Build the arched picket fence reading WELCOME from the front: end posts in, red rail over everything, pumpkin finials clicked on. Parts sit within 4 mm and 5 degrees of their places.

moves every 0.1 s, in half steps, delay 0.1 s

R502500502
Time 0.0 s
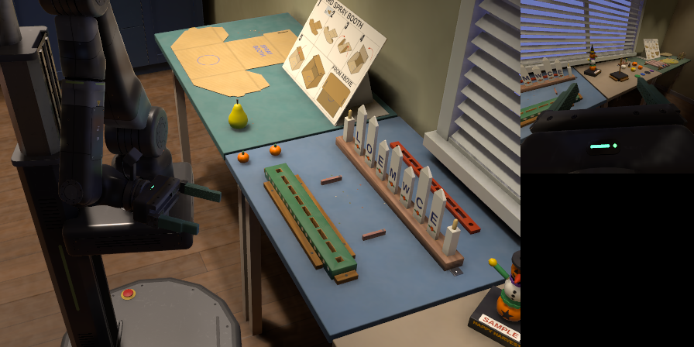C537 R473687473595507471472485405110e419590509

R502494502
R502482502e500482500
R500466502e498466496
R500454502e500456502
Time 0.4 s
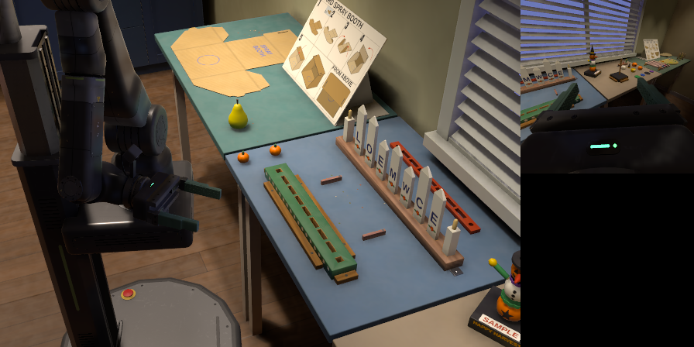C537 R473684473595507471472485405110e419589509

R502448502e502452516
R502452504e503456510
R502458504e500460500
R502460502e500460498
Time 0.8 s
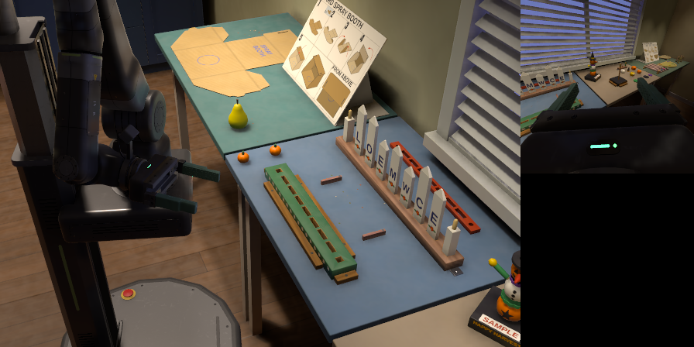C537 R473672473595507471472485405110e420576511

R502460502e500460498
R500462502e499462494
R500472502e496468480
R502486502e496484480
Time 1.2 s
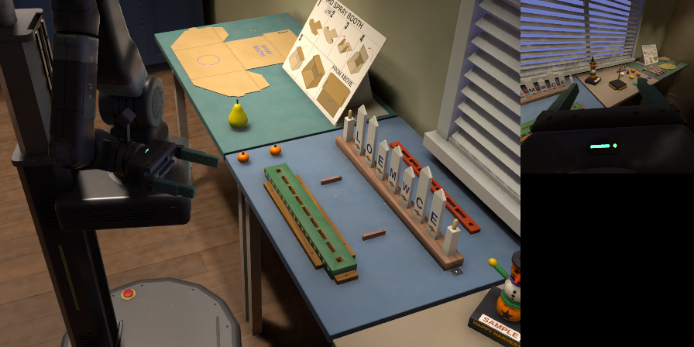C537 R473664473595507471472485405110e419568509

hold
R502500502
hold
hold
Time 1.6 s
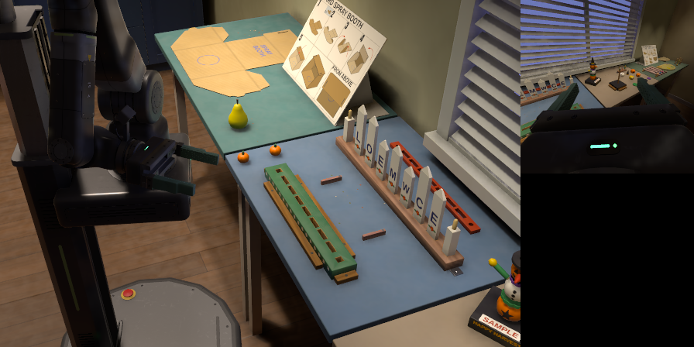C537 R473664473595507471472485405110e419567508

hold
B498508500
B494521500
B489536500
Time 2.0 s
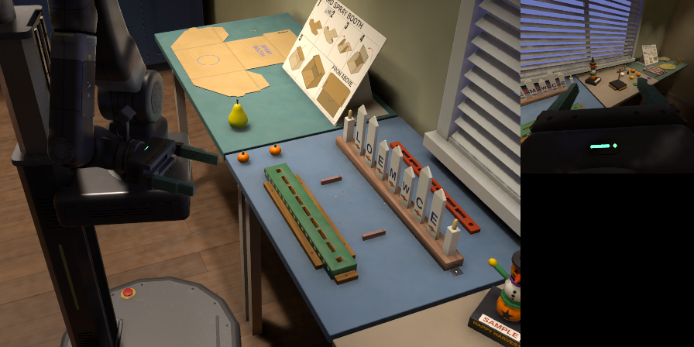C537 R473665474595507471472485405110e419567509

B486546499
B485550499
B487546499
B490536500
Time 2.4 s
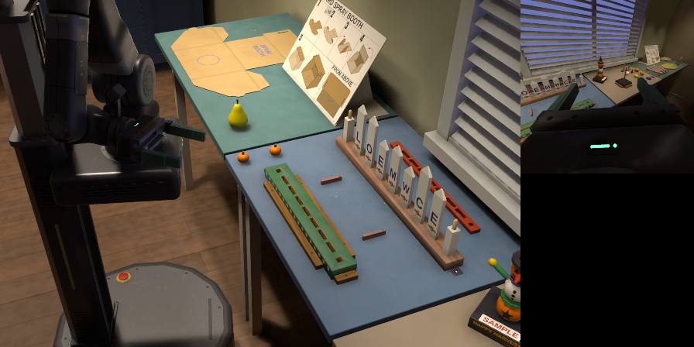C537 R464664495595507471472485405110e411567528

B493522500
hold
hold
hold
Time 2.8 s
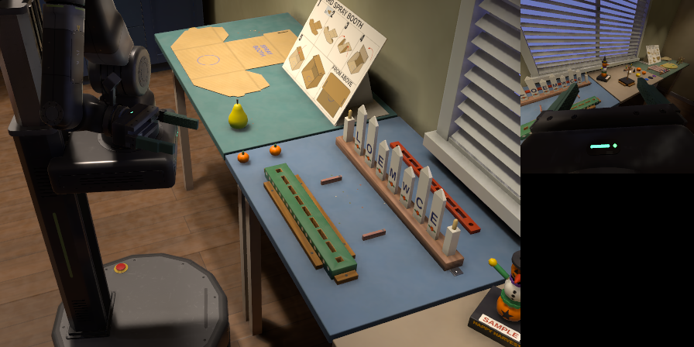C537 R461664502595507471472485405110e407567538

hold
hold
hold
hold
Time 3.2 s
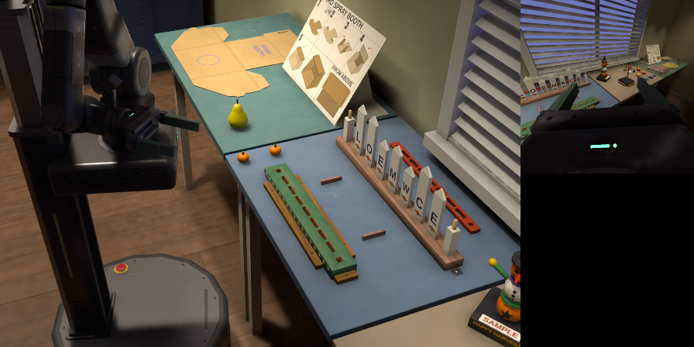C537 R462664502595507471472485405110e408567537

R513504509500496502500
R528510519501492506500
R547518531503486508500
R562526540505482511500
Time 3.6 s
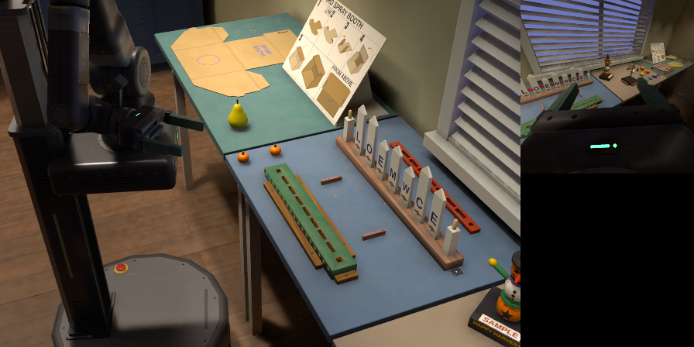C537 R467666505597511477479485403110e411567537

R574530545505478515500
R581532552504474516500
R583534554506474517500
R583536554506474517500
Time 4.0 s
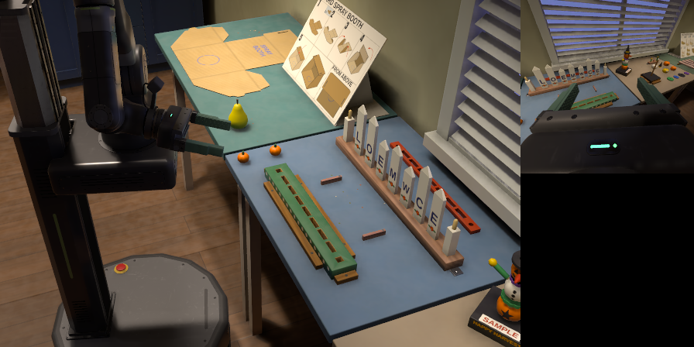C537 R482673514598521493496487401110e419568537

R581534554506474517500
R581534554505474515500
R579534554505474515500
R577532552506474517500
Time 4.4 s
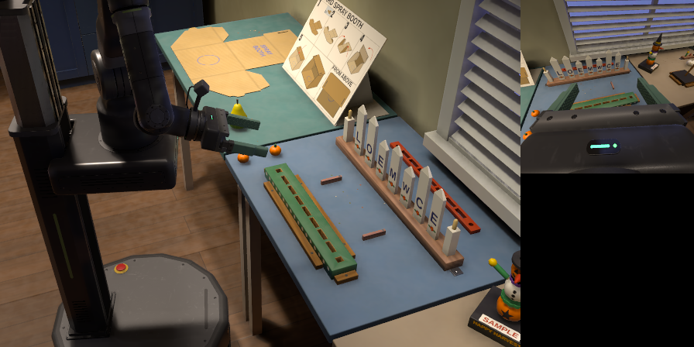C537 R500681526594532513517492402110e433569537

R570528547507476515500
R560524540505480513500
R542518528503486508500
R524510520502492504500
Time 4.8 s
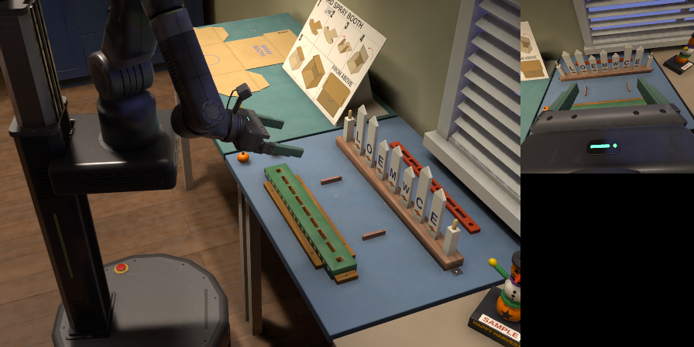C537 R516687535586541531534499406110e448572538

R511504511500496502500
R504500504
hold
hold
hold
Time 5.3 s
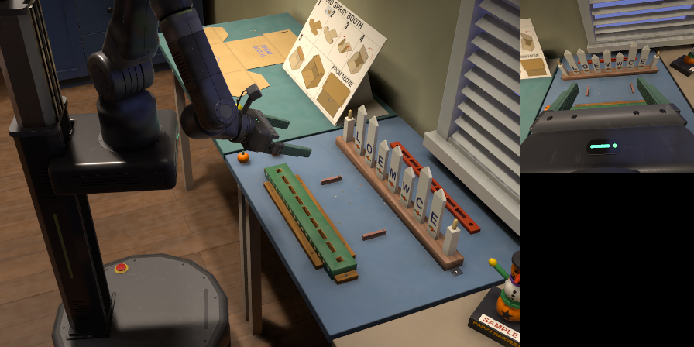C537 R518688537585542532536500407110e449573539

hold
hold
R498498504
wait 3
R514504503500500502460
R532512505500500504460
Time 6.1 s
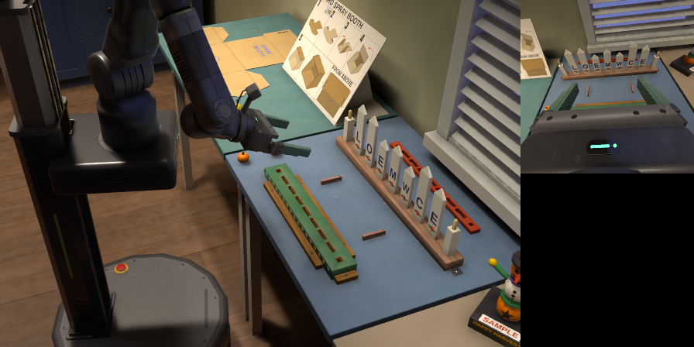C537 R517688537585542532536500407110e449573539

R554522507497500506460
R570530507497500506460
R584534508497500508469
R590536509495500510500
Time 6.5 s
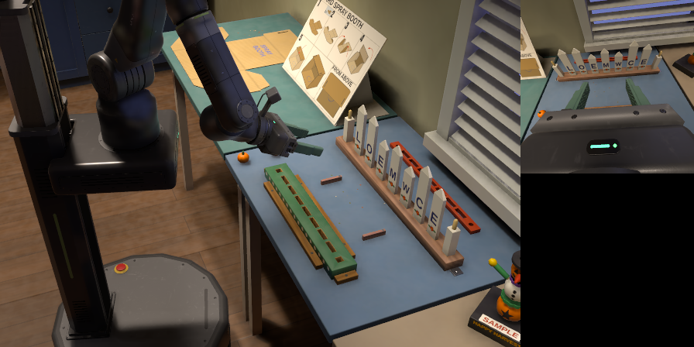C537 R531694538583546532536500407050e461578539

R594538509495500510500
R594538509497500510500
R592538509497502510500
R591540511495502508500
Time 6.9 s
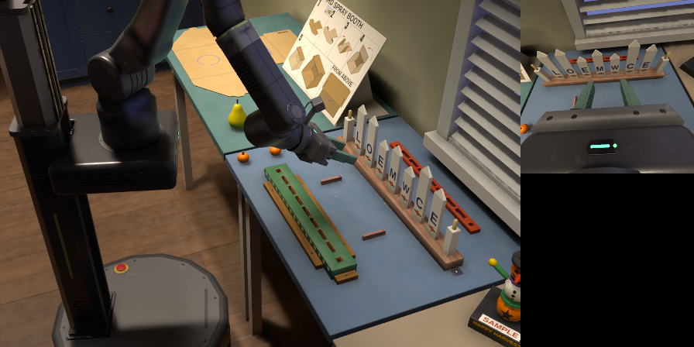C537 R549701539579553531536500407048e472583541

R587540514495500508500
R579542516497500506500
R569540517
R559538518
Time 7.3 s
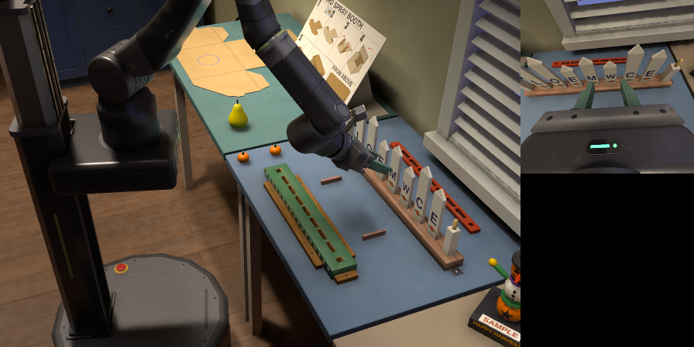C537 R571712542576558530536500407048e488595545

R541528514498500500500
R525516510
R512506505
hold
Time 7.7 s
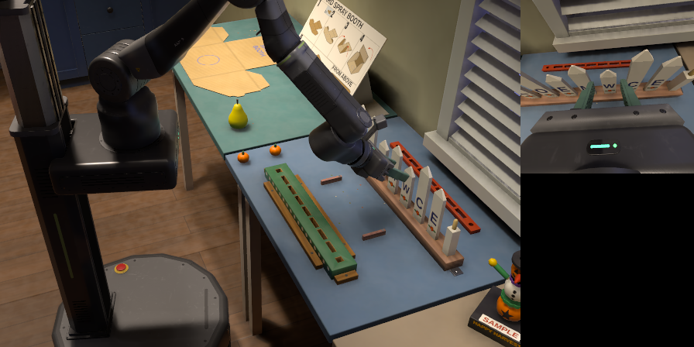C537 R579717545576558529536500407048e493600546

R500500502
hold
hold
hold
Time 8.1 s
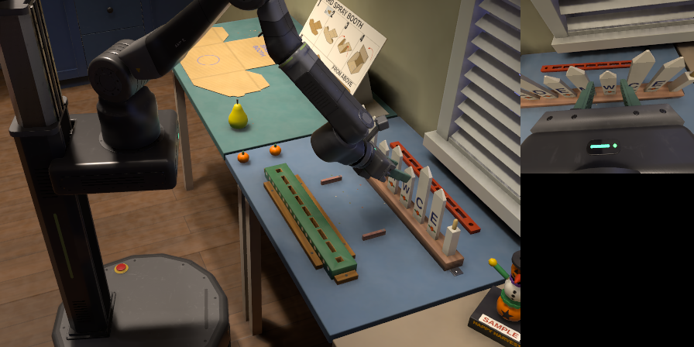C537 R580718545576558529536500407048e494601546

R508504505
R519512510
R525518512
R525518510500502500500
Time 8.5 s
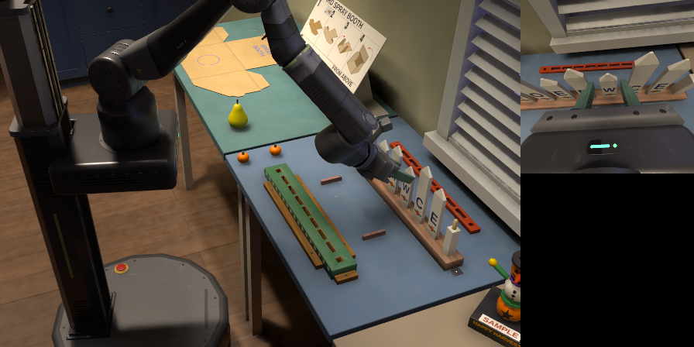C537 R583720546576558529536500407048e495603547

R523518508
R521514508
R509508507
hold
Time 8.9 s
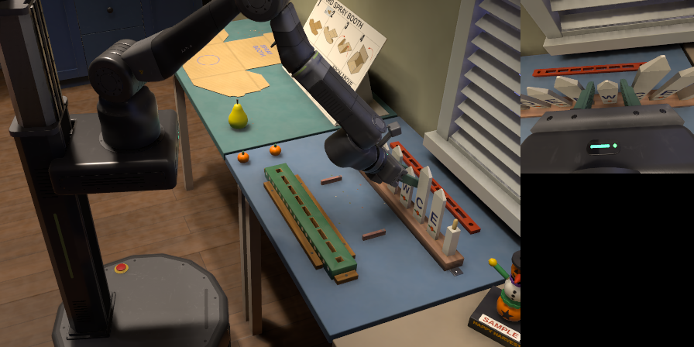C537 R588724548576559529535500406048e499607548

hold
hold
R500498500500500500460
R500498500500500500460
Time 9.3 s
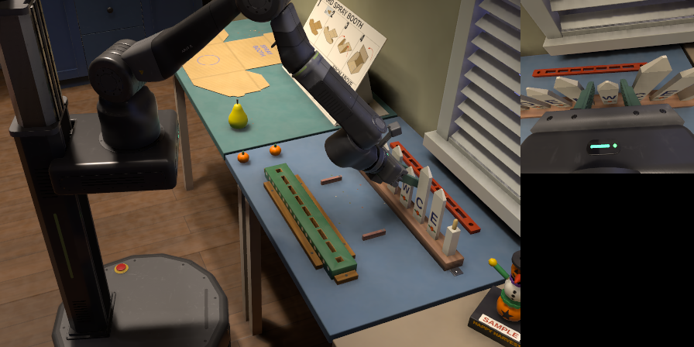C537 R588724548576559529535500406048e500608548

R498498502500500500460
hold
R498498502500500500463
hold
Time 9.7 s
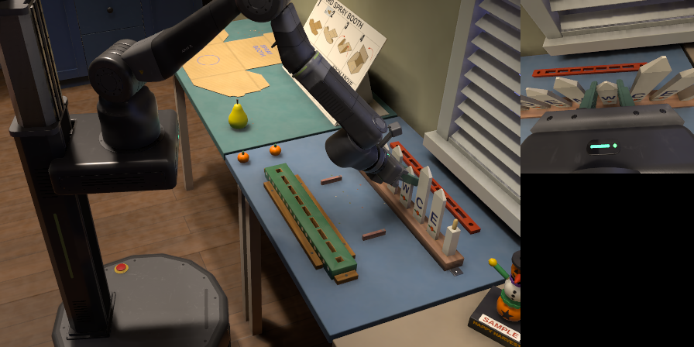C537 R589724548576559529535500406034e500608548

R498496502
R498486502
R498472502
R498462502
R492460499
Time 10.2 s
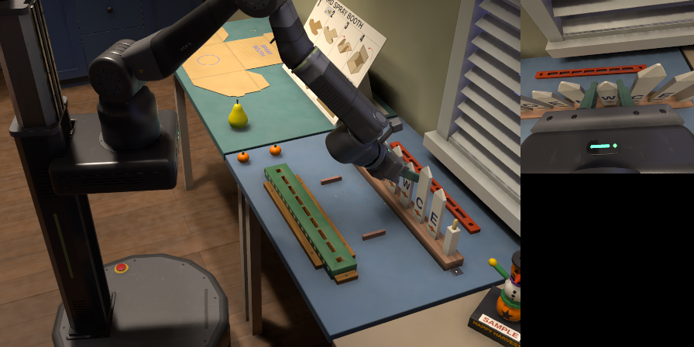C537 R589720548576559529535500406034e498606549

R473456491
R447458485
R423474491
R407492503
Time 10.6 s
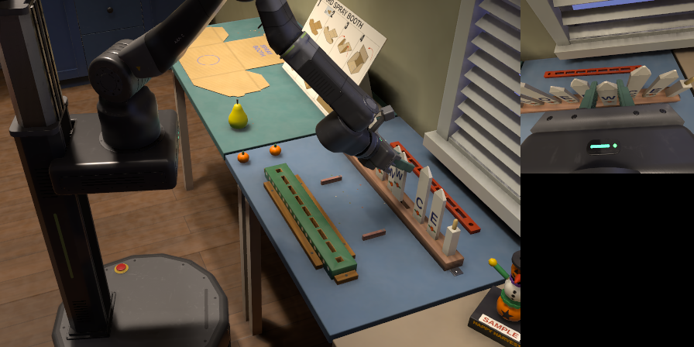C537 R578712545576559529535500406034e490595548

R405498527
R409498548
R412498558
R412500560
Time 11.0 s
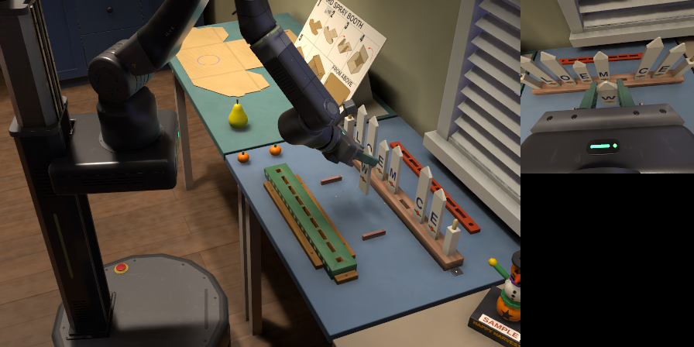C537 R560711552576559528535500406034e484590548

R414500562
R414498562
R414498560
R414500558
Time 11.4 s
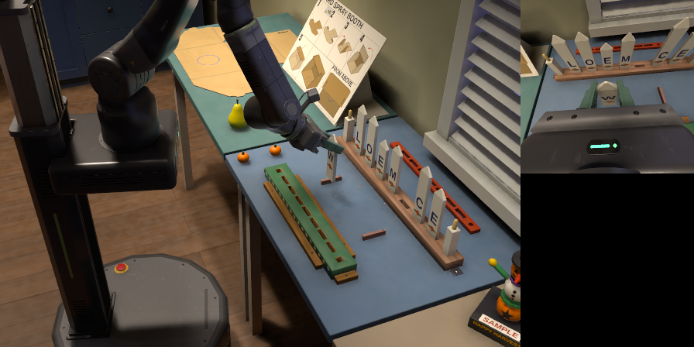C537 R539711567576559528535500406034e478584550

R417504546
R423508531
R430514513
R440518500
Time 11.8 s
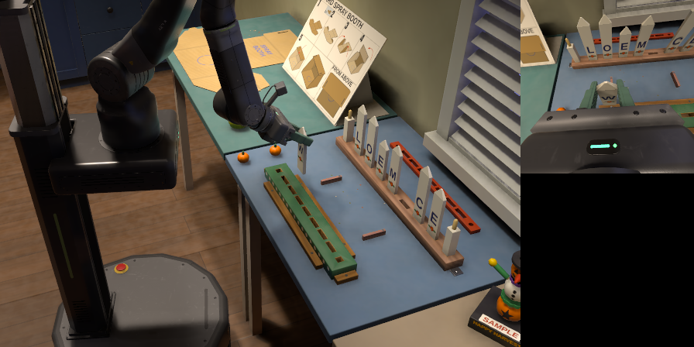C537 R524713574576559528535500406034e477584549

R454518494
R469514493
R482508496
hold
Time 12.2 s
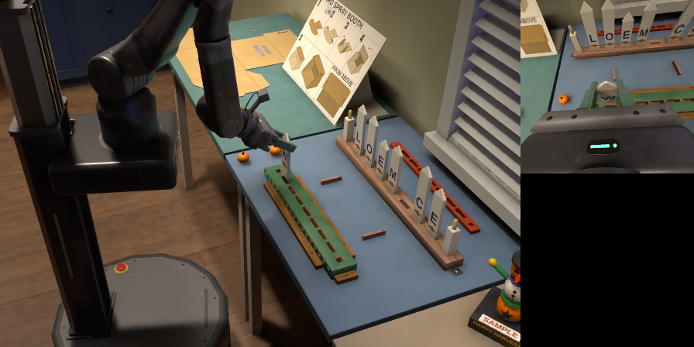C537 R515716573576559529535500406034e479589540

hold
hold
R498498500
hold
hold
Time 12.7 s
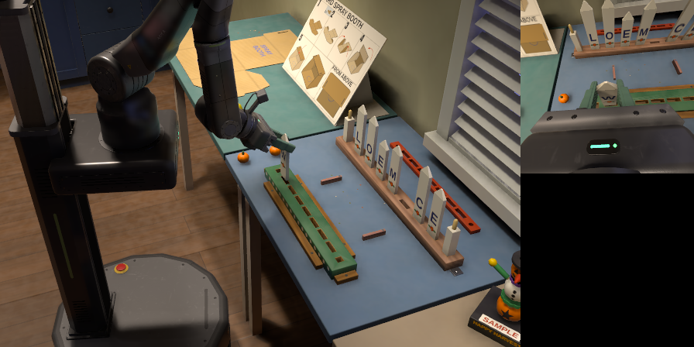C537 R515716572576559529535500406034e479590539

hold
R500502500
R500506498
R500508498
R498510500
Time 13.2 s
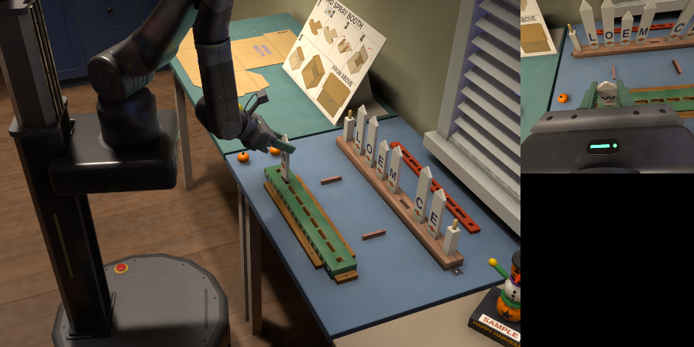C537 R515717572576559529535500406034e480590539

R498510500
R500510500
R498510500
R498510502
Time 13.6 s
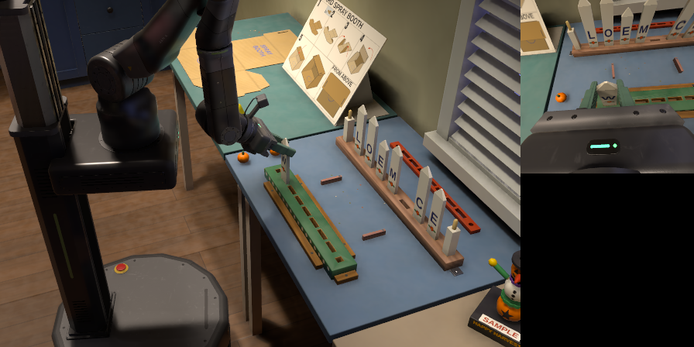C537 R515719572576558529535500406034e482593537

R498510502
R498510502
R500510500
R500510500
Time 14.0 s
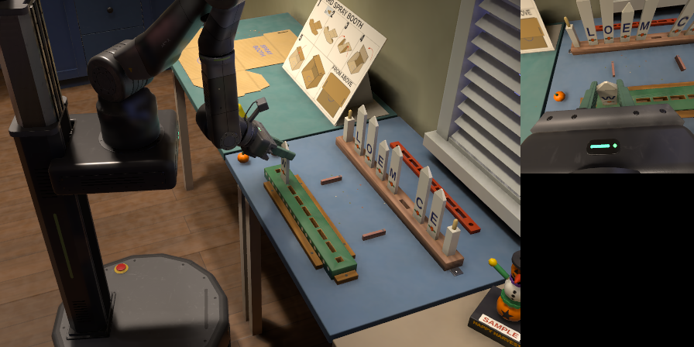C537 R515722572576559529535500406034e485597535

R498506502
R498502502
hold
hold
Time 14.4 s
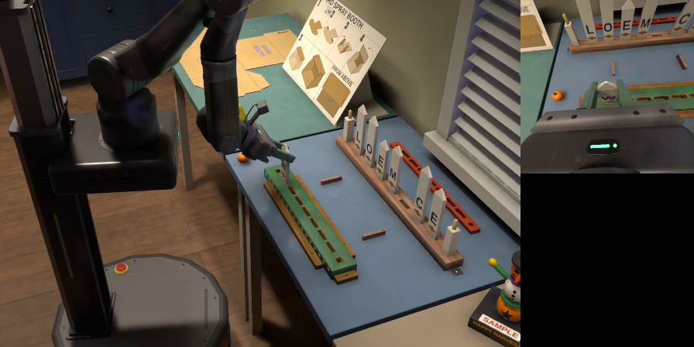C537 R515724572576559529535500406034e485599534

R498498502500500500513
hold
hold
hold
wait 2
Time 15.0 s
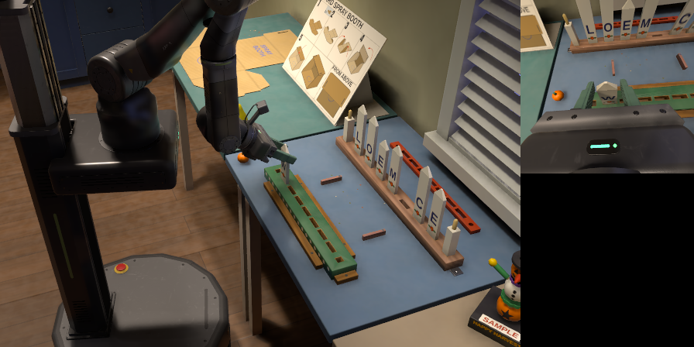C537 R515724572576559529535500406047e485599534

R500496500
R500482500
R498466502
R500444502
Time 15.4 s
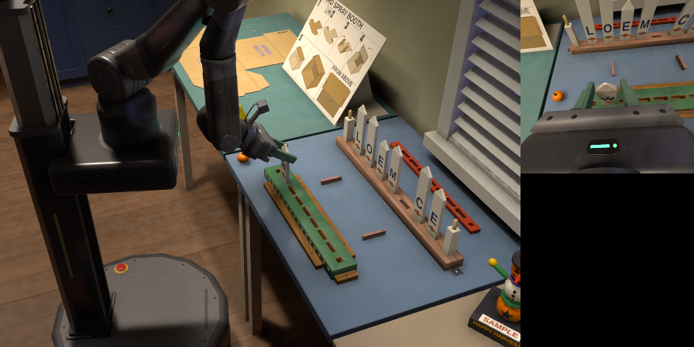C537 R515722571576559529535500406047e484596535

R510430503
R538440502
R568462499
R591486497
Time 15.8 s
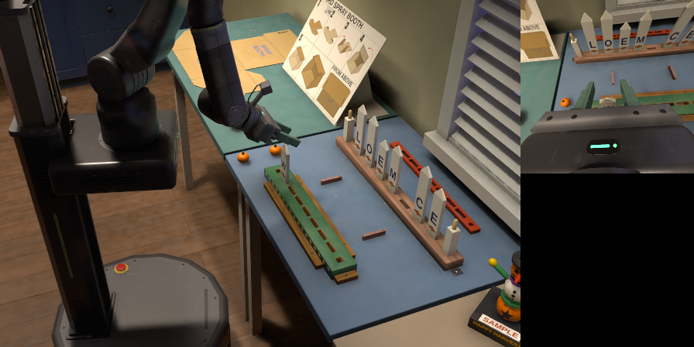C537 R519709572576559529535500406047e472581547

R603502498
R605508496498500502500
R603510496
R600514500
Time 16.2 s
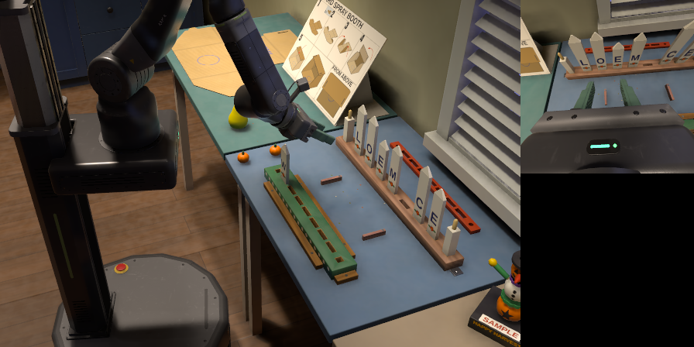C537 R544709570575560529536500407047e479583556

R596520503
R583528510
R569530515500500500500
R547526513
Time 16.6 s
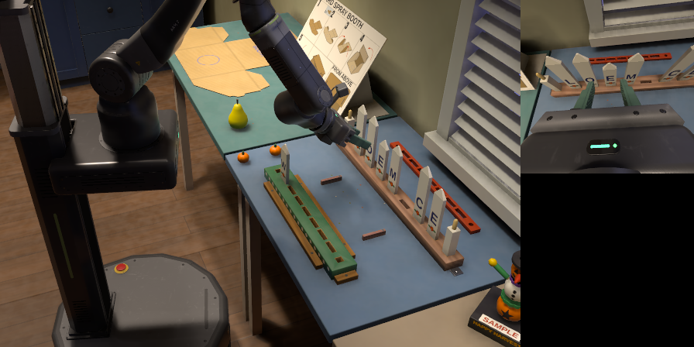C537 R562713571575560529536500407047e487589558

R527518509
R512508505
hold
hold
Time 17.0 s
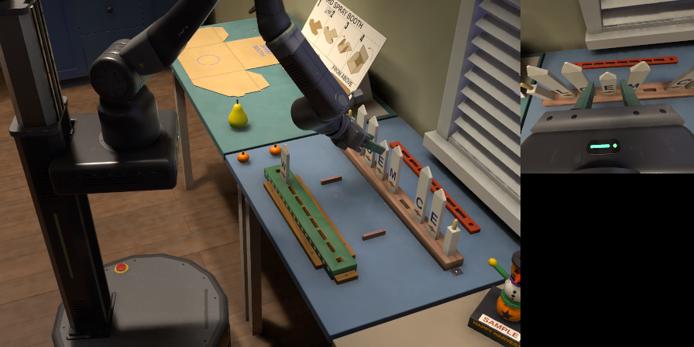C537 R570718573575560529536500407047e492594560

R498500500
hold
hold
hold
R508506505
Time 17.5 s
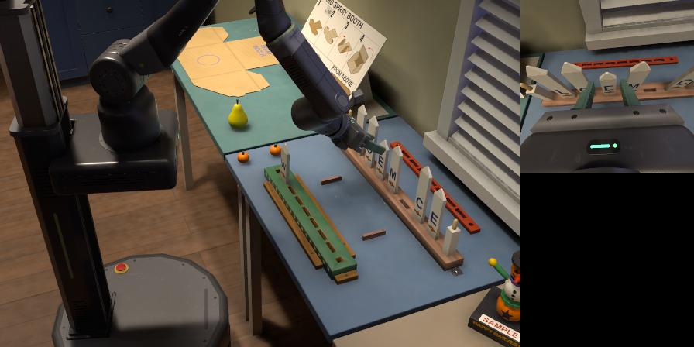C537 R570718573575560529536500407047e493595559

R517512508
R523518510
R523518510
R521516510
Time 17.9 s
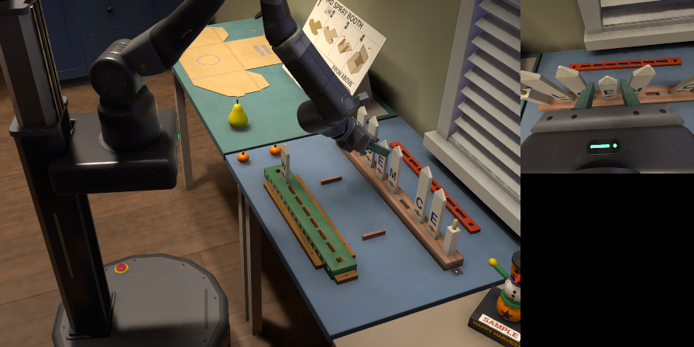C537 R574721575575560529536500407047e495598560

R515514507
R508508505
R502502502
hold
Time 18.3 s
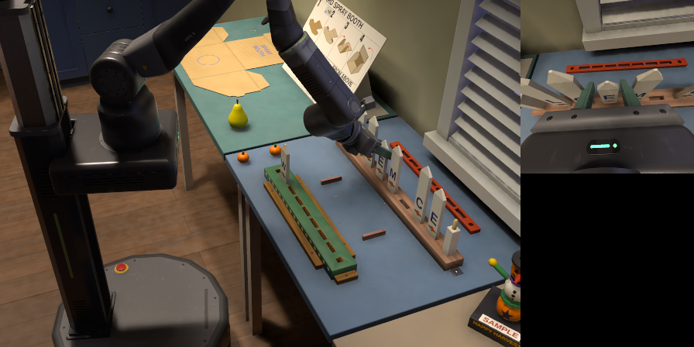C537 R578724576575560529536500407047e498601561

hold
R498498500500500500460
R498498500500500500460
R498498502500500500460
R498498502500500500466
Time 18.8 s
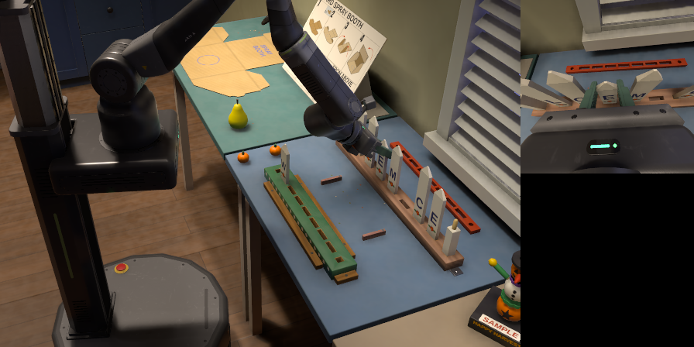C537 R578724576575560529536500407034e499601561

R498496502
R498486500
R498474500
R498464500
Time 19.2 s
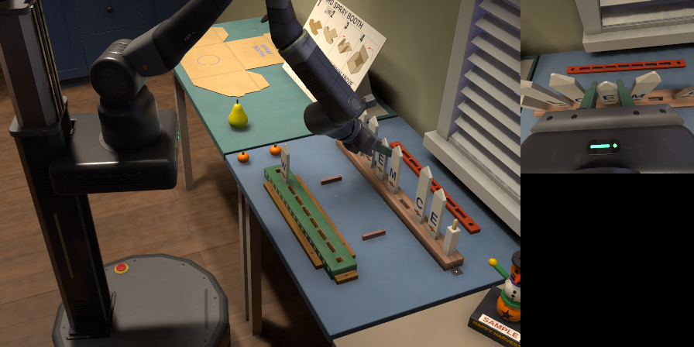C537 R578722576575560529536500407034e498600561

R494458499
R473456491
R450458479
R434474459
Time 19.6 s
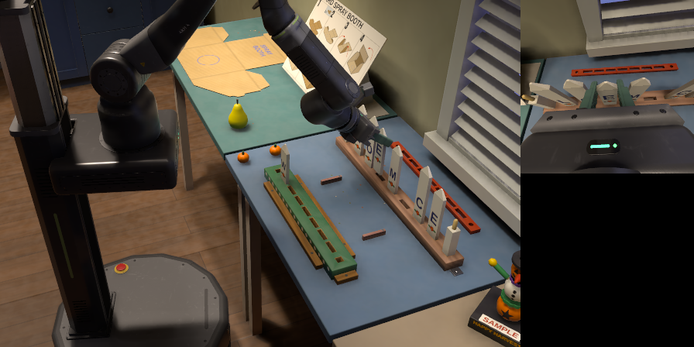C537 R572712574575560529536500407034e489591562

R429492439
R446500418
R463498406
R471498403
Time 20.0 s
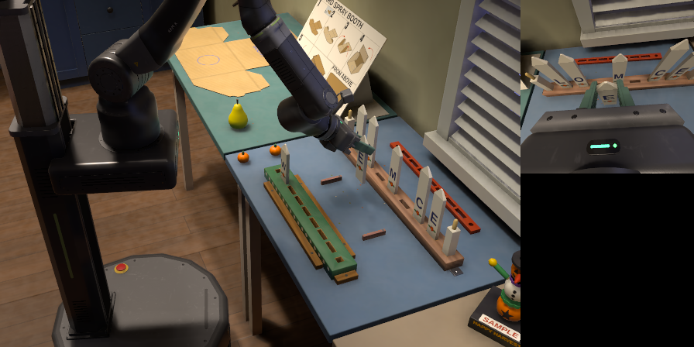C537 R561711559575560529536500407034e484588554

R473500401
R473500401
R473498401
R473498401
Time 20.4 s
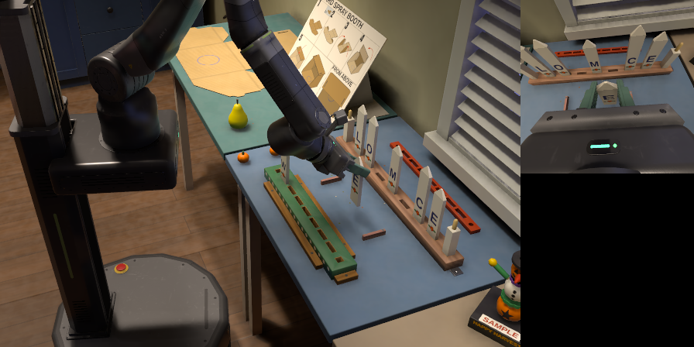C537 R555711534575560529536500407034e479590539

R473500403
R468504415
R462508430
R457512448
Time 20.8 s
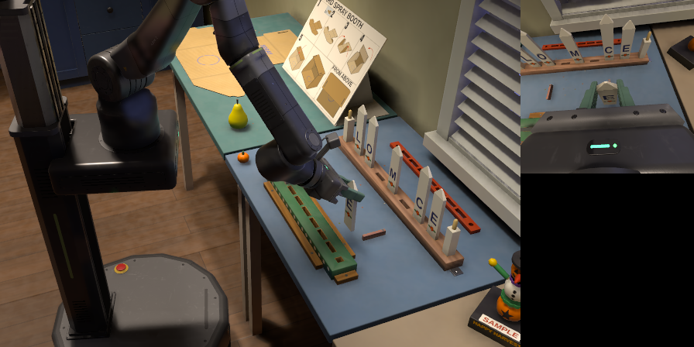C537 R548713515575560529536500407034e474593528

R453516463
R460516478
R471512489
R484506496
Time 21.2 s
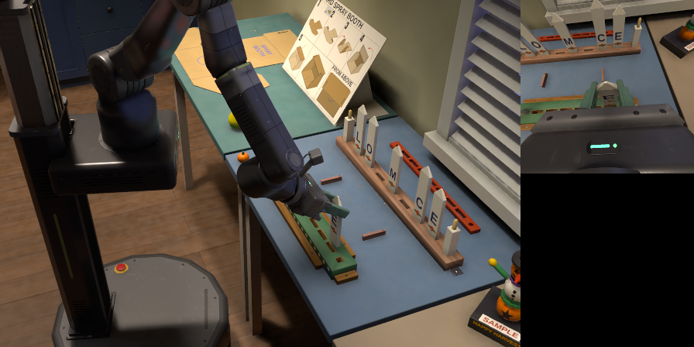C537 R540716509575560529536500407034e472594523

R492500499
hold
hold
hold
R498502504
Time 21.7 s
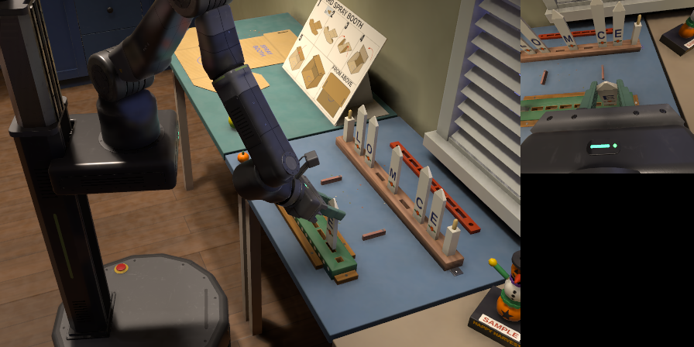C537 R539716509575560529536500407034e471595521

R498506504
R498508502
R498508502
R498508502
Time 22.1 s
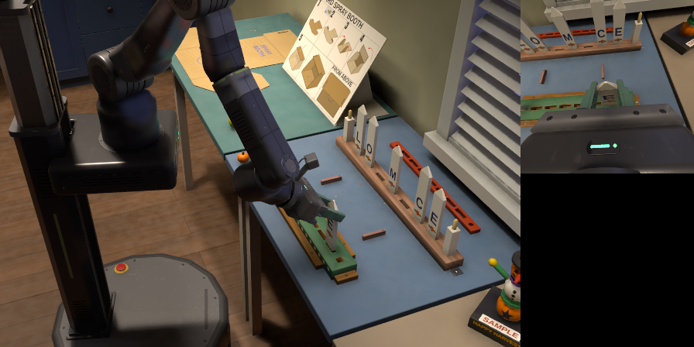C537 R539718509575560529536500407034e471596521

R498508502
R498510502
R498510502
R498508502
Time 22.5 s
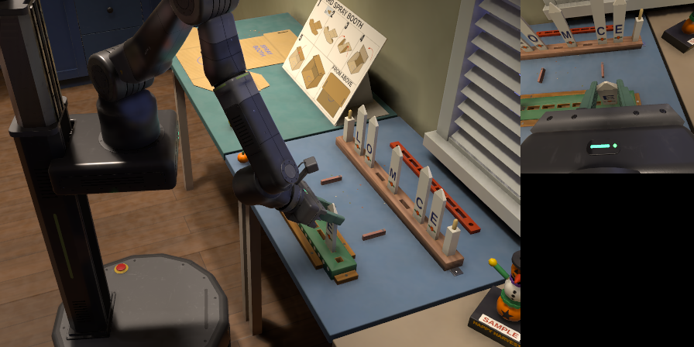C537 R539721509575560529536500407034e472598519

R498508502
R498508502
R498508502
R498506502
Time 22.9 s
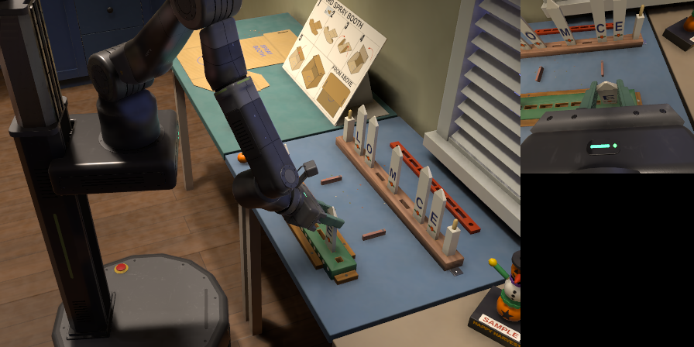C537 R539723509575560529536500407034e473599518

hold
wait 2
R498498502500500500513
hold
hold
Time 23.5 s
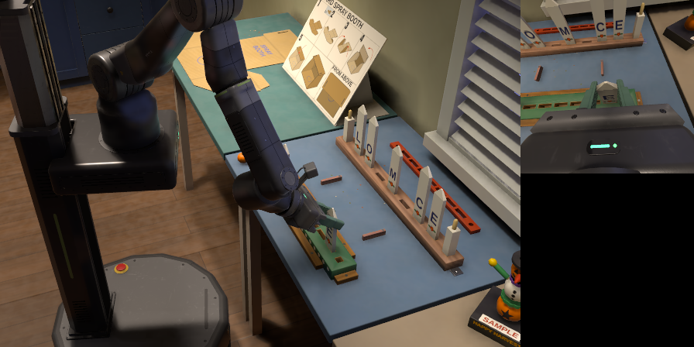C537 R539723509575560529536500407034e473600518

hold
hold
hold
R500490502
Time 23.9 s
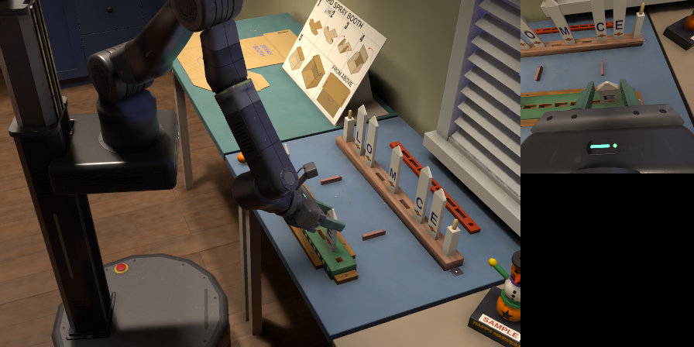C537 R539723509575560529536500407047e473600518

R500476502
R500456502
R500434502
R518430504
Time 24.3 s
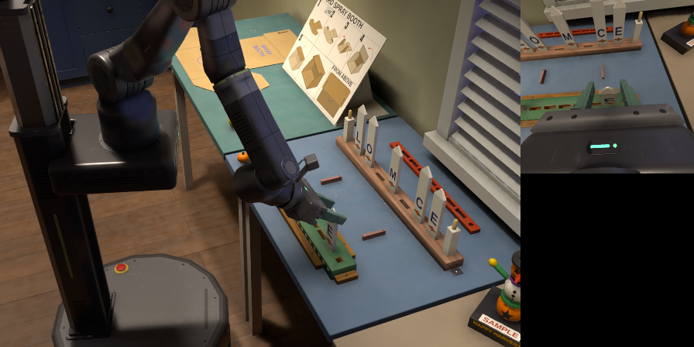C537 R539717509575560529536500407047e472596521

R548440507500500498500
R576460507
R594480509500500498500
R602492510500500496500
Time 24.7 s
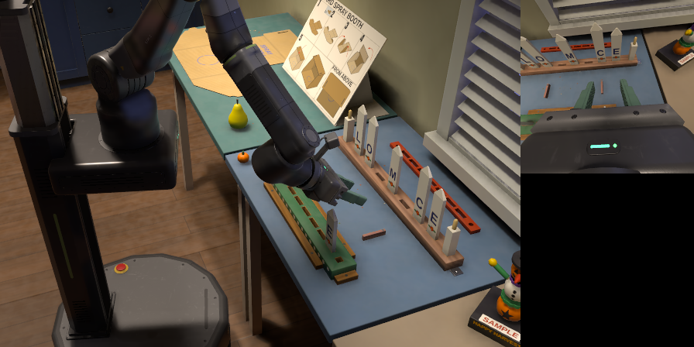C537 R551705510575559529536500407047e471590528

R602496510
R599498512500500496500
R597504515500502496500
R589514517
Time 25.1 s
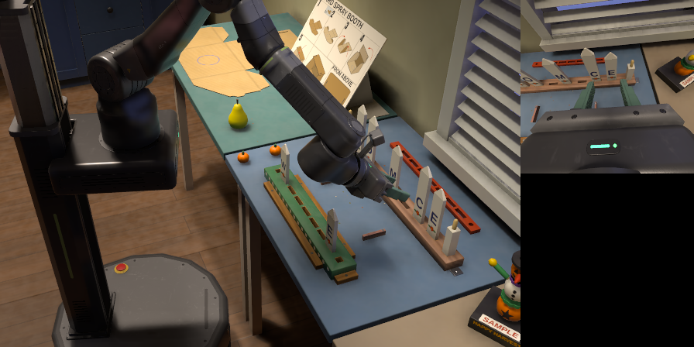C537 R577706513577557529536500407047e485599533

R575522519500500498500
R557522515
R537518512
R517510508
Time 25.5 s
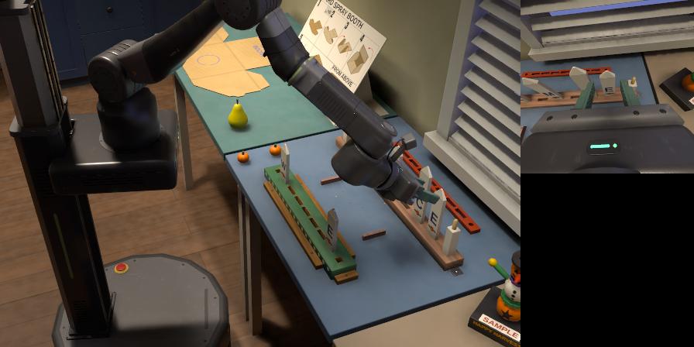C537 R590710516577557530536500407047e492606534

R506504505
hold
hold
R498498502
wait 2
R508506505
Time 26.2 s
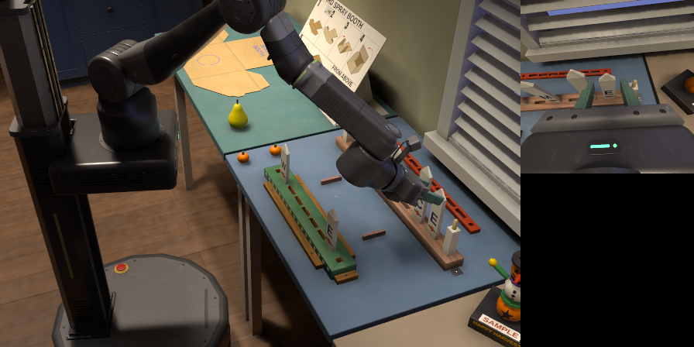C537 R592711516577557529536500407047e494608535

R517512510
R523516512
R523516512
R521514512
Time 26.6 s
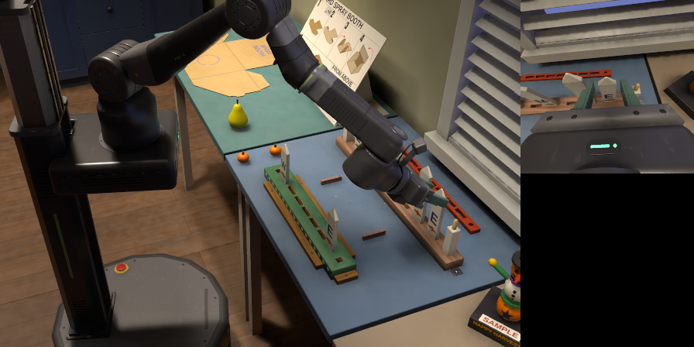C537 R597715518577557529536500407047e497612535

R517512510
R510506505
hold
R498498502
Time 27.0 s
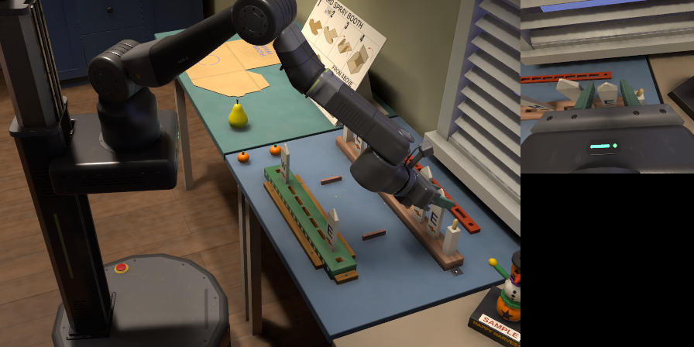C537 R599717519577556529536500407047e499614536

hold
R498498502500500500460
R498498502500500500460
R498498502500500500460
R498498502500500500460
R498498502500500500490
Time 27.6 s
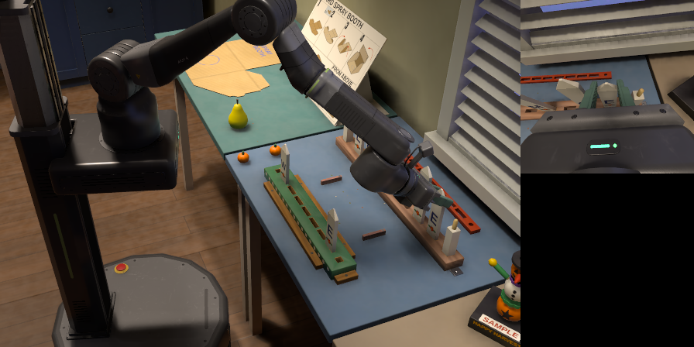C537 R599717519577557529536500407035e499614536

R498498502500500500490
R498496502500500500490
R498486502
R498472502
R498460502
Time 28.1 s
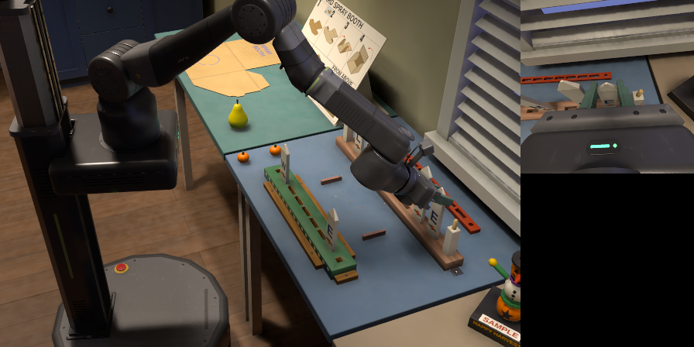C537 R599715519577557530536500407034e499614536

R492454499
R469456491
R443460485
R418474496
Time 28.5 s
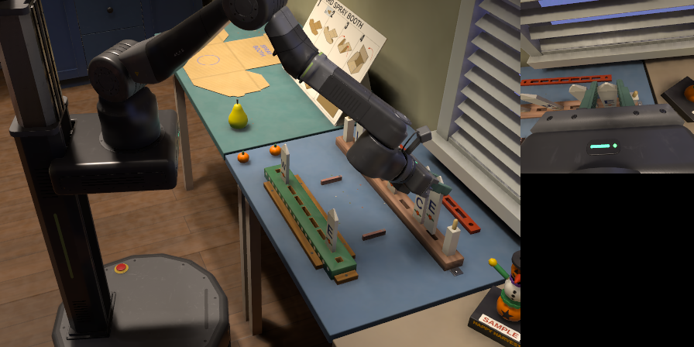C537 R595707518577557529536500407034e495607537

R404490517
R407498543
R415500564
R419500573
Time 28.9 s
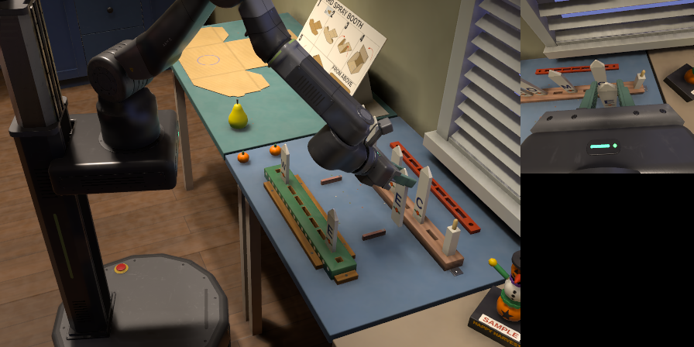C537 R575704523577556529535500406034e485596537

R421498575
R421498575
R421500575
R421500575
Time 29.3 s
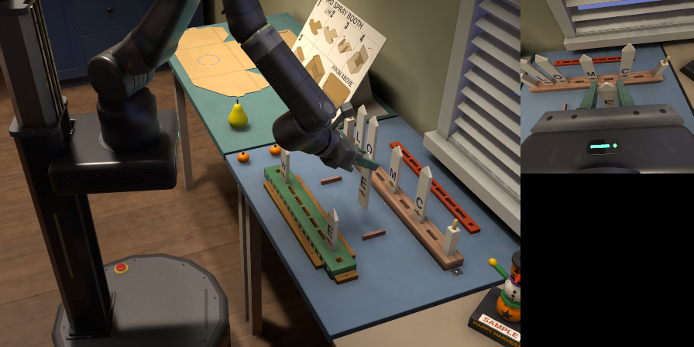C537 R556704541577557529535500406034e476585544

R421498575
R421498575
R421500573
R422504561
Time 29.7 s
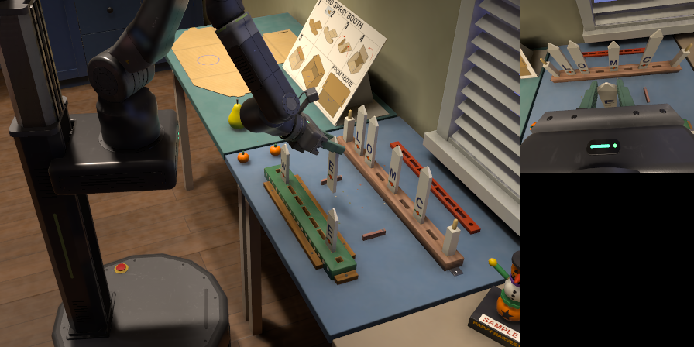C537 R541704555577557529535500406034e472581547

R423506545
R429512523
R437518506
R452518495
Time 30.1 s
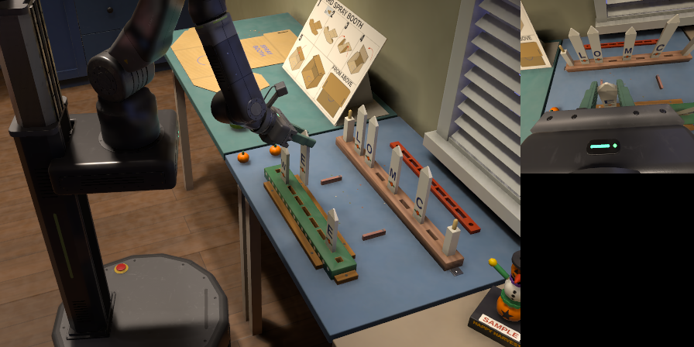C537 R525707563577557529535500407034e469579546

R469514493
R484508496
R492502499
hold
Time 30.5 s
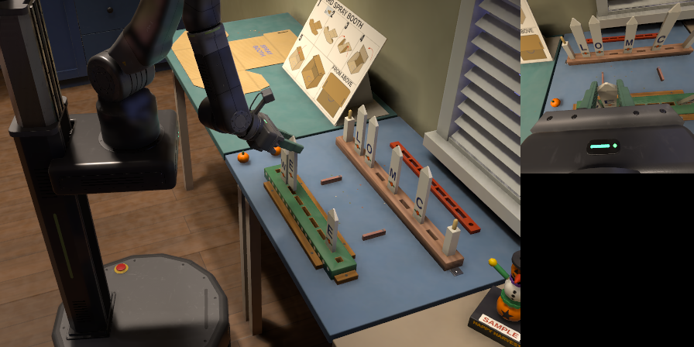C537 R519709561577557530536500407034e469582540

hold
hold
R500502500
R498506500
R498508500
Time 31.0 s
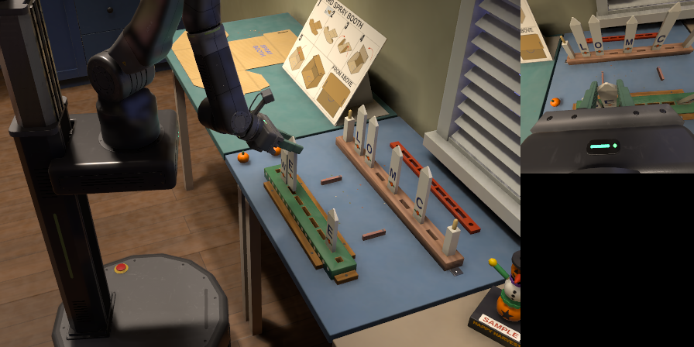C537 R519710561577557530536500407034e469582540

R498510500
R498510500
R498510500
R498510500
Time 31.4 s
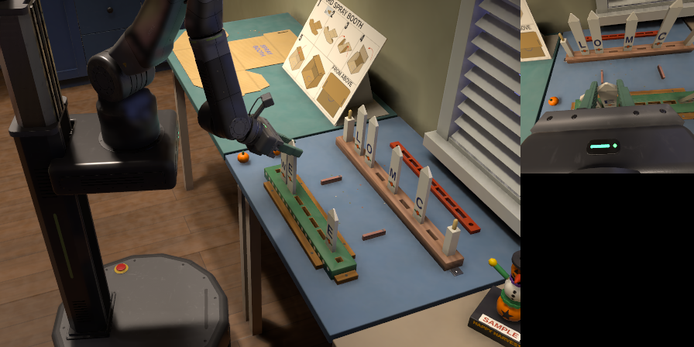C537 R519712561577556530536500407034e471584538

R498510502
R498510502
R498510502
R500510500
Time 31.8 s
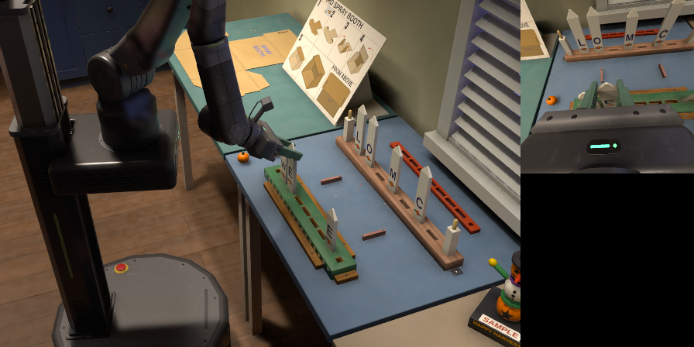C537 R519715561577556530536500407034e474588535

R500510500
R498506502
hold
hold
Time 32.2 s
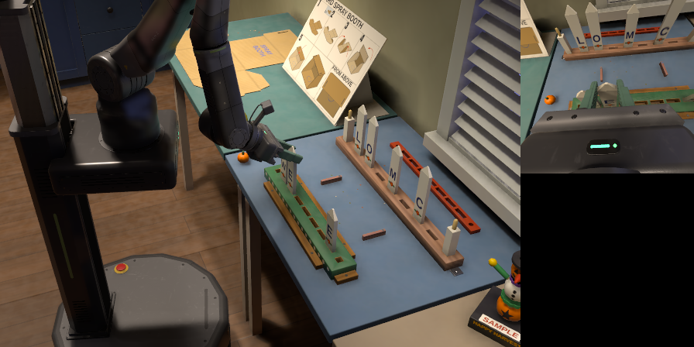C537 R519716561577556530536500407034e475589534

hold
R498500502500500500510
R498500502500500500507
hold
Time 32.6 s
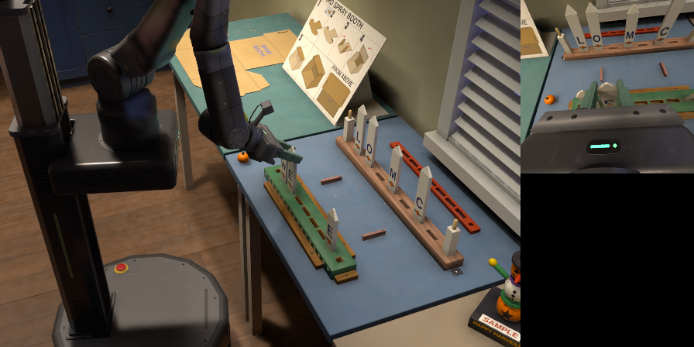C537 R519717561577556530536500407034e475590534

hold
hold
hold
hold
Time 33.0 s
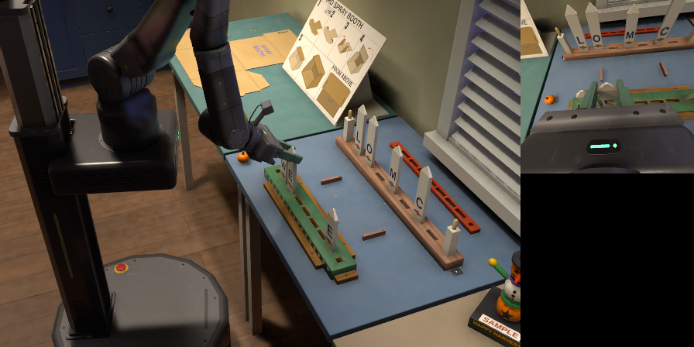C537 R519717561577556530536500407041e475590534

hold
R500496502
R500482502
R500464500
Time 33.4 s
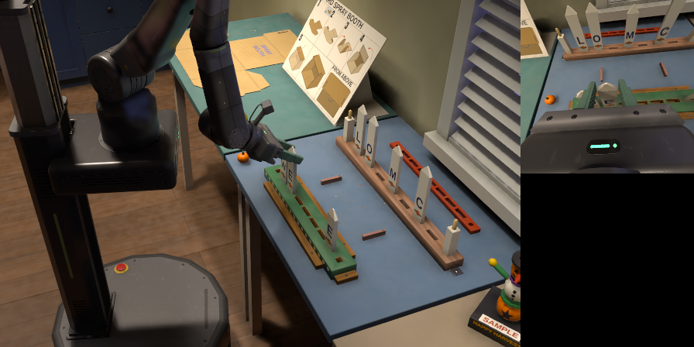C537 R519716561577556530536501407041e475589534

R502444500
R514432501
R544446498498500500500
R577468493498500502500
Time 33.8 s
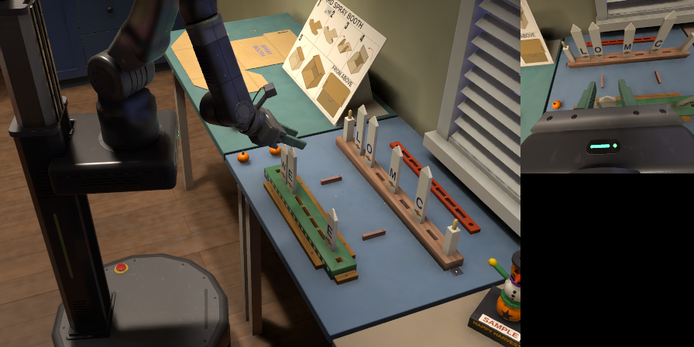C537 R521704561577556530536500407041e465578544

R597490489
R604502488
R604506488500500502500
R603508490
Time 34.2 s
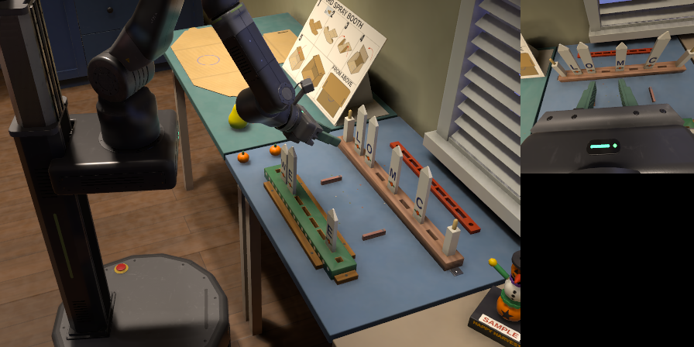C537 R543702558576558530536500407041e469578551

R601512494498502502500
R597518497
R584524504
R569530511
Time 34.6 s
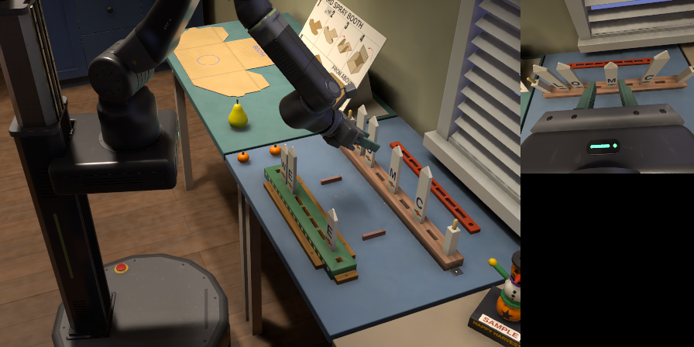C537 R566706557575559529536500407041e480585554

R547524513
R527518509
R512508505500500500500
R502502502
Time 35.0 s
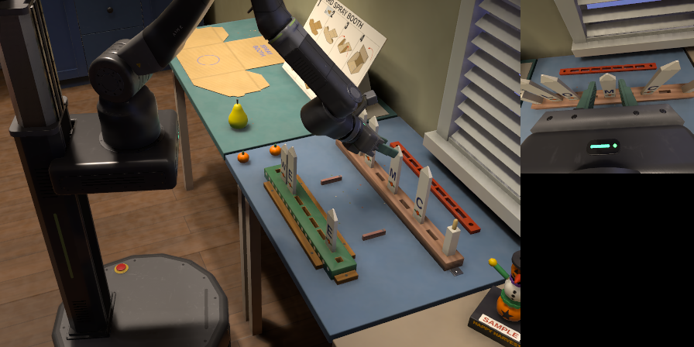C537 R575711559575559529535500406041e489592555

R498500502
hold
hold
R508506505500500500506
R517512510
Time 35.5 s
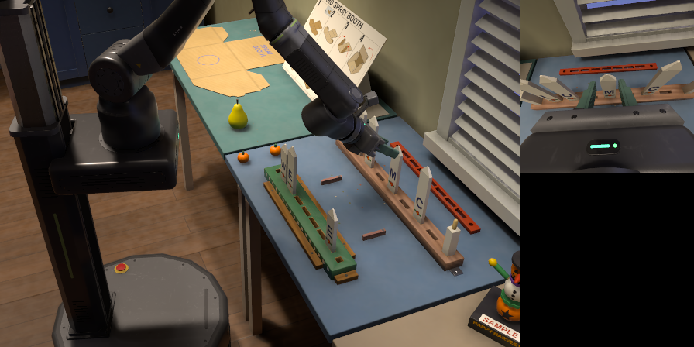C537 R576711559575559529535500406041e490593555

R523518512
R523518510
R519516508
R517512508
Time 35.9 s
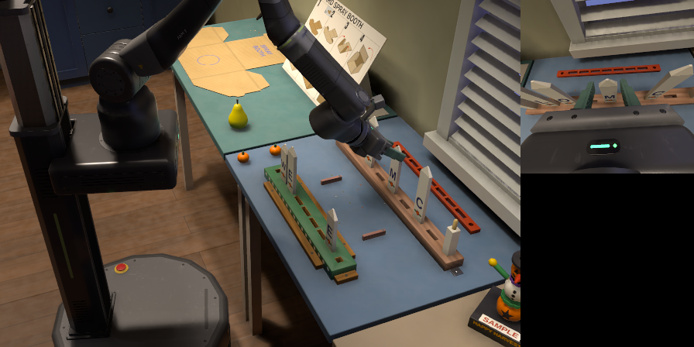C537 R580715561575559529536500407047e493597556

R509508507
hold
hold
R498496500
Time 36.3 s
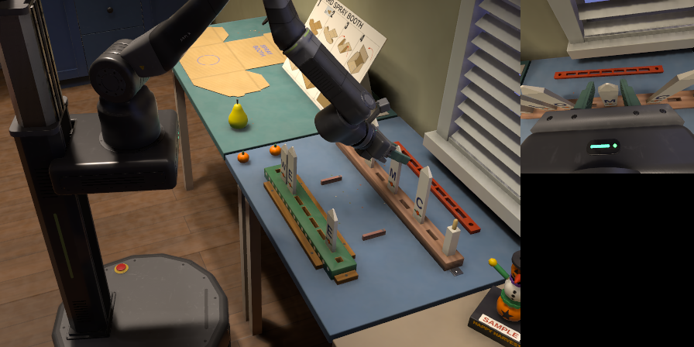C537 R583717562575559529535500407047e495599556

R498496500498500500460
R498498502498500500460
R498498502500500500460
hold
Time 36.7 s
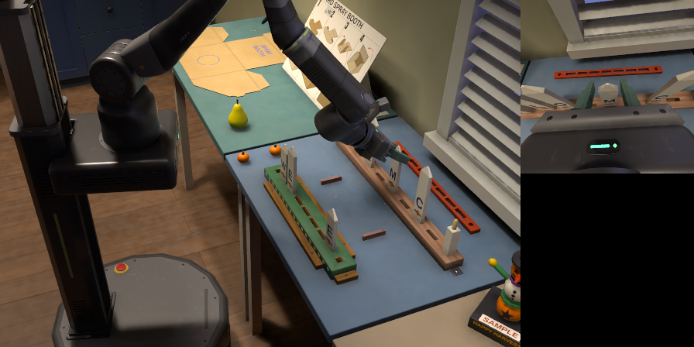C537 R583717562575559528535500407042e495599556

R498498500500500500466
R498498502
R498496502
R498484502
R498472502
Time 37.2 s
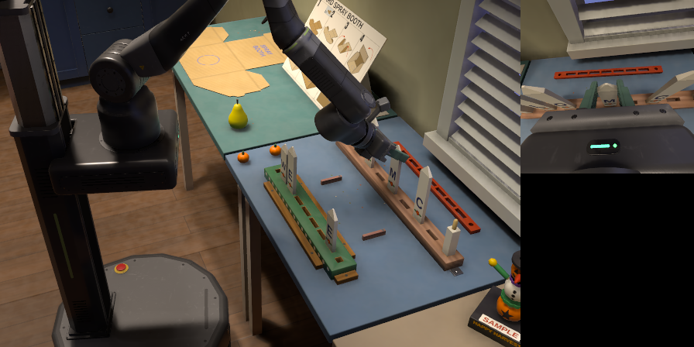C537 R583716562575559528535500406034e495598557

R496462502
R492456497
R465456487
R436462474
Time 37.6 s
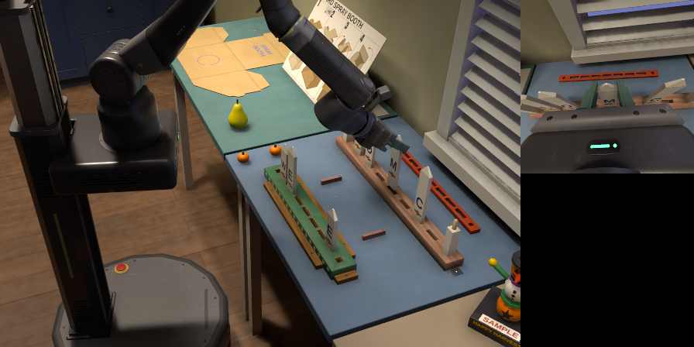C537 R582708561575560528536500407034e491593558

R420476456
R418492438
R425500424
R432500417
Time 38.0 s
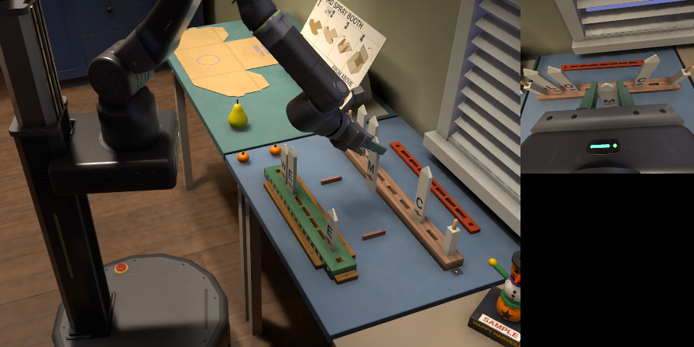C537 R565704550575559528535500406034e481586552

R434500413
R434500413
R435504423
R436508436
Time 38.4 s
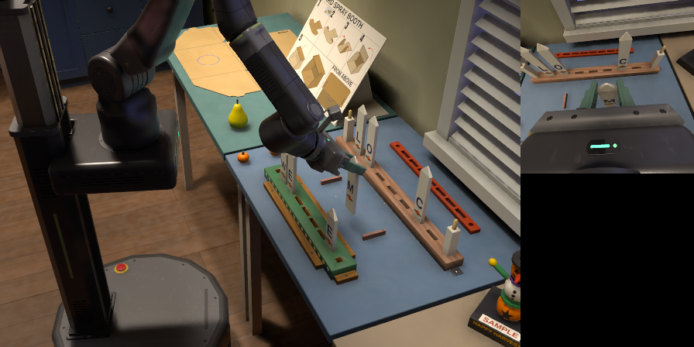C537 R550705531575559529535500407034e474585541

R440514452
R445516467
R456516480
R469512487
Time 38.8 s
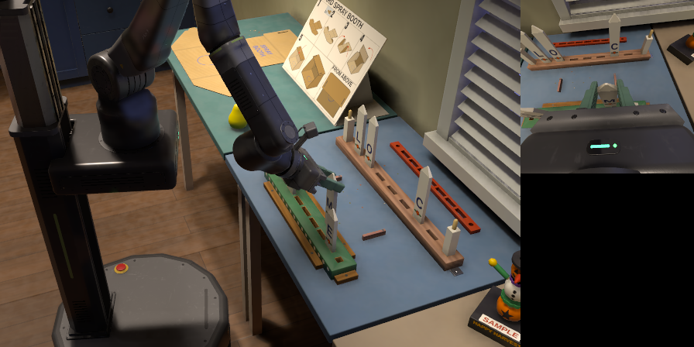C537 R537708520575559528535500406034e467586530

R482506496
R492502499
hold
hold
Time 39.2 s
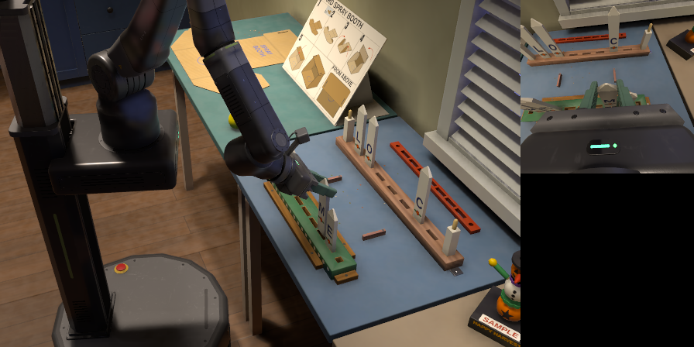C537 R535710519575560528535500407034e467587529

hold
R498500502
R498506502
R496508502
R498508502
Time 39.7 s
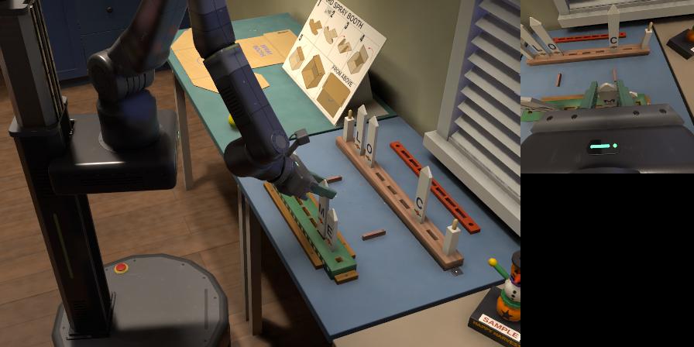C537 R535711519575560528535500406034e467587528

R498510504
R498510502
R498510502
R498508502
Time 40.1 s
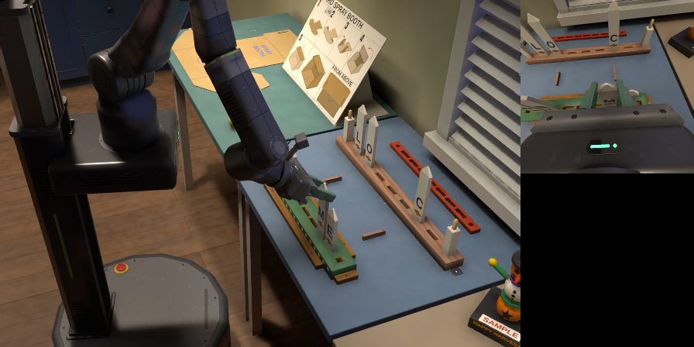C537 R535713519575559529536500407034e468589527

R498508502
R498510502
R498510502
R498508502
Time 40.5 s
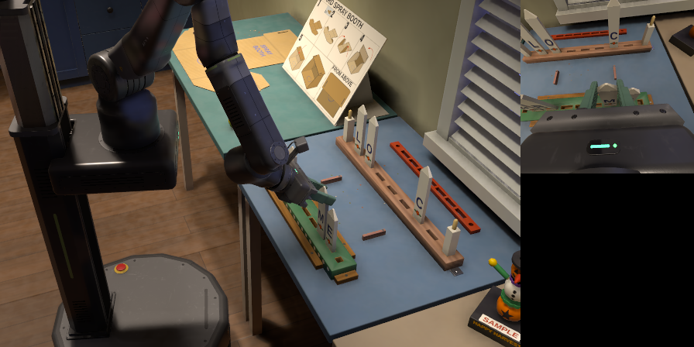C537 R535715519575559529535500407034e469591525

R498506502
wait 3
R498498502500500500510
R498498502500500500507
hold
hold
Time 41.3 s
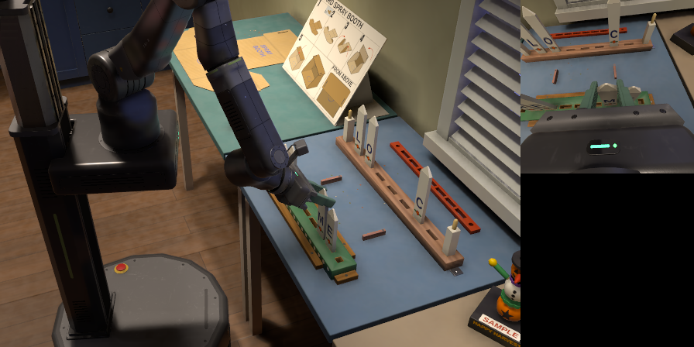C537 R535717519575559529536500407034e470592524

hold
hold
R498490502
R498476502
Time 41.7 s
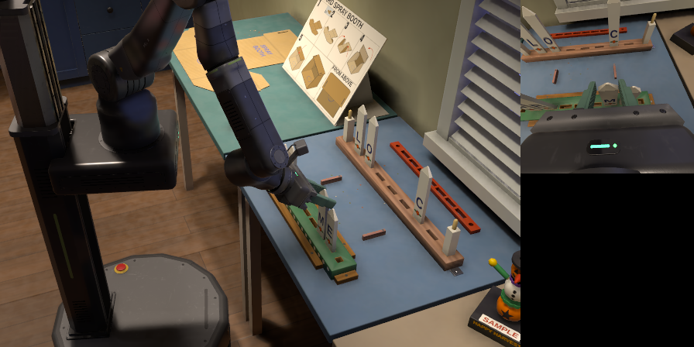C537 R534717519575559529536500407041e470592525

R500456504
R499436508
R503434528
R511450557
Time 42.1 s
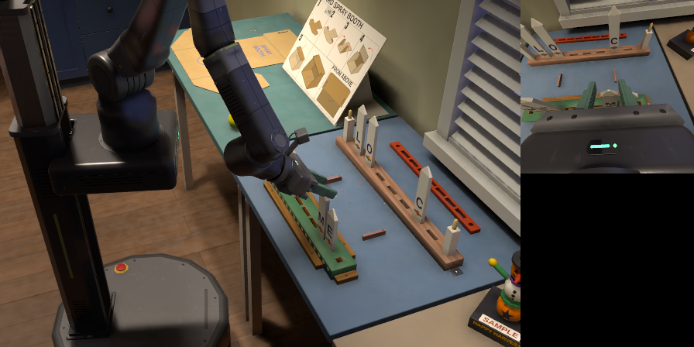C537 R535708520575559529536500407041e466585530

R516468582
R517484596
R518494602
R518496602
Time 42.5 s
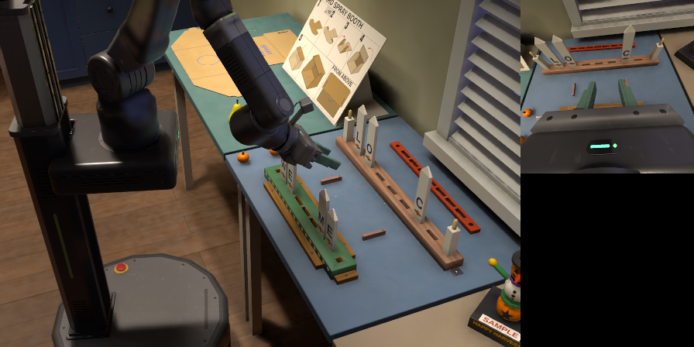C537 R538700536575560528535500406041e464578543

R518496602500500502500
R518496602
R518496602
R517496600
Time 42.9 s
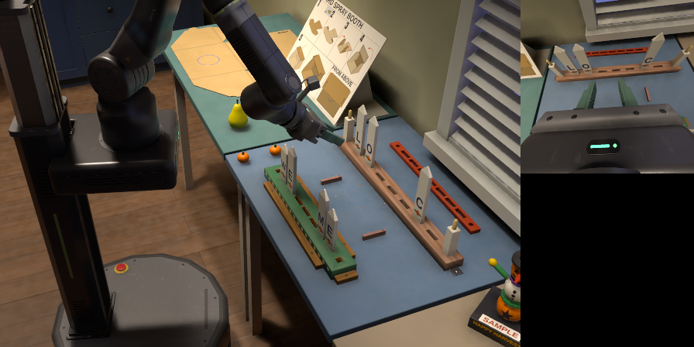C537 R543700561575560528535500406041e468575557

R517496600500498500500
R518496602
R523500601
R527506595500500500500
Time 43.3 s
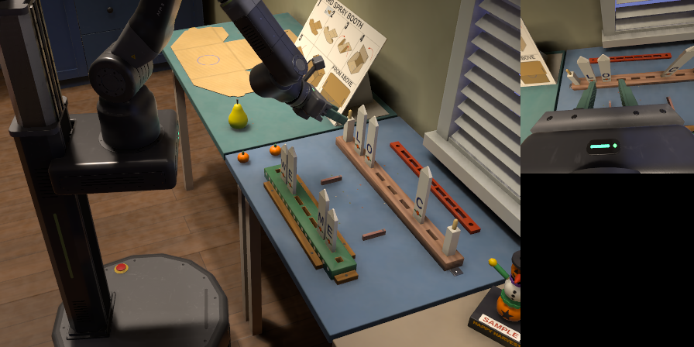C537 R547699581574561528536500407041e470575566

R534514582
R542524562
R538528540
R530522521
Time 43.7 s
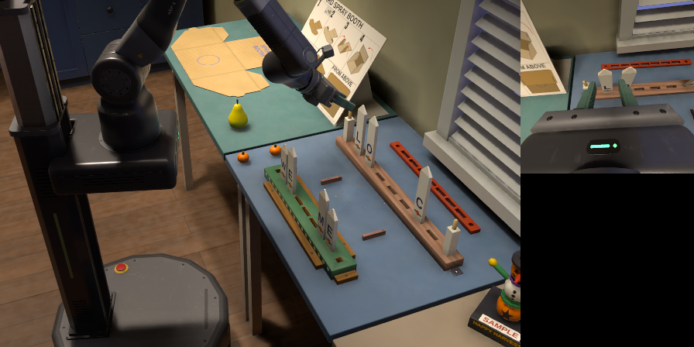C537 R556704600574561528535500406041e480581576

R517512508
R504504502
R500498500
hold
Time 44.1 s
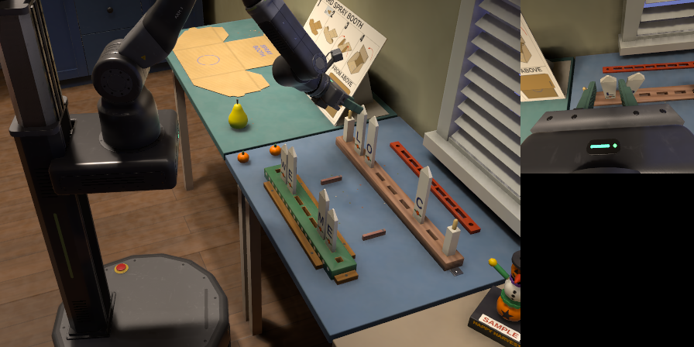C537 R559706602574561528536500407041e482583577

hold
R498500500
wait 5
R498498498
hold
R498498500
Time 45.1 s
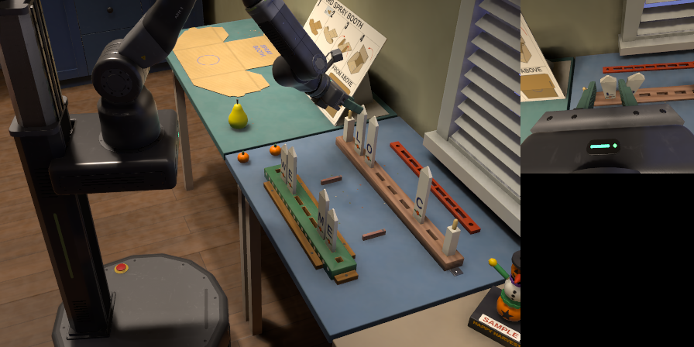C537 R559706602574561528536500407041e482583576

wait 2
R508506503500500500506
R517514508
R521520510
R521518510
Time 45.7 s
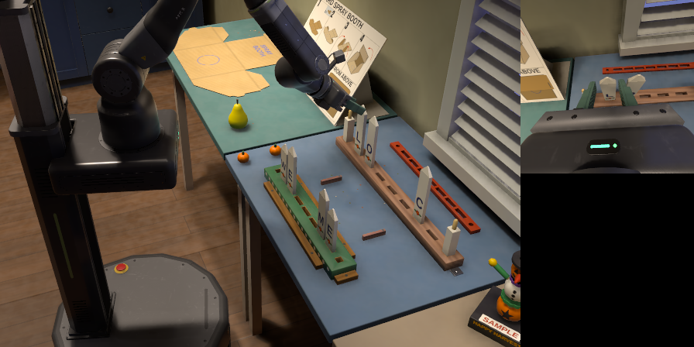C537 R562709603574561528536500407047e486586577

R519516508
R518514506
R510508503
hold
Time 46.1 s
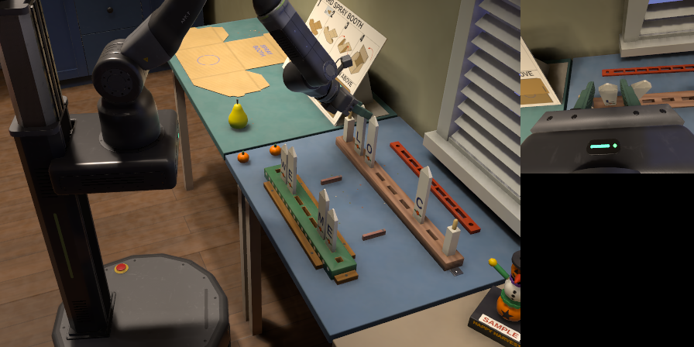C537 R566712604574561528536500407047e489589578

hold
R498498500500500500460
R498498500500500500460
R498498502500500500460
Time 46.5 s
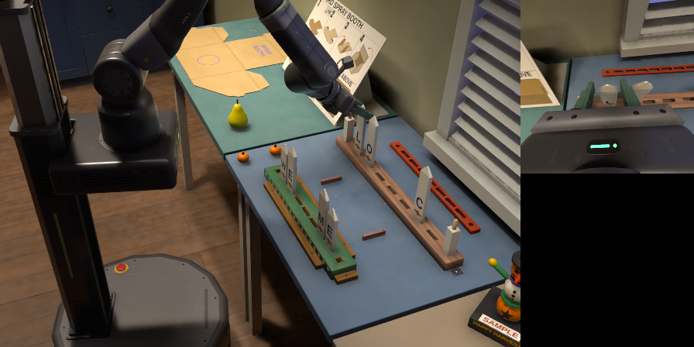C537 R567712604574561528536500407047e490589578

R498498502500500500460
R498498500500500500490
R498498500500500500490
R498496500500500500490
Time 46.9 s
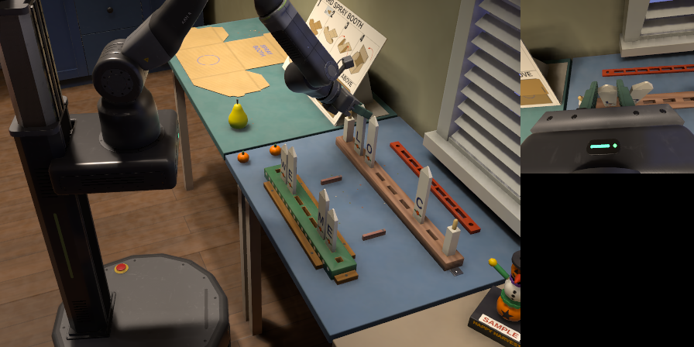C537 R567712604574561528536500407034e489589578

R498486500
R498474500
R498464500
R494458497
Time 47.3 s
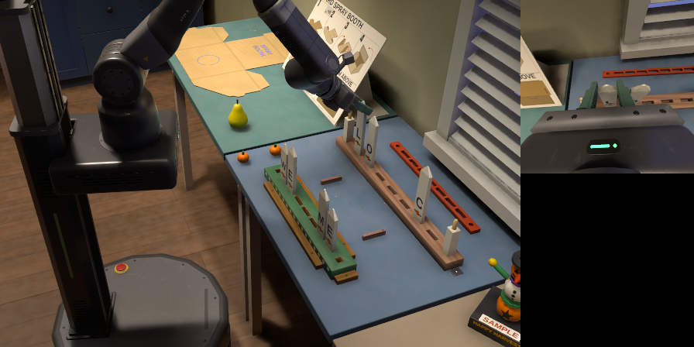C537 R567709604574561528536500407034e487587579

R471456489
R446460479
R430474459
R426492439
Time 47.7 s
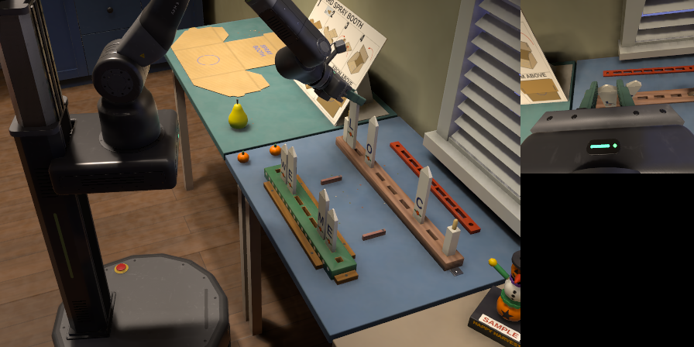C537 R557700599574561528536500407034e475577576

R435500421
R448500411
R455500407
R455500405
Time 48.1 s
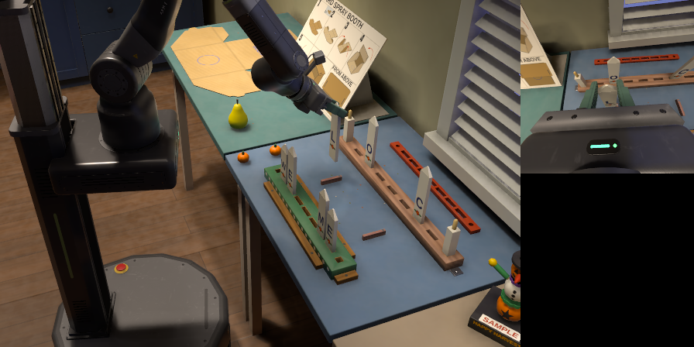C537 R544700580574561528536500407034e470575565

R455498405
R455500407
R453504419
R452508433
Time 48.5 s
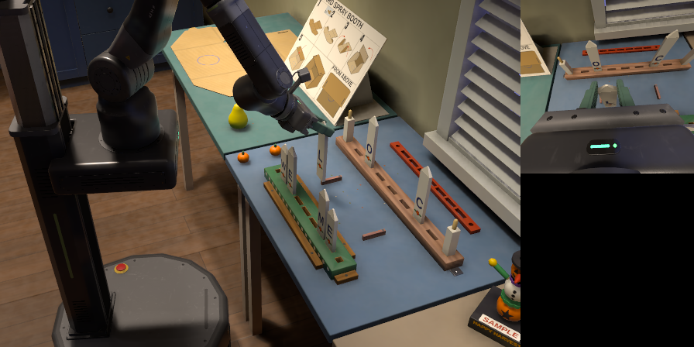C537 R536700562574561529536500407034e465574557

R453514449
R453518465
R460516480
R469512489
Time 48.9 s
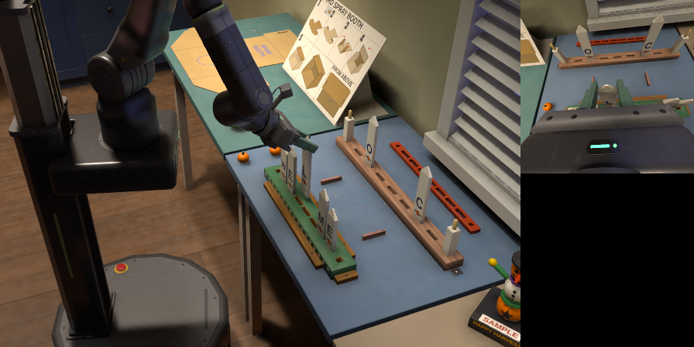C537 R525704551574561528536500407034e462576546

R482508496
R494502499
hold
hold
hold
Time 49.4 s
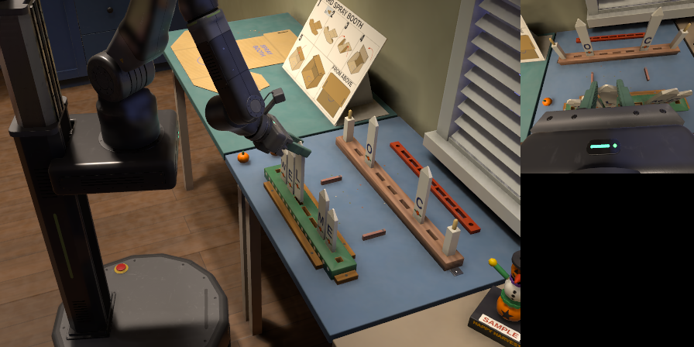C537 R523705551574561528536500407034e462576544

hold
R498500502
hold
hold
R500498502
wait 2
R498500502
R498504502
R498508502
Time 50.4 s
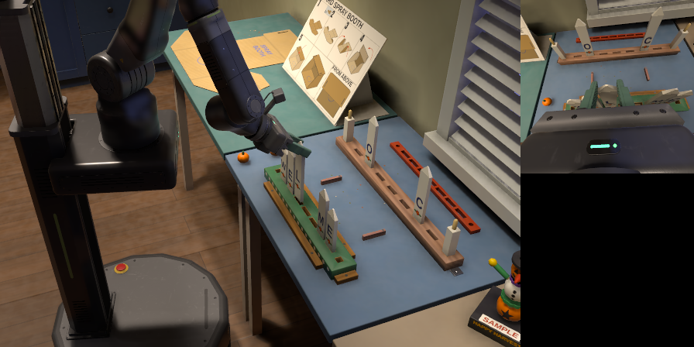C537 R523705551574561528536500407034e463577544

R498510502
R498510502
R500508502
R500508502
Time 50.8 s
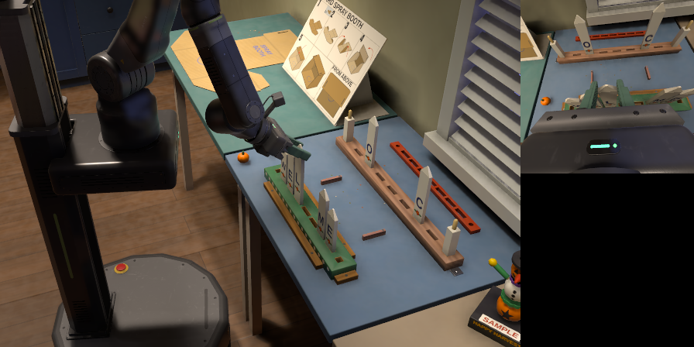C537 R523707551574561528536500407034e465578542

R498510502
R498510502
R498510502
R498508502
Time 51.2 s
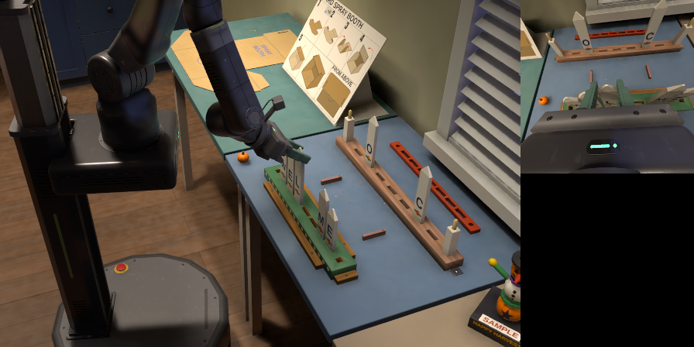C537 R523710551574561528536500407034e467581540

R500508502
R500508502
R498506502
hold
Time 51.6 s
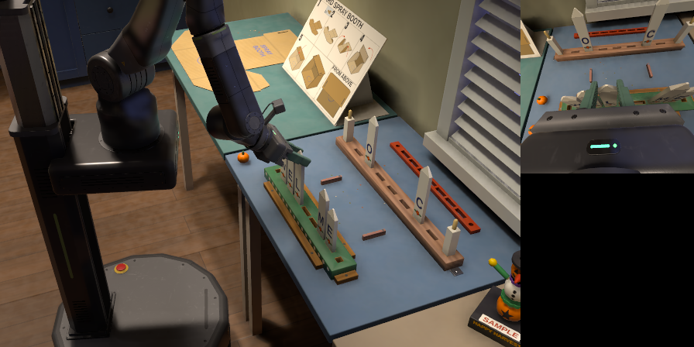C537 R523712551574561528536500407034e468582539

hold
hold
R500498502500500500510
R500498502500500500504
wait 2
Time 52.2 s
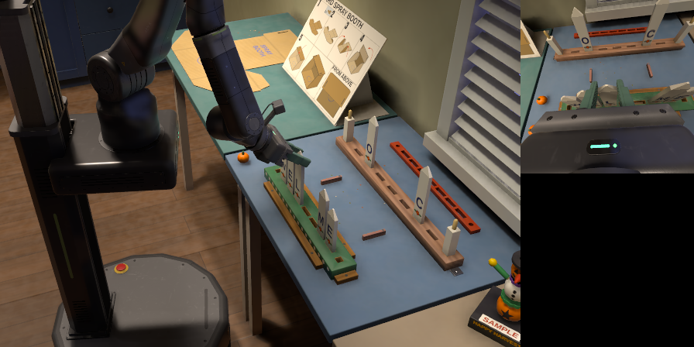C537 R523712551574561528536500407040e468582539

hold
hold
R498490502
R498476502
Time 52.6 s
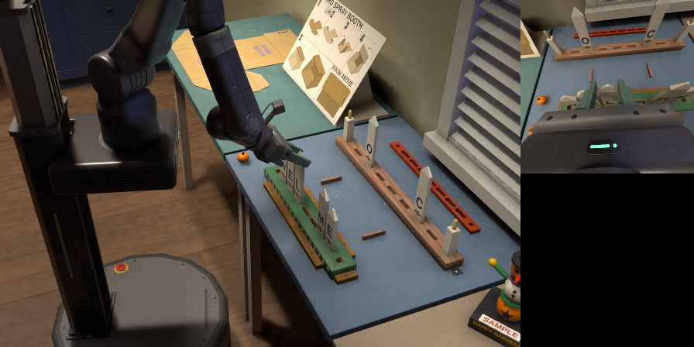C537 R523711551574561528536500407038e468581539

R500456504
R505436509
R520438524
R544458548
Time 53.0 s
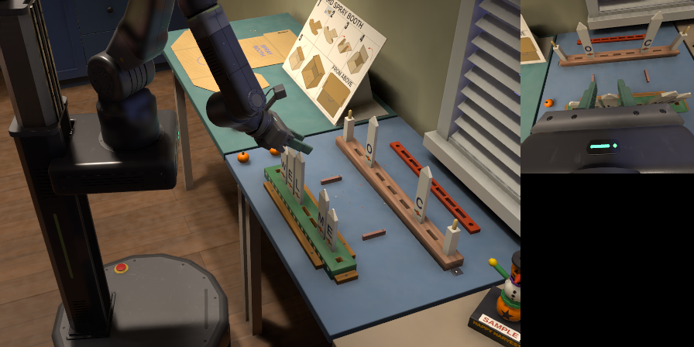C537 R524701552574561528536500407038e461575546

R562480564
R572496571
R573504573
R571504575500500498500
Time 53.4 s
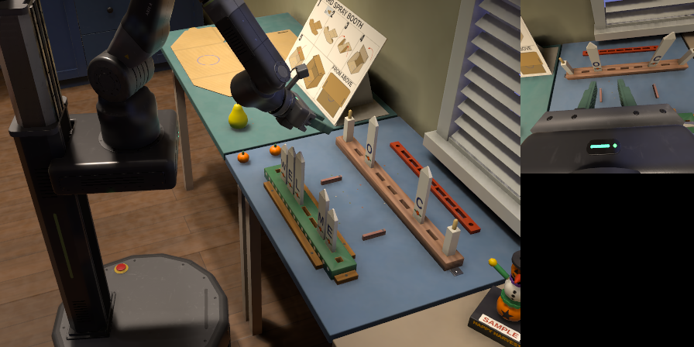C537 R538697566574561528536500407038e462572558

R569506573
R572514567
R571522557
R562528544
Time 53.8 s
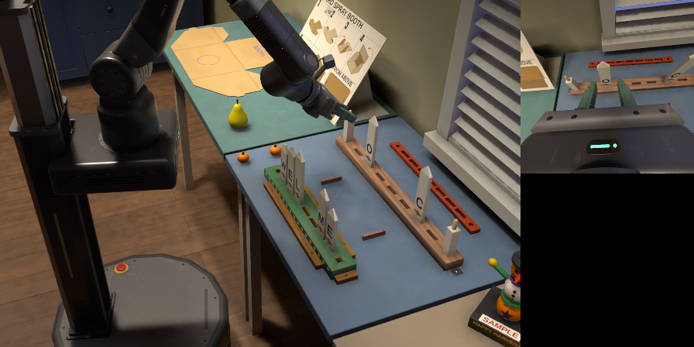C537 R554700581574561528535500406038e472576566

R547528531
R533522517
R517512508
R506504503
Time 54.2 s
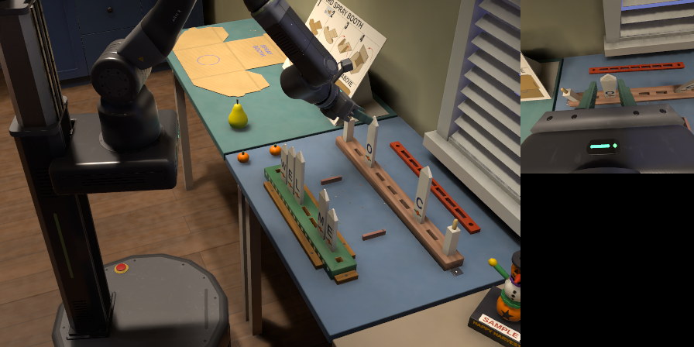C537 R564706587574561528535500406038e482583570

hold
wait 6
R498498498
hold
hold
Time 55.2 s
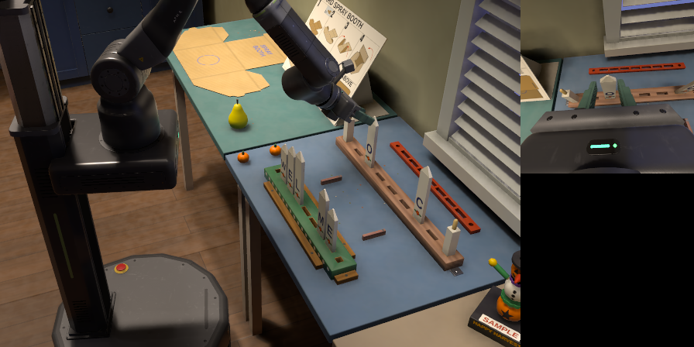C537 R565706587574561528535500406038e483584570

hold
R508506505500500500509
R517514508
R523518510
R521520510
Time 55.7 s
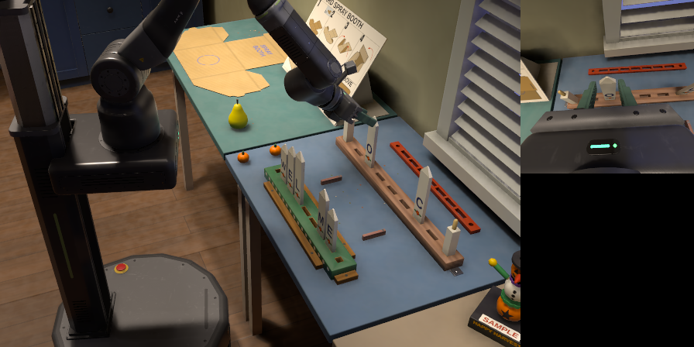C537 R567708588574561528535500406047e485586570

R519516510
R517514508
R510506505
hold
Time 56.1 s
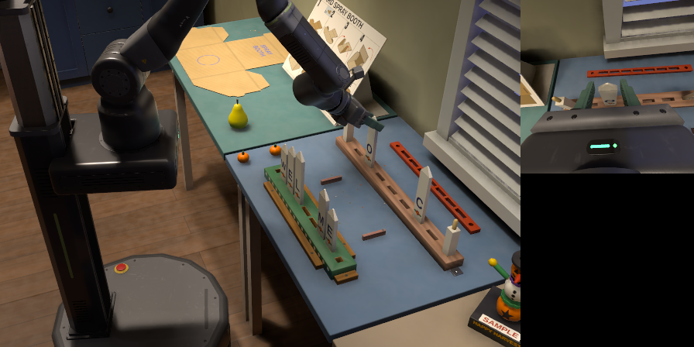C537 R572712590574561528535500407047e490590571

hold
R498500500500500500460
R498500500500500500460
R498498500500500500460
R498498500500500500463
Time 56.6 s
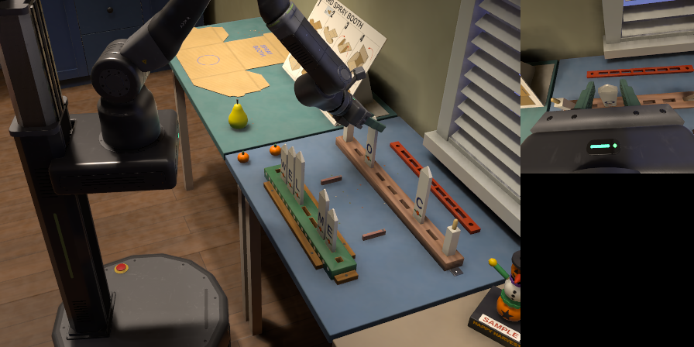C537 R572712590574561528535500407037e490590571

R498496500
R498486500
R498472502
R498460502
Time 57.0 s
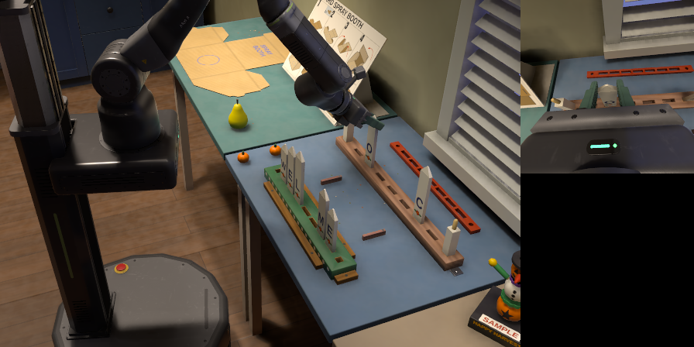C537 R572711590574561528536500407034e489589571

R492454497
R465456489
R438464474
R428478451
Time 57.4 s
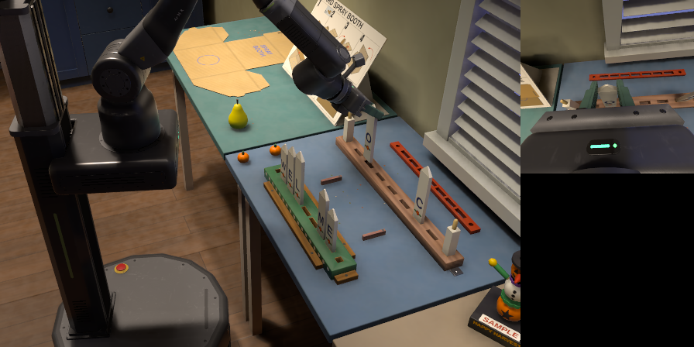C537 R569702589574561528535500407034e482582573

R428492429
R442500410
R457500401
R464500398
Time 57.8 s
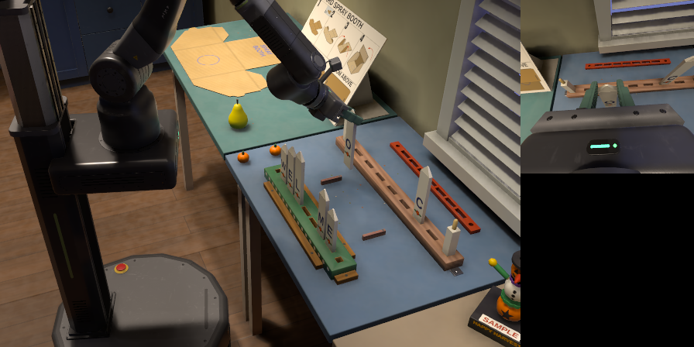C537 R555700574574561528536500407034e473577564

R466498396
R466498396
R463500400
R458504410
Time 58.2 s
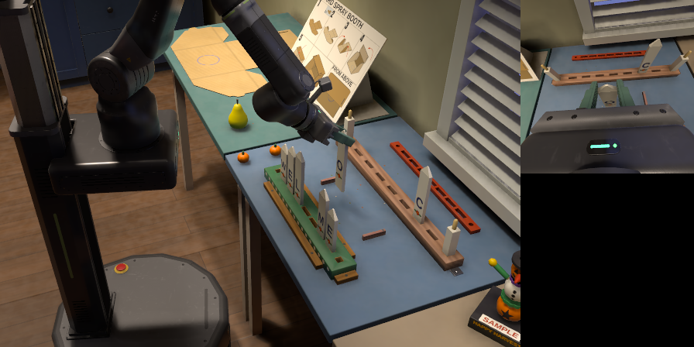C537 R547700551574561529536500407034e469578552

R455508423
R453512441
R452516459
R458516478
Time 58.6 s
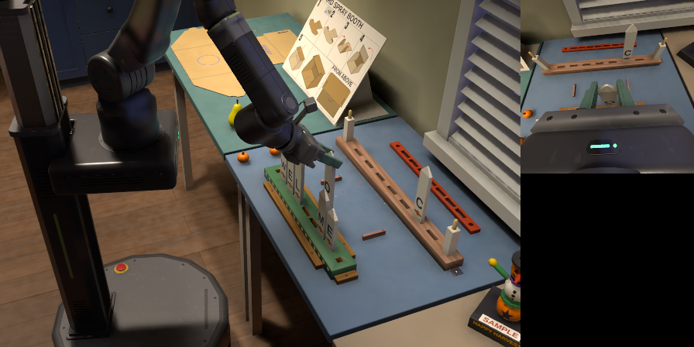C537 R538702533574561528536500407034e465579541

R469512489
R482506496
R492502499
hold
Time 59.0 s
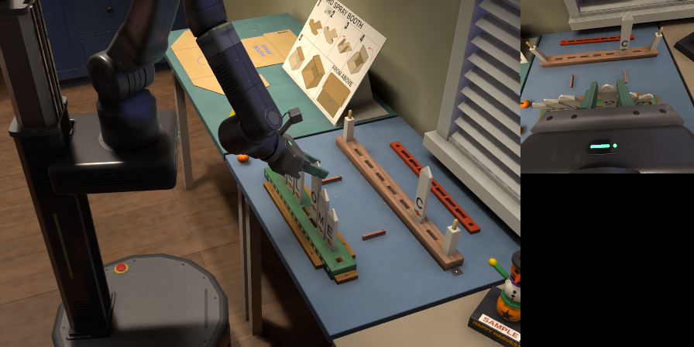C537 R531704530574561528535500406034e463580536

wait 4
R500498504
hold
hold
hold
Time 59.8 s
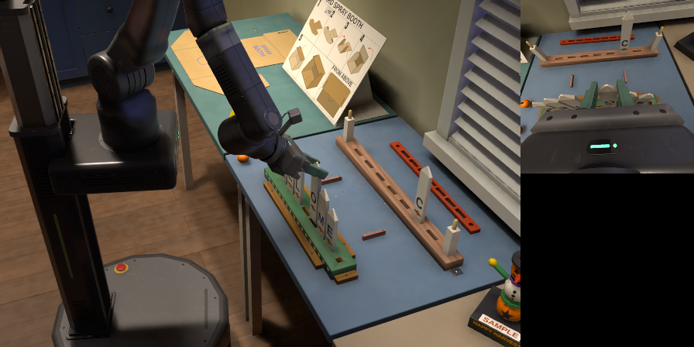C537 R531705530574561528535500407034e463580536

R498502502
R498506504
R498508504
R498508502
R498510502
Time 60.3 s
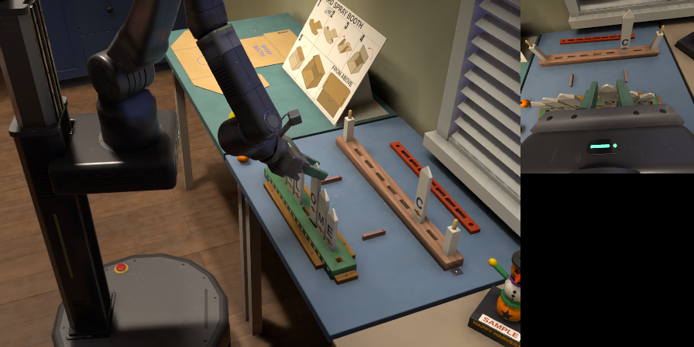C537 R531706530574561528536500407034e464581535

R498510502
R498510502
R498508502
R498508502
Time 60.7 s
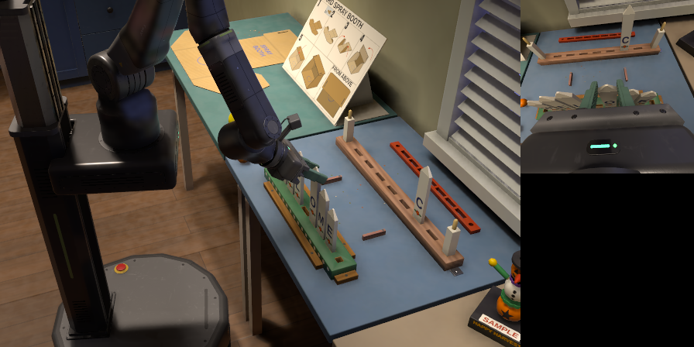C537 R531708530574561528535500407034e466583534

R498510502
R498510502
R498508502
R498506502
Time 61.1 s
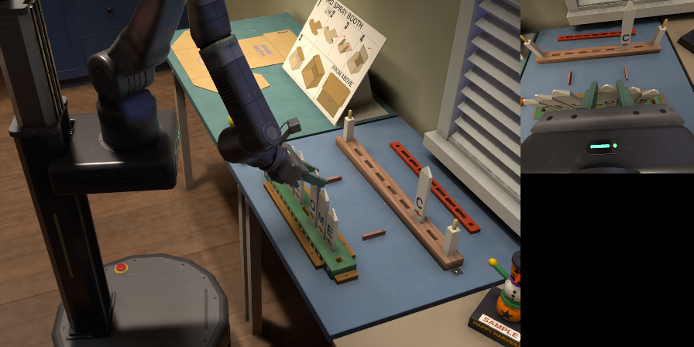C537 R530711530574561528535500407034e467585532

hold
hold
hold
R498498502500500500510
R498498502500500500504
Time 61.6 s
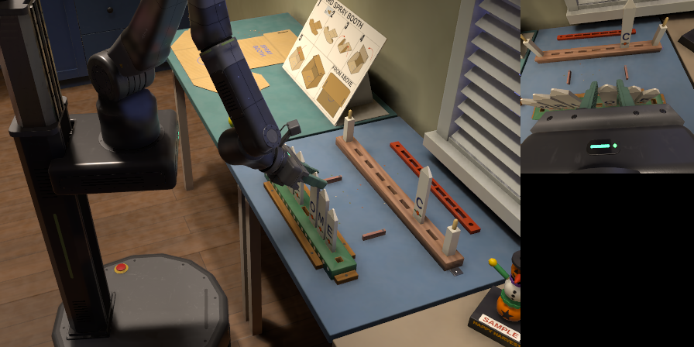C537 R530712530574561528536500407034e467585532

hold
hold
R500490502
R500476502
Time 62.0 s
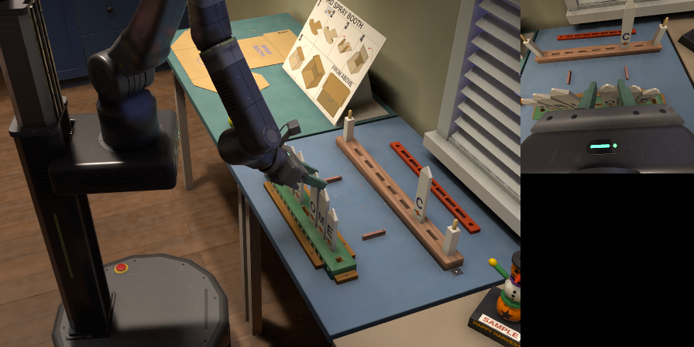C537 R530712530574561528535500407038e467585532

R502456502
R506436503
R528436501
R562454498500500498500
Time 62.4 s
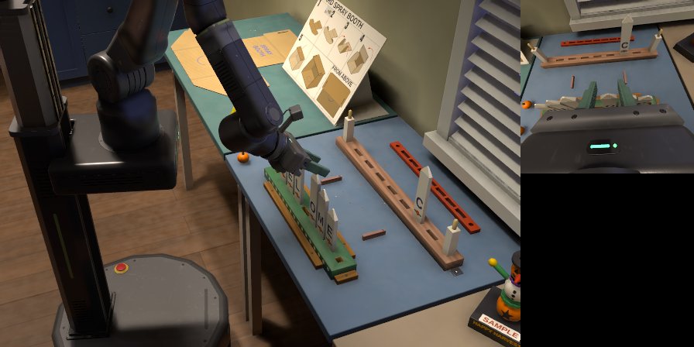C537 R532701530574561528535500406038e462579538

R587476494
R599492495500500498500
R603498496500500496500
R601500496500500496500
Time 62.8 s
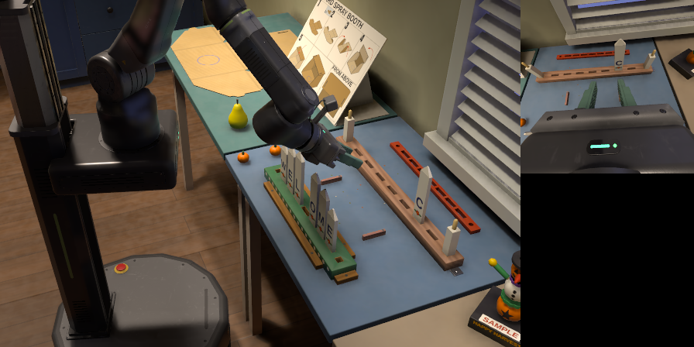C537 R552696529575560529536500407038e467580542

R599504497500500496500
R598510501
R590516507
R575524511500502498500
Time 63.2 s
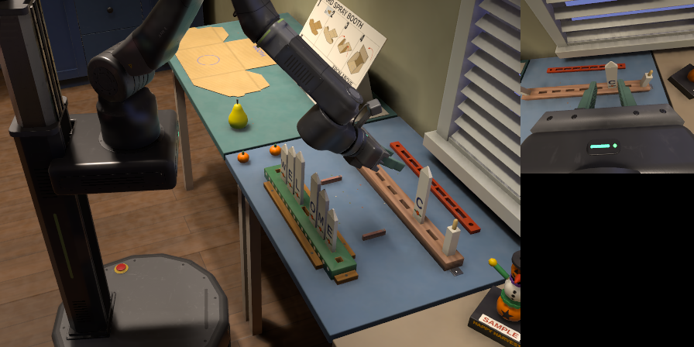C537 R576699528576558529536500407038e482591543

R555524513
R535520511
R519512508
R508504505
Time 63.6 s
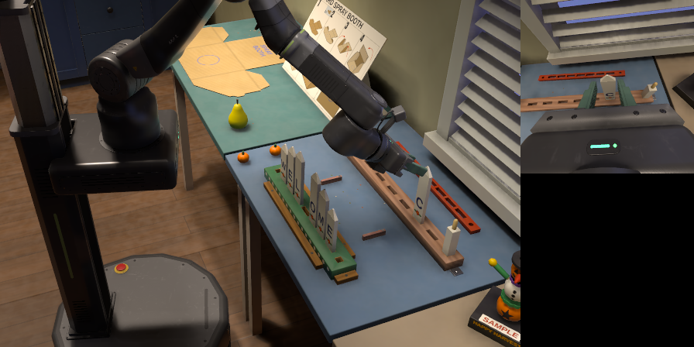C537 R585704530576558529535500406038e488596543

R500498502
hold
hold
hold
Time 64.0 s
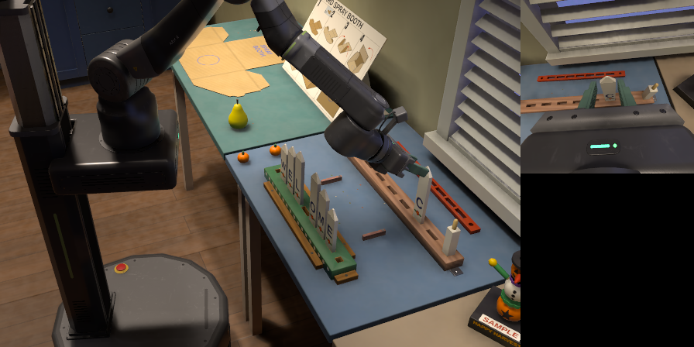C537 R586704531577558529535500406038e489597544

hold
hold
R508506505500500500509
R517512510
R523518512
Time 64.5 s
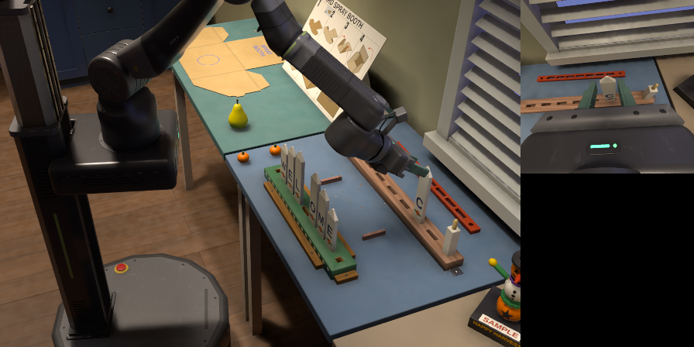C537 R587704531577558529535500406038e490597544

R525516512
R523514510
R517514510
hold
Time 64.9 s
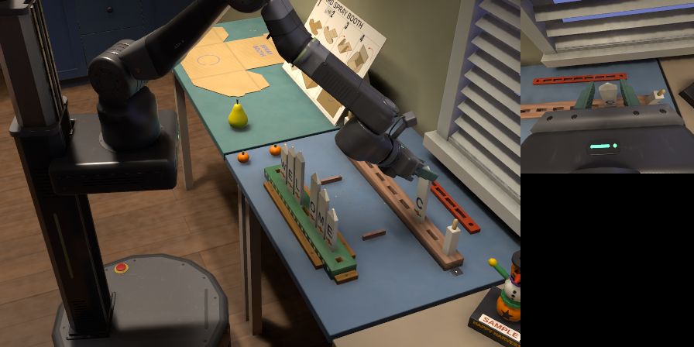C537 R593709533576558529535500406047e495603545

R502500502
hold
R498498502
R498498504500500500460
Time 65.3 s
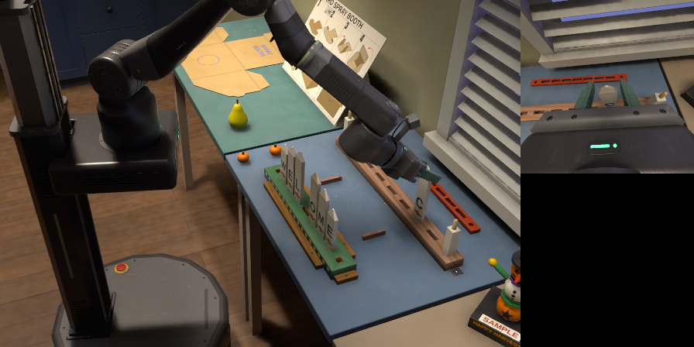C537 R594710533576558529535500406047e495603545

R498498502500500500460
R498498502500498500460
hold
hold
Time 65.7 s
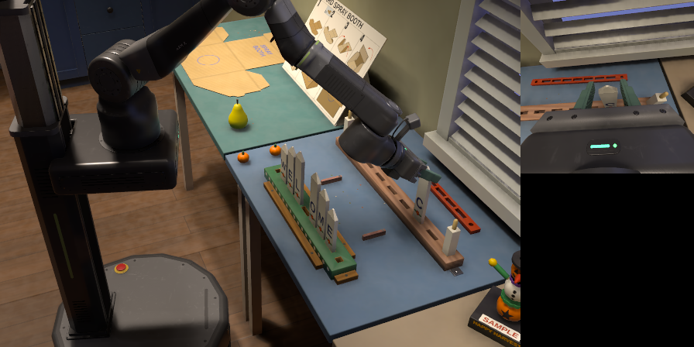C537 R594710534576558530536500407039e495603544

R498498502498502498490
R498496502498502498490
R498486502500500500490
R498474500
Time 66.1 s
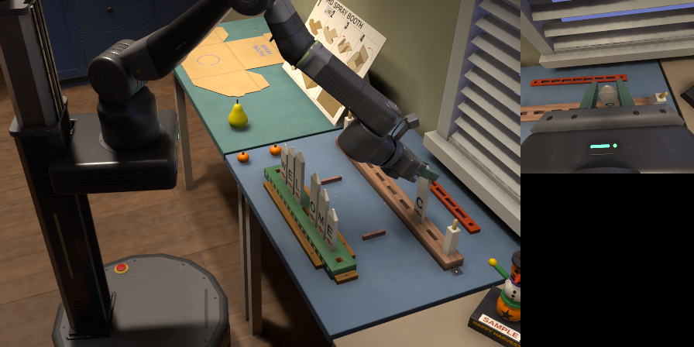C537 R594709534577557529535500406034e494602545

R498464502
R494458501
R474456494
R449458485
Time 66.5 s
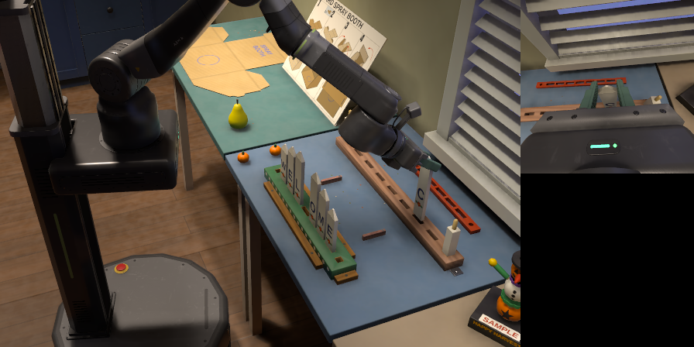C537 R593702533577557529536500407034e492599546

R423472485
R406488491
R401498509
R401500527
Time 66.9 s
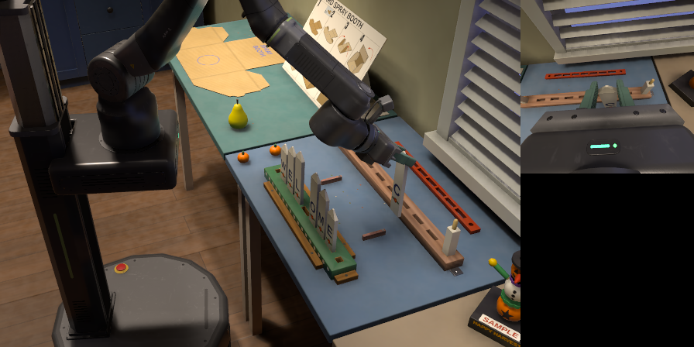C537 R576697530577557529535500406034e482590544

R402498537
R404498539
R404498539
R404500537
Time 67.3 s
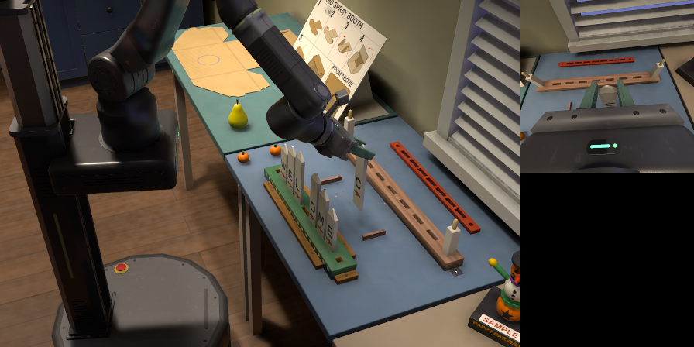C537 R554697538577557529535500406034e472581546

R411504528
R420510516
R431514503
R440516494
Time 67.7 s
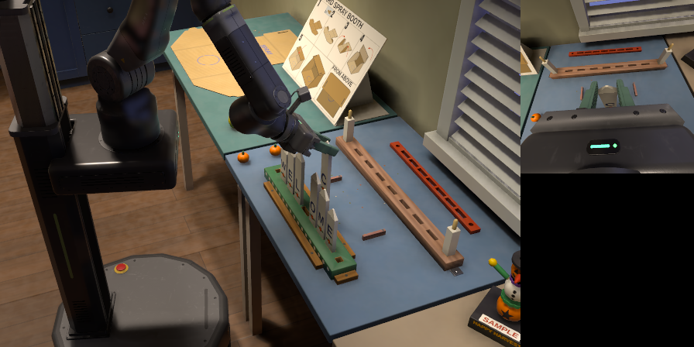C537 R536699543577557529535500406034e464577545

R455516492
R471512491
R484506496
hold
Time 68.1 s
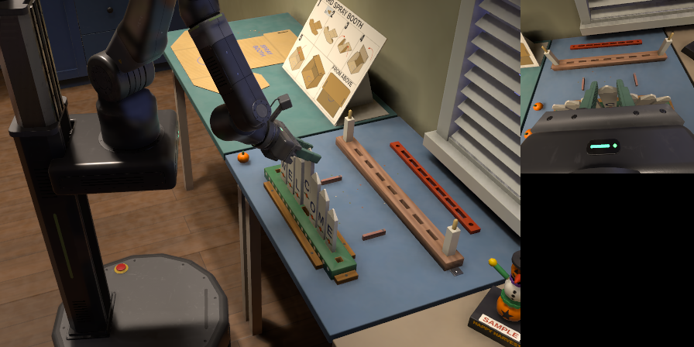C537 R527702540577557529536500407034e461577541

R498500502
hold
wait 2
R498502500
R498506500
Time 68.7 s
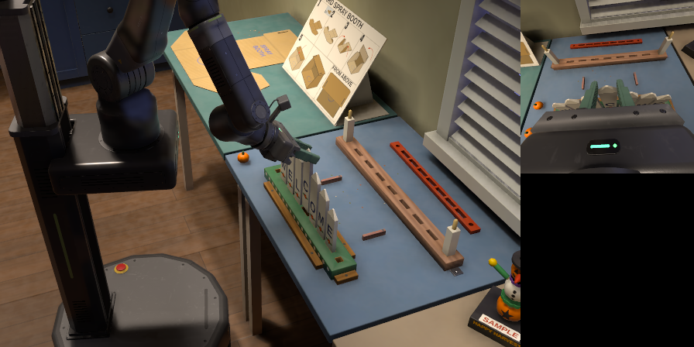C537 R527702540576557529536500407034e461578540

R498508500
R498508502
R498508502
R498510502
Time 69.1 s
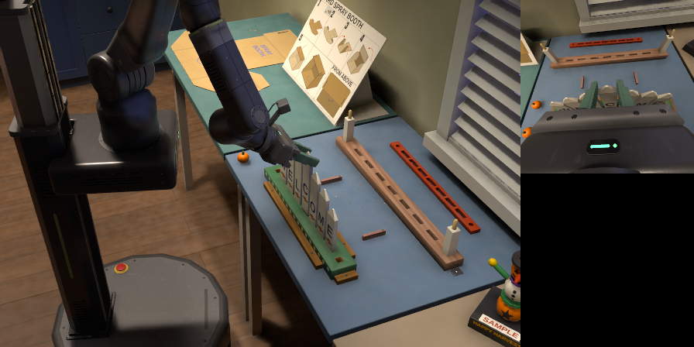C537 R527704540576557529536500407034e462579539

R498510502
R498510502
R498510502
R498510500
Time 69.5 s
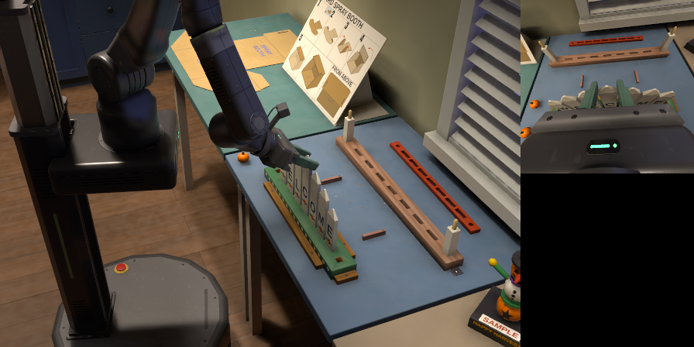C537 R526707540577557529536500407034e464581537

R498510500
R498508502
R500506502
hold
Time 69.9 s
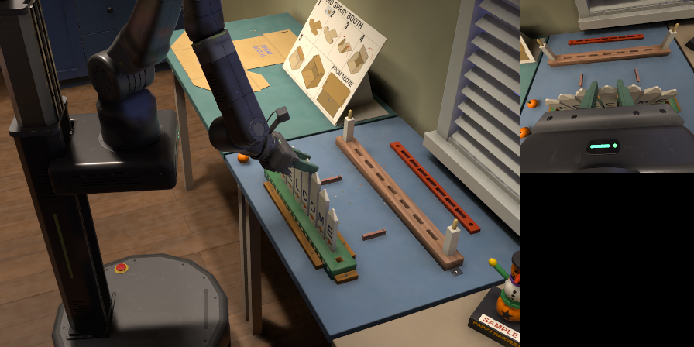C537 R526709540577557529536500407034e466583535

hold
R498498502498500500500
hold
R498498502498500500510
R498500502500500500504
R498490502
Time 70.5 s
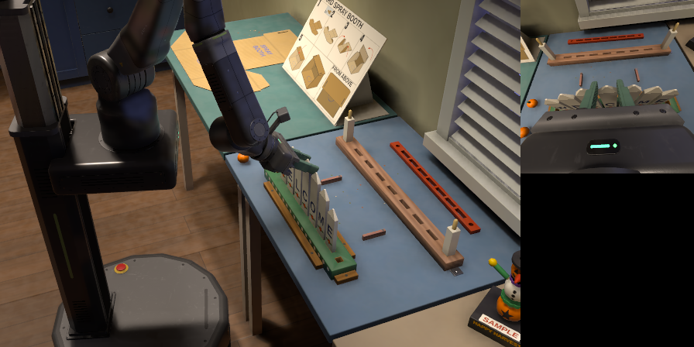C537 R527709540576557529536500407035e466583535

R498476502
R502454500
R509434495
R528440481
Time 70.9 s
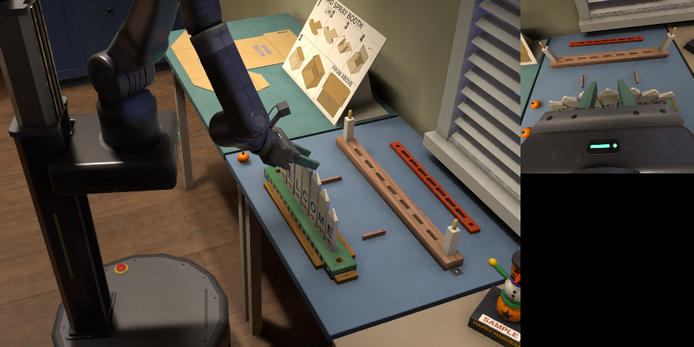C537 R527702540576557529536500407038e460576542

R558470459
R580496445500500498500
R586510440
R586514440
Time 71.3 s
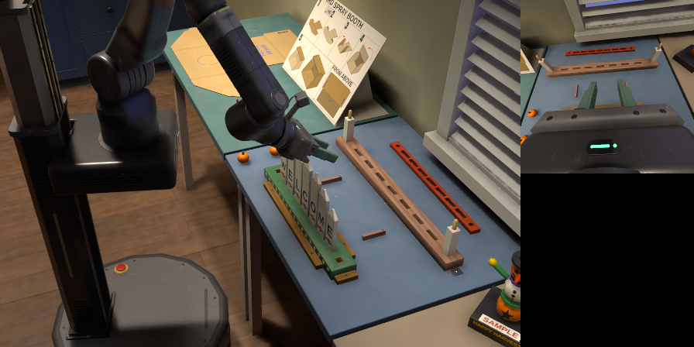C537 R541696530577557530536500407038e465580540

R586516440
R586516442
R586516442
R584516440500502496500
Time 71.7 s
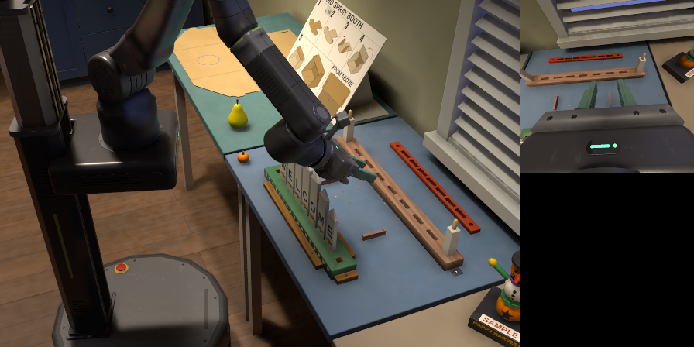C537 R558700518577557530536501407038e473587535

R584516440
R584520444
R583528450498500498500
R576542461
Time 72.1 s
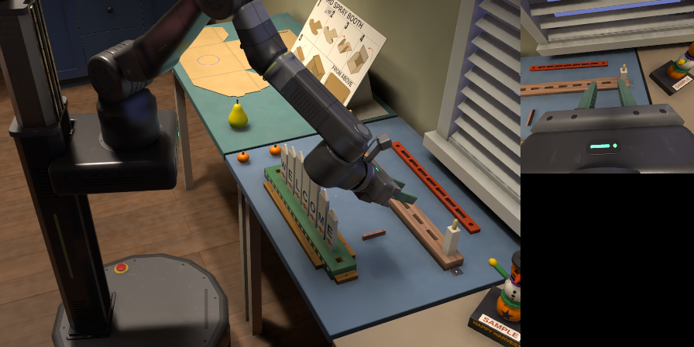C537 R580705504577556530536500407038e487605527

R562556480
R548564499
R539570508
R529560511
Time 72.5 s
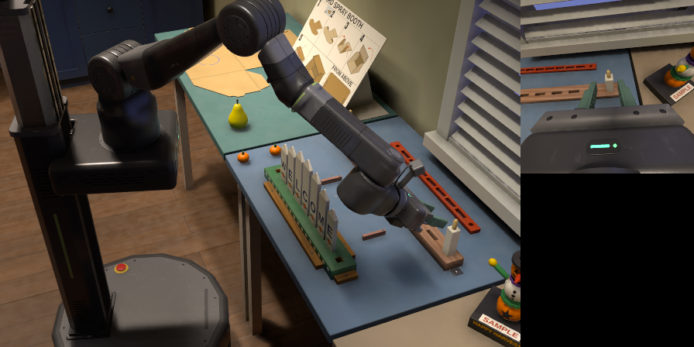C537 R592716500578556530536500407038e494617525

R517542510
R507522507
R502510504
hold
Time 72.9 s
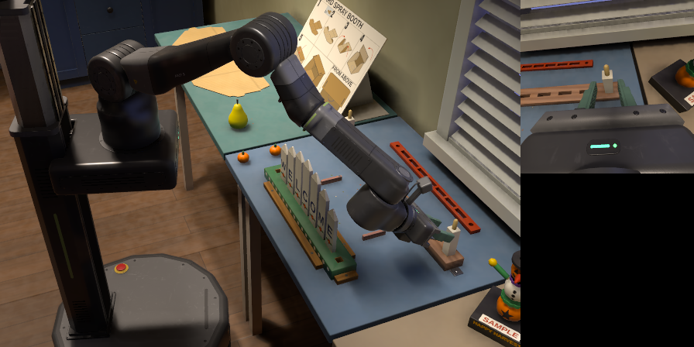C537 R597726501578555530536500407038e499626525

hold
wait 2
R508504505500500500495
R519512508
R525518512
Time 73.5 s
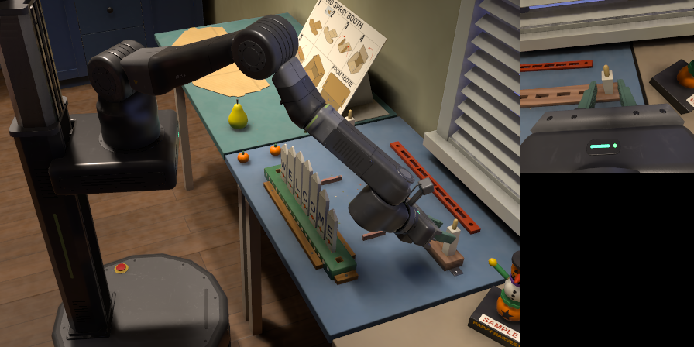C537 R599728502578555530536500407038e499627525

R525516512
R521514512
R517512510
R510506505
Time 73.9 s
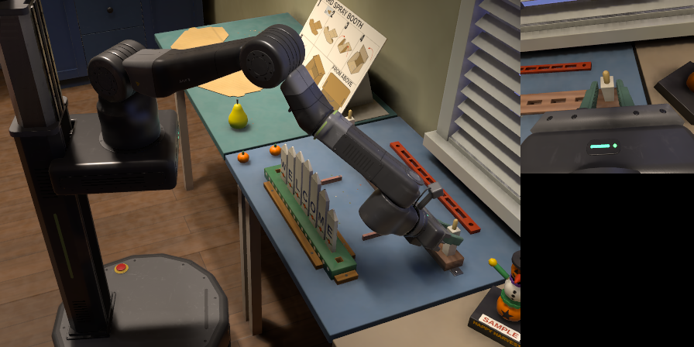C537 R604732504578555530536500407033e503632526

R502500502
hold
hold
R498498502500500500467
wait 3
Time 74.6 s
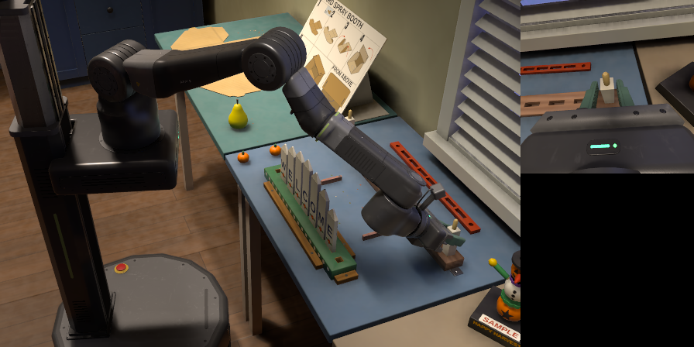C537 R605732504578555530536500407033e503634527

hold
hold
R498494502
R498484502
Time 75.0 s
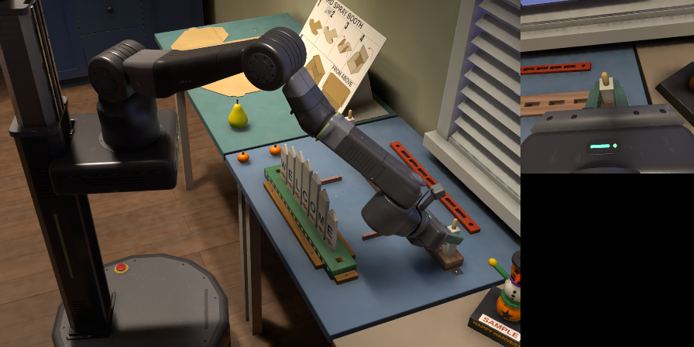C537 R605732504578555530536500407021e503634527

R498472502
R498462502
R494456499
R471454491
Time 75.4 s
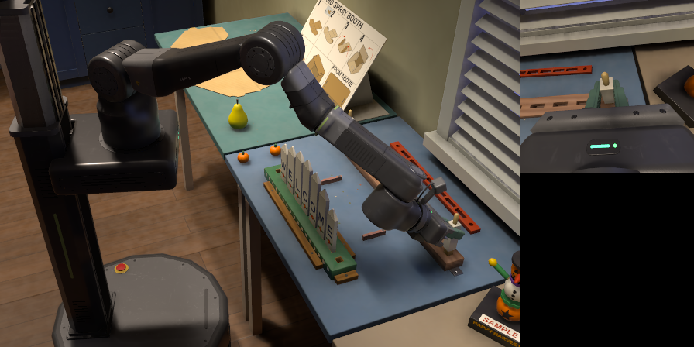C537 R605727504578555530536500407021e502630527

R442460480
R418474470
R405490467
R399498464
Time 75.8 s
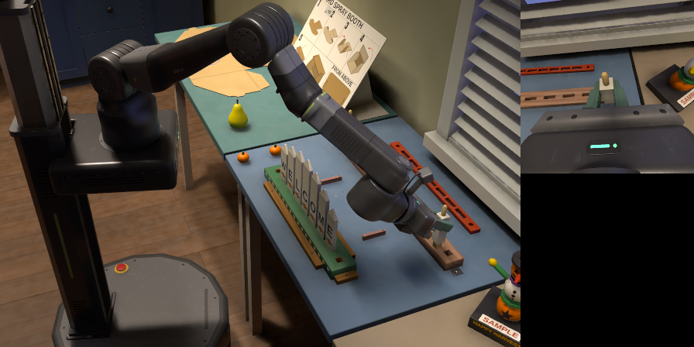C537 R594720500578555529535500406021e496620525

R399498464
R399500466
R401498466
R401498468
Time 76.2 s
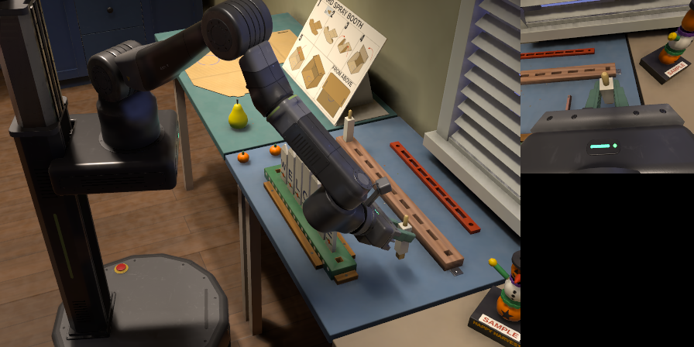C537 R572720492578555529535500406021e485613517

R402502477
R416508498
R434510522
R452514542500500500500
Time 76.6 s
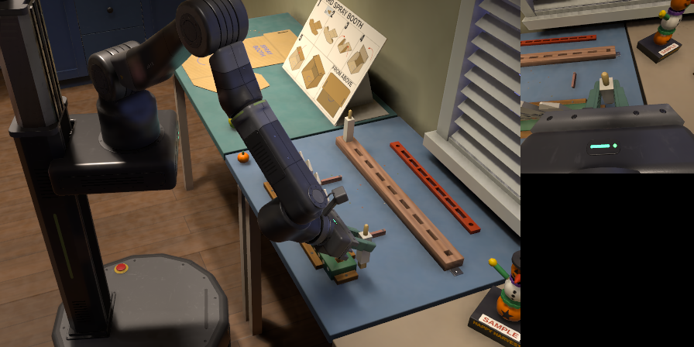C537 R551721487578555529536500407021e475608511

R465516549
R480512544
R489508533
R494504520
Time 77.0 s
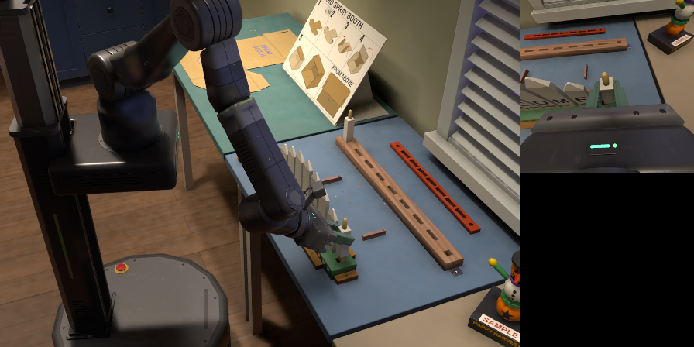C537 R543724497578555529535500406021e473606512

hold
R498498502
R498498502
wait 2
R498500502
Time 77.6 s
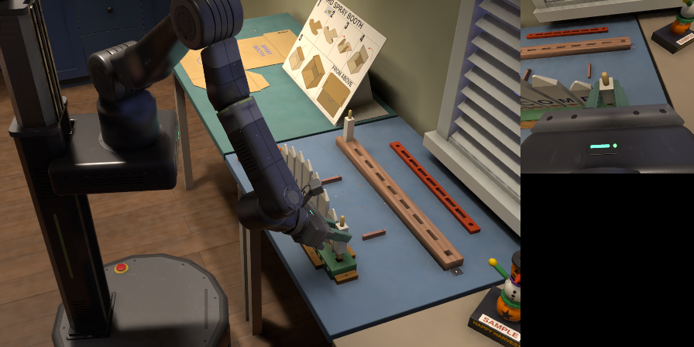C537 R543725499578555530536500407021e474606512

R498502502
R496506502
R496508502
R498508502
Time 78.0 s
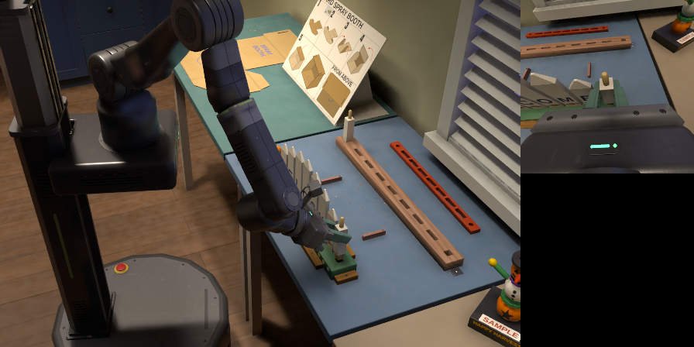C537 R542726499578555530536500407021e474606512

R498508500
R498508500
R498508502
R498508502
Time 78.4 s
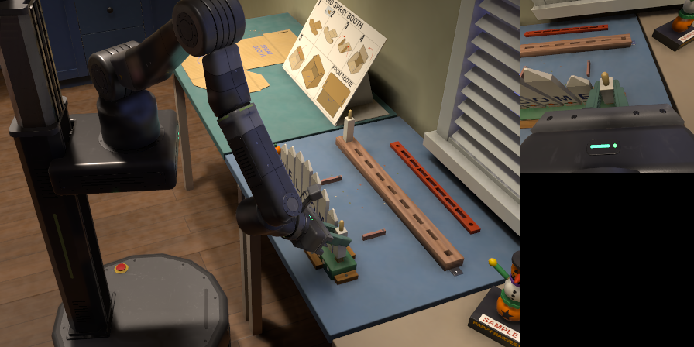C537 R543728499578555530536500407021e474608511

R498508502
R498508502
R496508502
R496508502
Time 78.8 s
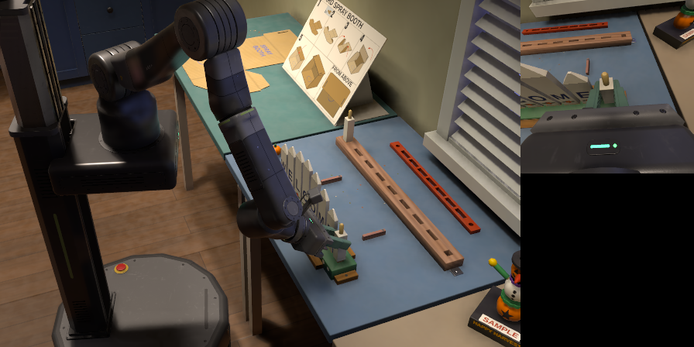C537 R543730499578555529536500407021e475610510

hold
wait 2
R498498502500500500510
R498498502500500500509
hold
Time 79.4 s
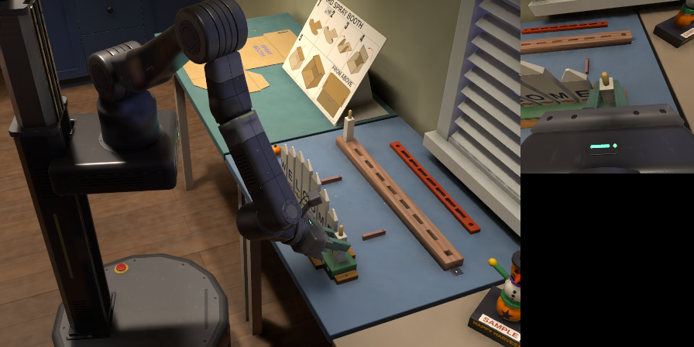C537 R543731498578555529535500406021e475611509

hold
R498498502
hold
R498488502
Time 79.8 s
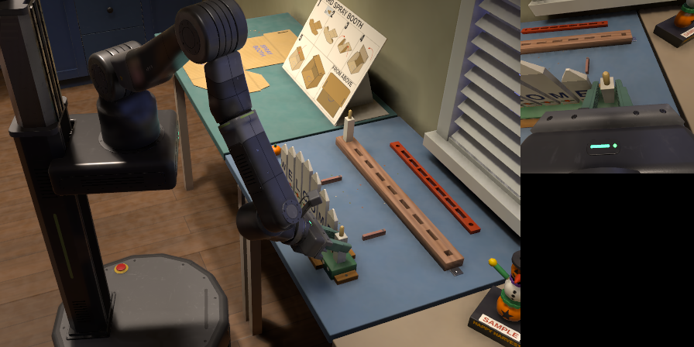C537 R542731499578555529535500406030e475611509

R498472502
R498450502
R498428502
R500414502
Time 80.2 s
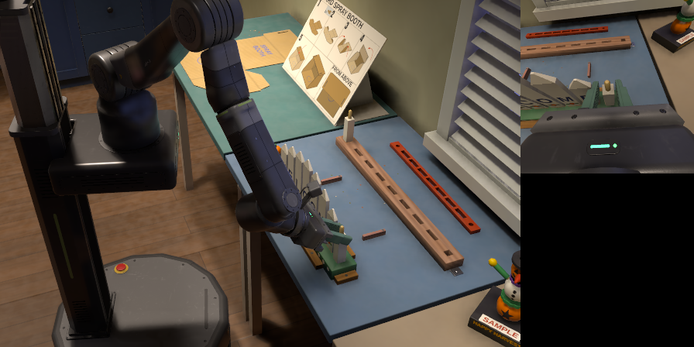C537 R542724499578555529535500406030e474606511

R500410502
R499412506
R499412512
R498428538
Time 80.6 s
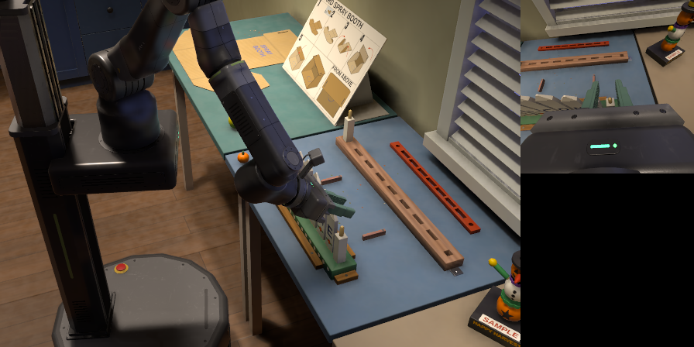C537 R542702499578555529535500406030e465590523

R499460574500500502500
R503486599
R502502609500500502500
R499508610
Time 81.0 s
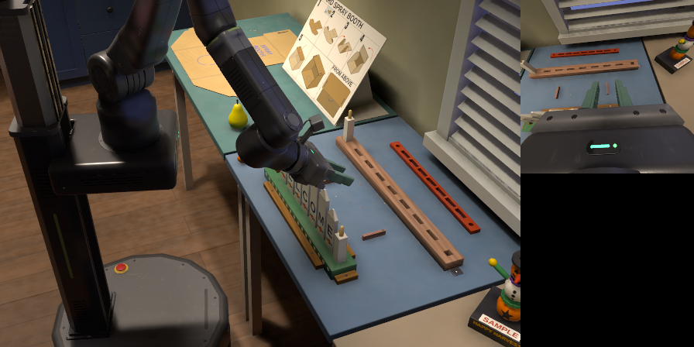C537 R543697519577556529535500406030e464582535

R499508610500498502500
R501508611
R501508611498500502500
R499510610
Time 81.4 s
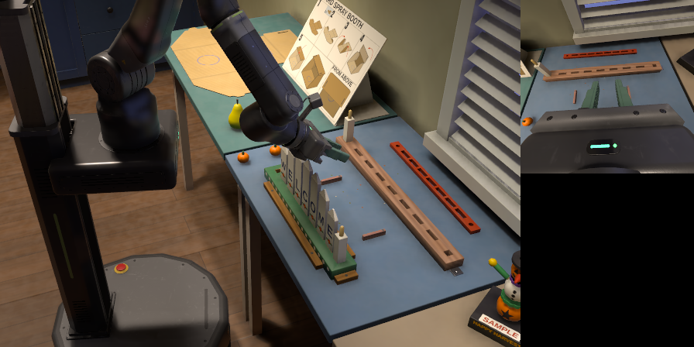C537 R543699540577557529535500406030e466579543

R499510610500498502500
R499508610
R499508610500500502500
R499510610
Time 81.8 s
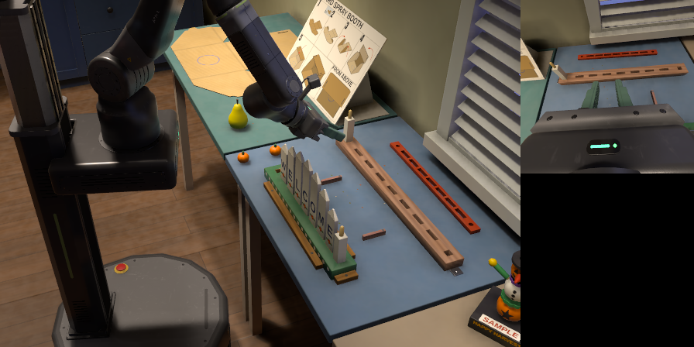C537 R544702567576559528535500406030e471577557

R499510610
R499508610500498502500
R501508611
R502512609500500502500
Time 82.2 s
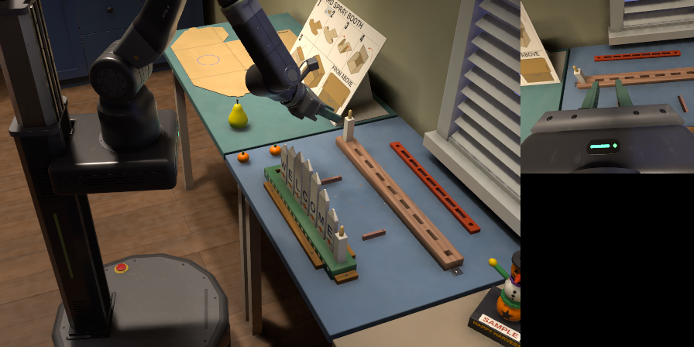C537 R544704589575560528536500407030e474578566

R504518607
R511530593
R521550572500498500500
R528564547
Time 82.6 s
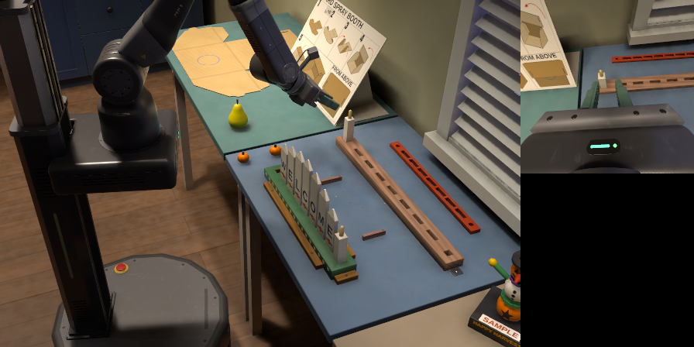C537 R547711612574561528535499407030e485585581

R530570527
R527560515
R519542508
R510524503
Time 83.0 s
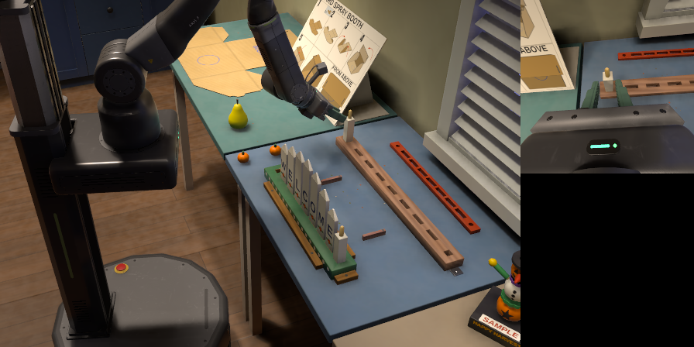C537 R552724616574561528536499407030e495595584

R504510500
R500502500
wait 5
R498498498
hold
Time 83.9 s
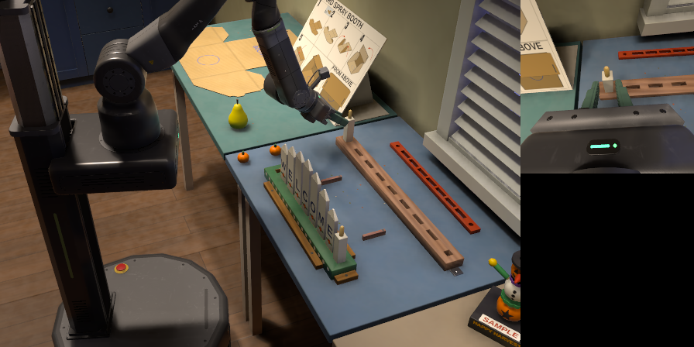C537 R554726617574561528536500407030e498599585

hold
hold
R508506503500500500504
R516514506
R521520508
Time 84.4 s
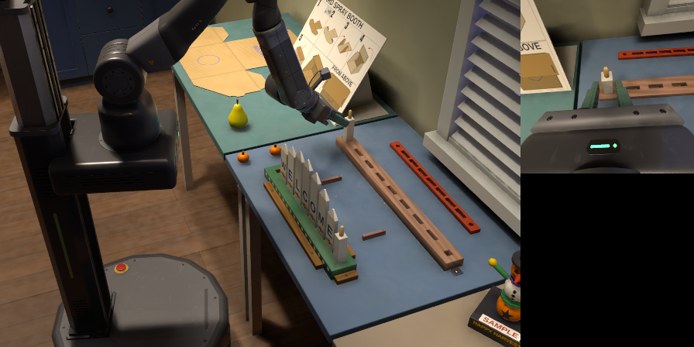C537 R556728617574561528536500407030e500601585

R523520510
R521516510
R515514507
R510508503
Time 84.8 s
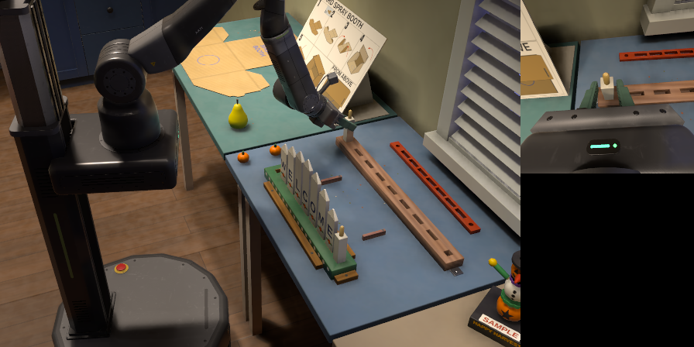C537 R560732619574561528536500407034e502604586

hold
hold
hold
R498498500500500500466
hold
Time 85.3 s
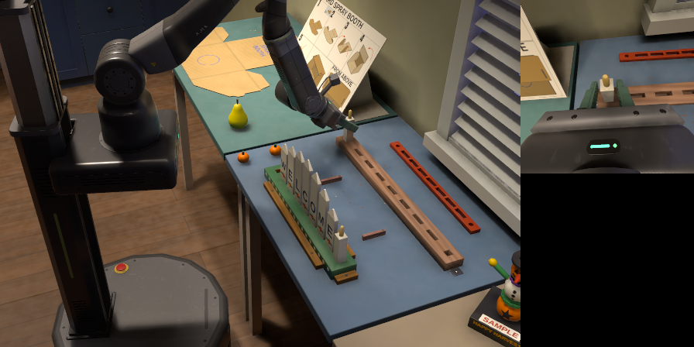C537 R561732619574561528536500407034e503605587

hold
hold
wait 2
R498492500
R498480500
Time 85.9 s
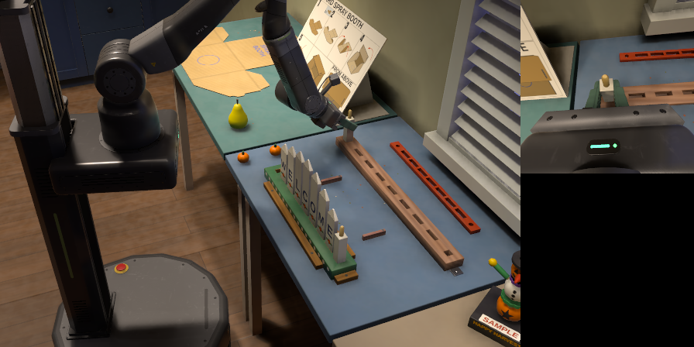C537 R561732619574561528536500407021e503605587

R498466500
R498458500
R483456492
R455458484
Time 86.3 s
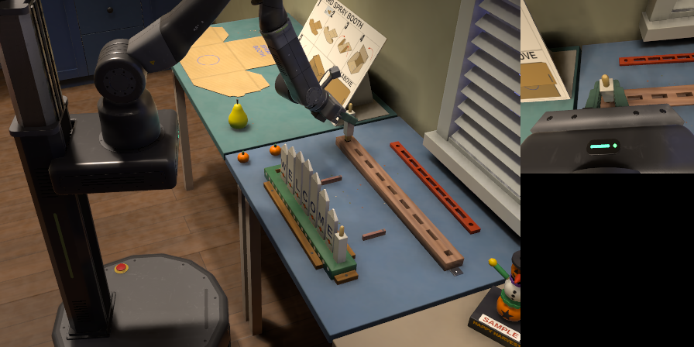C537 R561726619574561528536500407021e499600586

R430468473
R411484467
R403496463
R401500462
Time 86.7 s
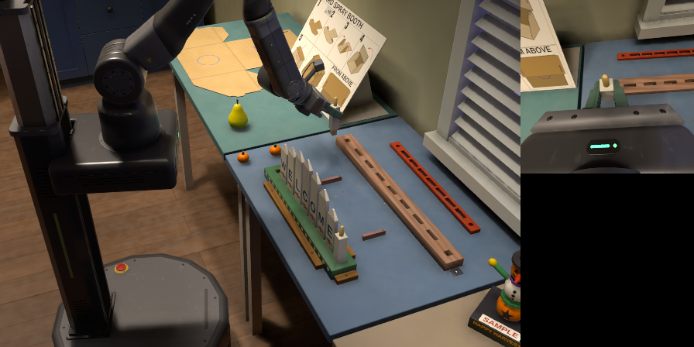C537 R547720614574561528536500407021e492592582

R399500462
R399500462
R401500460
R406502457
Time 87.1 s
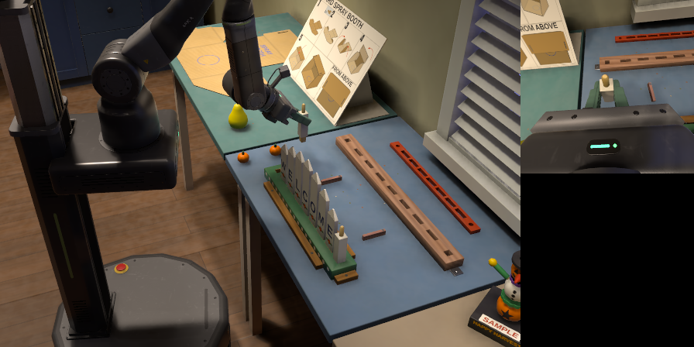C537 R525720605574561528536500407021e492592574

R424506453
R451510445
R478514440
R500518440
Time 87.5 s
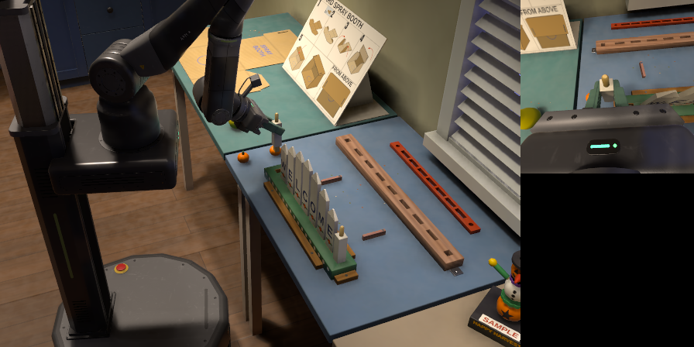C537 R509721595574561528536500407021e496599555

R511516449500502500500
R512512463
R508506477
R505502490
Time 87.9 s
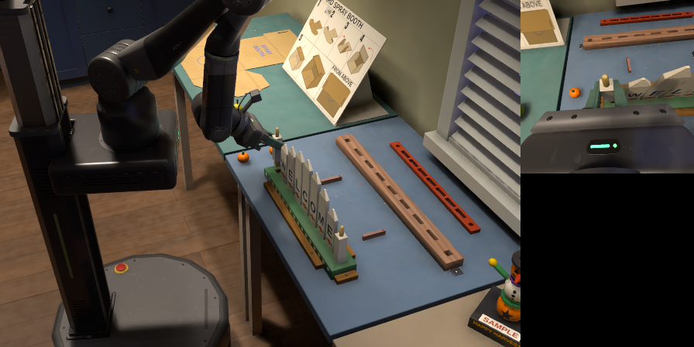C537 R510724583574561528535500406021e493602541

hold
hold
hold
hold
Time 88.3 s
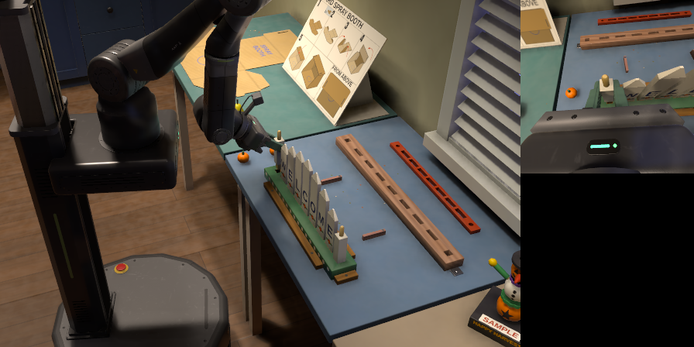C537 R511725582574561528535500406021e492602541

R498500500
hold
R498502500
R496506500
R496508500
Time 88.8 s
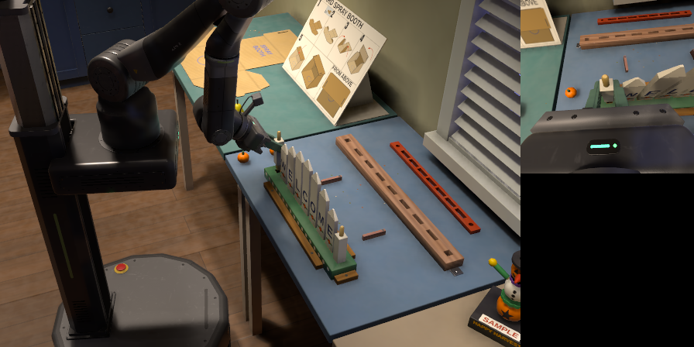C537 R511725582574561528535500406021e492603540

R498510500
R498510500
R498508500
R498510500
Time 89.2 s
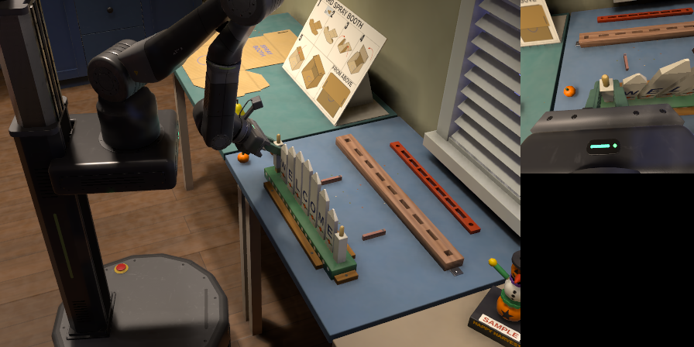C537 R511727582574561528535500406021e494606538

R498510500
R498508500
R498508500
R498510500
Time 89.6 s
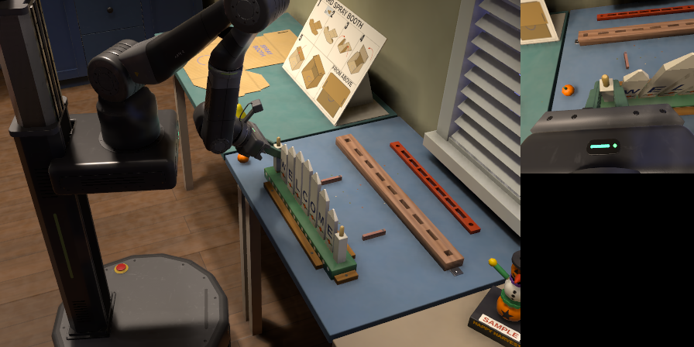C537 R511730582574561528535500406021e496609537

R498510500
hold
hold
hold
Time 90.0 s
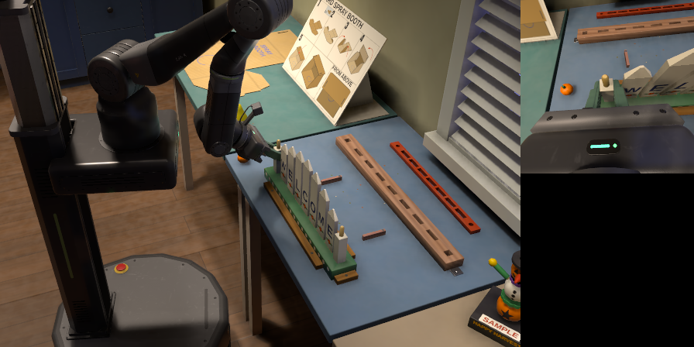C537 R511731582574561528535500406021e497612536

R498498500498500500510
R498498500498500500509
hold
R498498500500500500500
hold
R498500502
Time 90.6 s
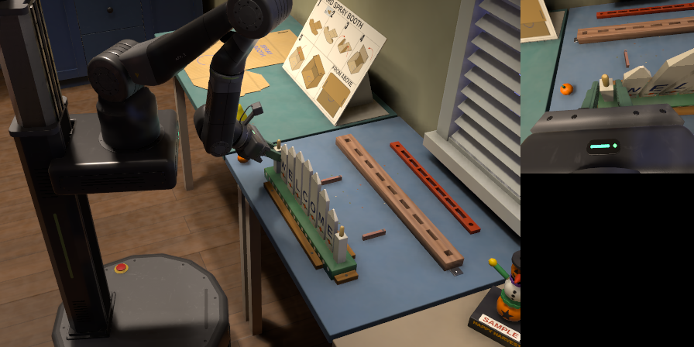C537 R511731581574561528535500406030e497611536

R498492502
R498474502
R498452502
R498432502
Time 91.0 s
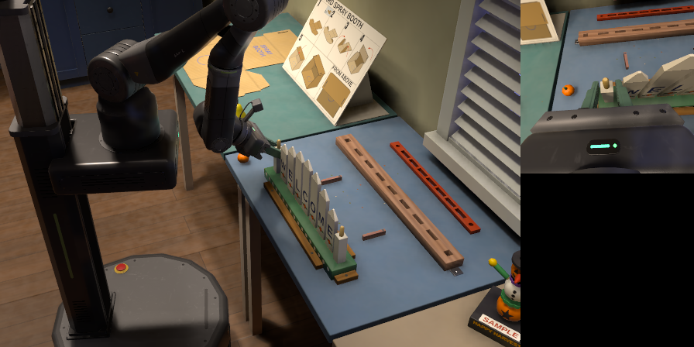C537 R511727581574561528535500406030e495608537

R498416502
R498408502
R498406502
R498410502
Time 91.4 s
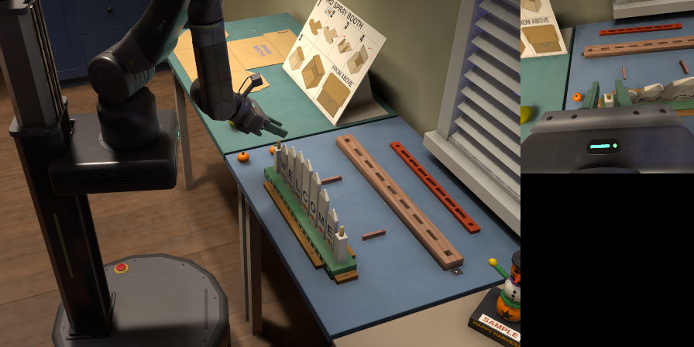C537 R510709582574561528535500406030e477584549

R500426500
R500448500
R502468500
hold
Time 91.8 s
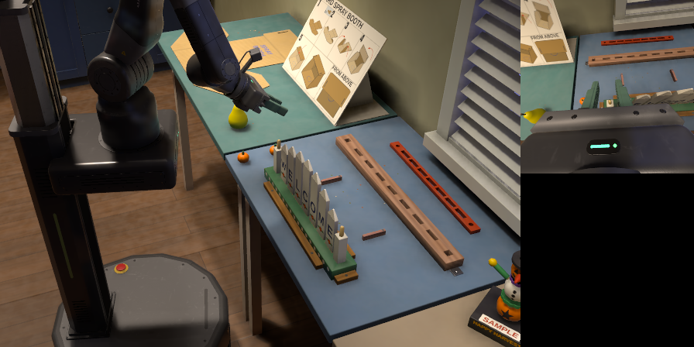C537 R510694582574561528535500406030e449566565

R500498500
hold
hold
hold
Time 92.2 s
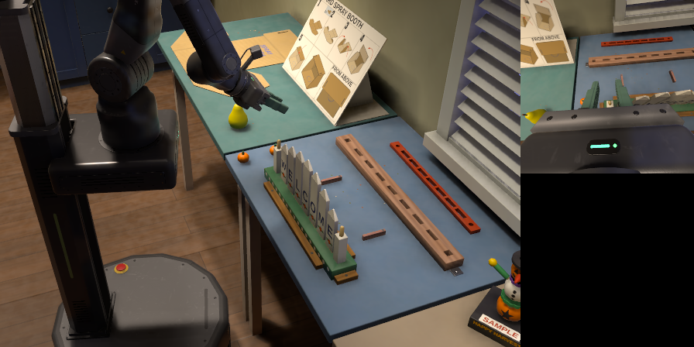C537 R511694581574561528535500406030e449565565

hold
R500500502
hold
R500500502
hold
R498500502
B500499500
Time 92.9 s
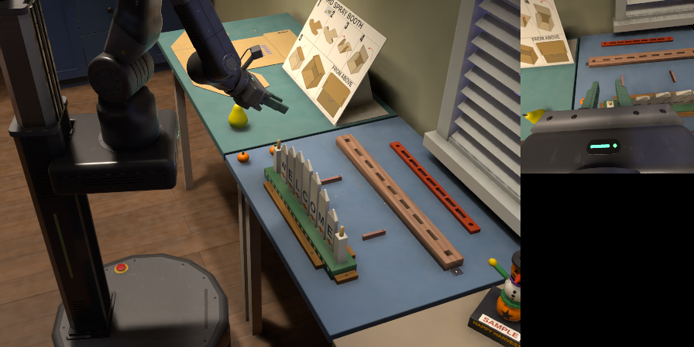C537 R511694582574561528535500406030e449566565

B503491500
B507476500
B511462500
B514453500
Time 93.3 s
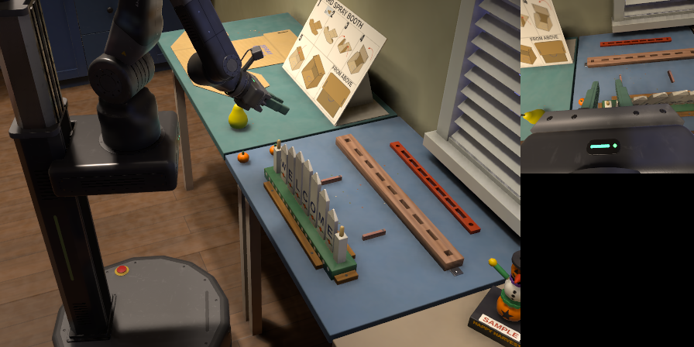C537 R513694576574561528535499406030e453566556

B514451500
B512457499
B509469499
B505485500
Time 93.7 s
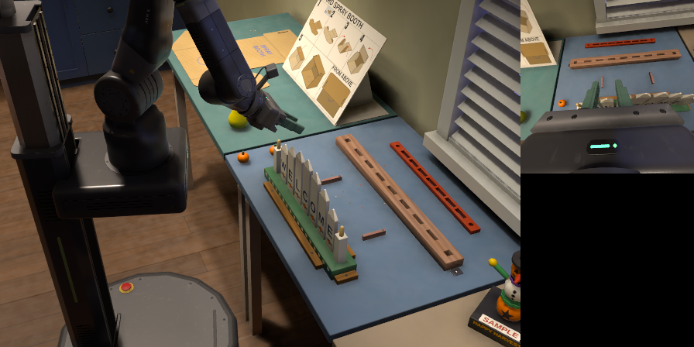C537 R520694557574561528535500406030e459566541

hold
hold
hold
R500500496
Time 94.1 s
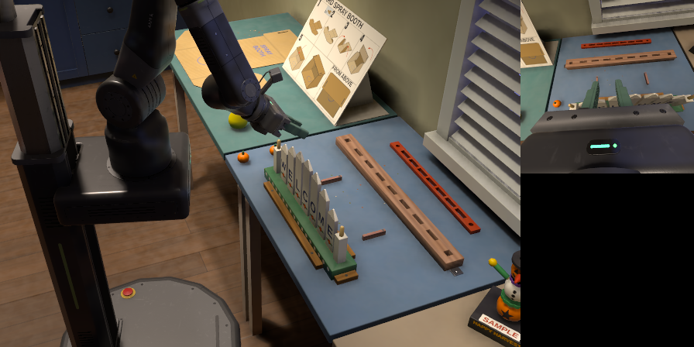C537 R521694554574561528535500406030e460566537

hold
hold
hold
R510500505498496502516
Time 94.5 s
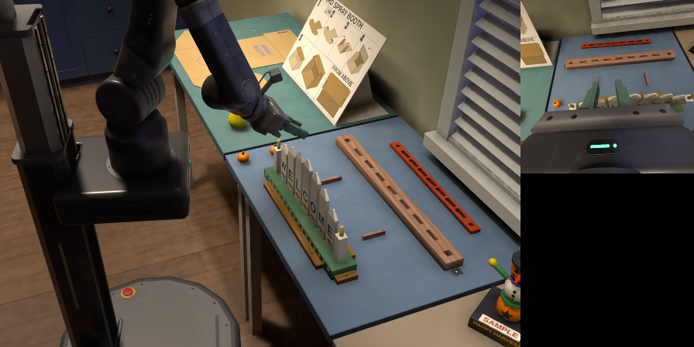C537 R521694554574561528535500406030e460566537

R523502510494490503500
R540506520489484505500
R552508525485478507500
R562508528483474508500
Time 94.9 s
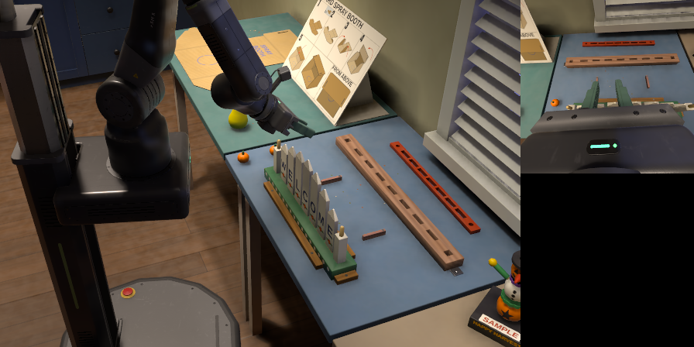C537 R528695557569565531544496410033e463566541

R566508528483472508500
R568508529481470508500
R568508529481472508500
R568508529481472508500
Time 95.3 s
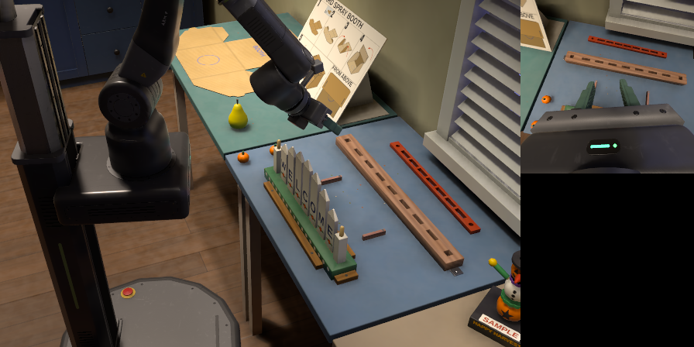C537 R543697563558574536563488423046e470569549

R568508527481472508500
R568508527481472508500
R566508526481472508500
R566508524481472508500
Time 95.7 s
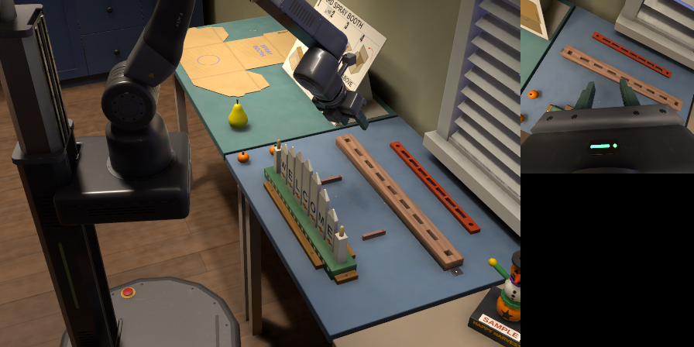C537 R556699568546581536577483439046e478573554

R566508524481472508500
R566506524481472508500
R566506524481472506500
R566506524481470506500
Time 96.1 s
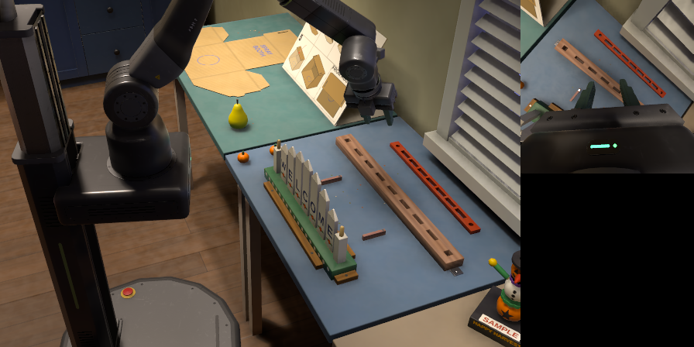C537 R572701574533589533590482460046e489580560

R566508524481470508500
R566508524481472508500
R566508524483472506500
R562510522483472506500
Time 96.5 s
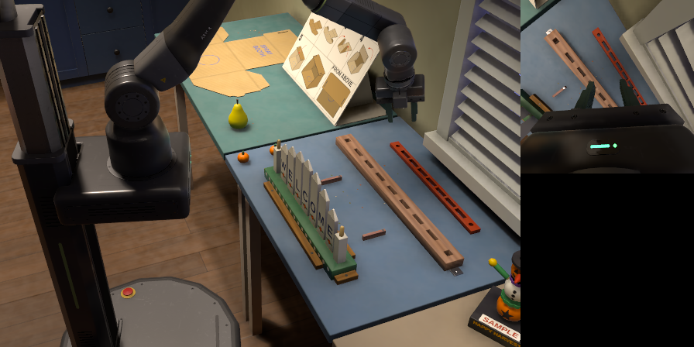C537 R587703580520595525597484483046e501591566

R558518520481472508500
R551536517481472508500
R541556514483472508500
R527578507483472506500
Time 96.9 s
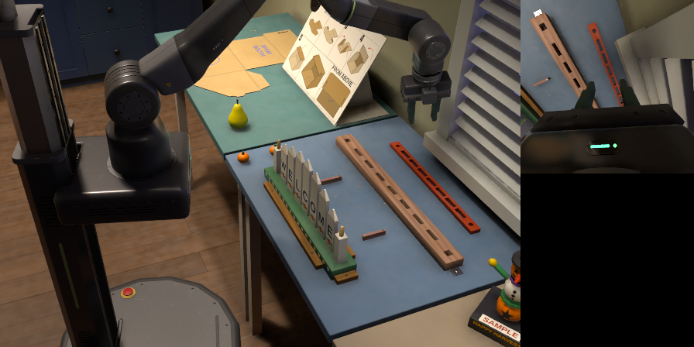C537 R600708584509598515599490507046e512607572

R516596502485476505500
R506598501487480505500
R500586498489482505500
R496562498492488503500
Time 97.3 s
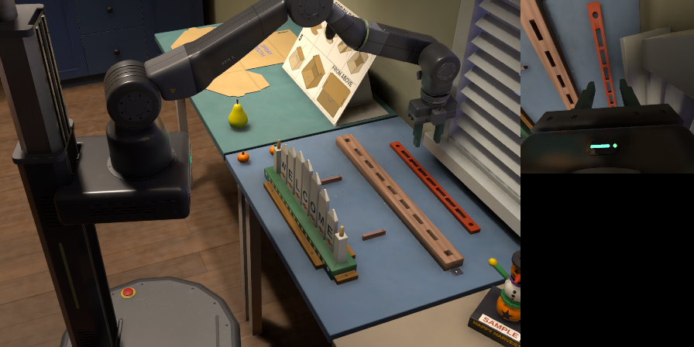C537 R605730585501600503596498528046e523629578

R496538498496494502500
R498518498498496500500
hold
hold
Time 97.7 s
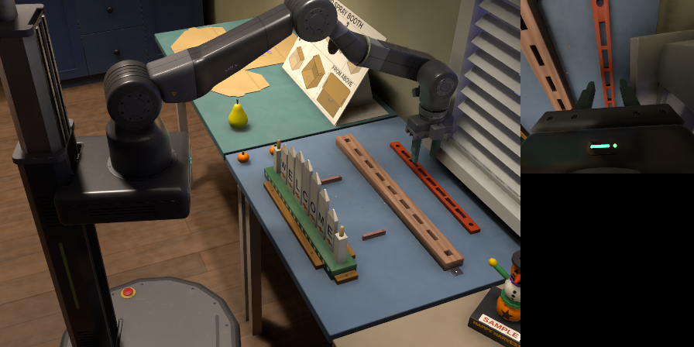C537 R605738585500600500594500533046e524633579

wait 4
R496498498
hold
hold
hold
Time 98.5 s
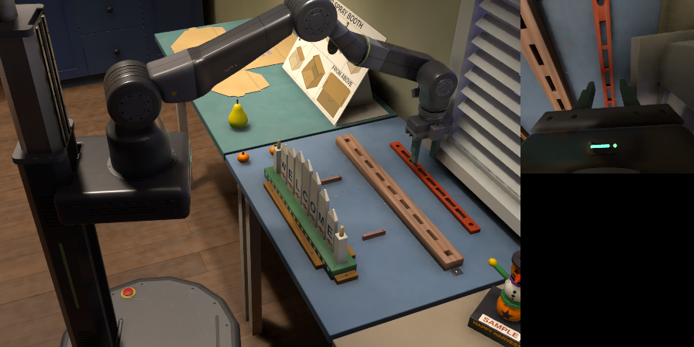C537 R604738585500600500594500533046e524633579

R498512498
R498524498
R498530498
R498528498
R498526498
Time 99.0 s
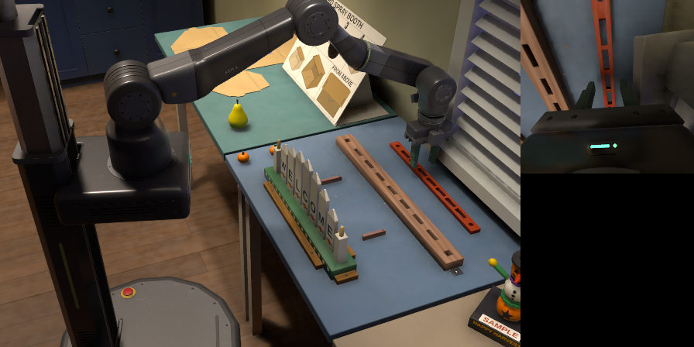C537 R604742585500600500594500533046e525636579

R498526498
R498524500
R498520500
R498512500
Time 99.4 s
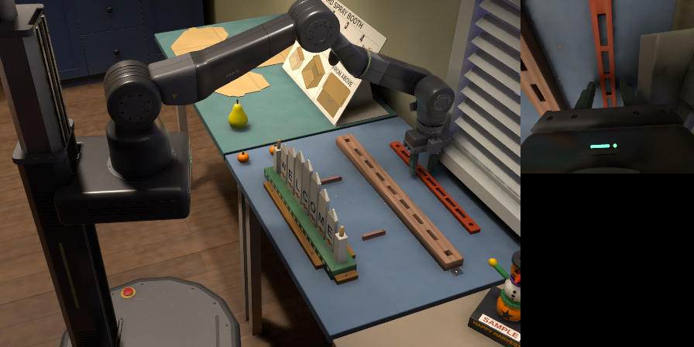C537 R604748585500600500594500533046e526640579

hold
hold
R498498498500500500460
R498498498500500500460
R498498500500500500460
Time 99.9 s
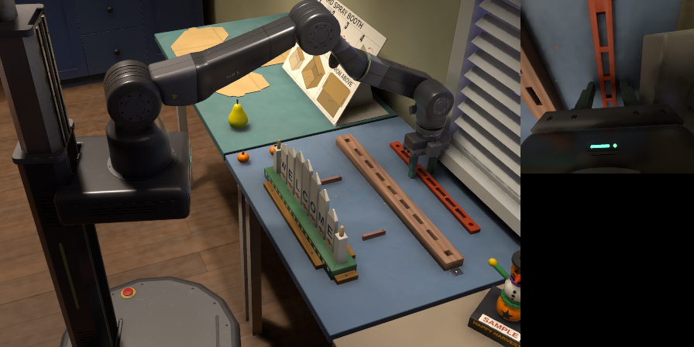C537 R604750585500600500594500533046e526641579

hold
R498498500500500500471
hold
R498496498
R498484498
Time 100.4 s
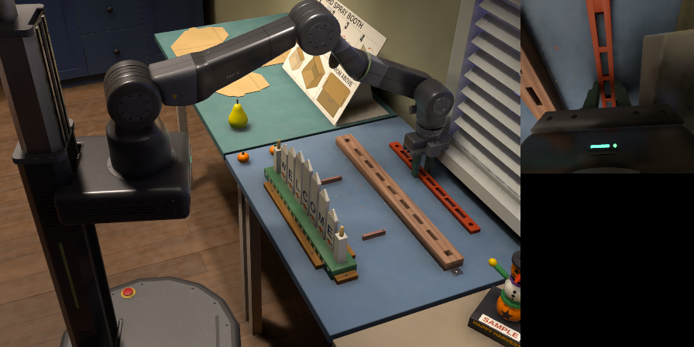C537 R604750585500600500594500533026e526641579

R498470498
R498456500
R494444497
R486424495
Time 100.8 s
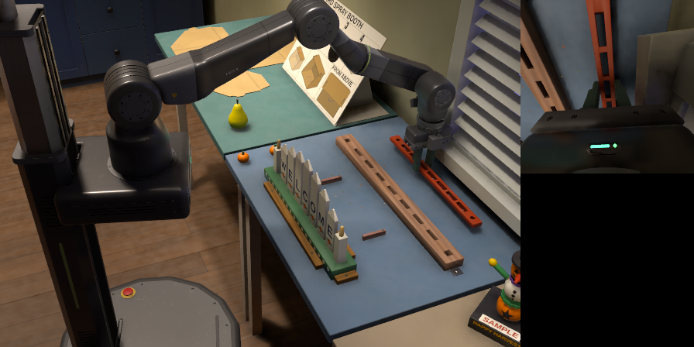C537 R604743585500600500594500533026e525637579

R475410490
R459406484
R442414476
R427428469
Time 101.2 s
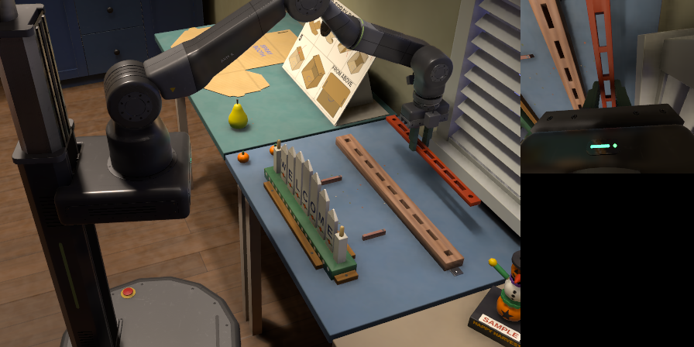C537 R596722581500600500594500533026e516615576

R417442466500498500500
R409452463
R407458463
R407462461
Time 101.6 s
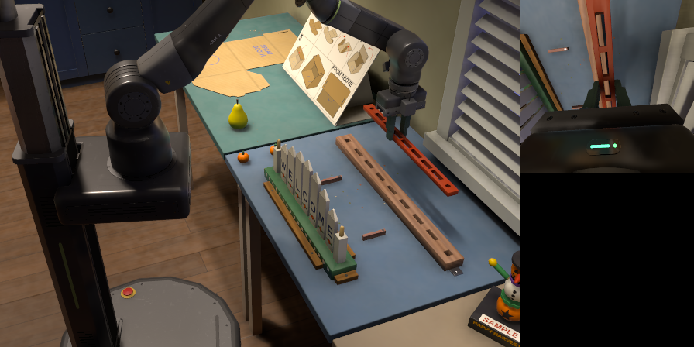C537 R576711573501600500594499534026e503595571

R405462461500498502500
R405462461
R405462463
R405464463
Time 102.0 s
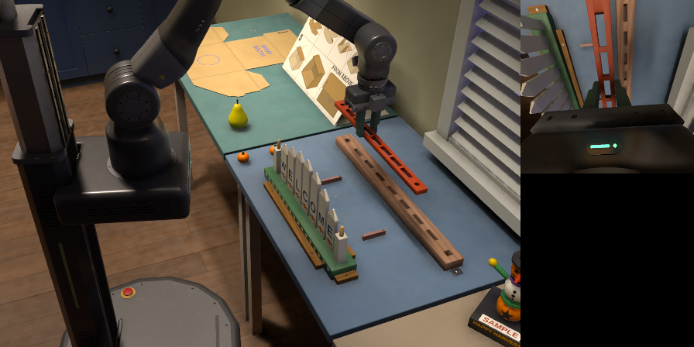C537 R556703565500600501594500535026e489581566

R407468463498498500500
R415478466
R424488471
R432498473500500502500
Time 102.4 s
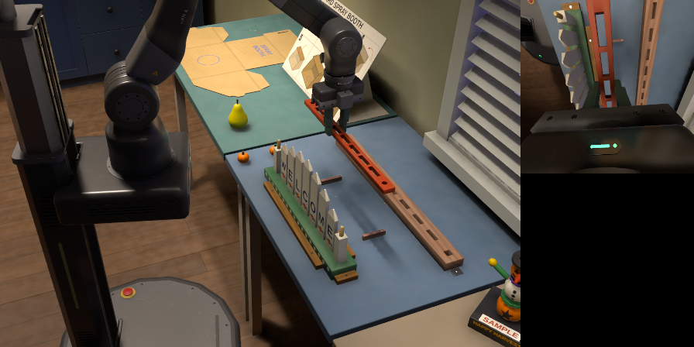C537 R537698557501600500594499535026e475571561

R436504476
R438510476
R442514478
R454514481
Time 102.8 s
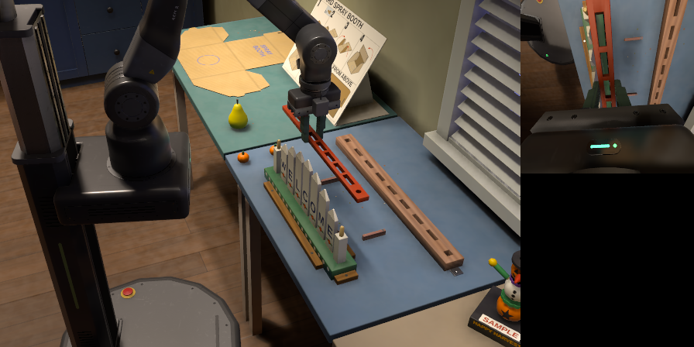C537 R525700553500600500594500535026e469569559

R467508487
R482504494
R492502499
hold
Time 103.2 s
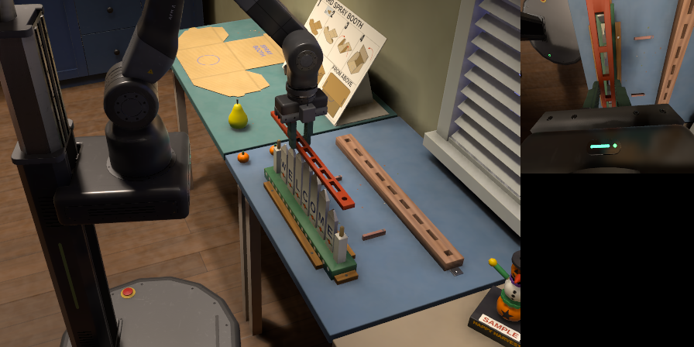C537 R519702550500600500594500535026e467568558

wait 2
R500500500
R500504500
R500508500
R500510500
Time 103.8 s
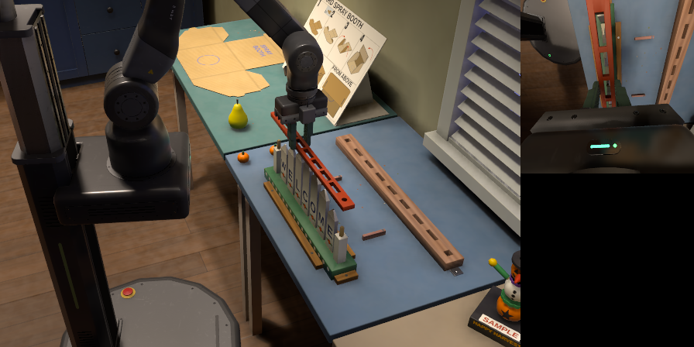C537 R520703551500600500594500535026e468568558

R500510500
R500510500
R498510500
R498508500
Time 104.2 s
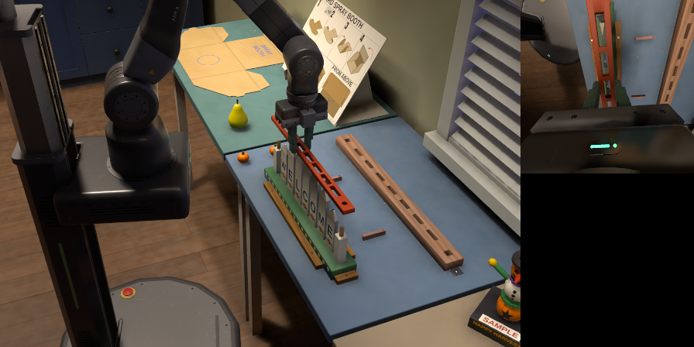C537 R520706551500600500594500535026e470569559

R498508500
R498510500
R500510500
R500508500
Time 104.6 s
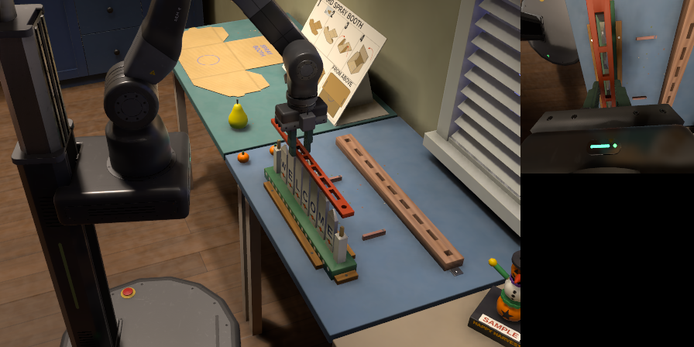C537 R520708551500600500594500535026e472570559

R498508500
R498510500
R498510500
R498510500
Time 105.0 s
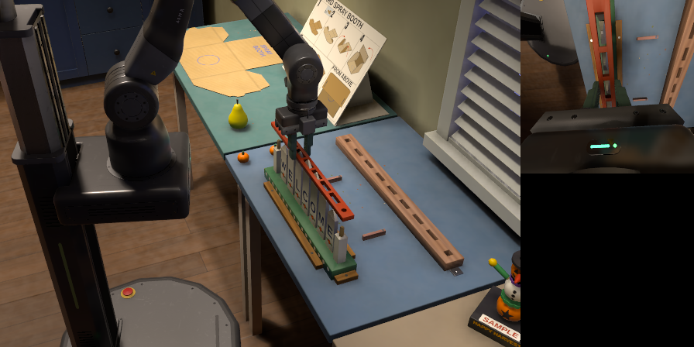C537 R520710551500600500594500535026e475571559

R498510500
R498510500
R498508500
R498508500
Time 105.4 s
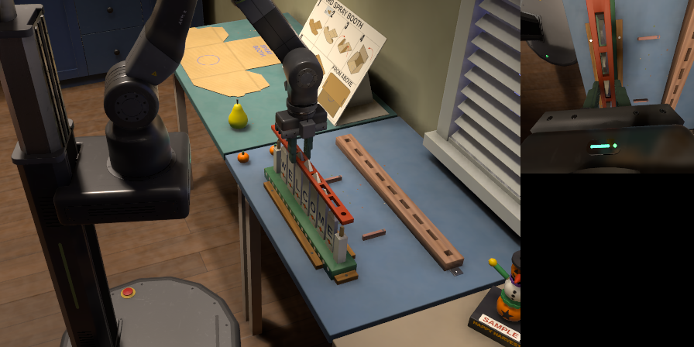C537 R520713551500600500594500535026e477572560

R498510498
R498510498
R498508500
R498508500
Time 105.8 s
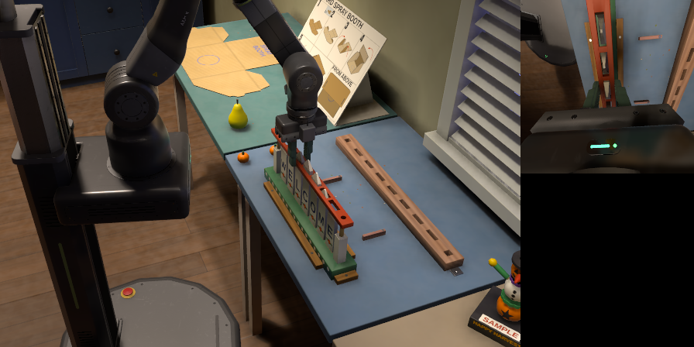C537 R520715550500600500594500535026e479574560

R498510500
R498510500
R498510500
R498508500
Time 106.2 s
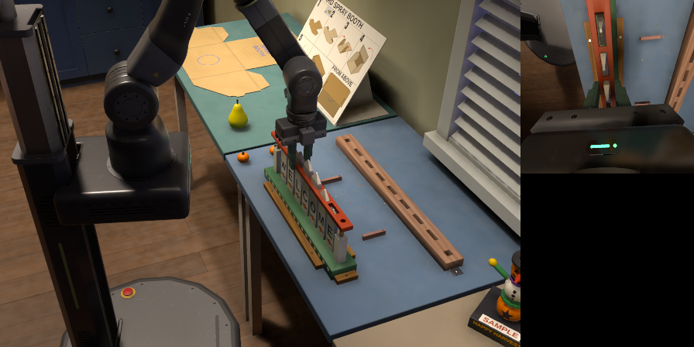C537 R520718550500600500594500535026e482575560

R498508500
R498510500
R498510500
R498508500
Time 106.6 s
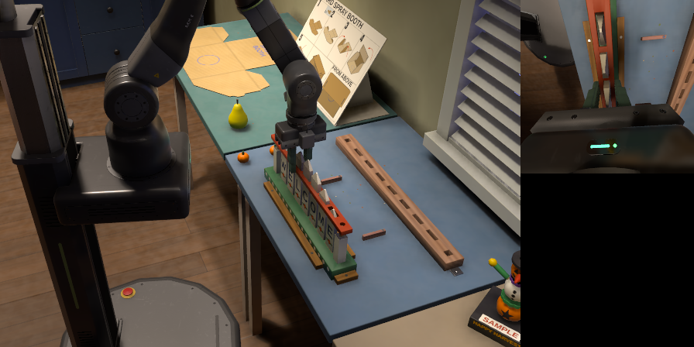C537 R520720550500600500594500535026e484577561

R498508500
R498510500
R498510500
R498510500
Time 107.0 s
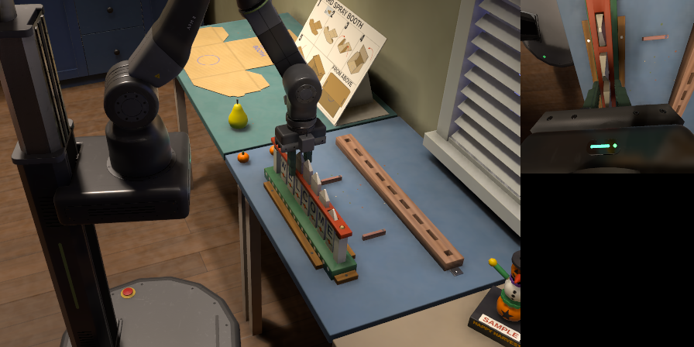C537 R520722550500600500594500535026e486578561

R500508500
R500508500
R498506500
hold
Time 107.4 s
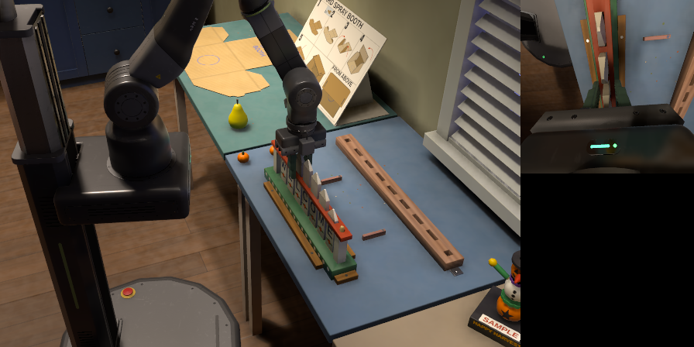C537 R520724551500600500594500535026e488580562

R498500500
hold
hold
R498500500500500500526
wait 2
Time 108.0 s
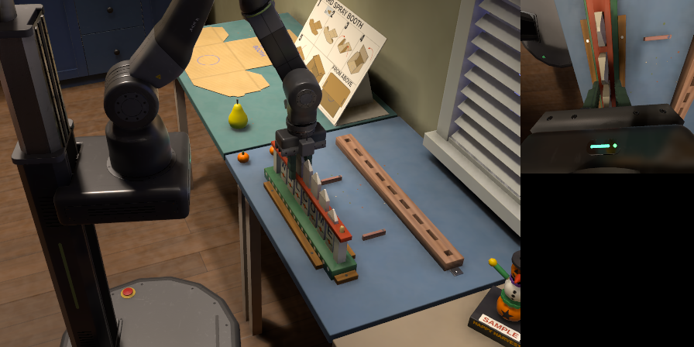C537 R520725551500600500594500535026e488580562

hold
R498498500
hold
R498490500
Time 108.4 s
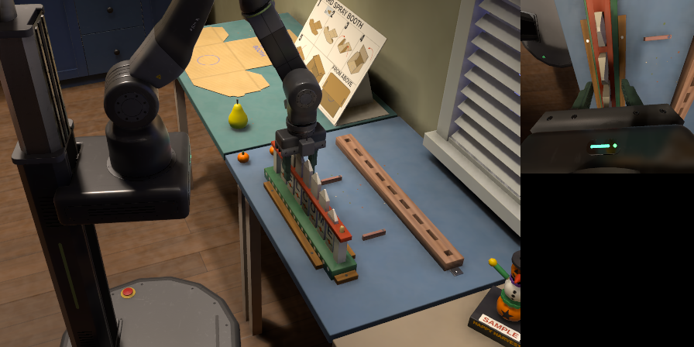C537 R520725551500600500593500535052e488580562

R498476500
R497458506
R494444518
R488452541
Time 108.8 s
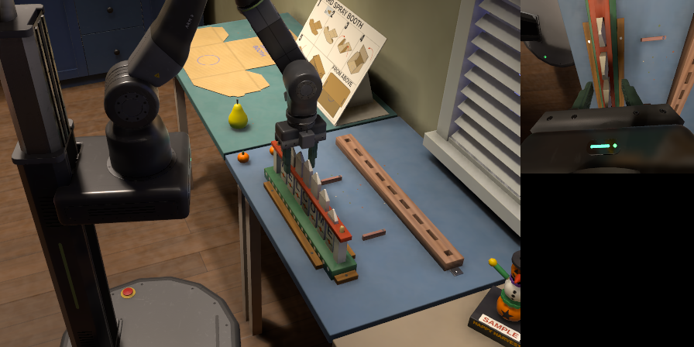C537 R519716552500600500594500535052e480574561

R481478573
R479500594
R478508600
R476510600
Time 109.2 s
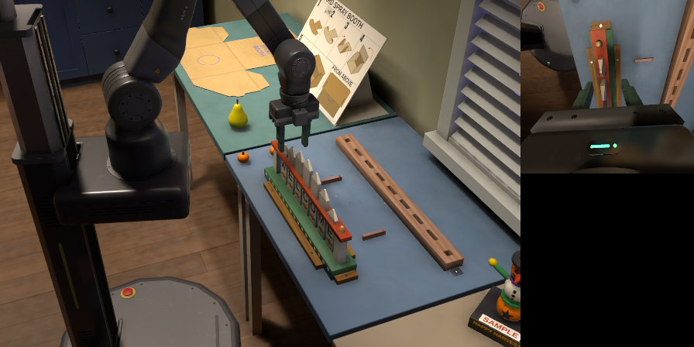C537 R516714568500600500593500535052e475573568

R474512600
R476514600
R476514600
R479520596
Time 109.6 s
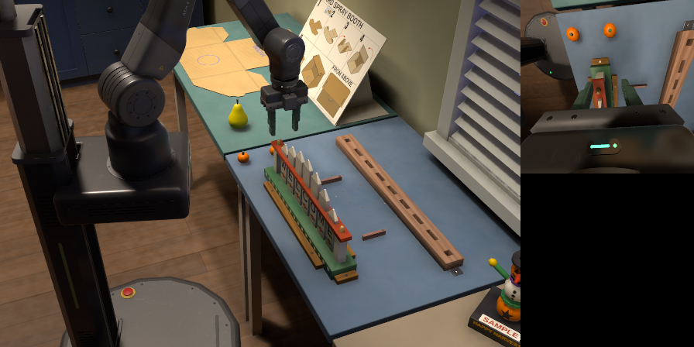C537 R511717590500600499593500535052e472575582

R479536588
R483552573
R487566547
R494562524
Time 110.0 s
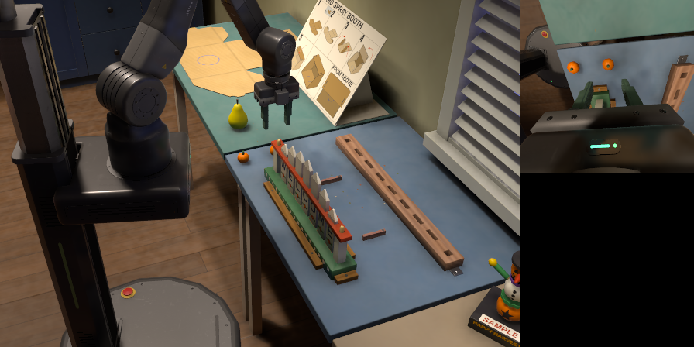C537 R507728609500600499593501536052e474584600

R497544508
R498524500
R498510498
hold
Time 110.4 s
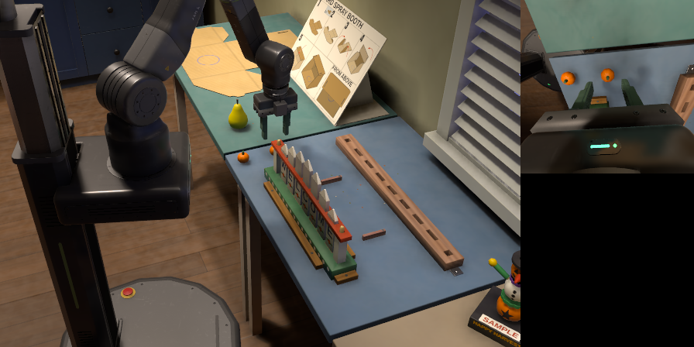C537 R506735610500600500594501535052e477588604

hold
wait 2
R498512498
R498526498
R500532498
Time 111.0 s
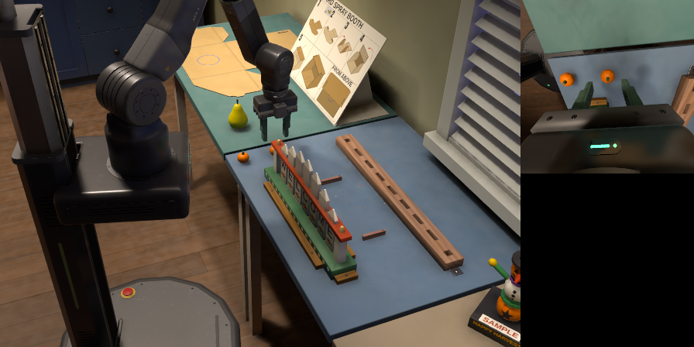C537 R506737610500600500594500535052e478590605

R500532500
R498532498
R498530498
R498528498
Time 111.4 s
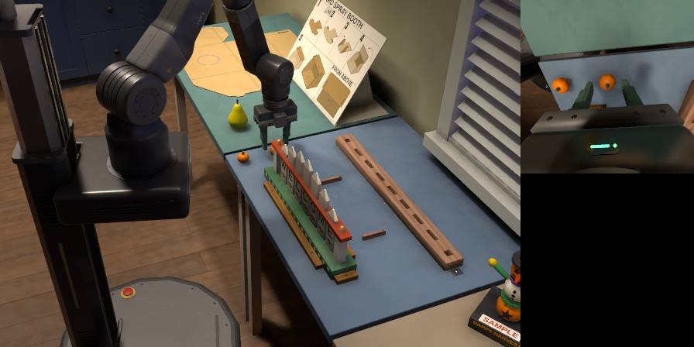C537 R506744610500600500593500535052e482596609

R500524498
R498514498
hold
hold
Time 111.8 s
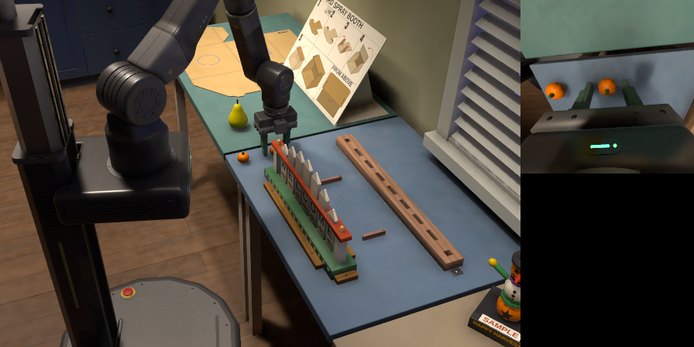C537 R506749611500600500594500535052e485600611

hold
R500498498500500500460
R500498498500500500460
R498498498500500498460
hold
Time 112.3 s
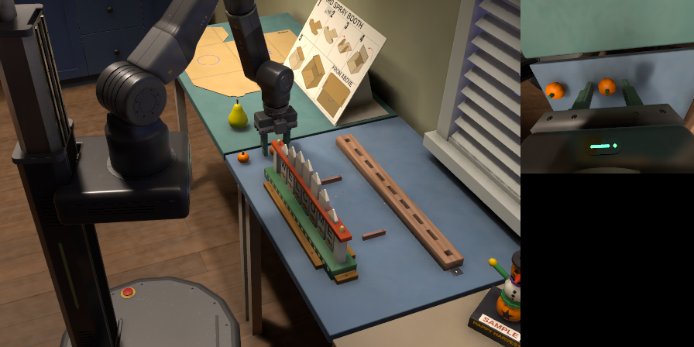C537 R507749610500600500594500535052e485600611

R498498498500500500468
hold
hold
R498486500
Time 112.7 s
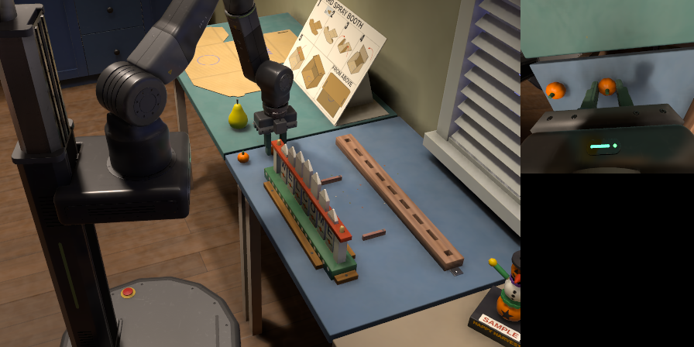C537 R506749610500600500593500536031e485600612

R498470500
R498452498
R498438496
R503422492
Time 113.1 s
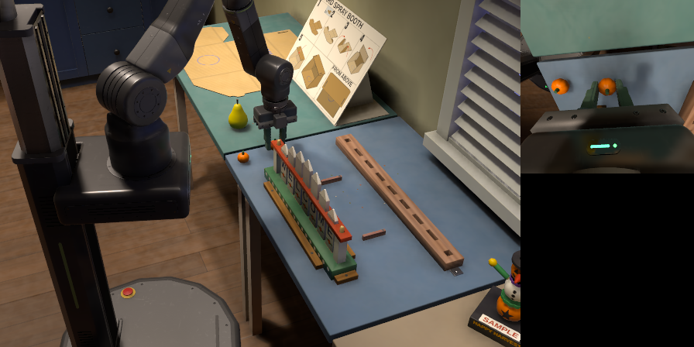C537 R506743611500600500593500536031e482595609

R505412486
R513412469
R523422452
R532440437
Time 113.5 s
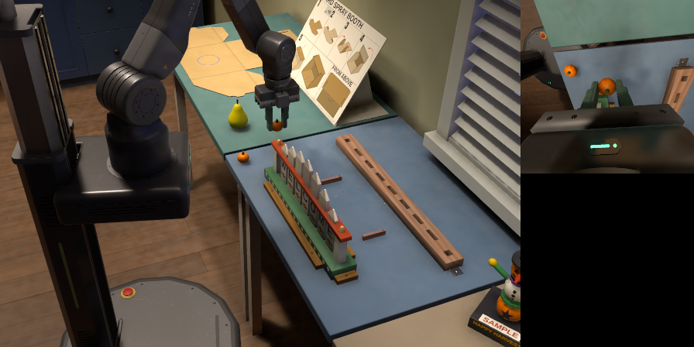C537 R508725607500600500593500536031e473581596

R535456427
R525472424
R509484427
R486496440
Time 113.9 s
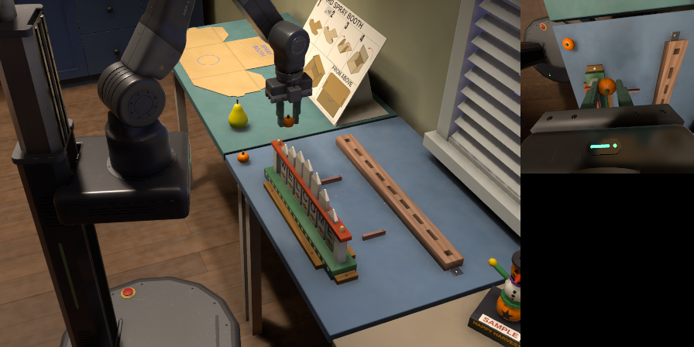C537 R515714592500600500594500535031e472575582

R468504455
R464508472
R473506485
R484504494
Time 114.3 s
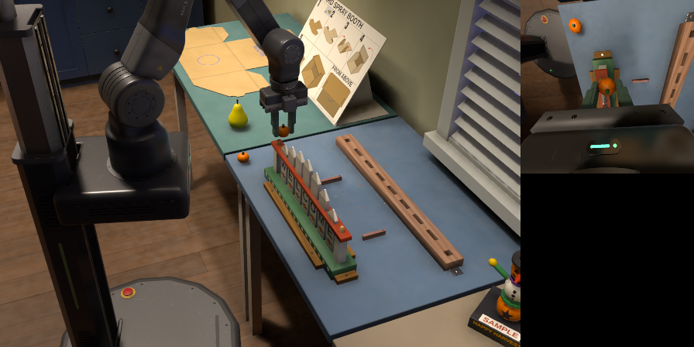C537 R510715582500600500593500536031e471573578

R492502497
hold
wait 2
R498500498
R498504496
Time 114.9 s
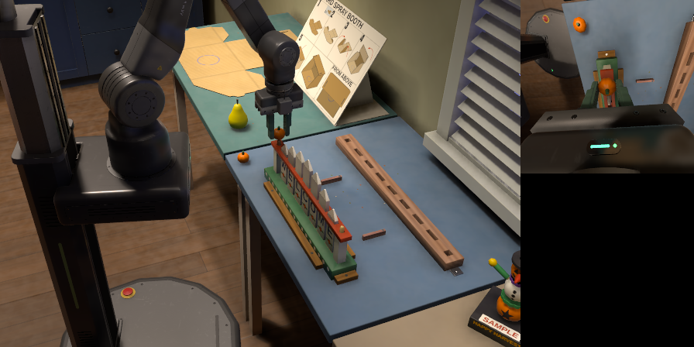C537 R508716581500600500593500536031e470573578

R499508494
R498510496
R498510498
R498510500
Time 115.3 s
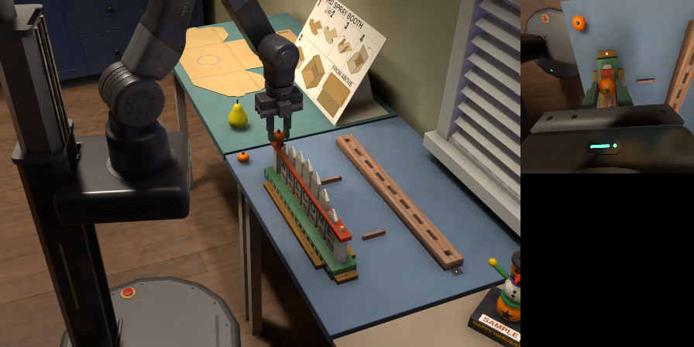C537 R508718581500600500593500535031e472573578

R500510500
R500510500
R498510498
R498510498
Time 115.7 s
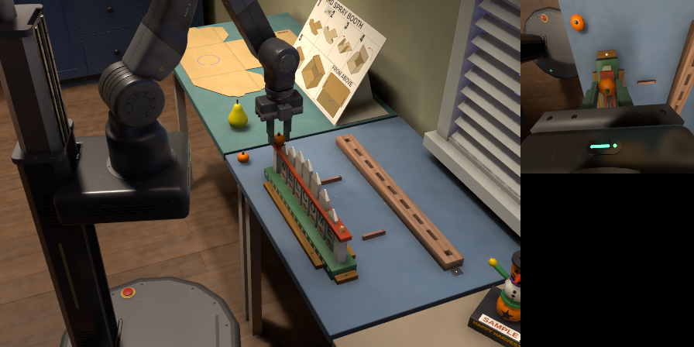C537 R508720581500600500593500536031e474575580

R498512498
R498516498
R498520498
R498526498
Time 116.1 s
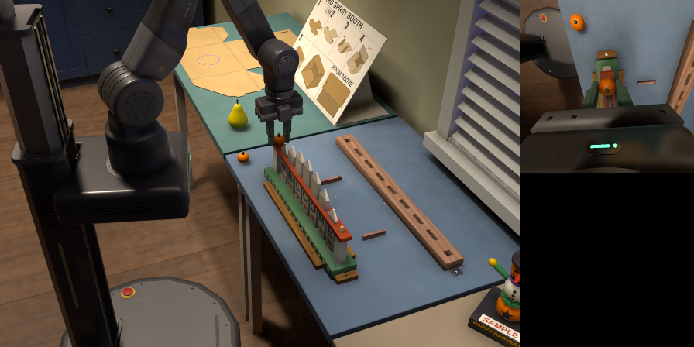C537 R508720581501600500593500536031e475575580

R500500500500500500500
hold
hold
hold
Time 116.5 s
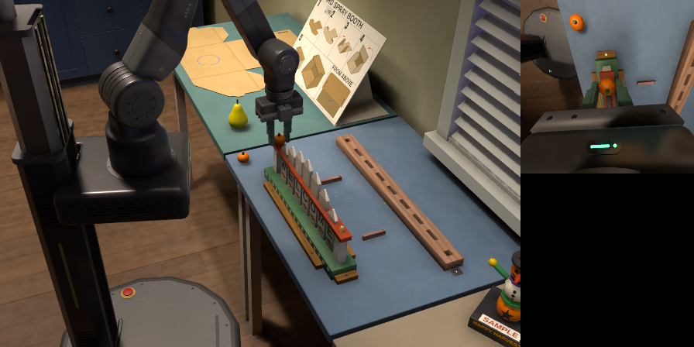C537 R508720581500600500593500536031e474575580

R498500498
hold
R496500498500500500521
hold
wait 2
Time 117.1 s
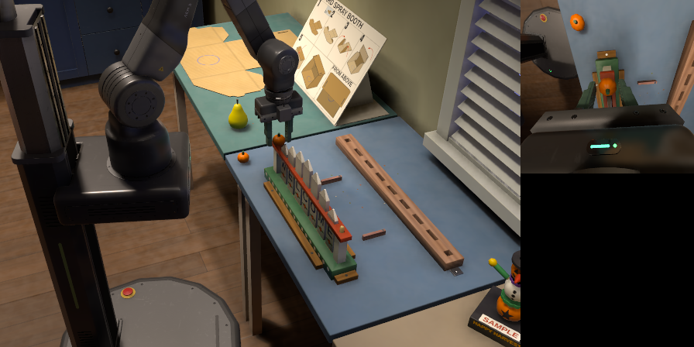C537 R508720581501600500593500536052e475575580

R498496500
R498482500
R496470502
R476470518
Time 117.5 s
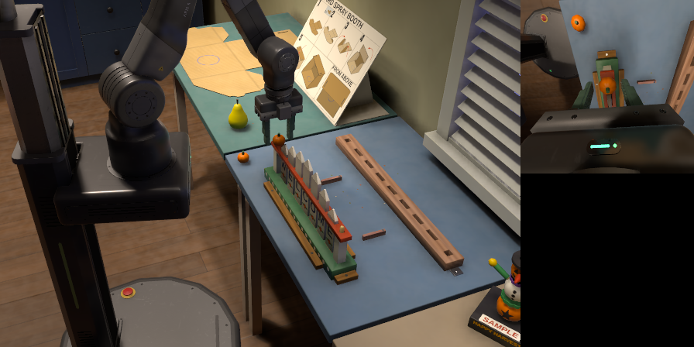C537 R508718581500600500593500536052e473574579

R452480540
R434498556
R428518563
R428538561
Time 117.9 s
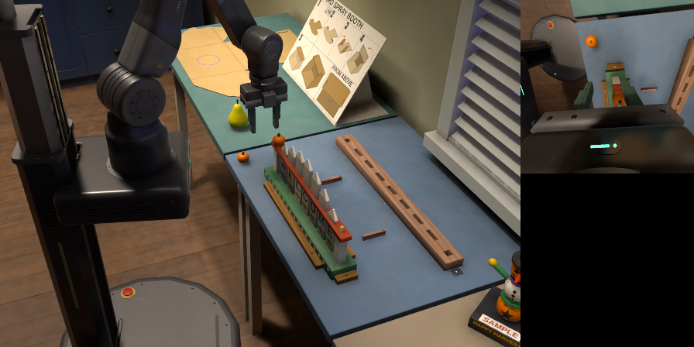C537 R497716590501600500593499536052e464571582

R435552554
R452564540
R472570523
R487558509
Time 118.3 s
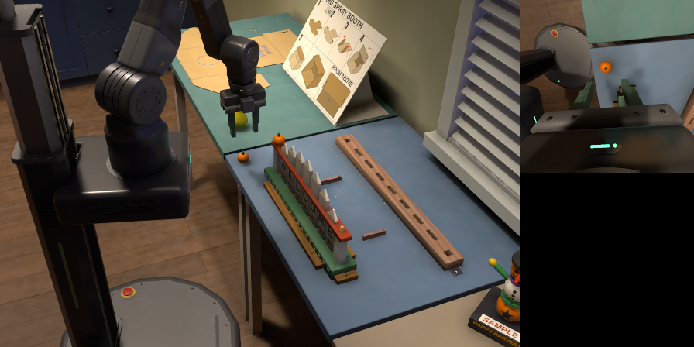C537 R485728601501600499593499536052e463578599

R496538502
R498518498
hold
hold
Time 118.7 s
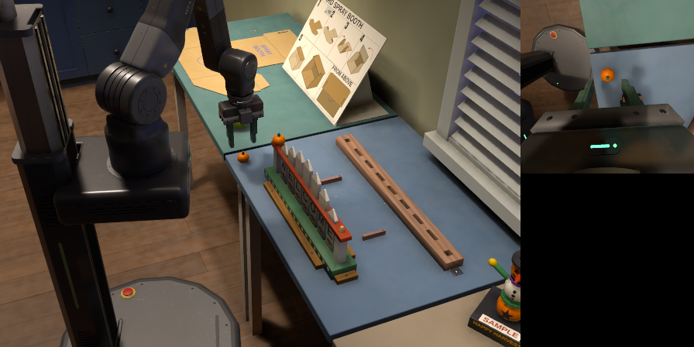C537 R484735602500600500593500536052e468586608

R500500500
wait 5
R500500496
hold
hold
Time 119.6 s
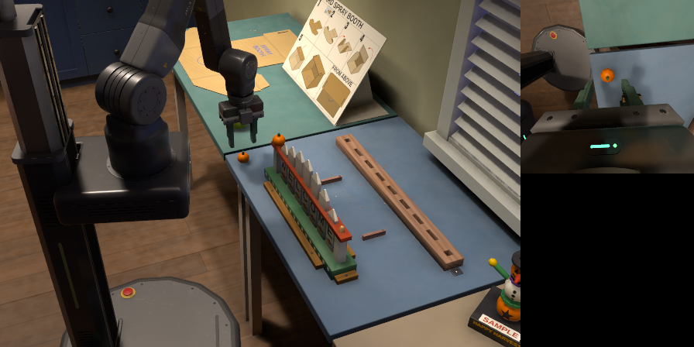C537 R484735602500600500593500536052e468586608

hold
R500514498
R500528498
R500532498
R498530498
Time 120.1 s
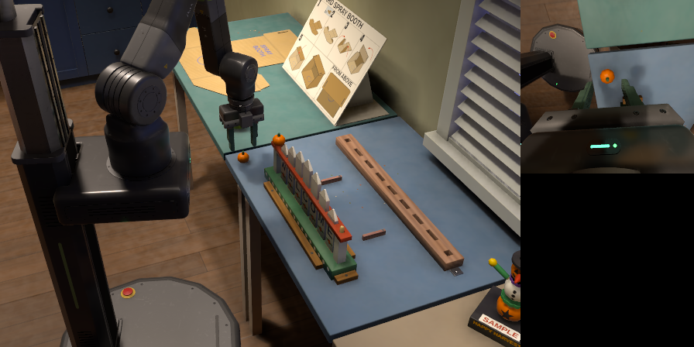C537 R484739601500600500593500536052e470589611

R498532498
R500532500
R500528498
R498524498
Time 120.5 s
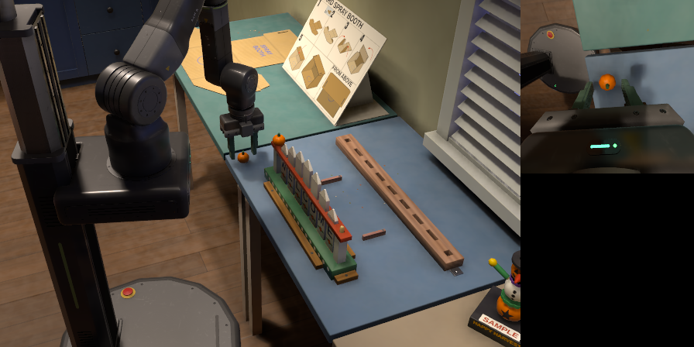C537 R484747602500600500593500536052e476598617

R498514498
R498502498500500500500
hold
hold
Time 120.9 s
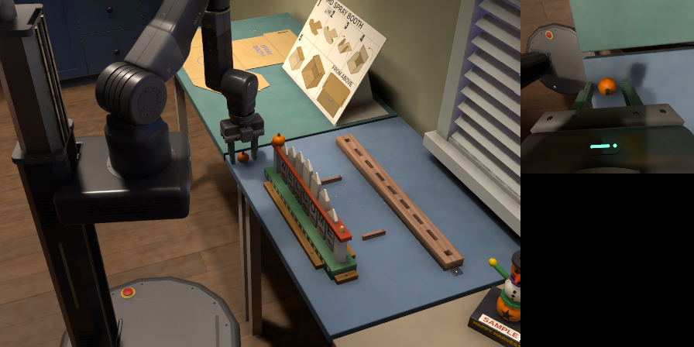C537 R484749602500600500593500536052e477600619

R500500498500500500460
R500500498500500500460
R498500498500500500460
hold
hold
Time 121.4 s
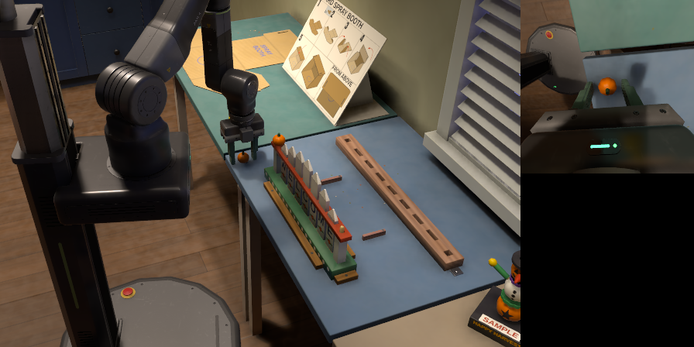C537 R484749601500600500593500535042e477600619

R500498498500500500468
R500496498
R500484498
R498468498
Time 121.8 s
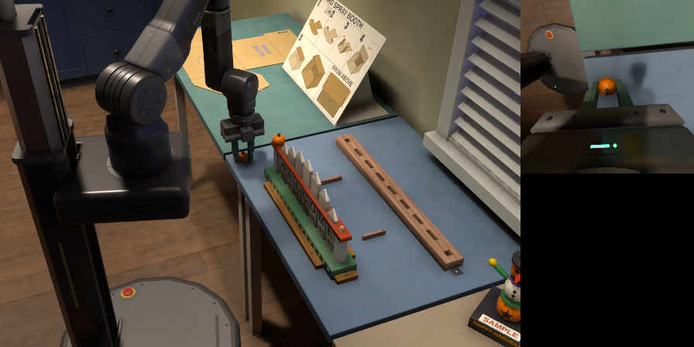C537 R484749601500600500593500535031e477600618

R498448498
R500430496
R503414486
R511408473
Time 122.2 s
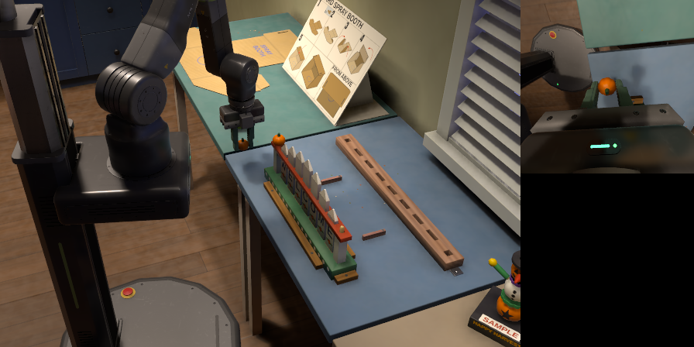C537 R484736601500600500593500536031e470589610

R521422448
R529442424
R535466411
R537482405
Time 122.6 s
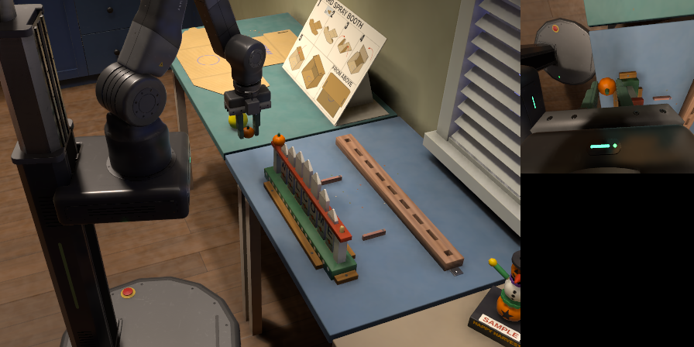C537 R489720588500600500593500535031e464574589

R540490401
R540494399
R540494401
R540492401
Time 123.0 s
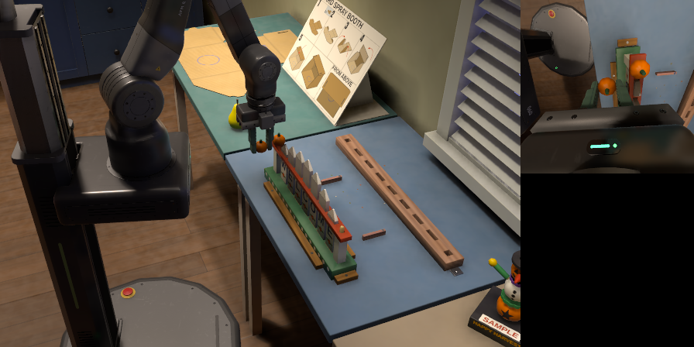C537 R498718567500600500594500535031e470571574

R540492401
R540494401
R540494401
R540494401
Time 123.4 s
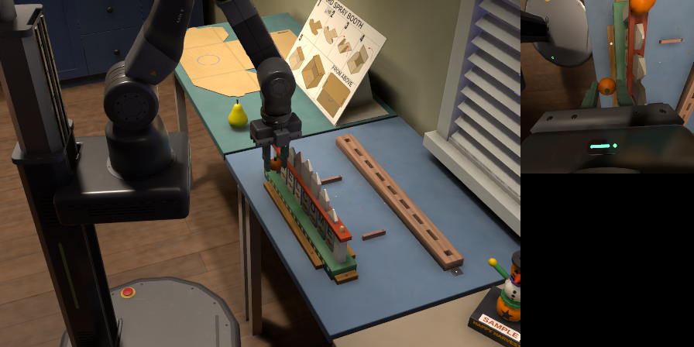C537 R508716543500600500594500535031e476572556

R540494401
R540494401
R540494401
R539492403
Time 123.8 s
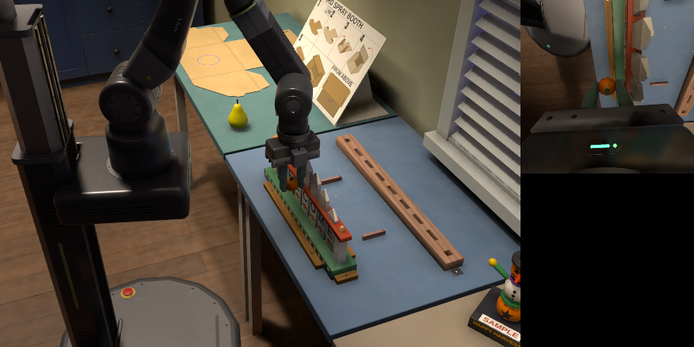C537 R516715521500600500594500535031e480574543

R539492403
R539494405
R544498418
R552500435
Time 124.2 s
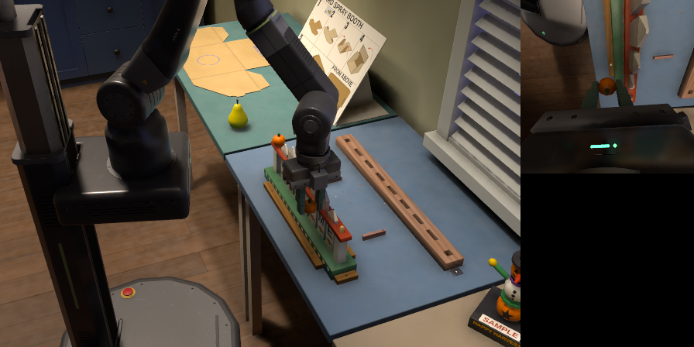C537 R526713501500600500593500535031e484578532

R556506461
R555512487
R546510502
R531506507
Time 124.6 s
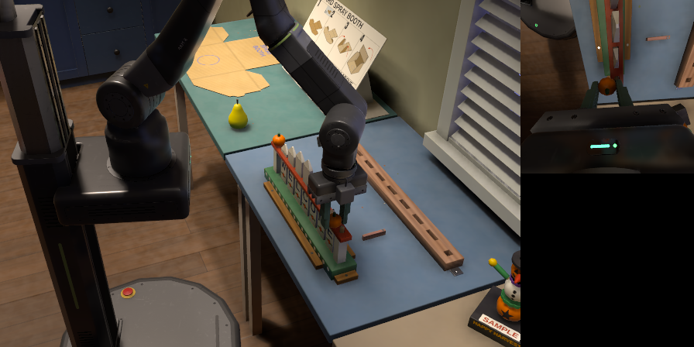C537 R537715496500600500594500535031e490583529

R513504507
R504500504
hold
hold
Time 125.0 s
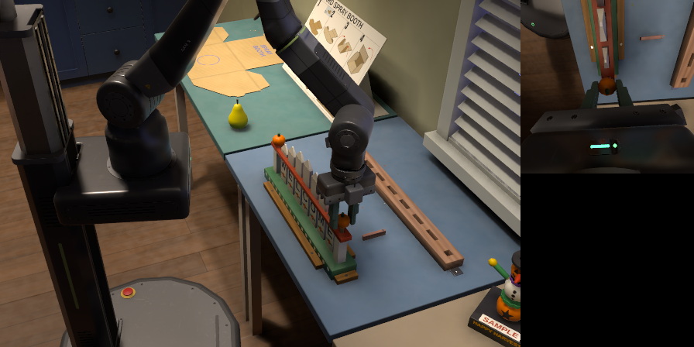C537 R540716497500600500593500535031e492585529

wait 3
R498498504
hold
R498498504
hold
hold
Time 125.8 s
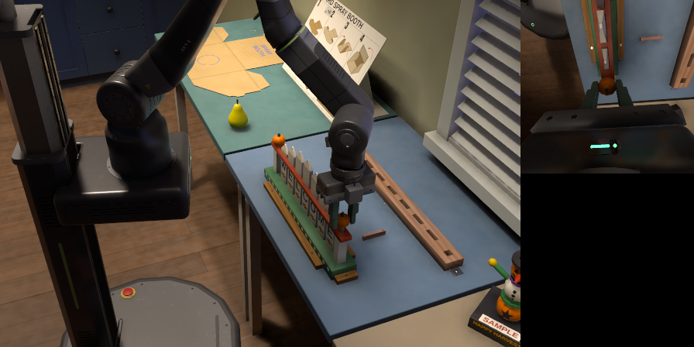C537 R540716497500600500594500535031e492585530

hold
R498502500
R500508500
R500510500
R500510502
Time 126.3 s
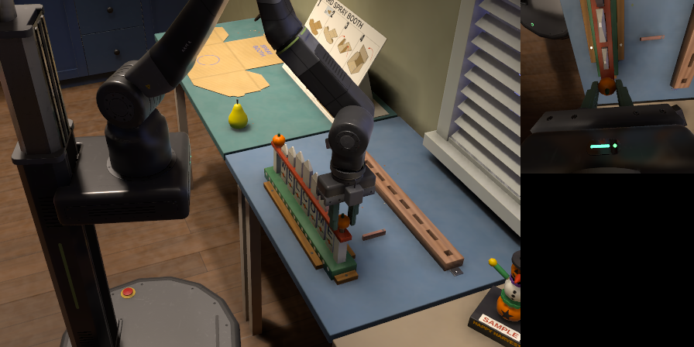C537 R540717497500600500594500535031e493585529

R498508502
R498508502
R498508500
R498508500
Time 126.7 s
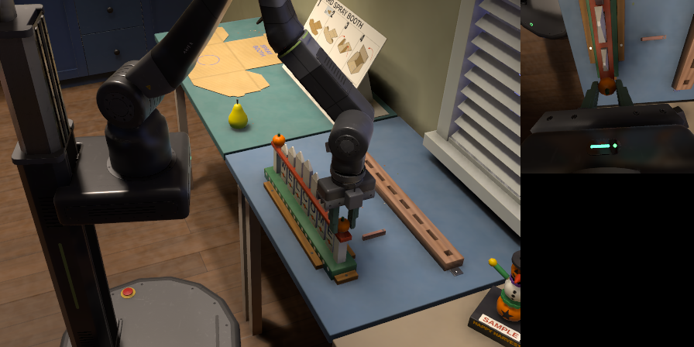C537 R540720497500600500594500535031e494587529

R498510502
R498510502
R498514502
R498518502
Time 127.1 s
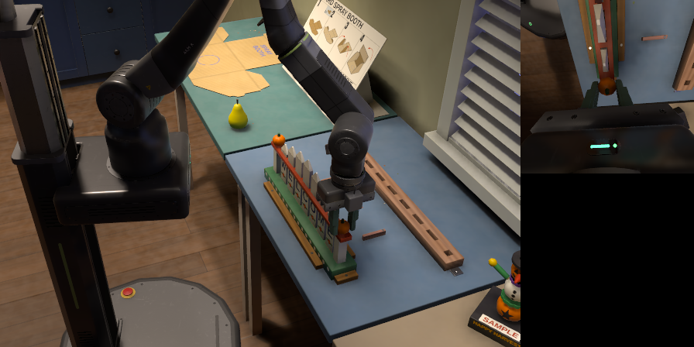C537 R540721497500600500593500536031e495588529

R498522502
R498526502
hold
R498500502
hold
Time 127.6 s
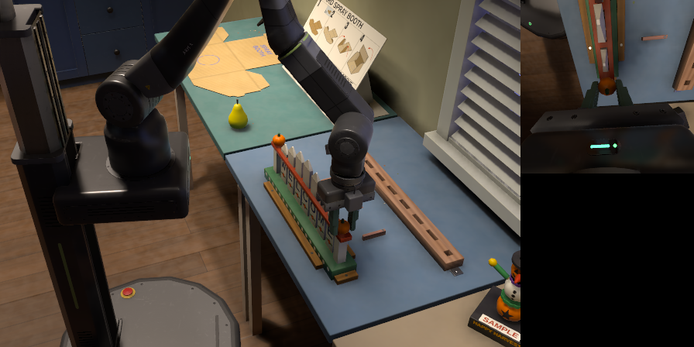C537 R540721497500600499593500536031e496588528

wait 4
R498498502
hold
hold
hold
R498498502500500500529
hold
hold
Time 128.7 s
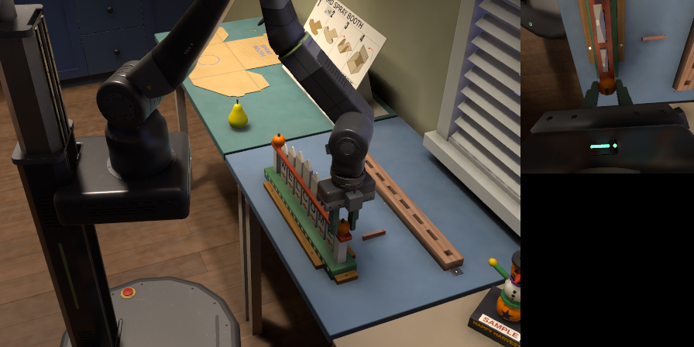C537 R540721497500600500594500535031e495587529

hold
hold
hold
R498494500
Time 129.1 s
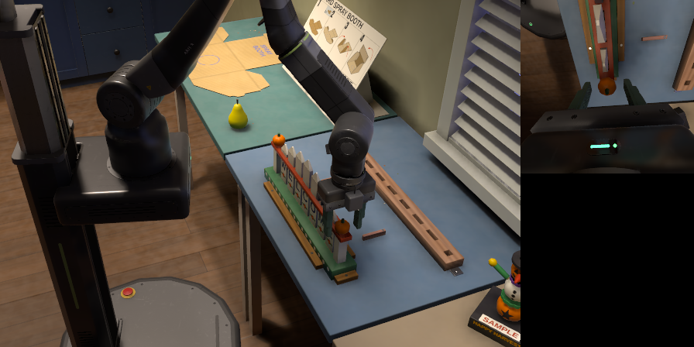C537 R540721497500600500594500535060e495587529

R498482500
R496462502
R496440502
R492428499
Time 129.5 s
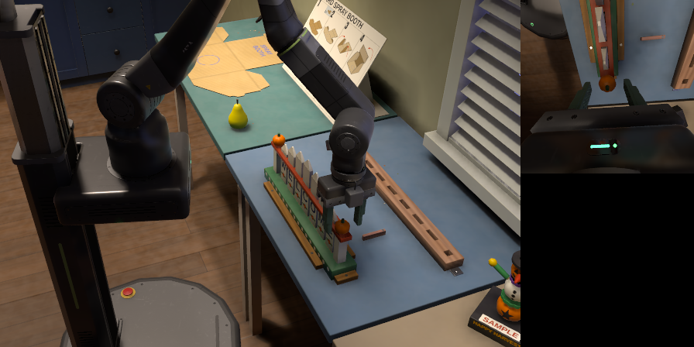C537 R540715497500600500594500535060e490583530

R480424494
R463430488
R438442478
R422456472
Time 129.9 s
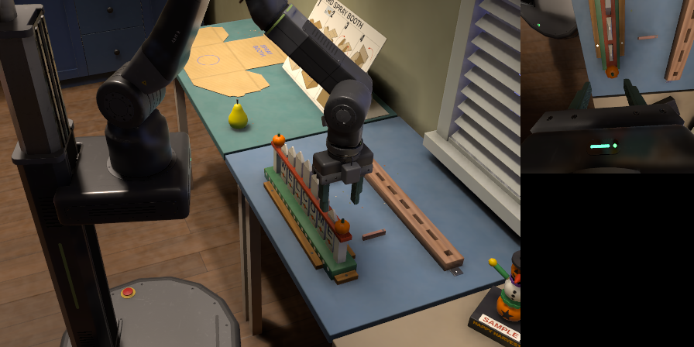C537 R536701495500600500594500535060e481577532

R422468472
R436476478
R453484485
R471492491
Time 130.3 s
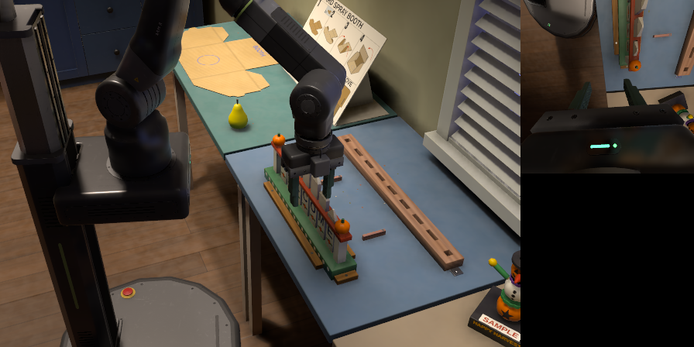C537 R520693489500600500594500535060e468570531

R488496497
hold
hold
hold
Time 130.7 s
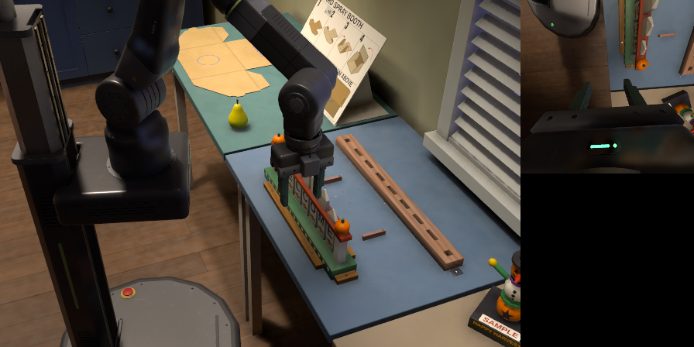C537 R517692488500600500594500535060e466569531

hold
hold
hold
hold
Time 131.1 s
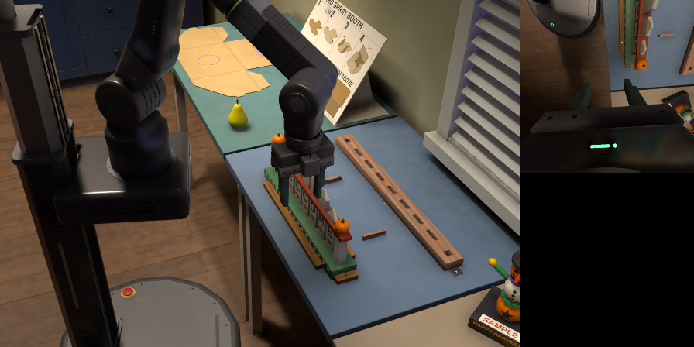C537 R517692488500600500594500535060e466569531

hold
hold
hold
hold
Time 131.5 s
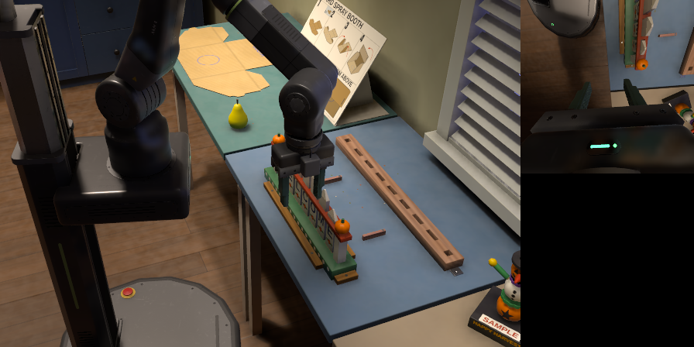C537 R517692488500600500594500535060e466569531

done
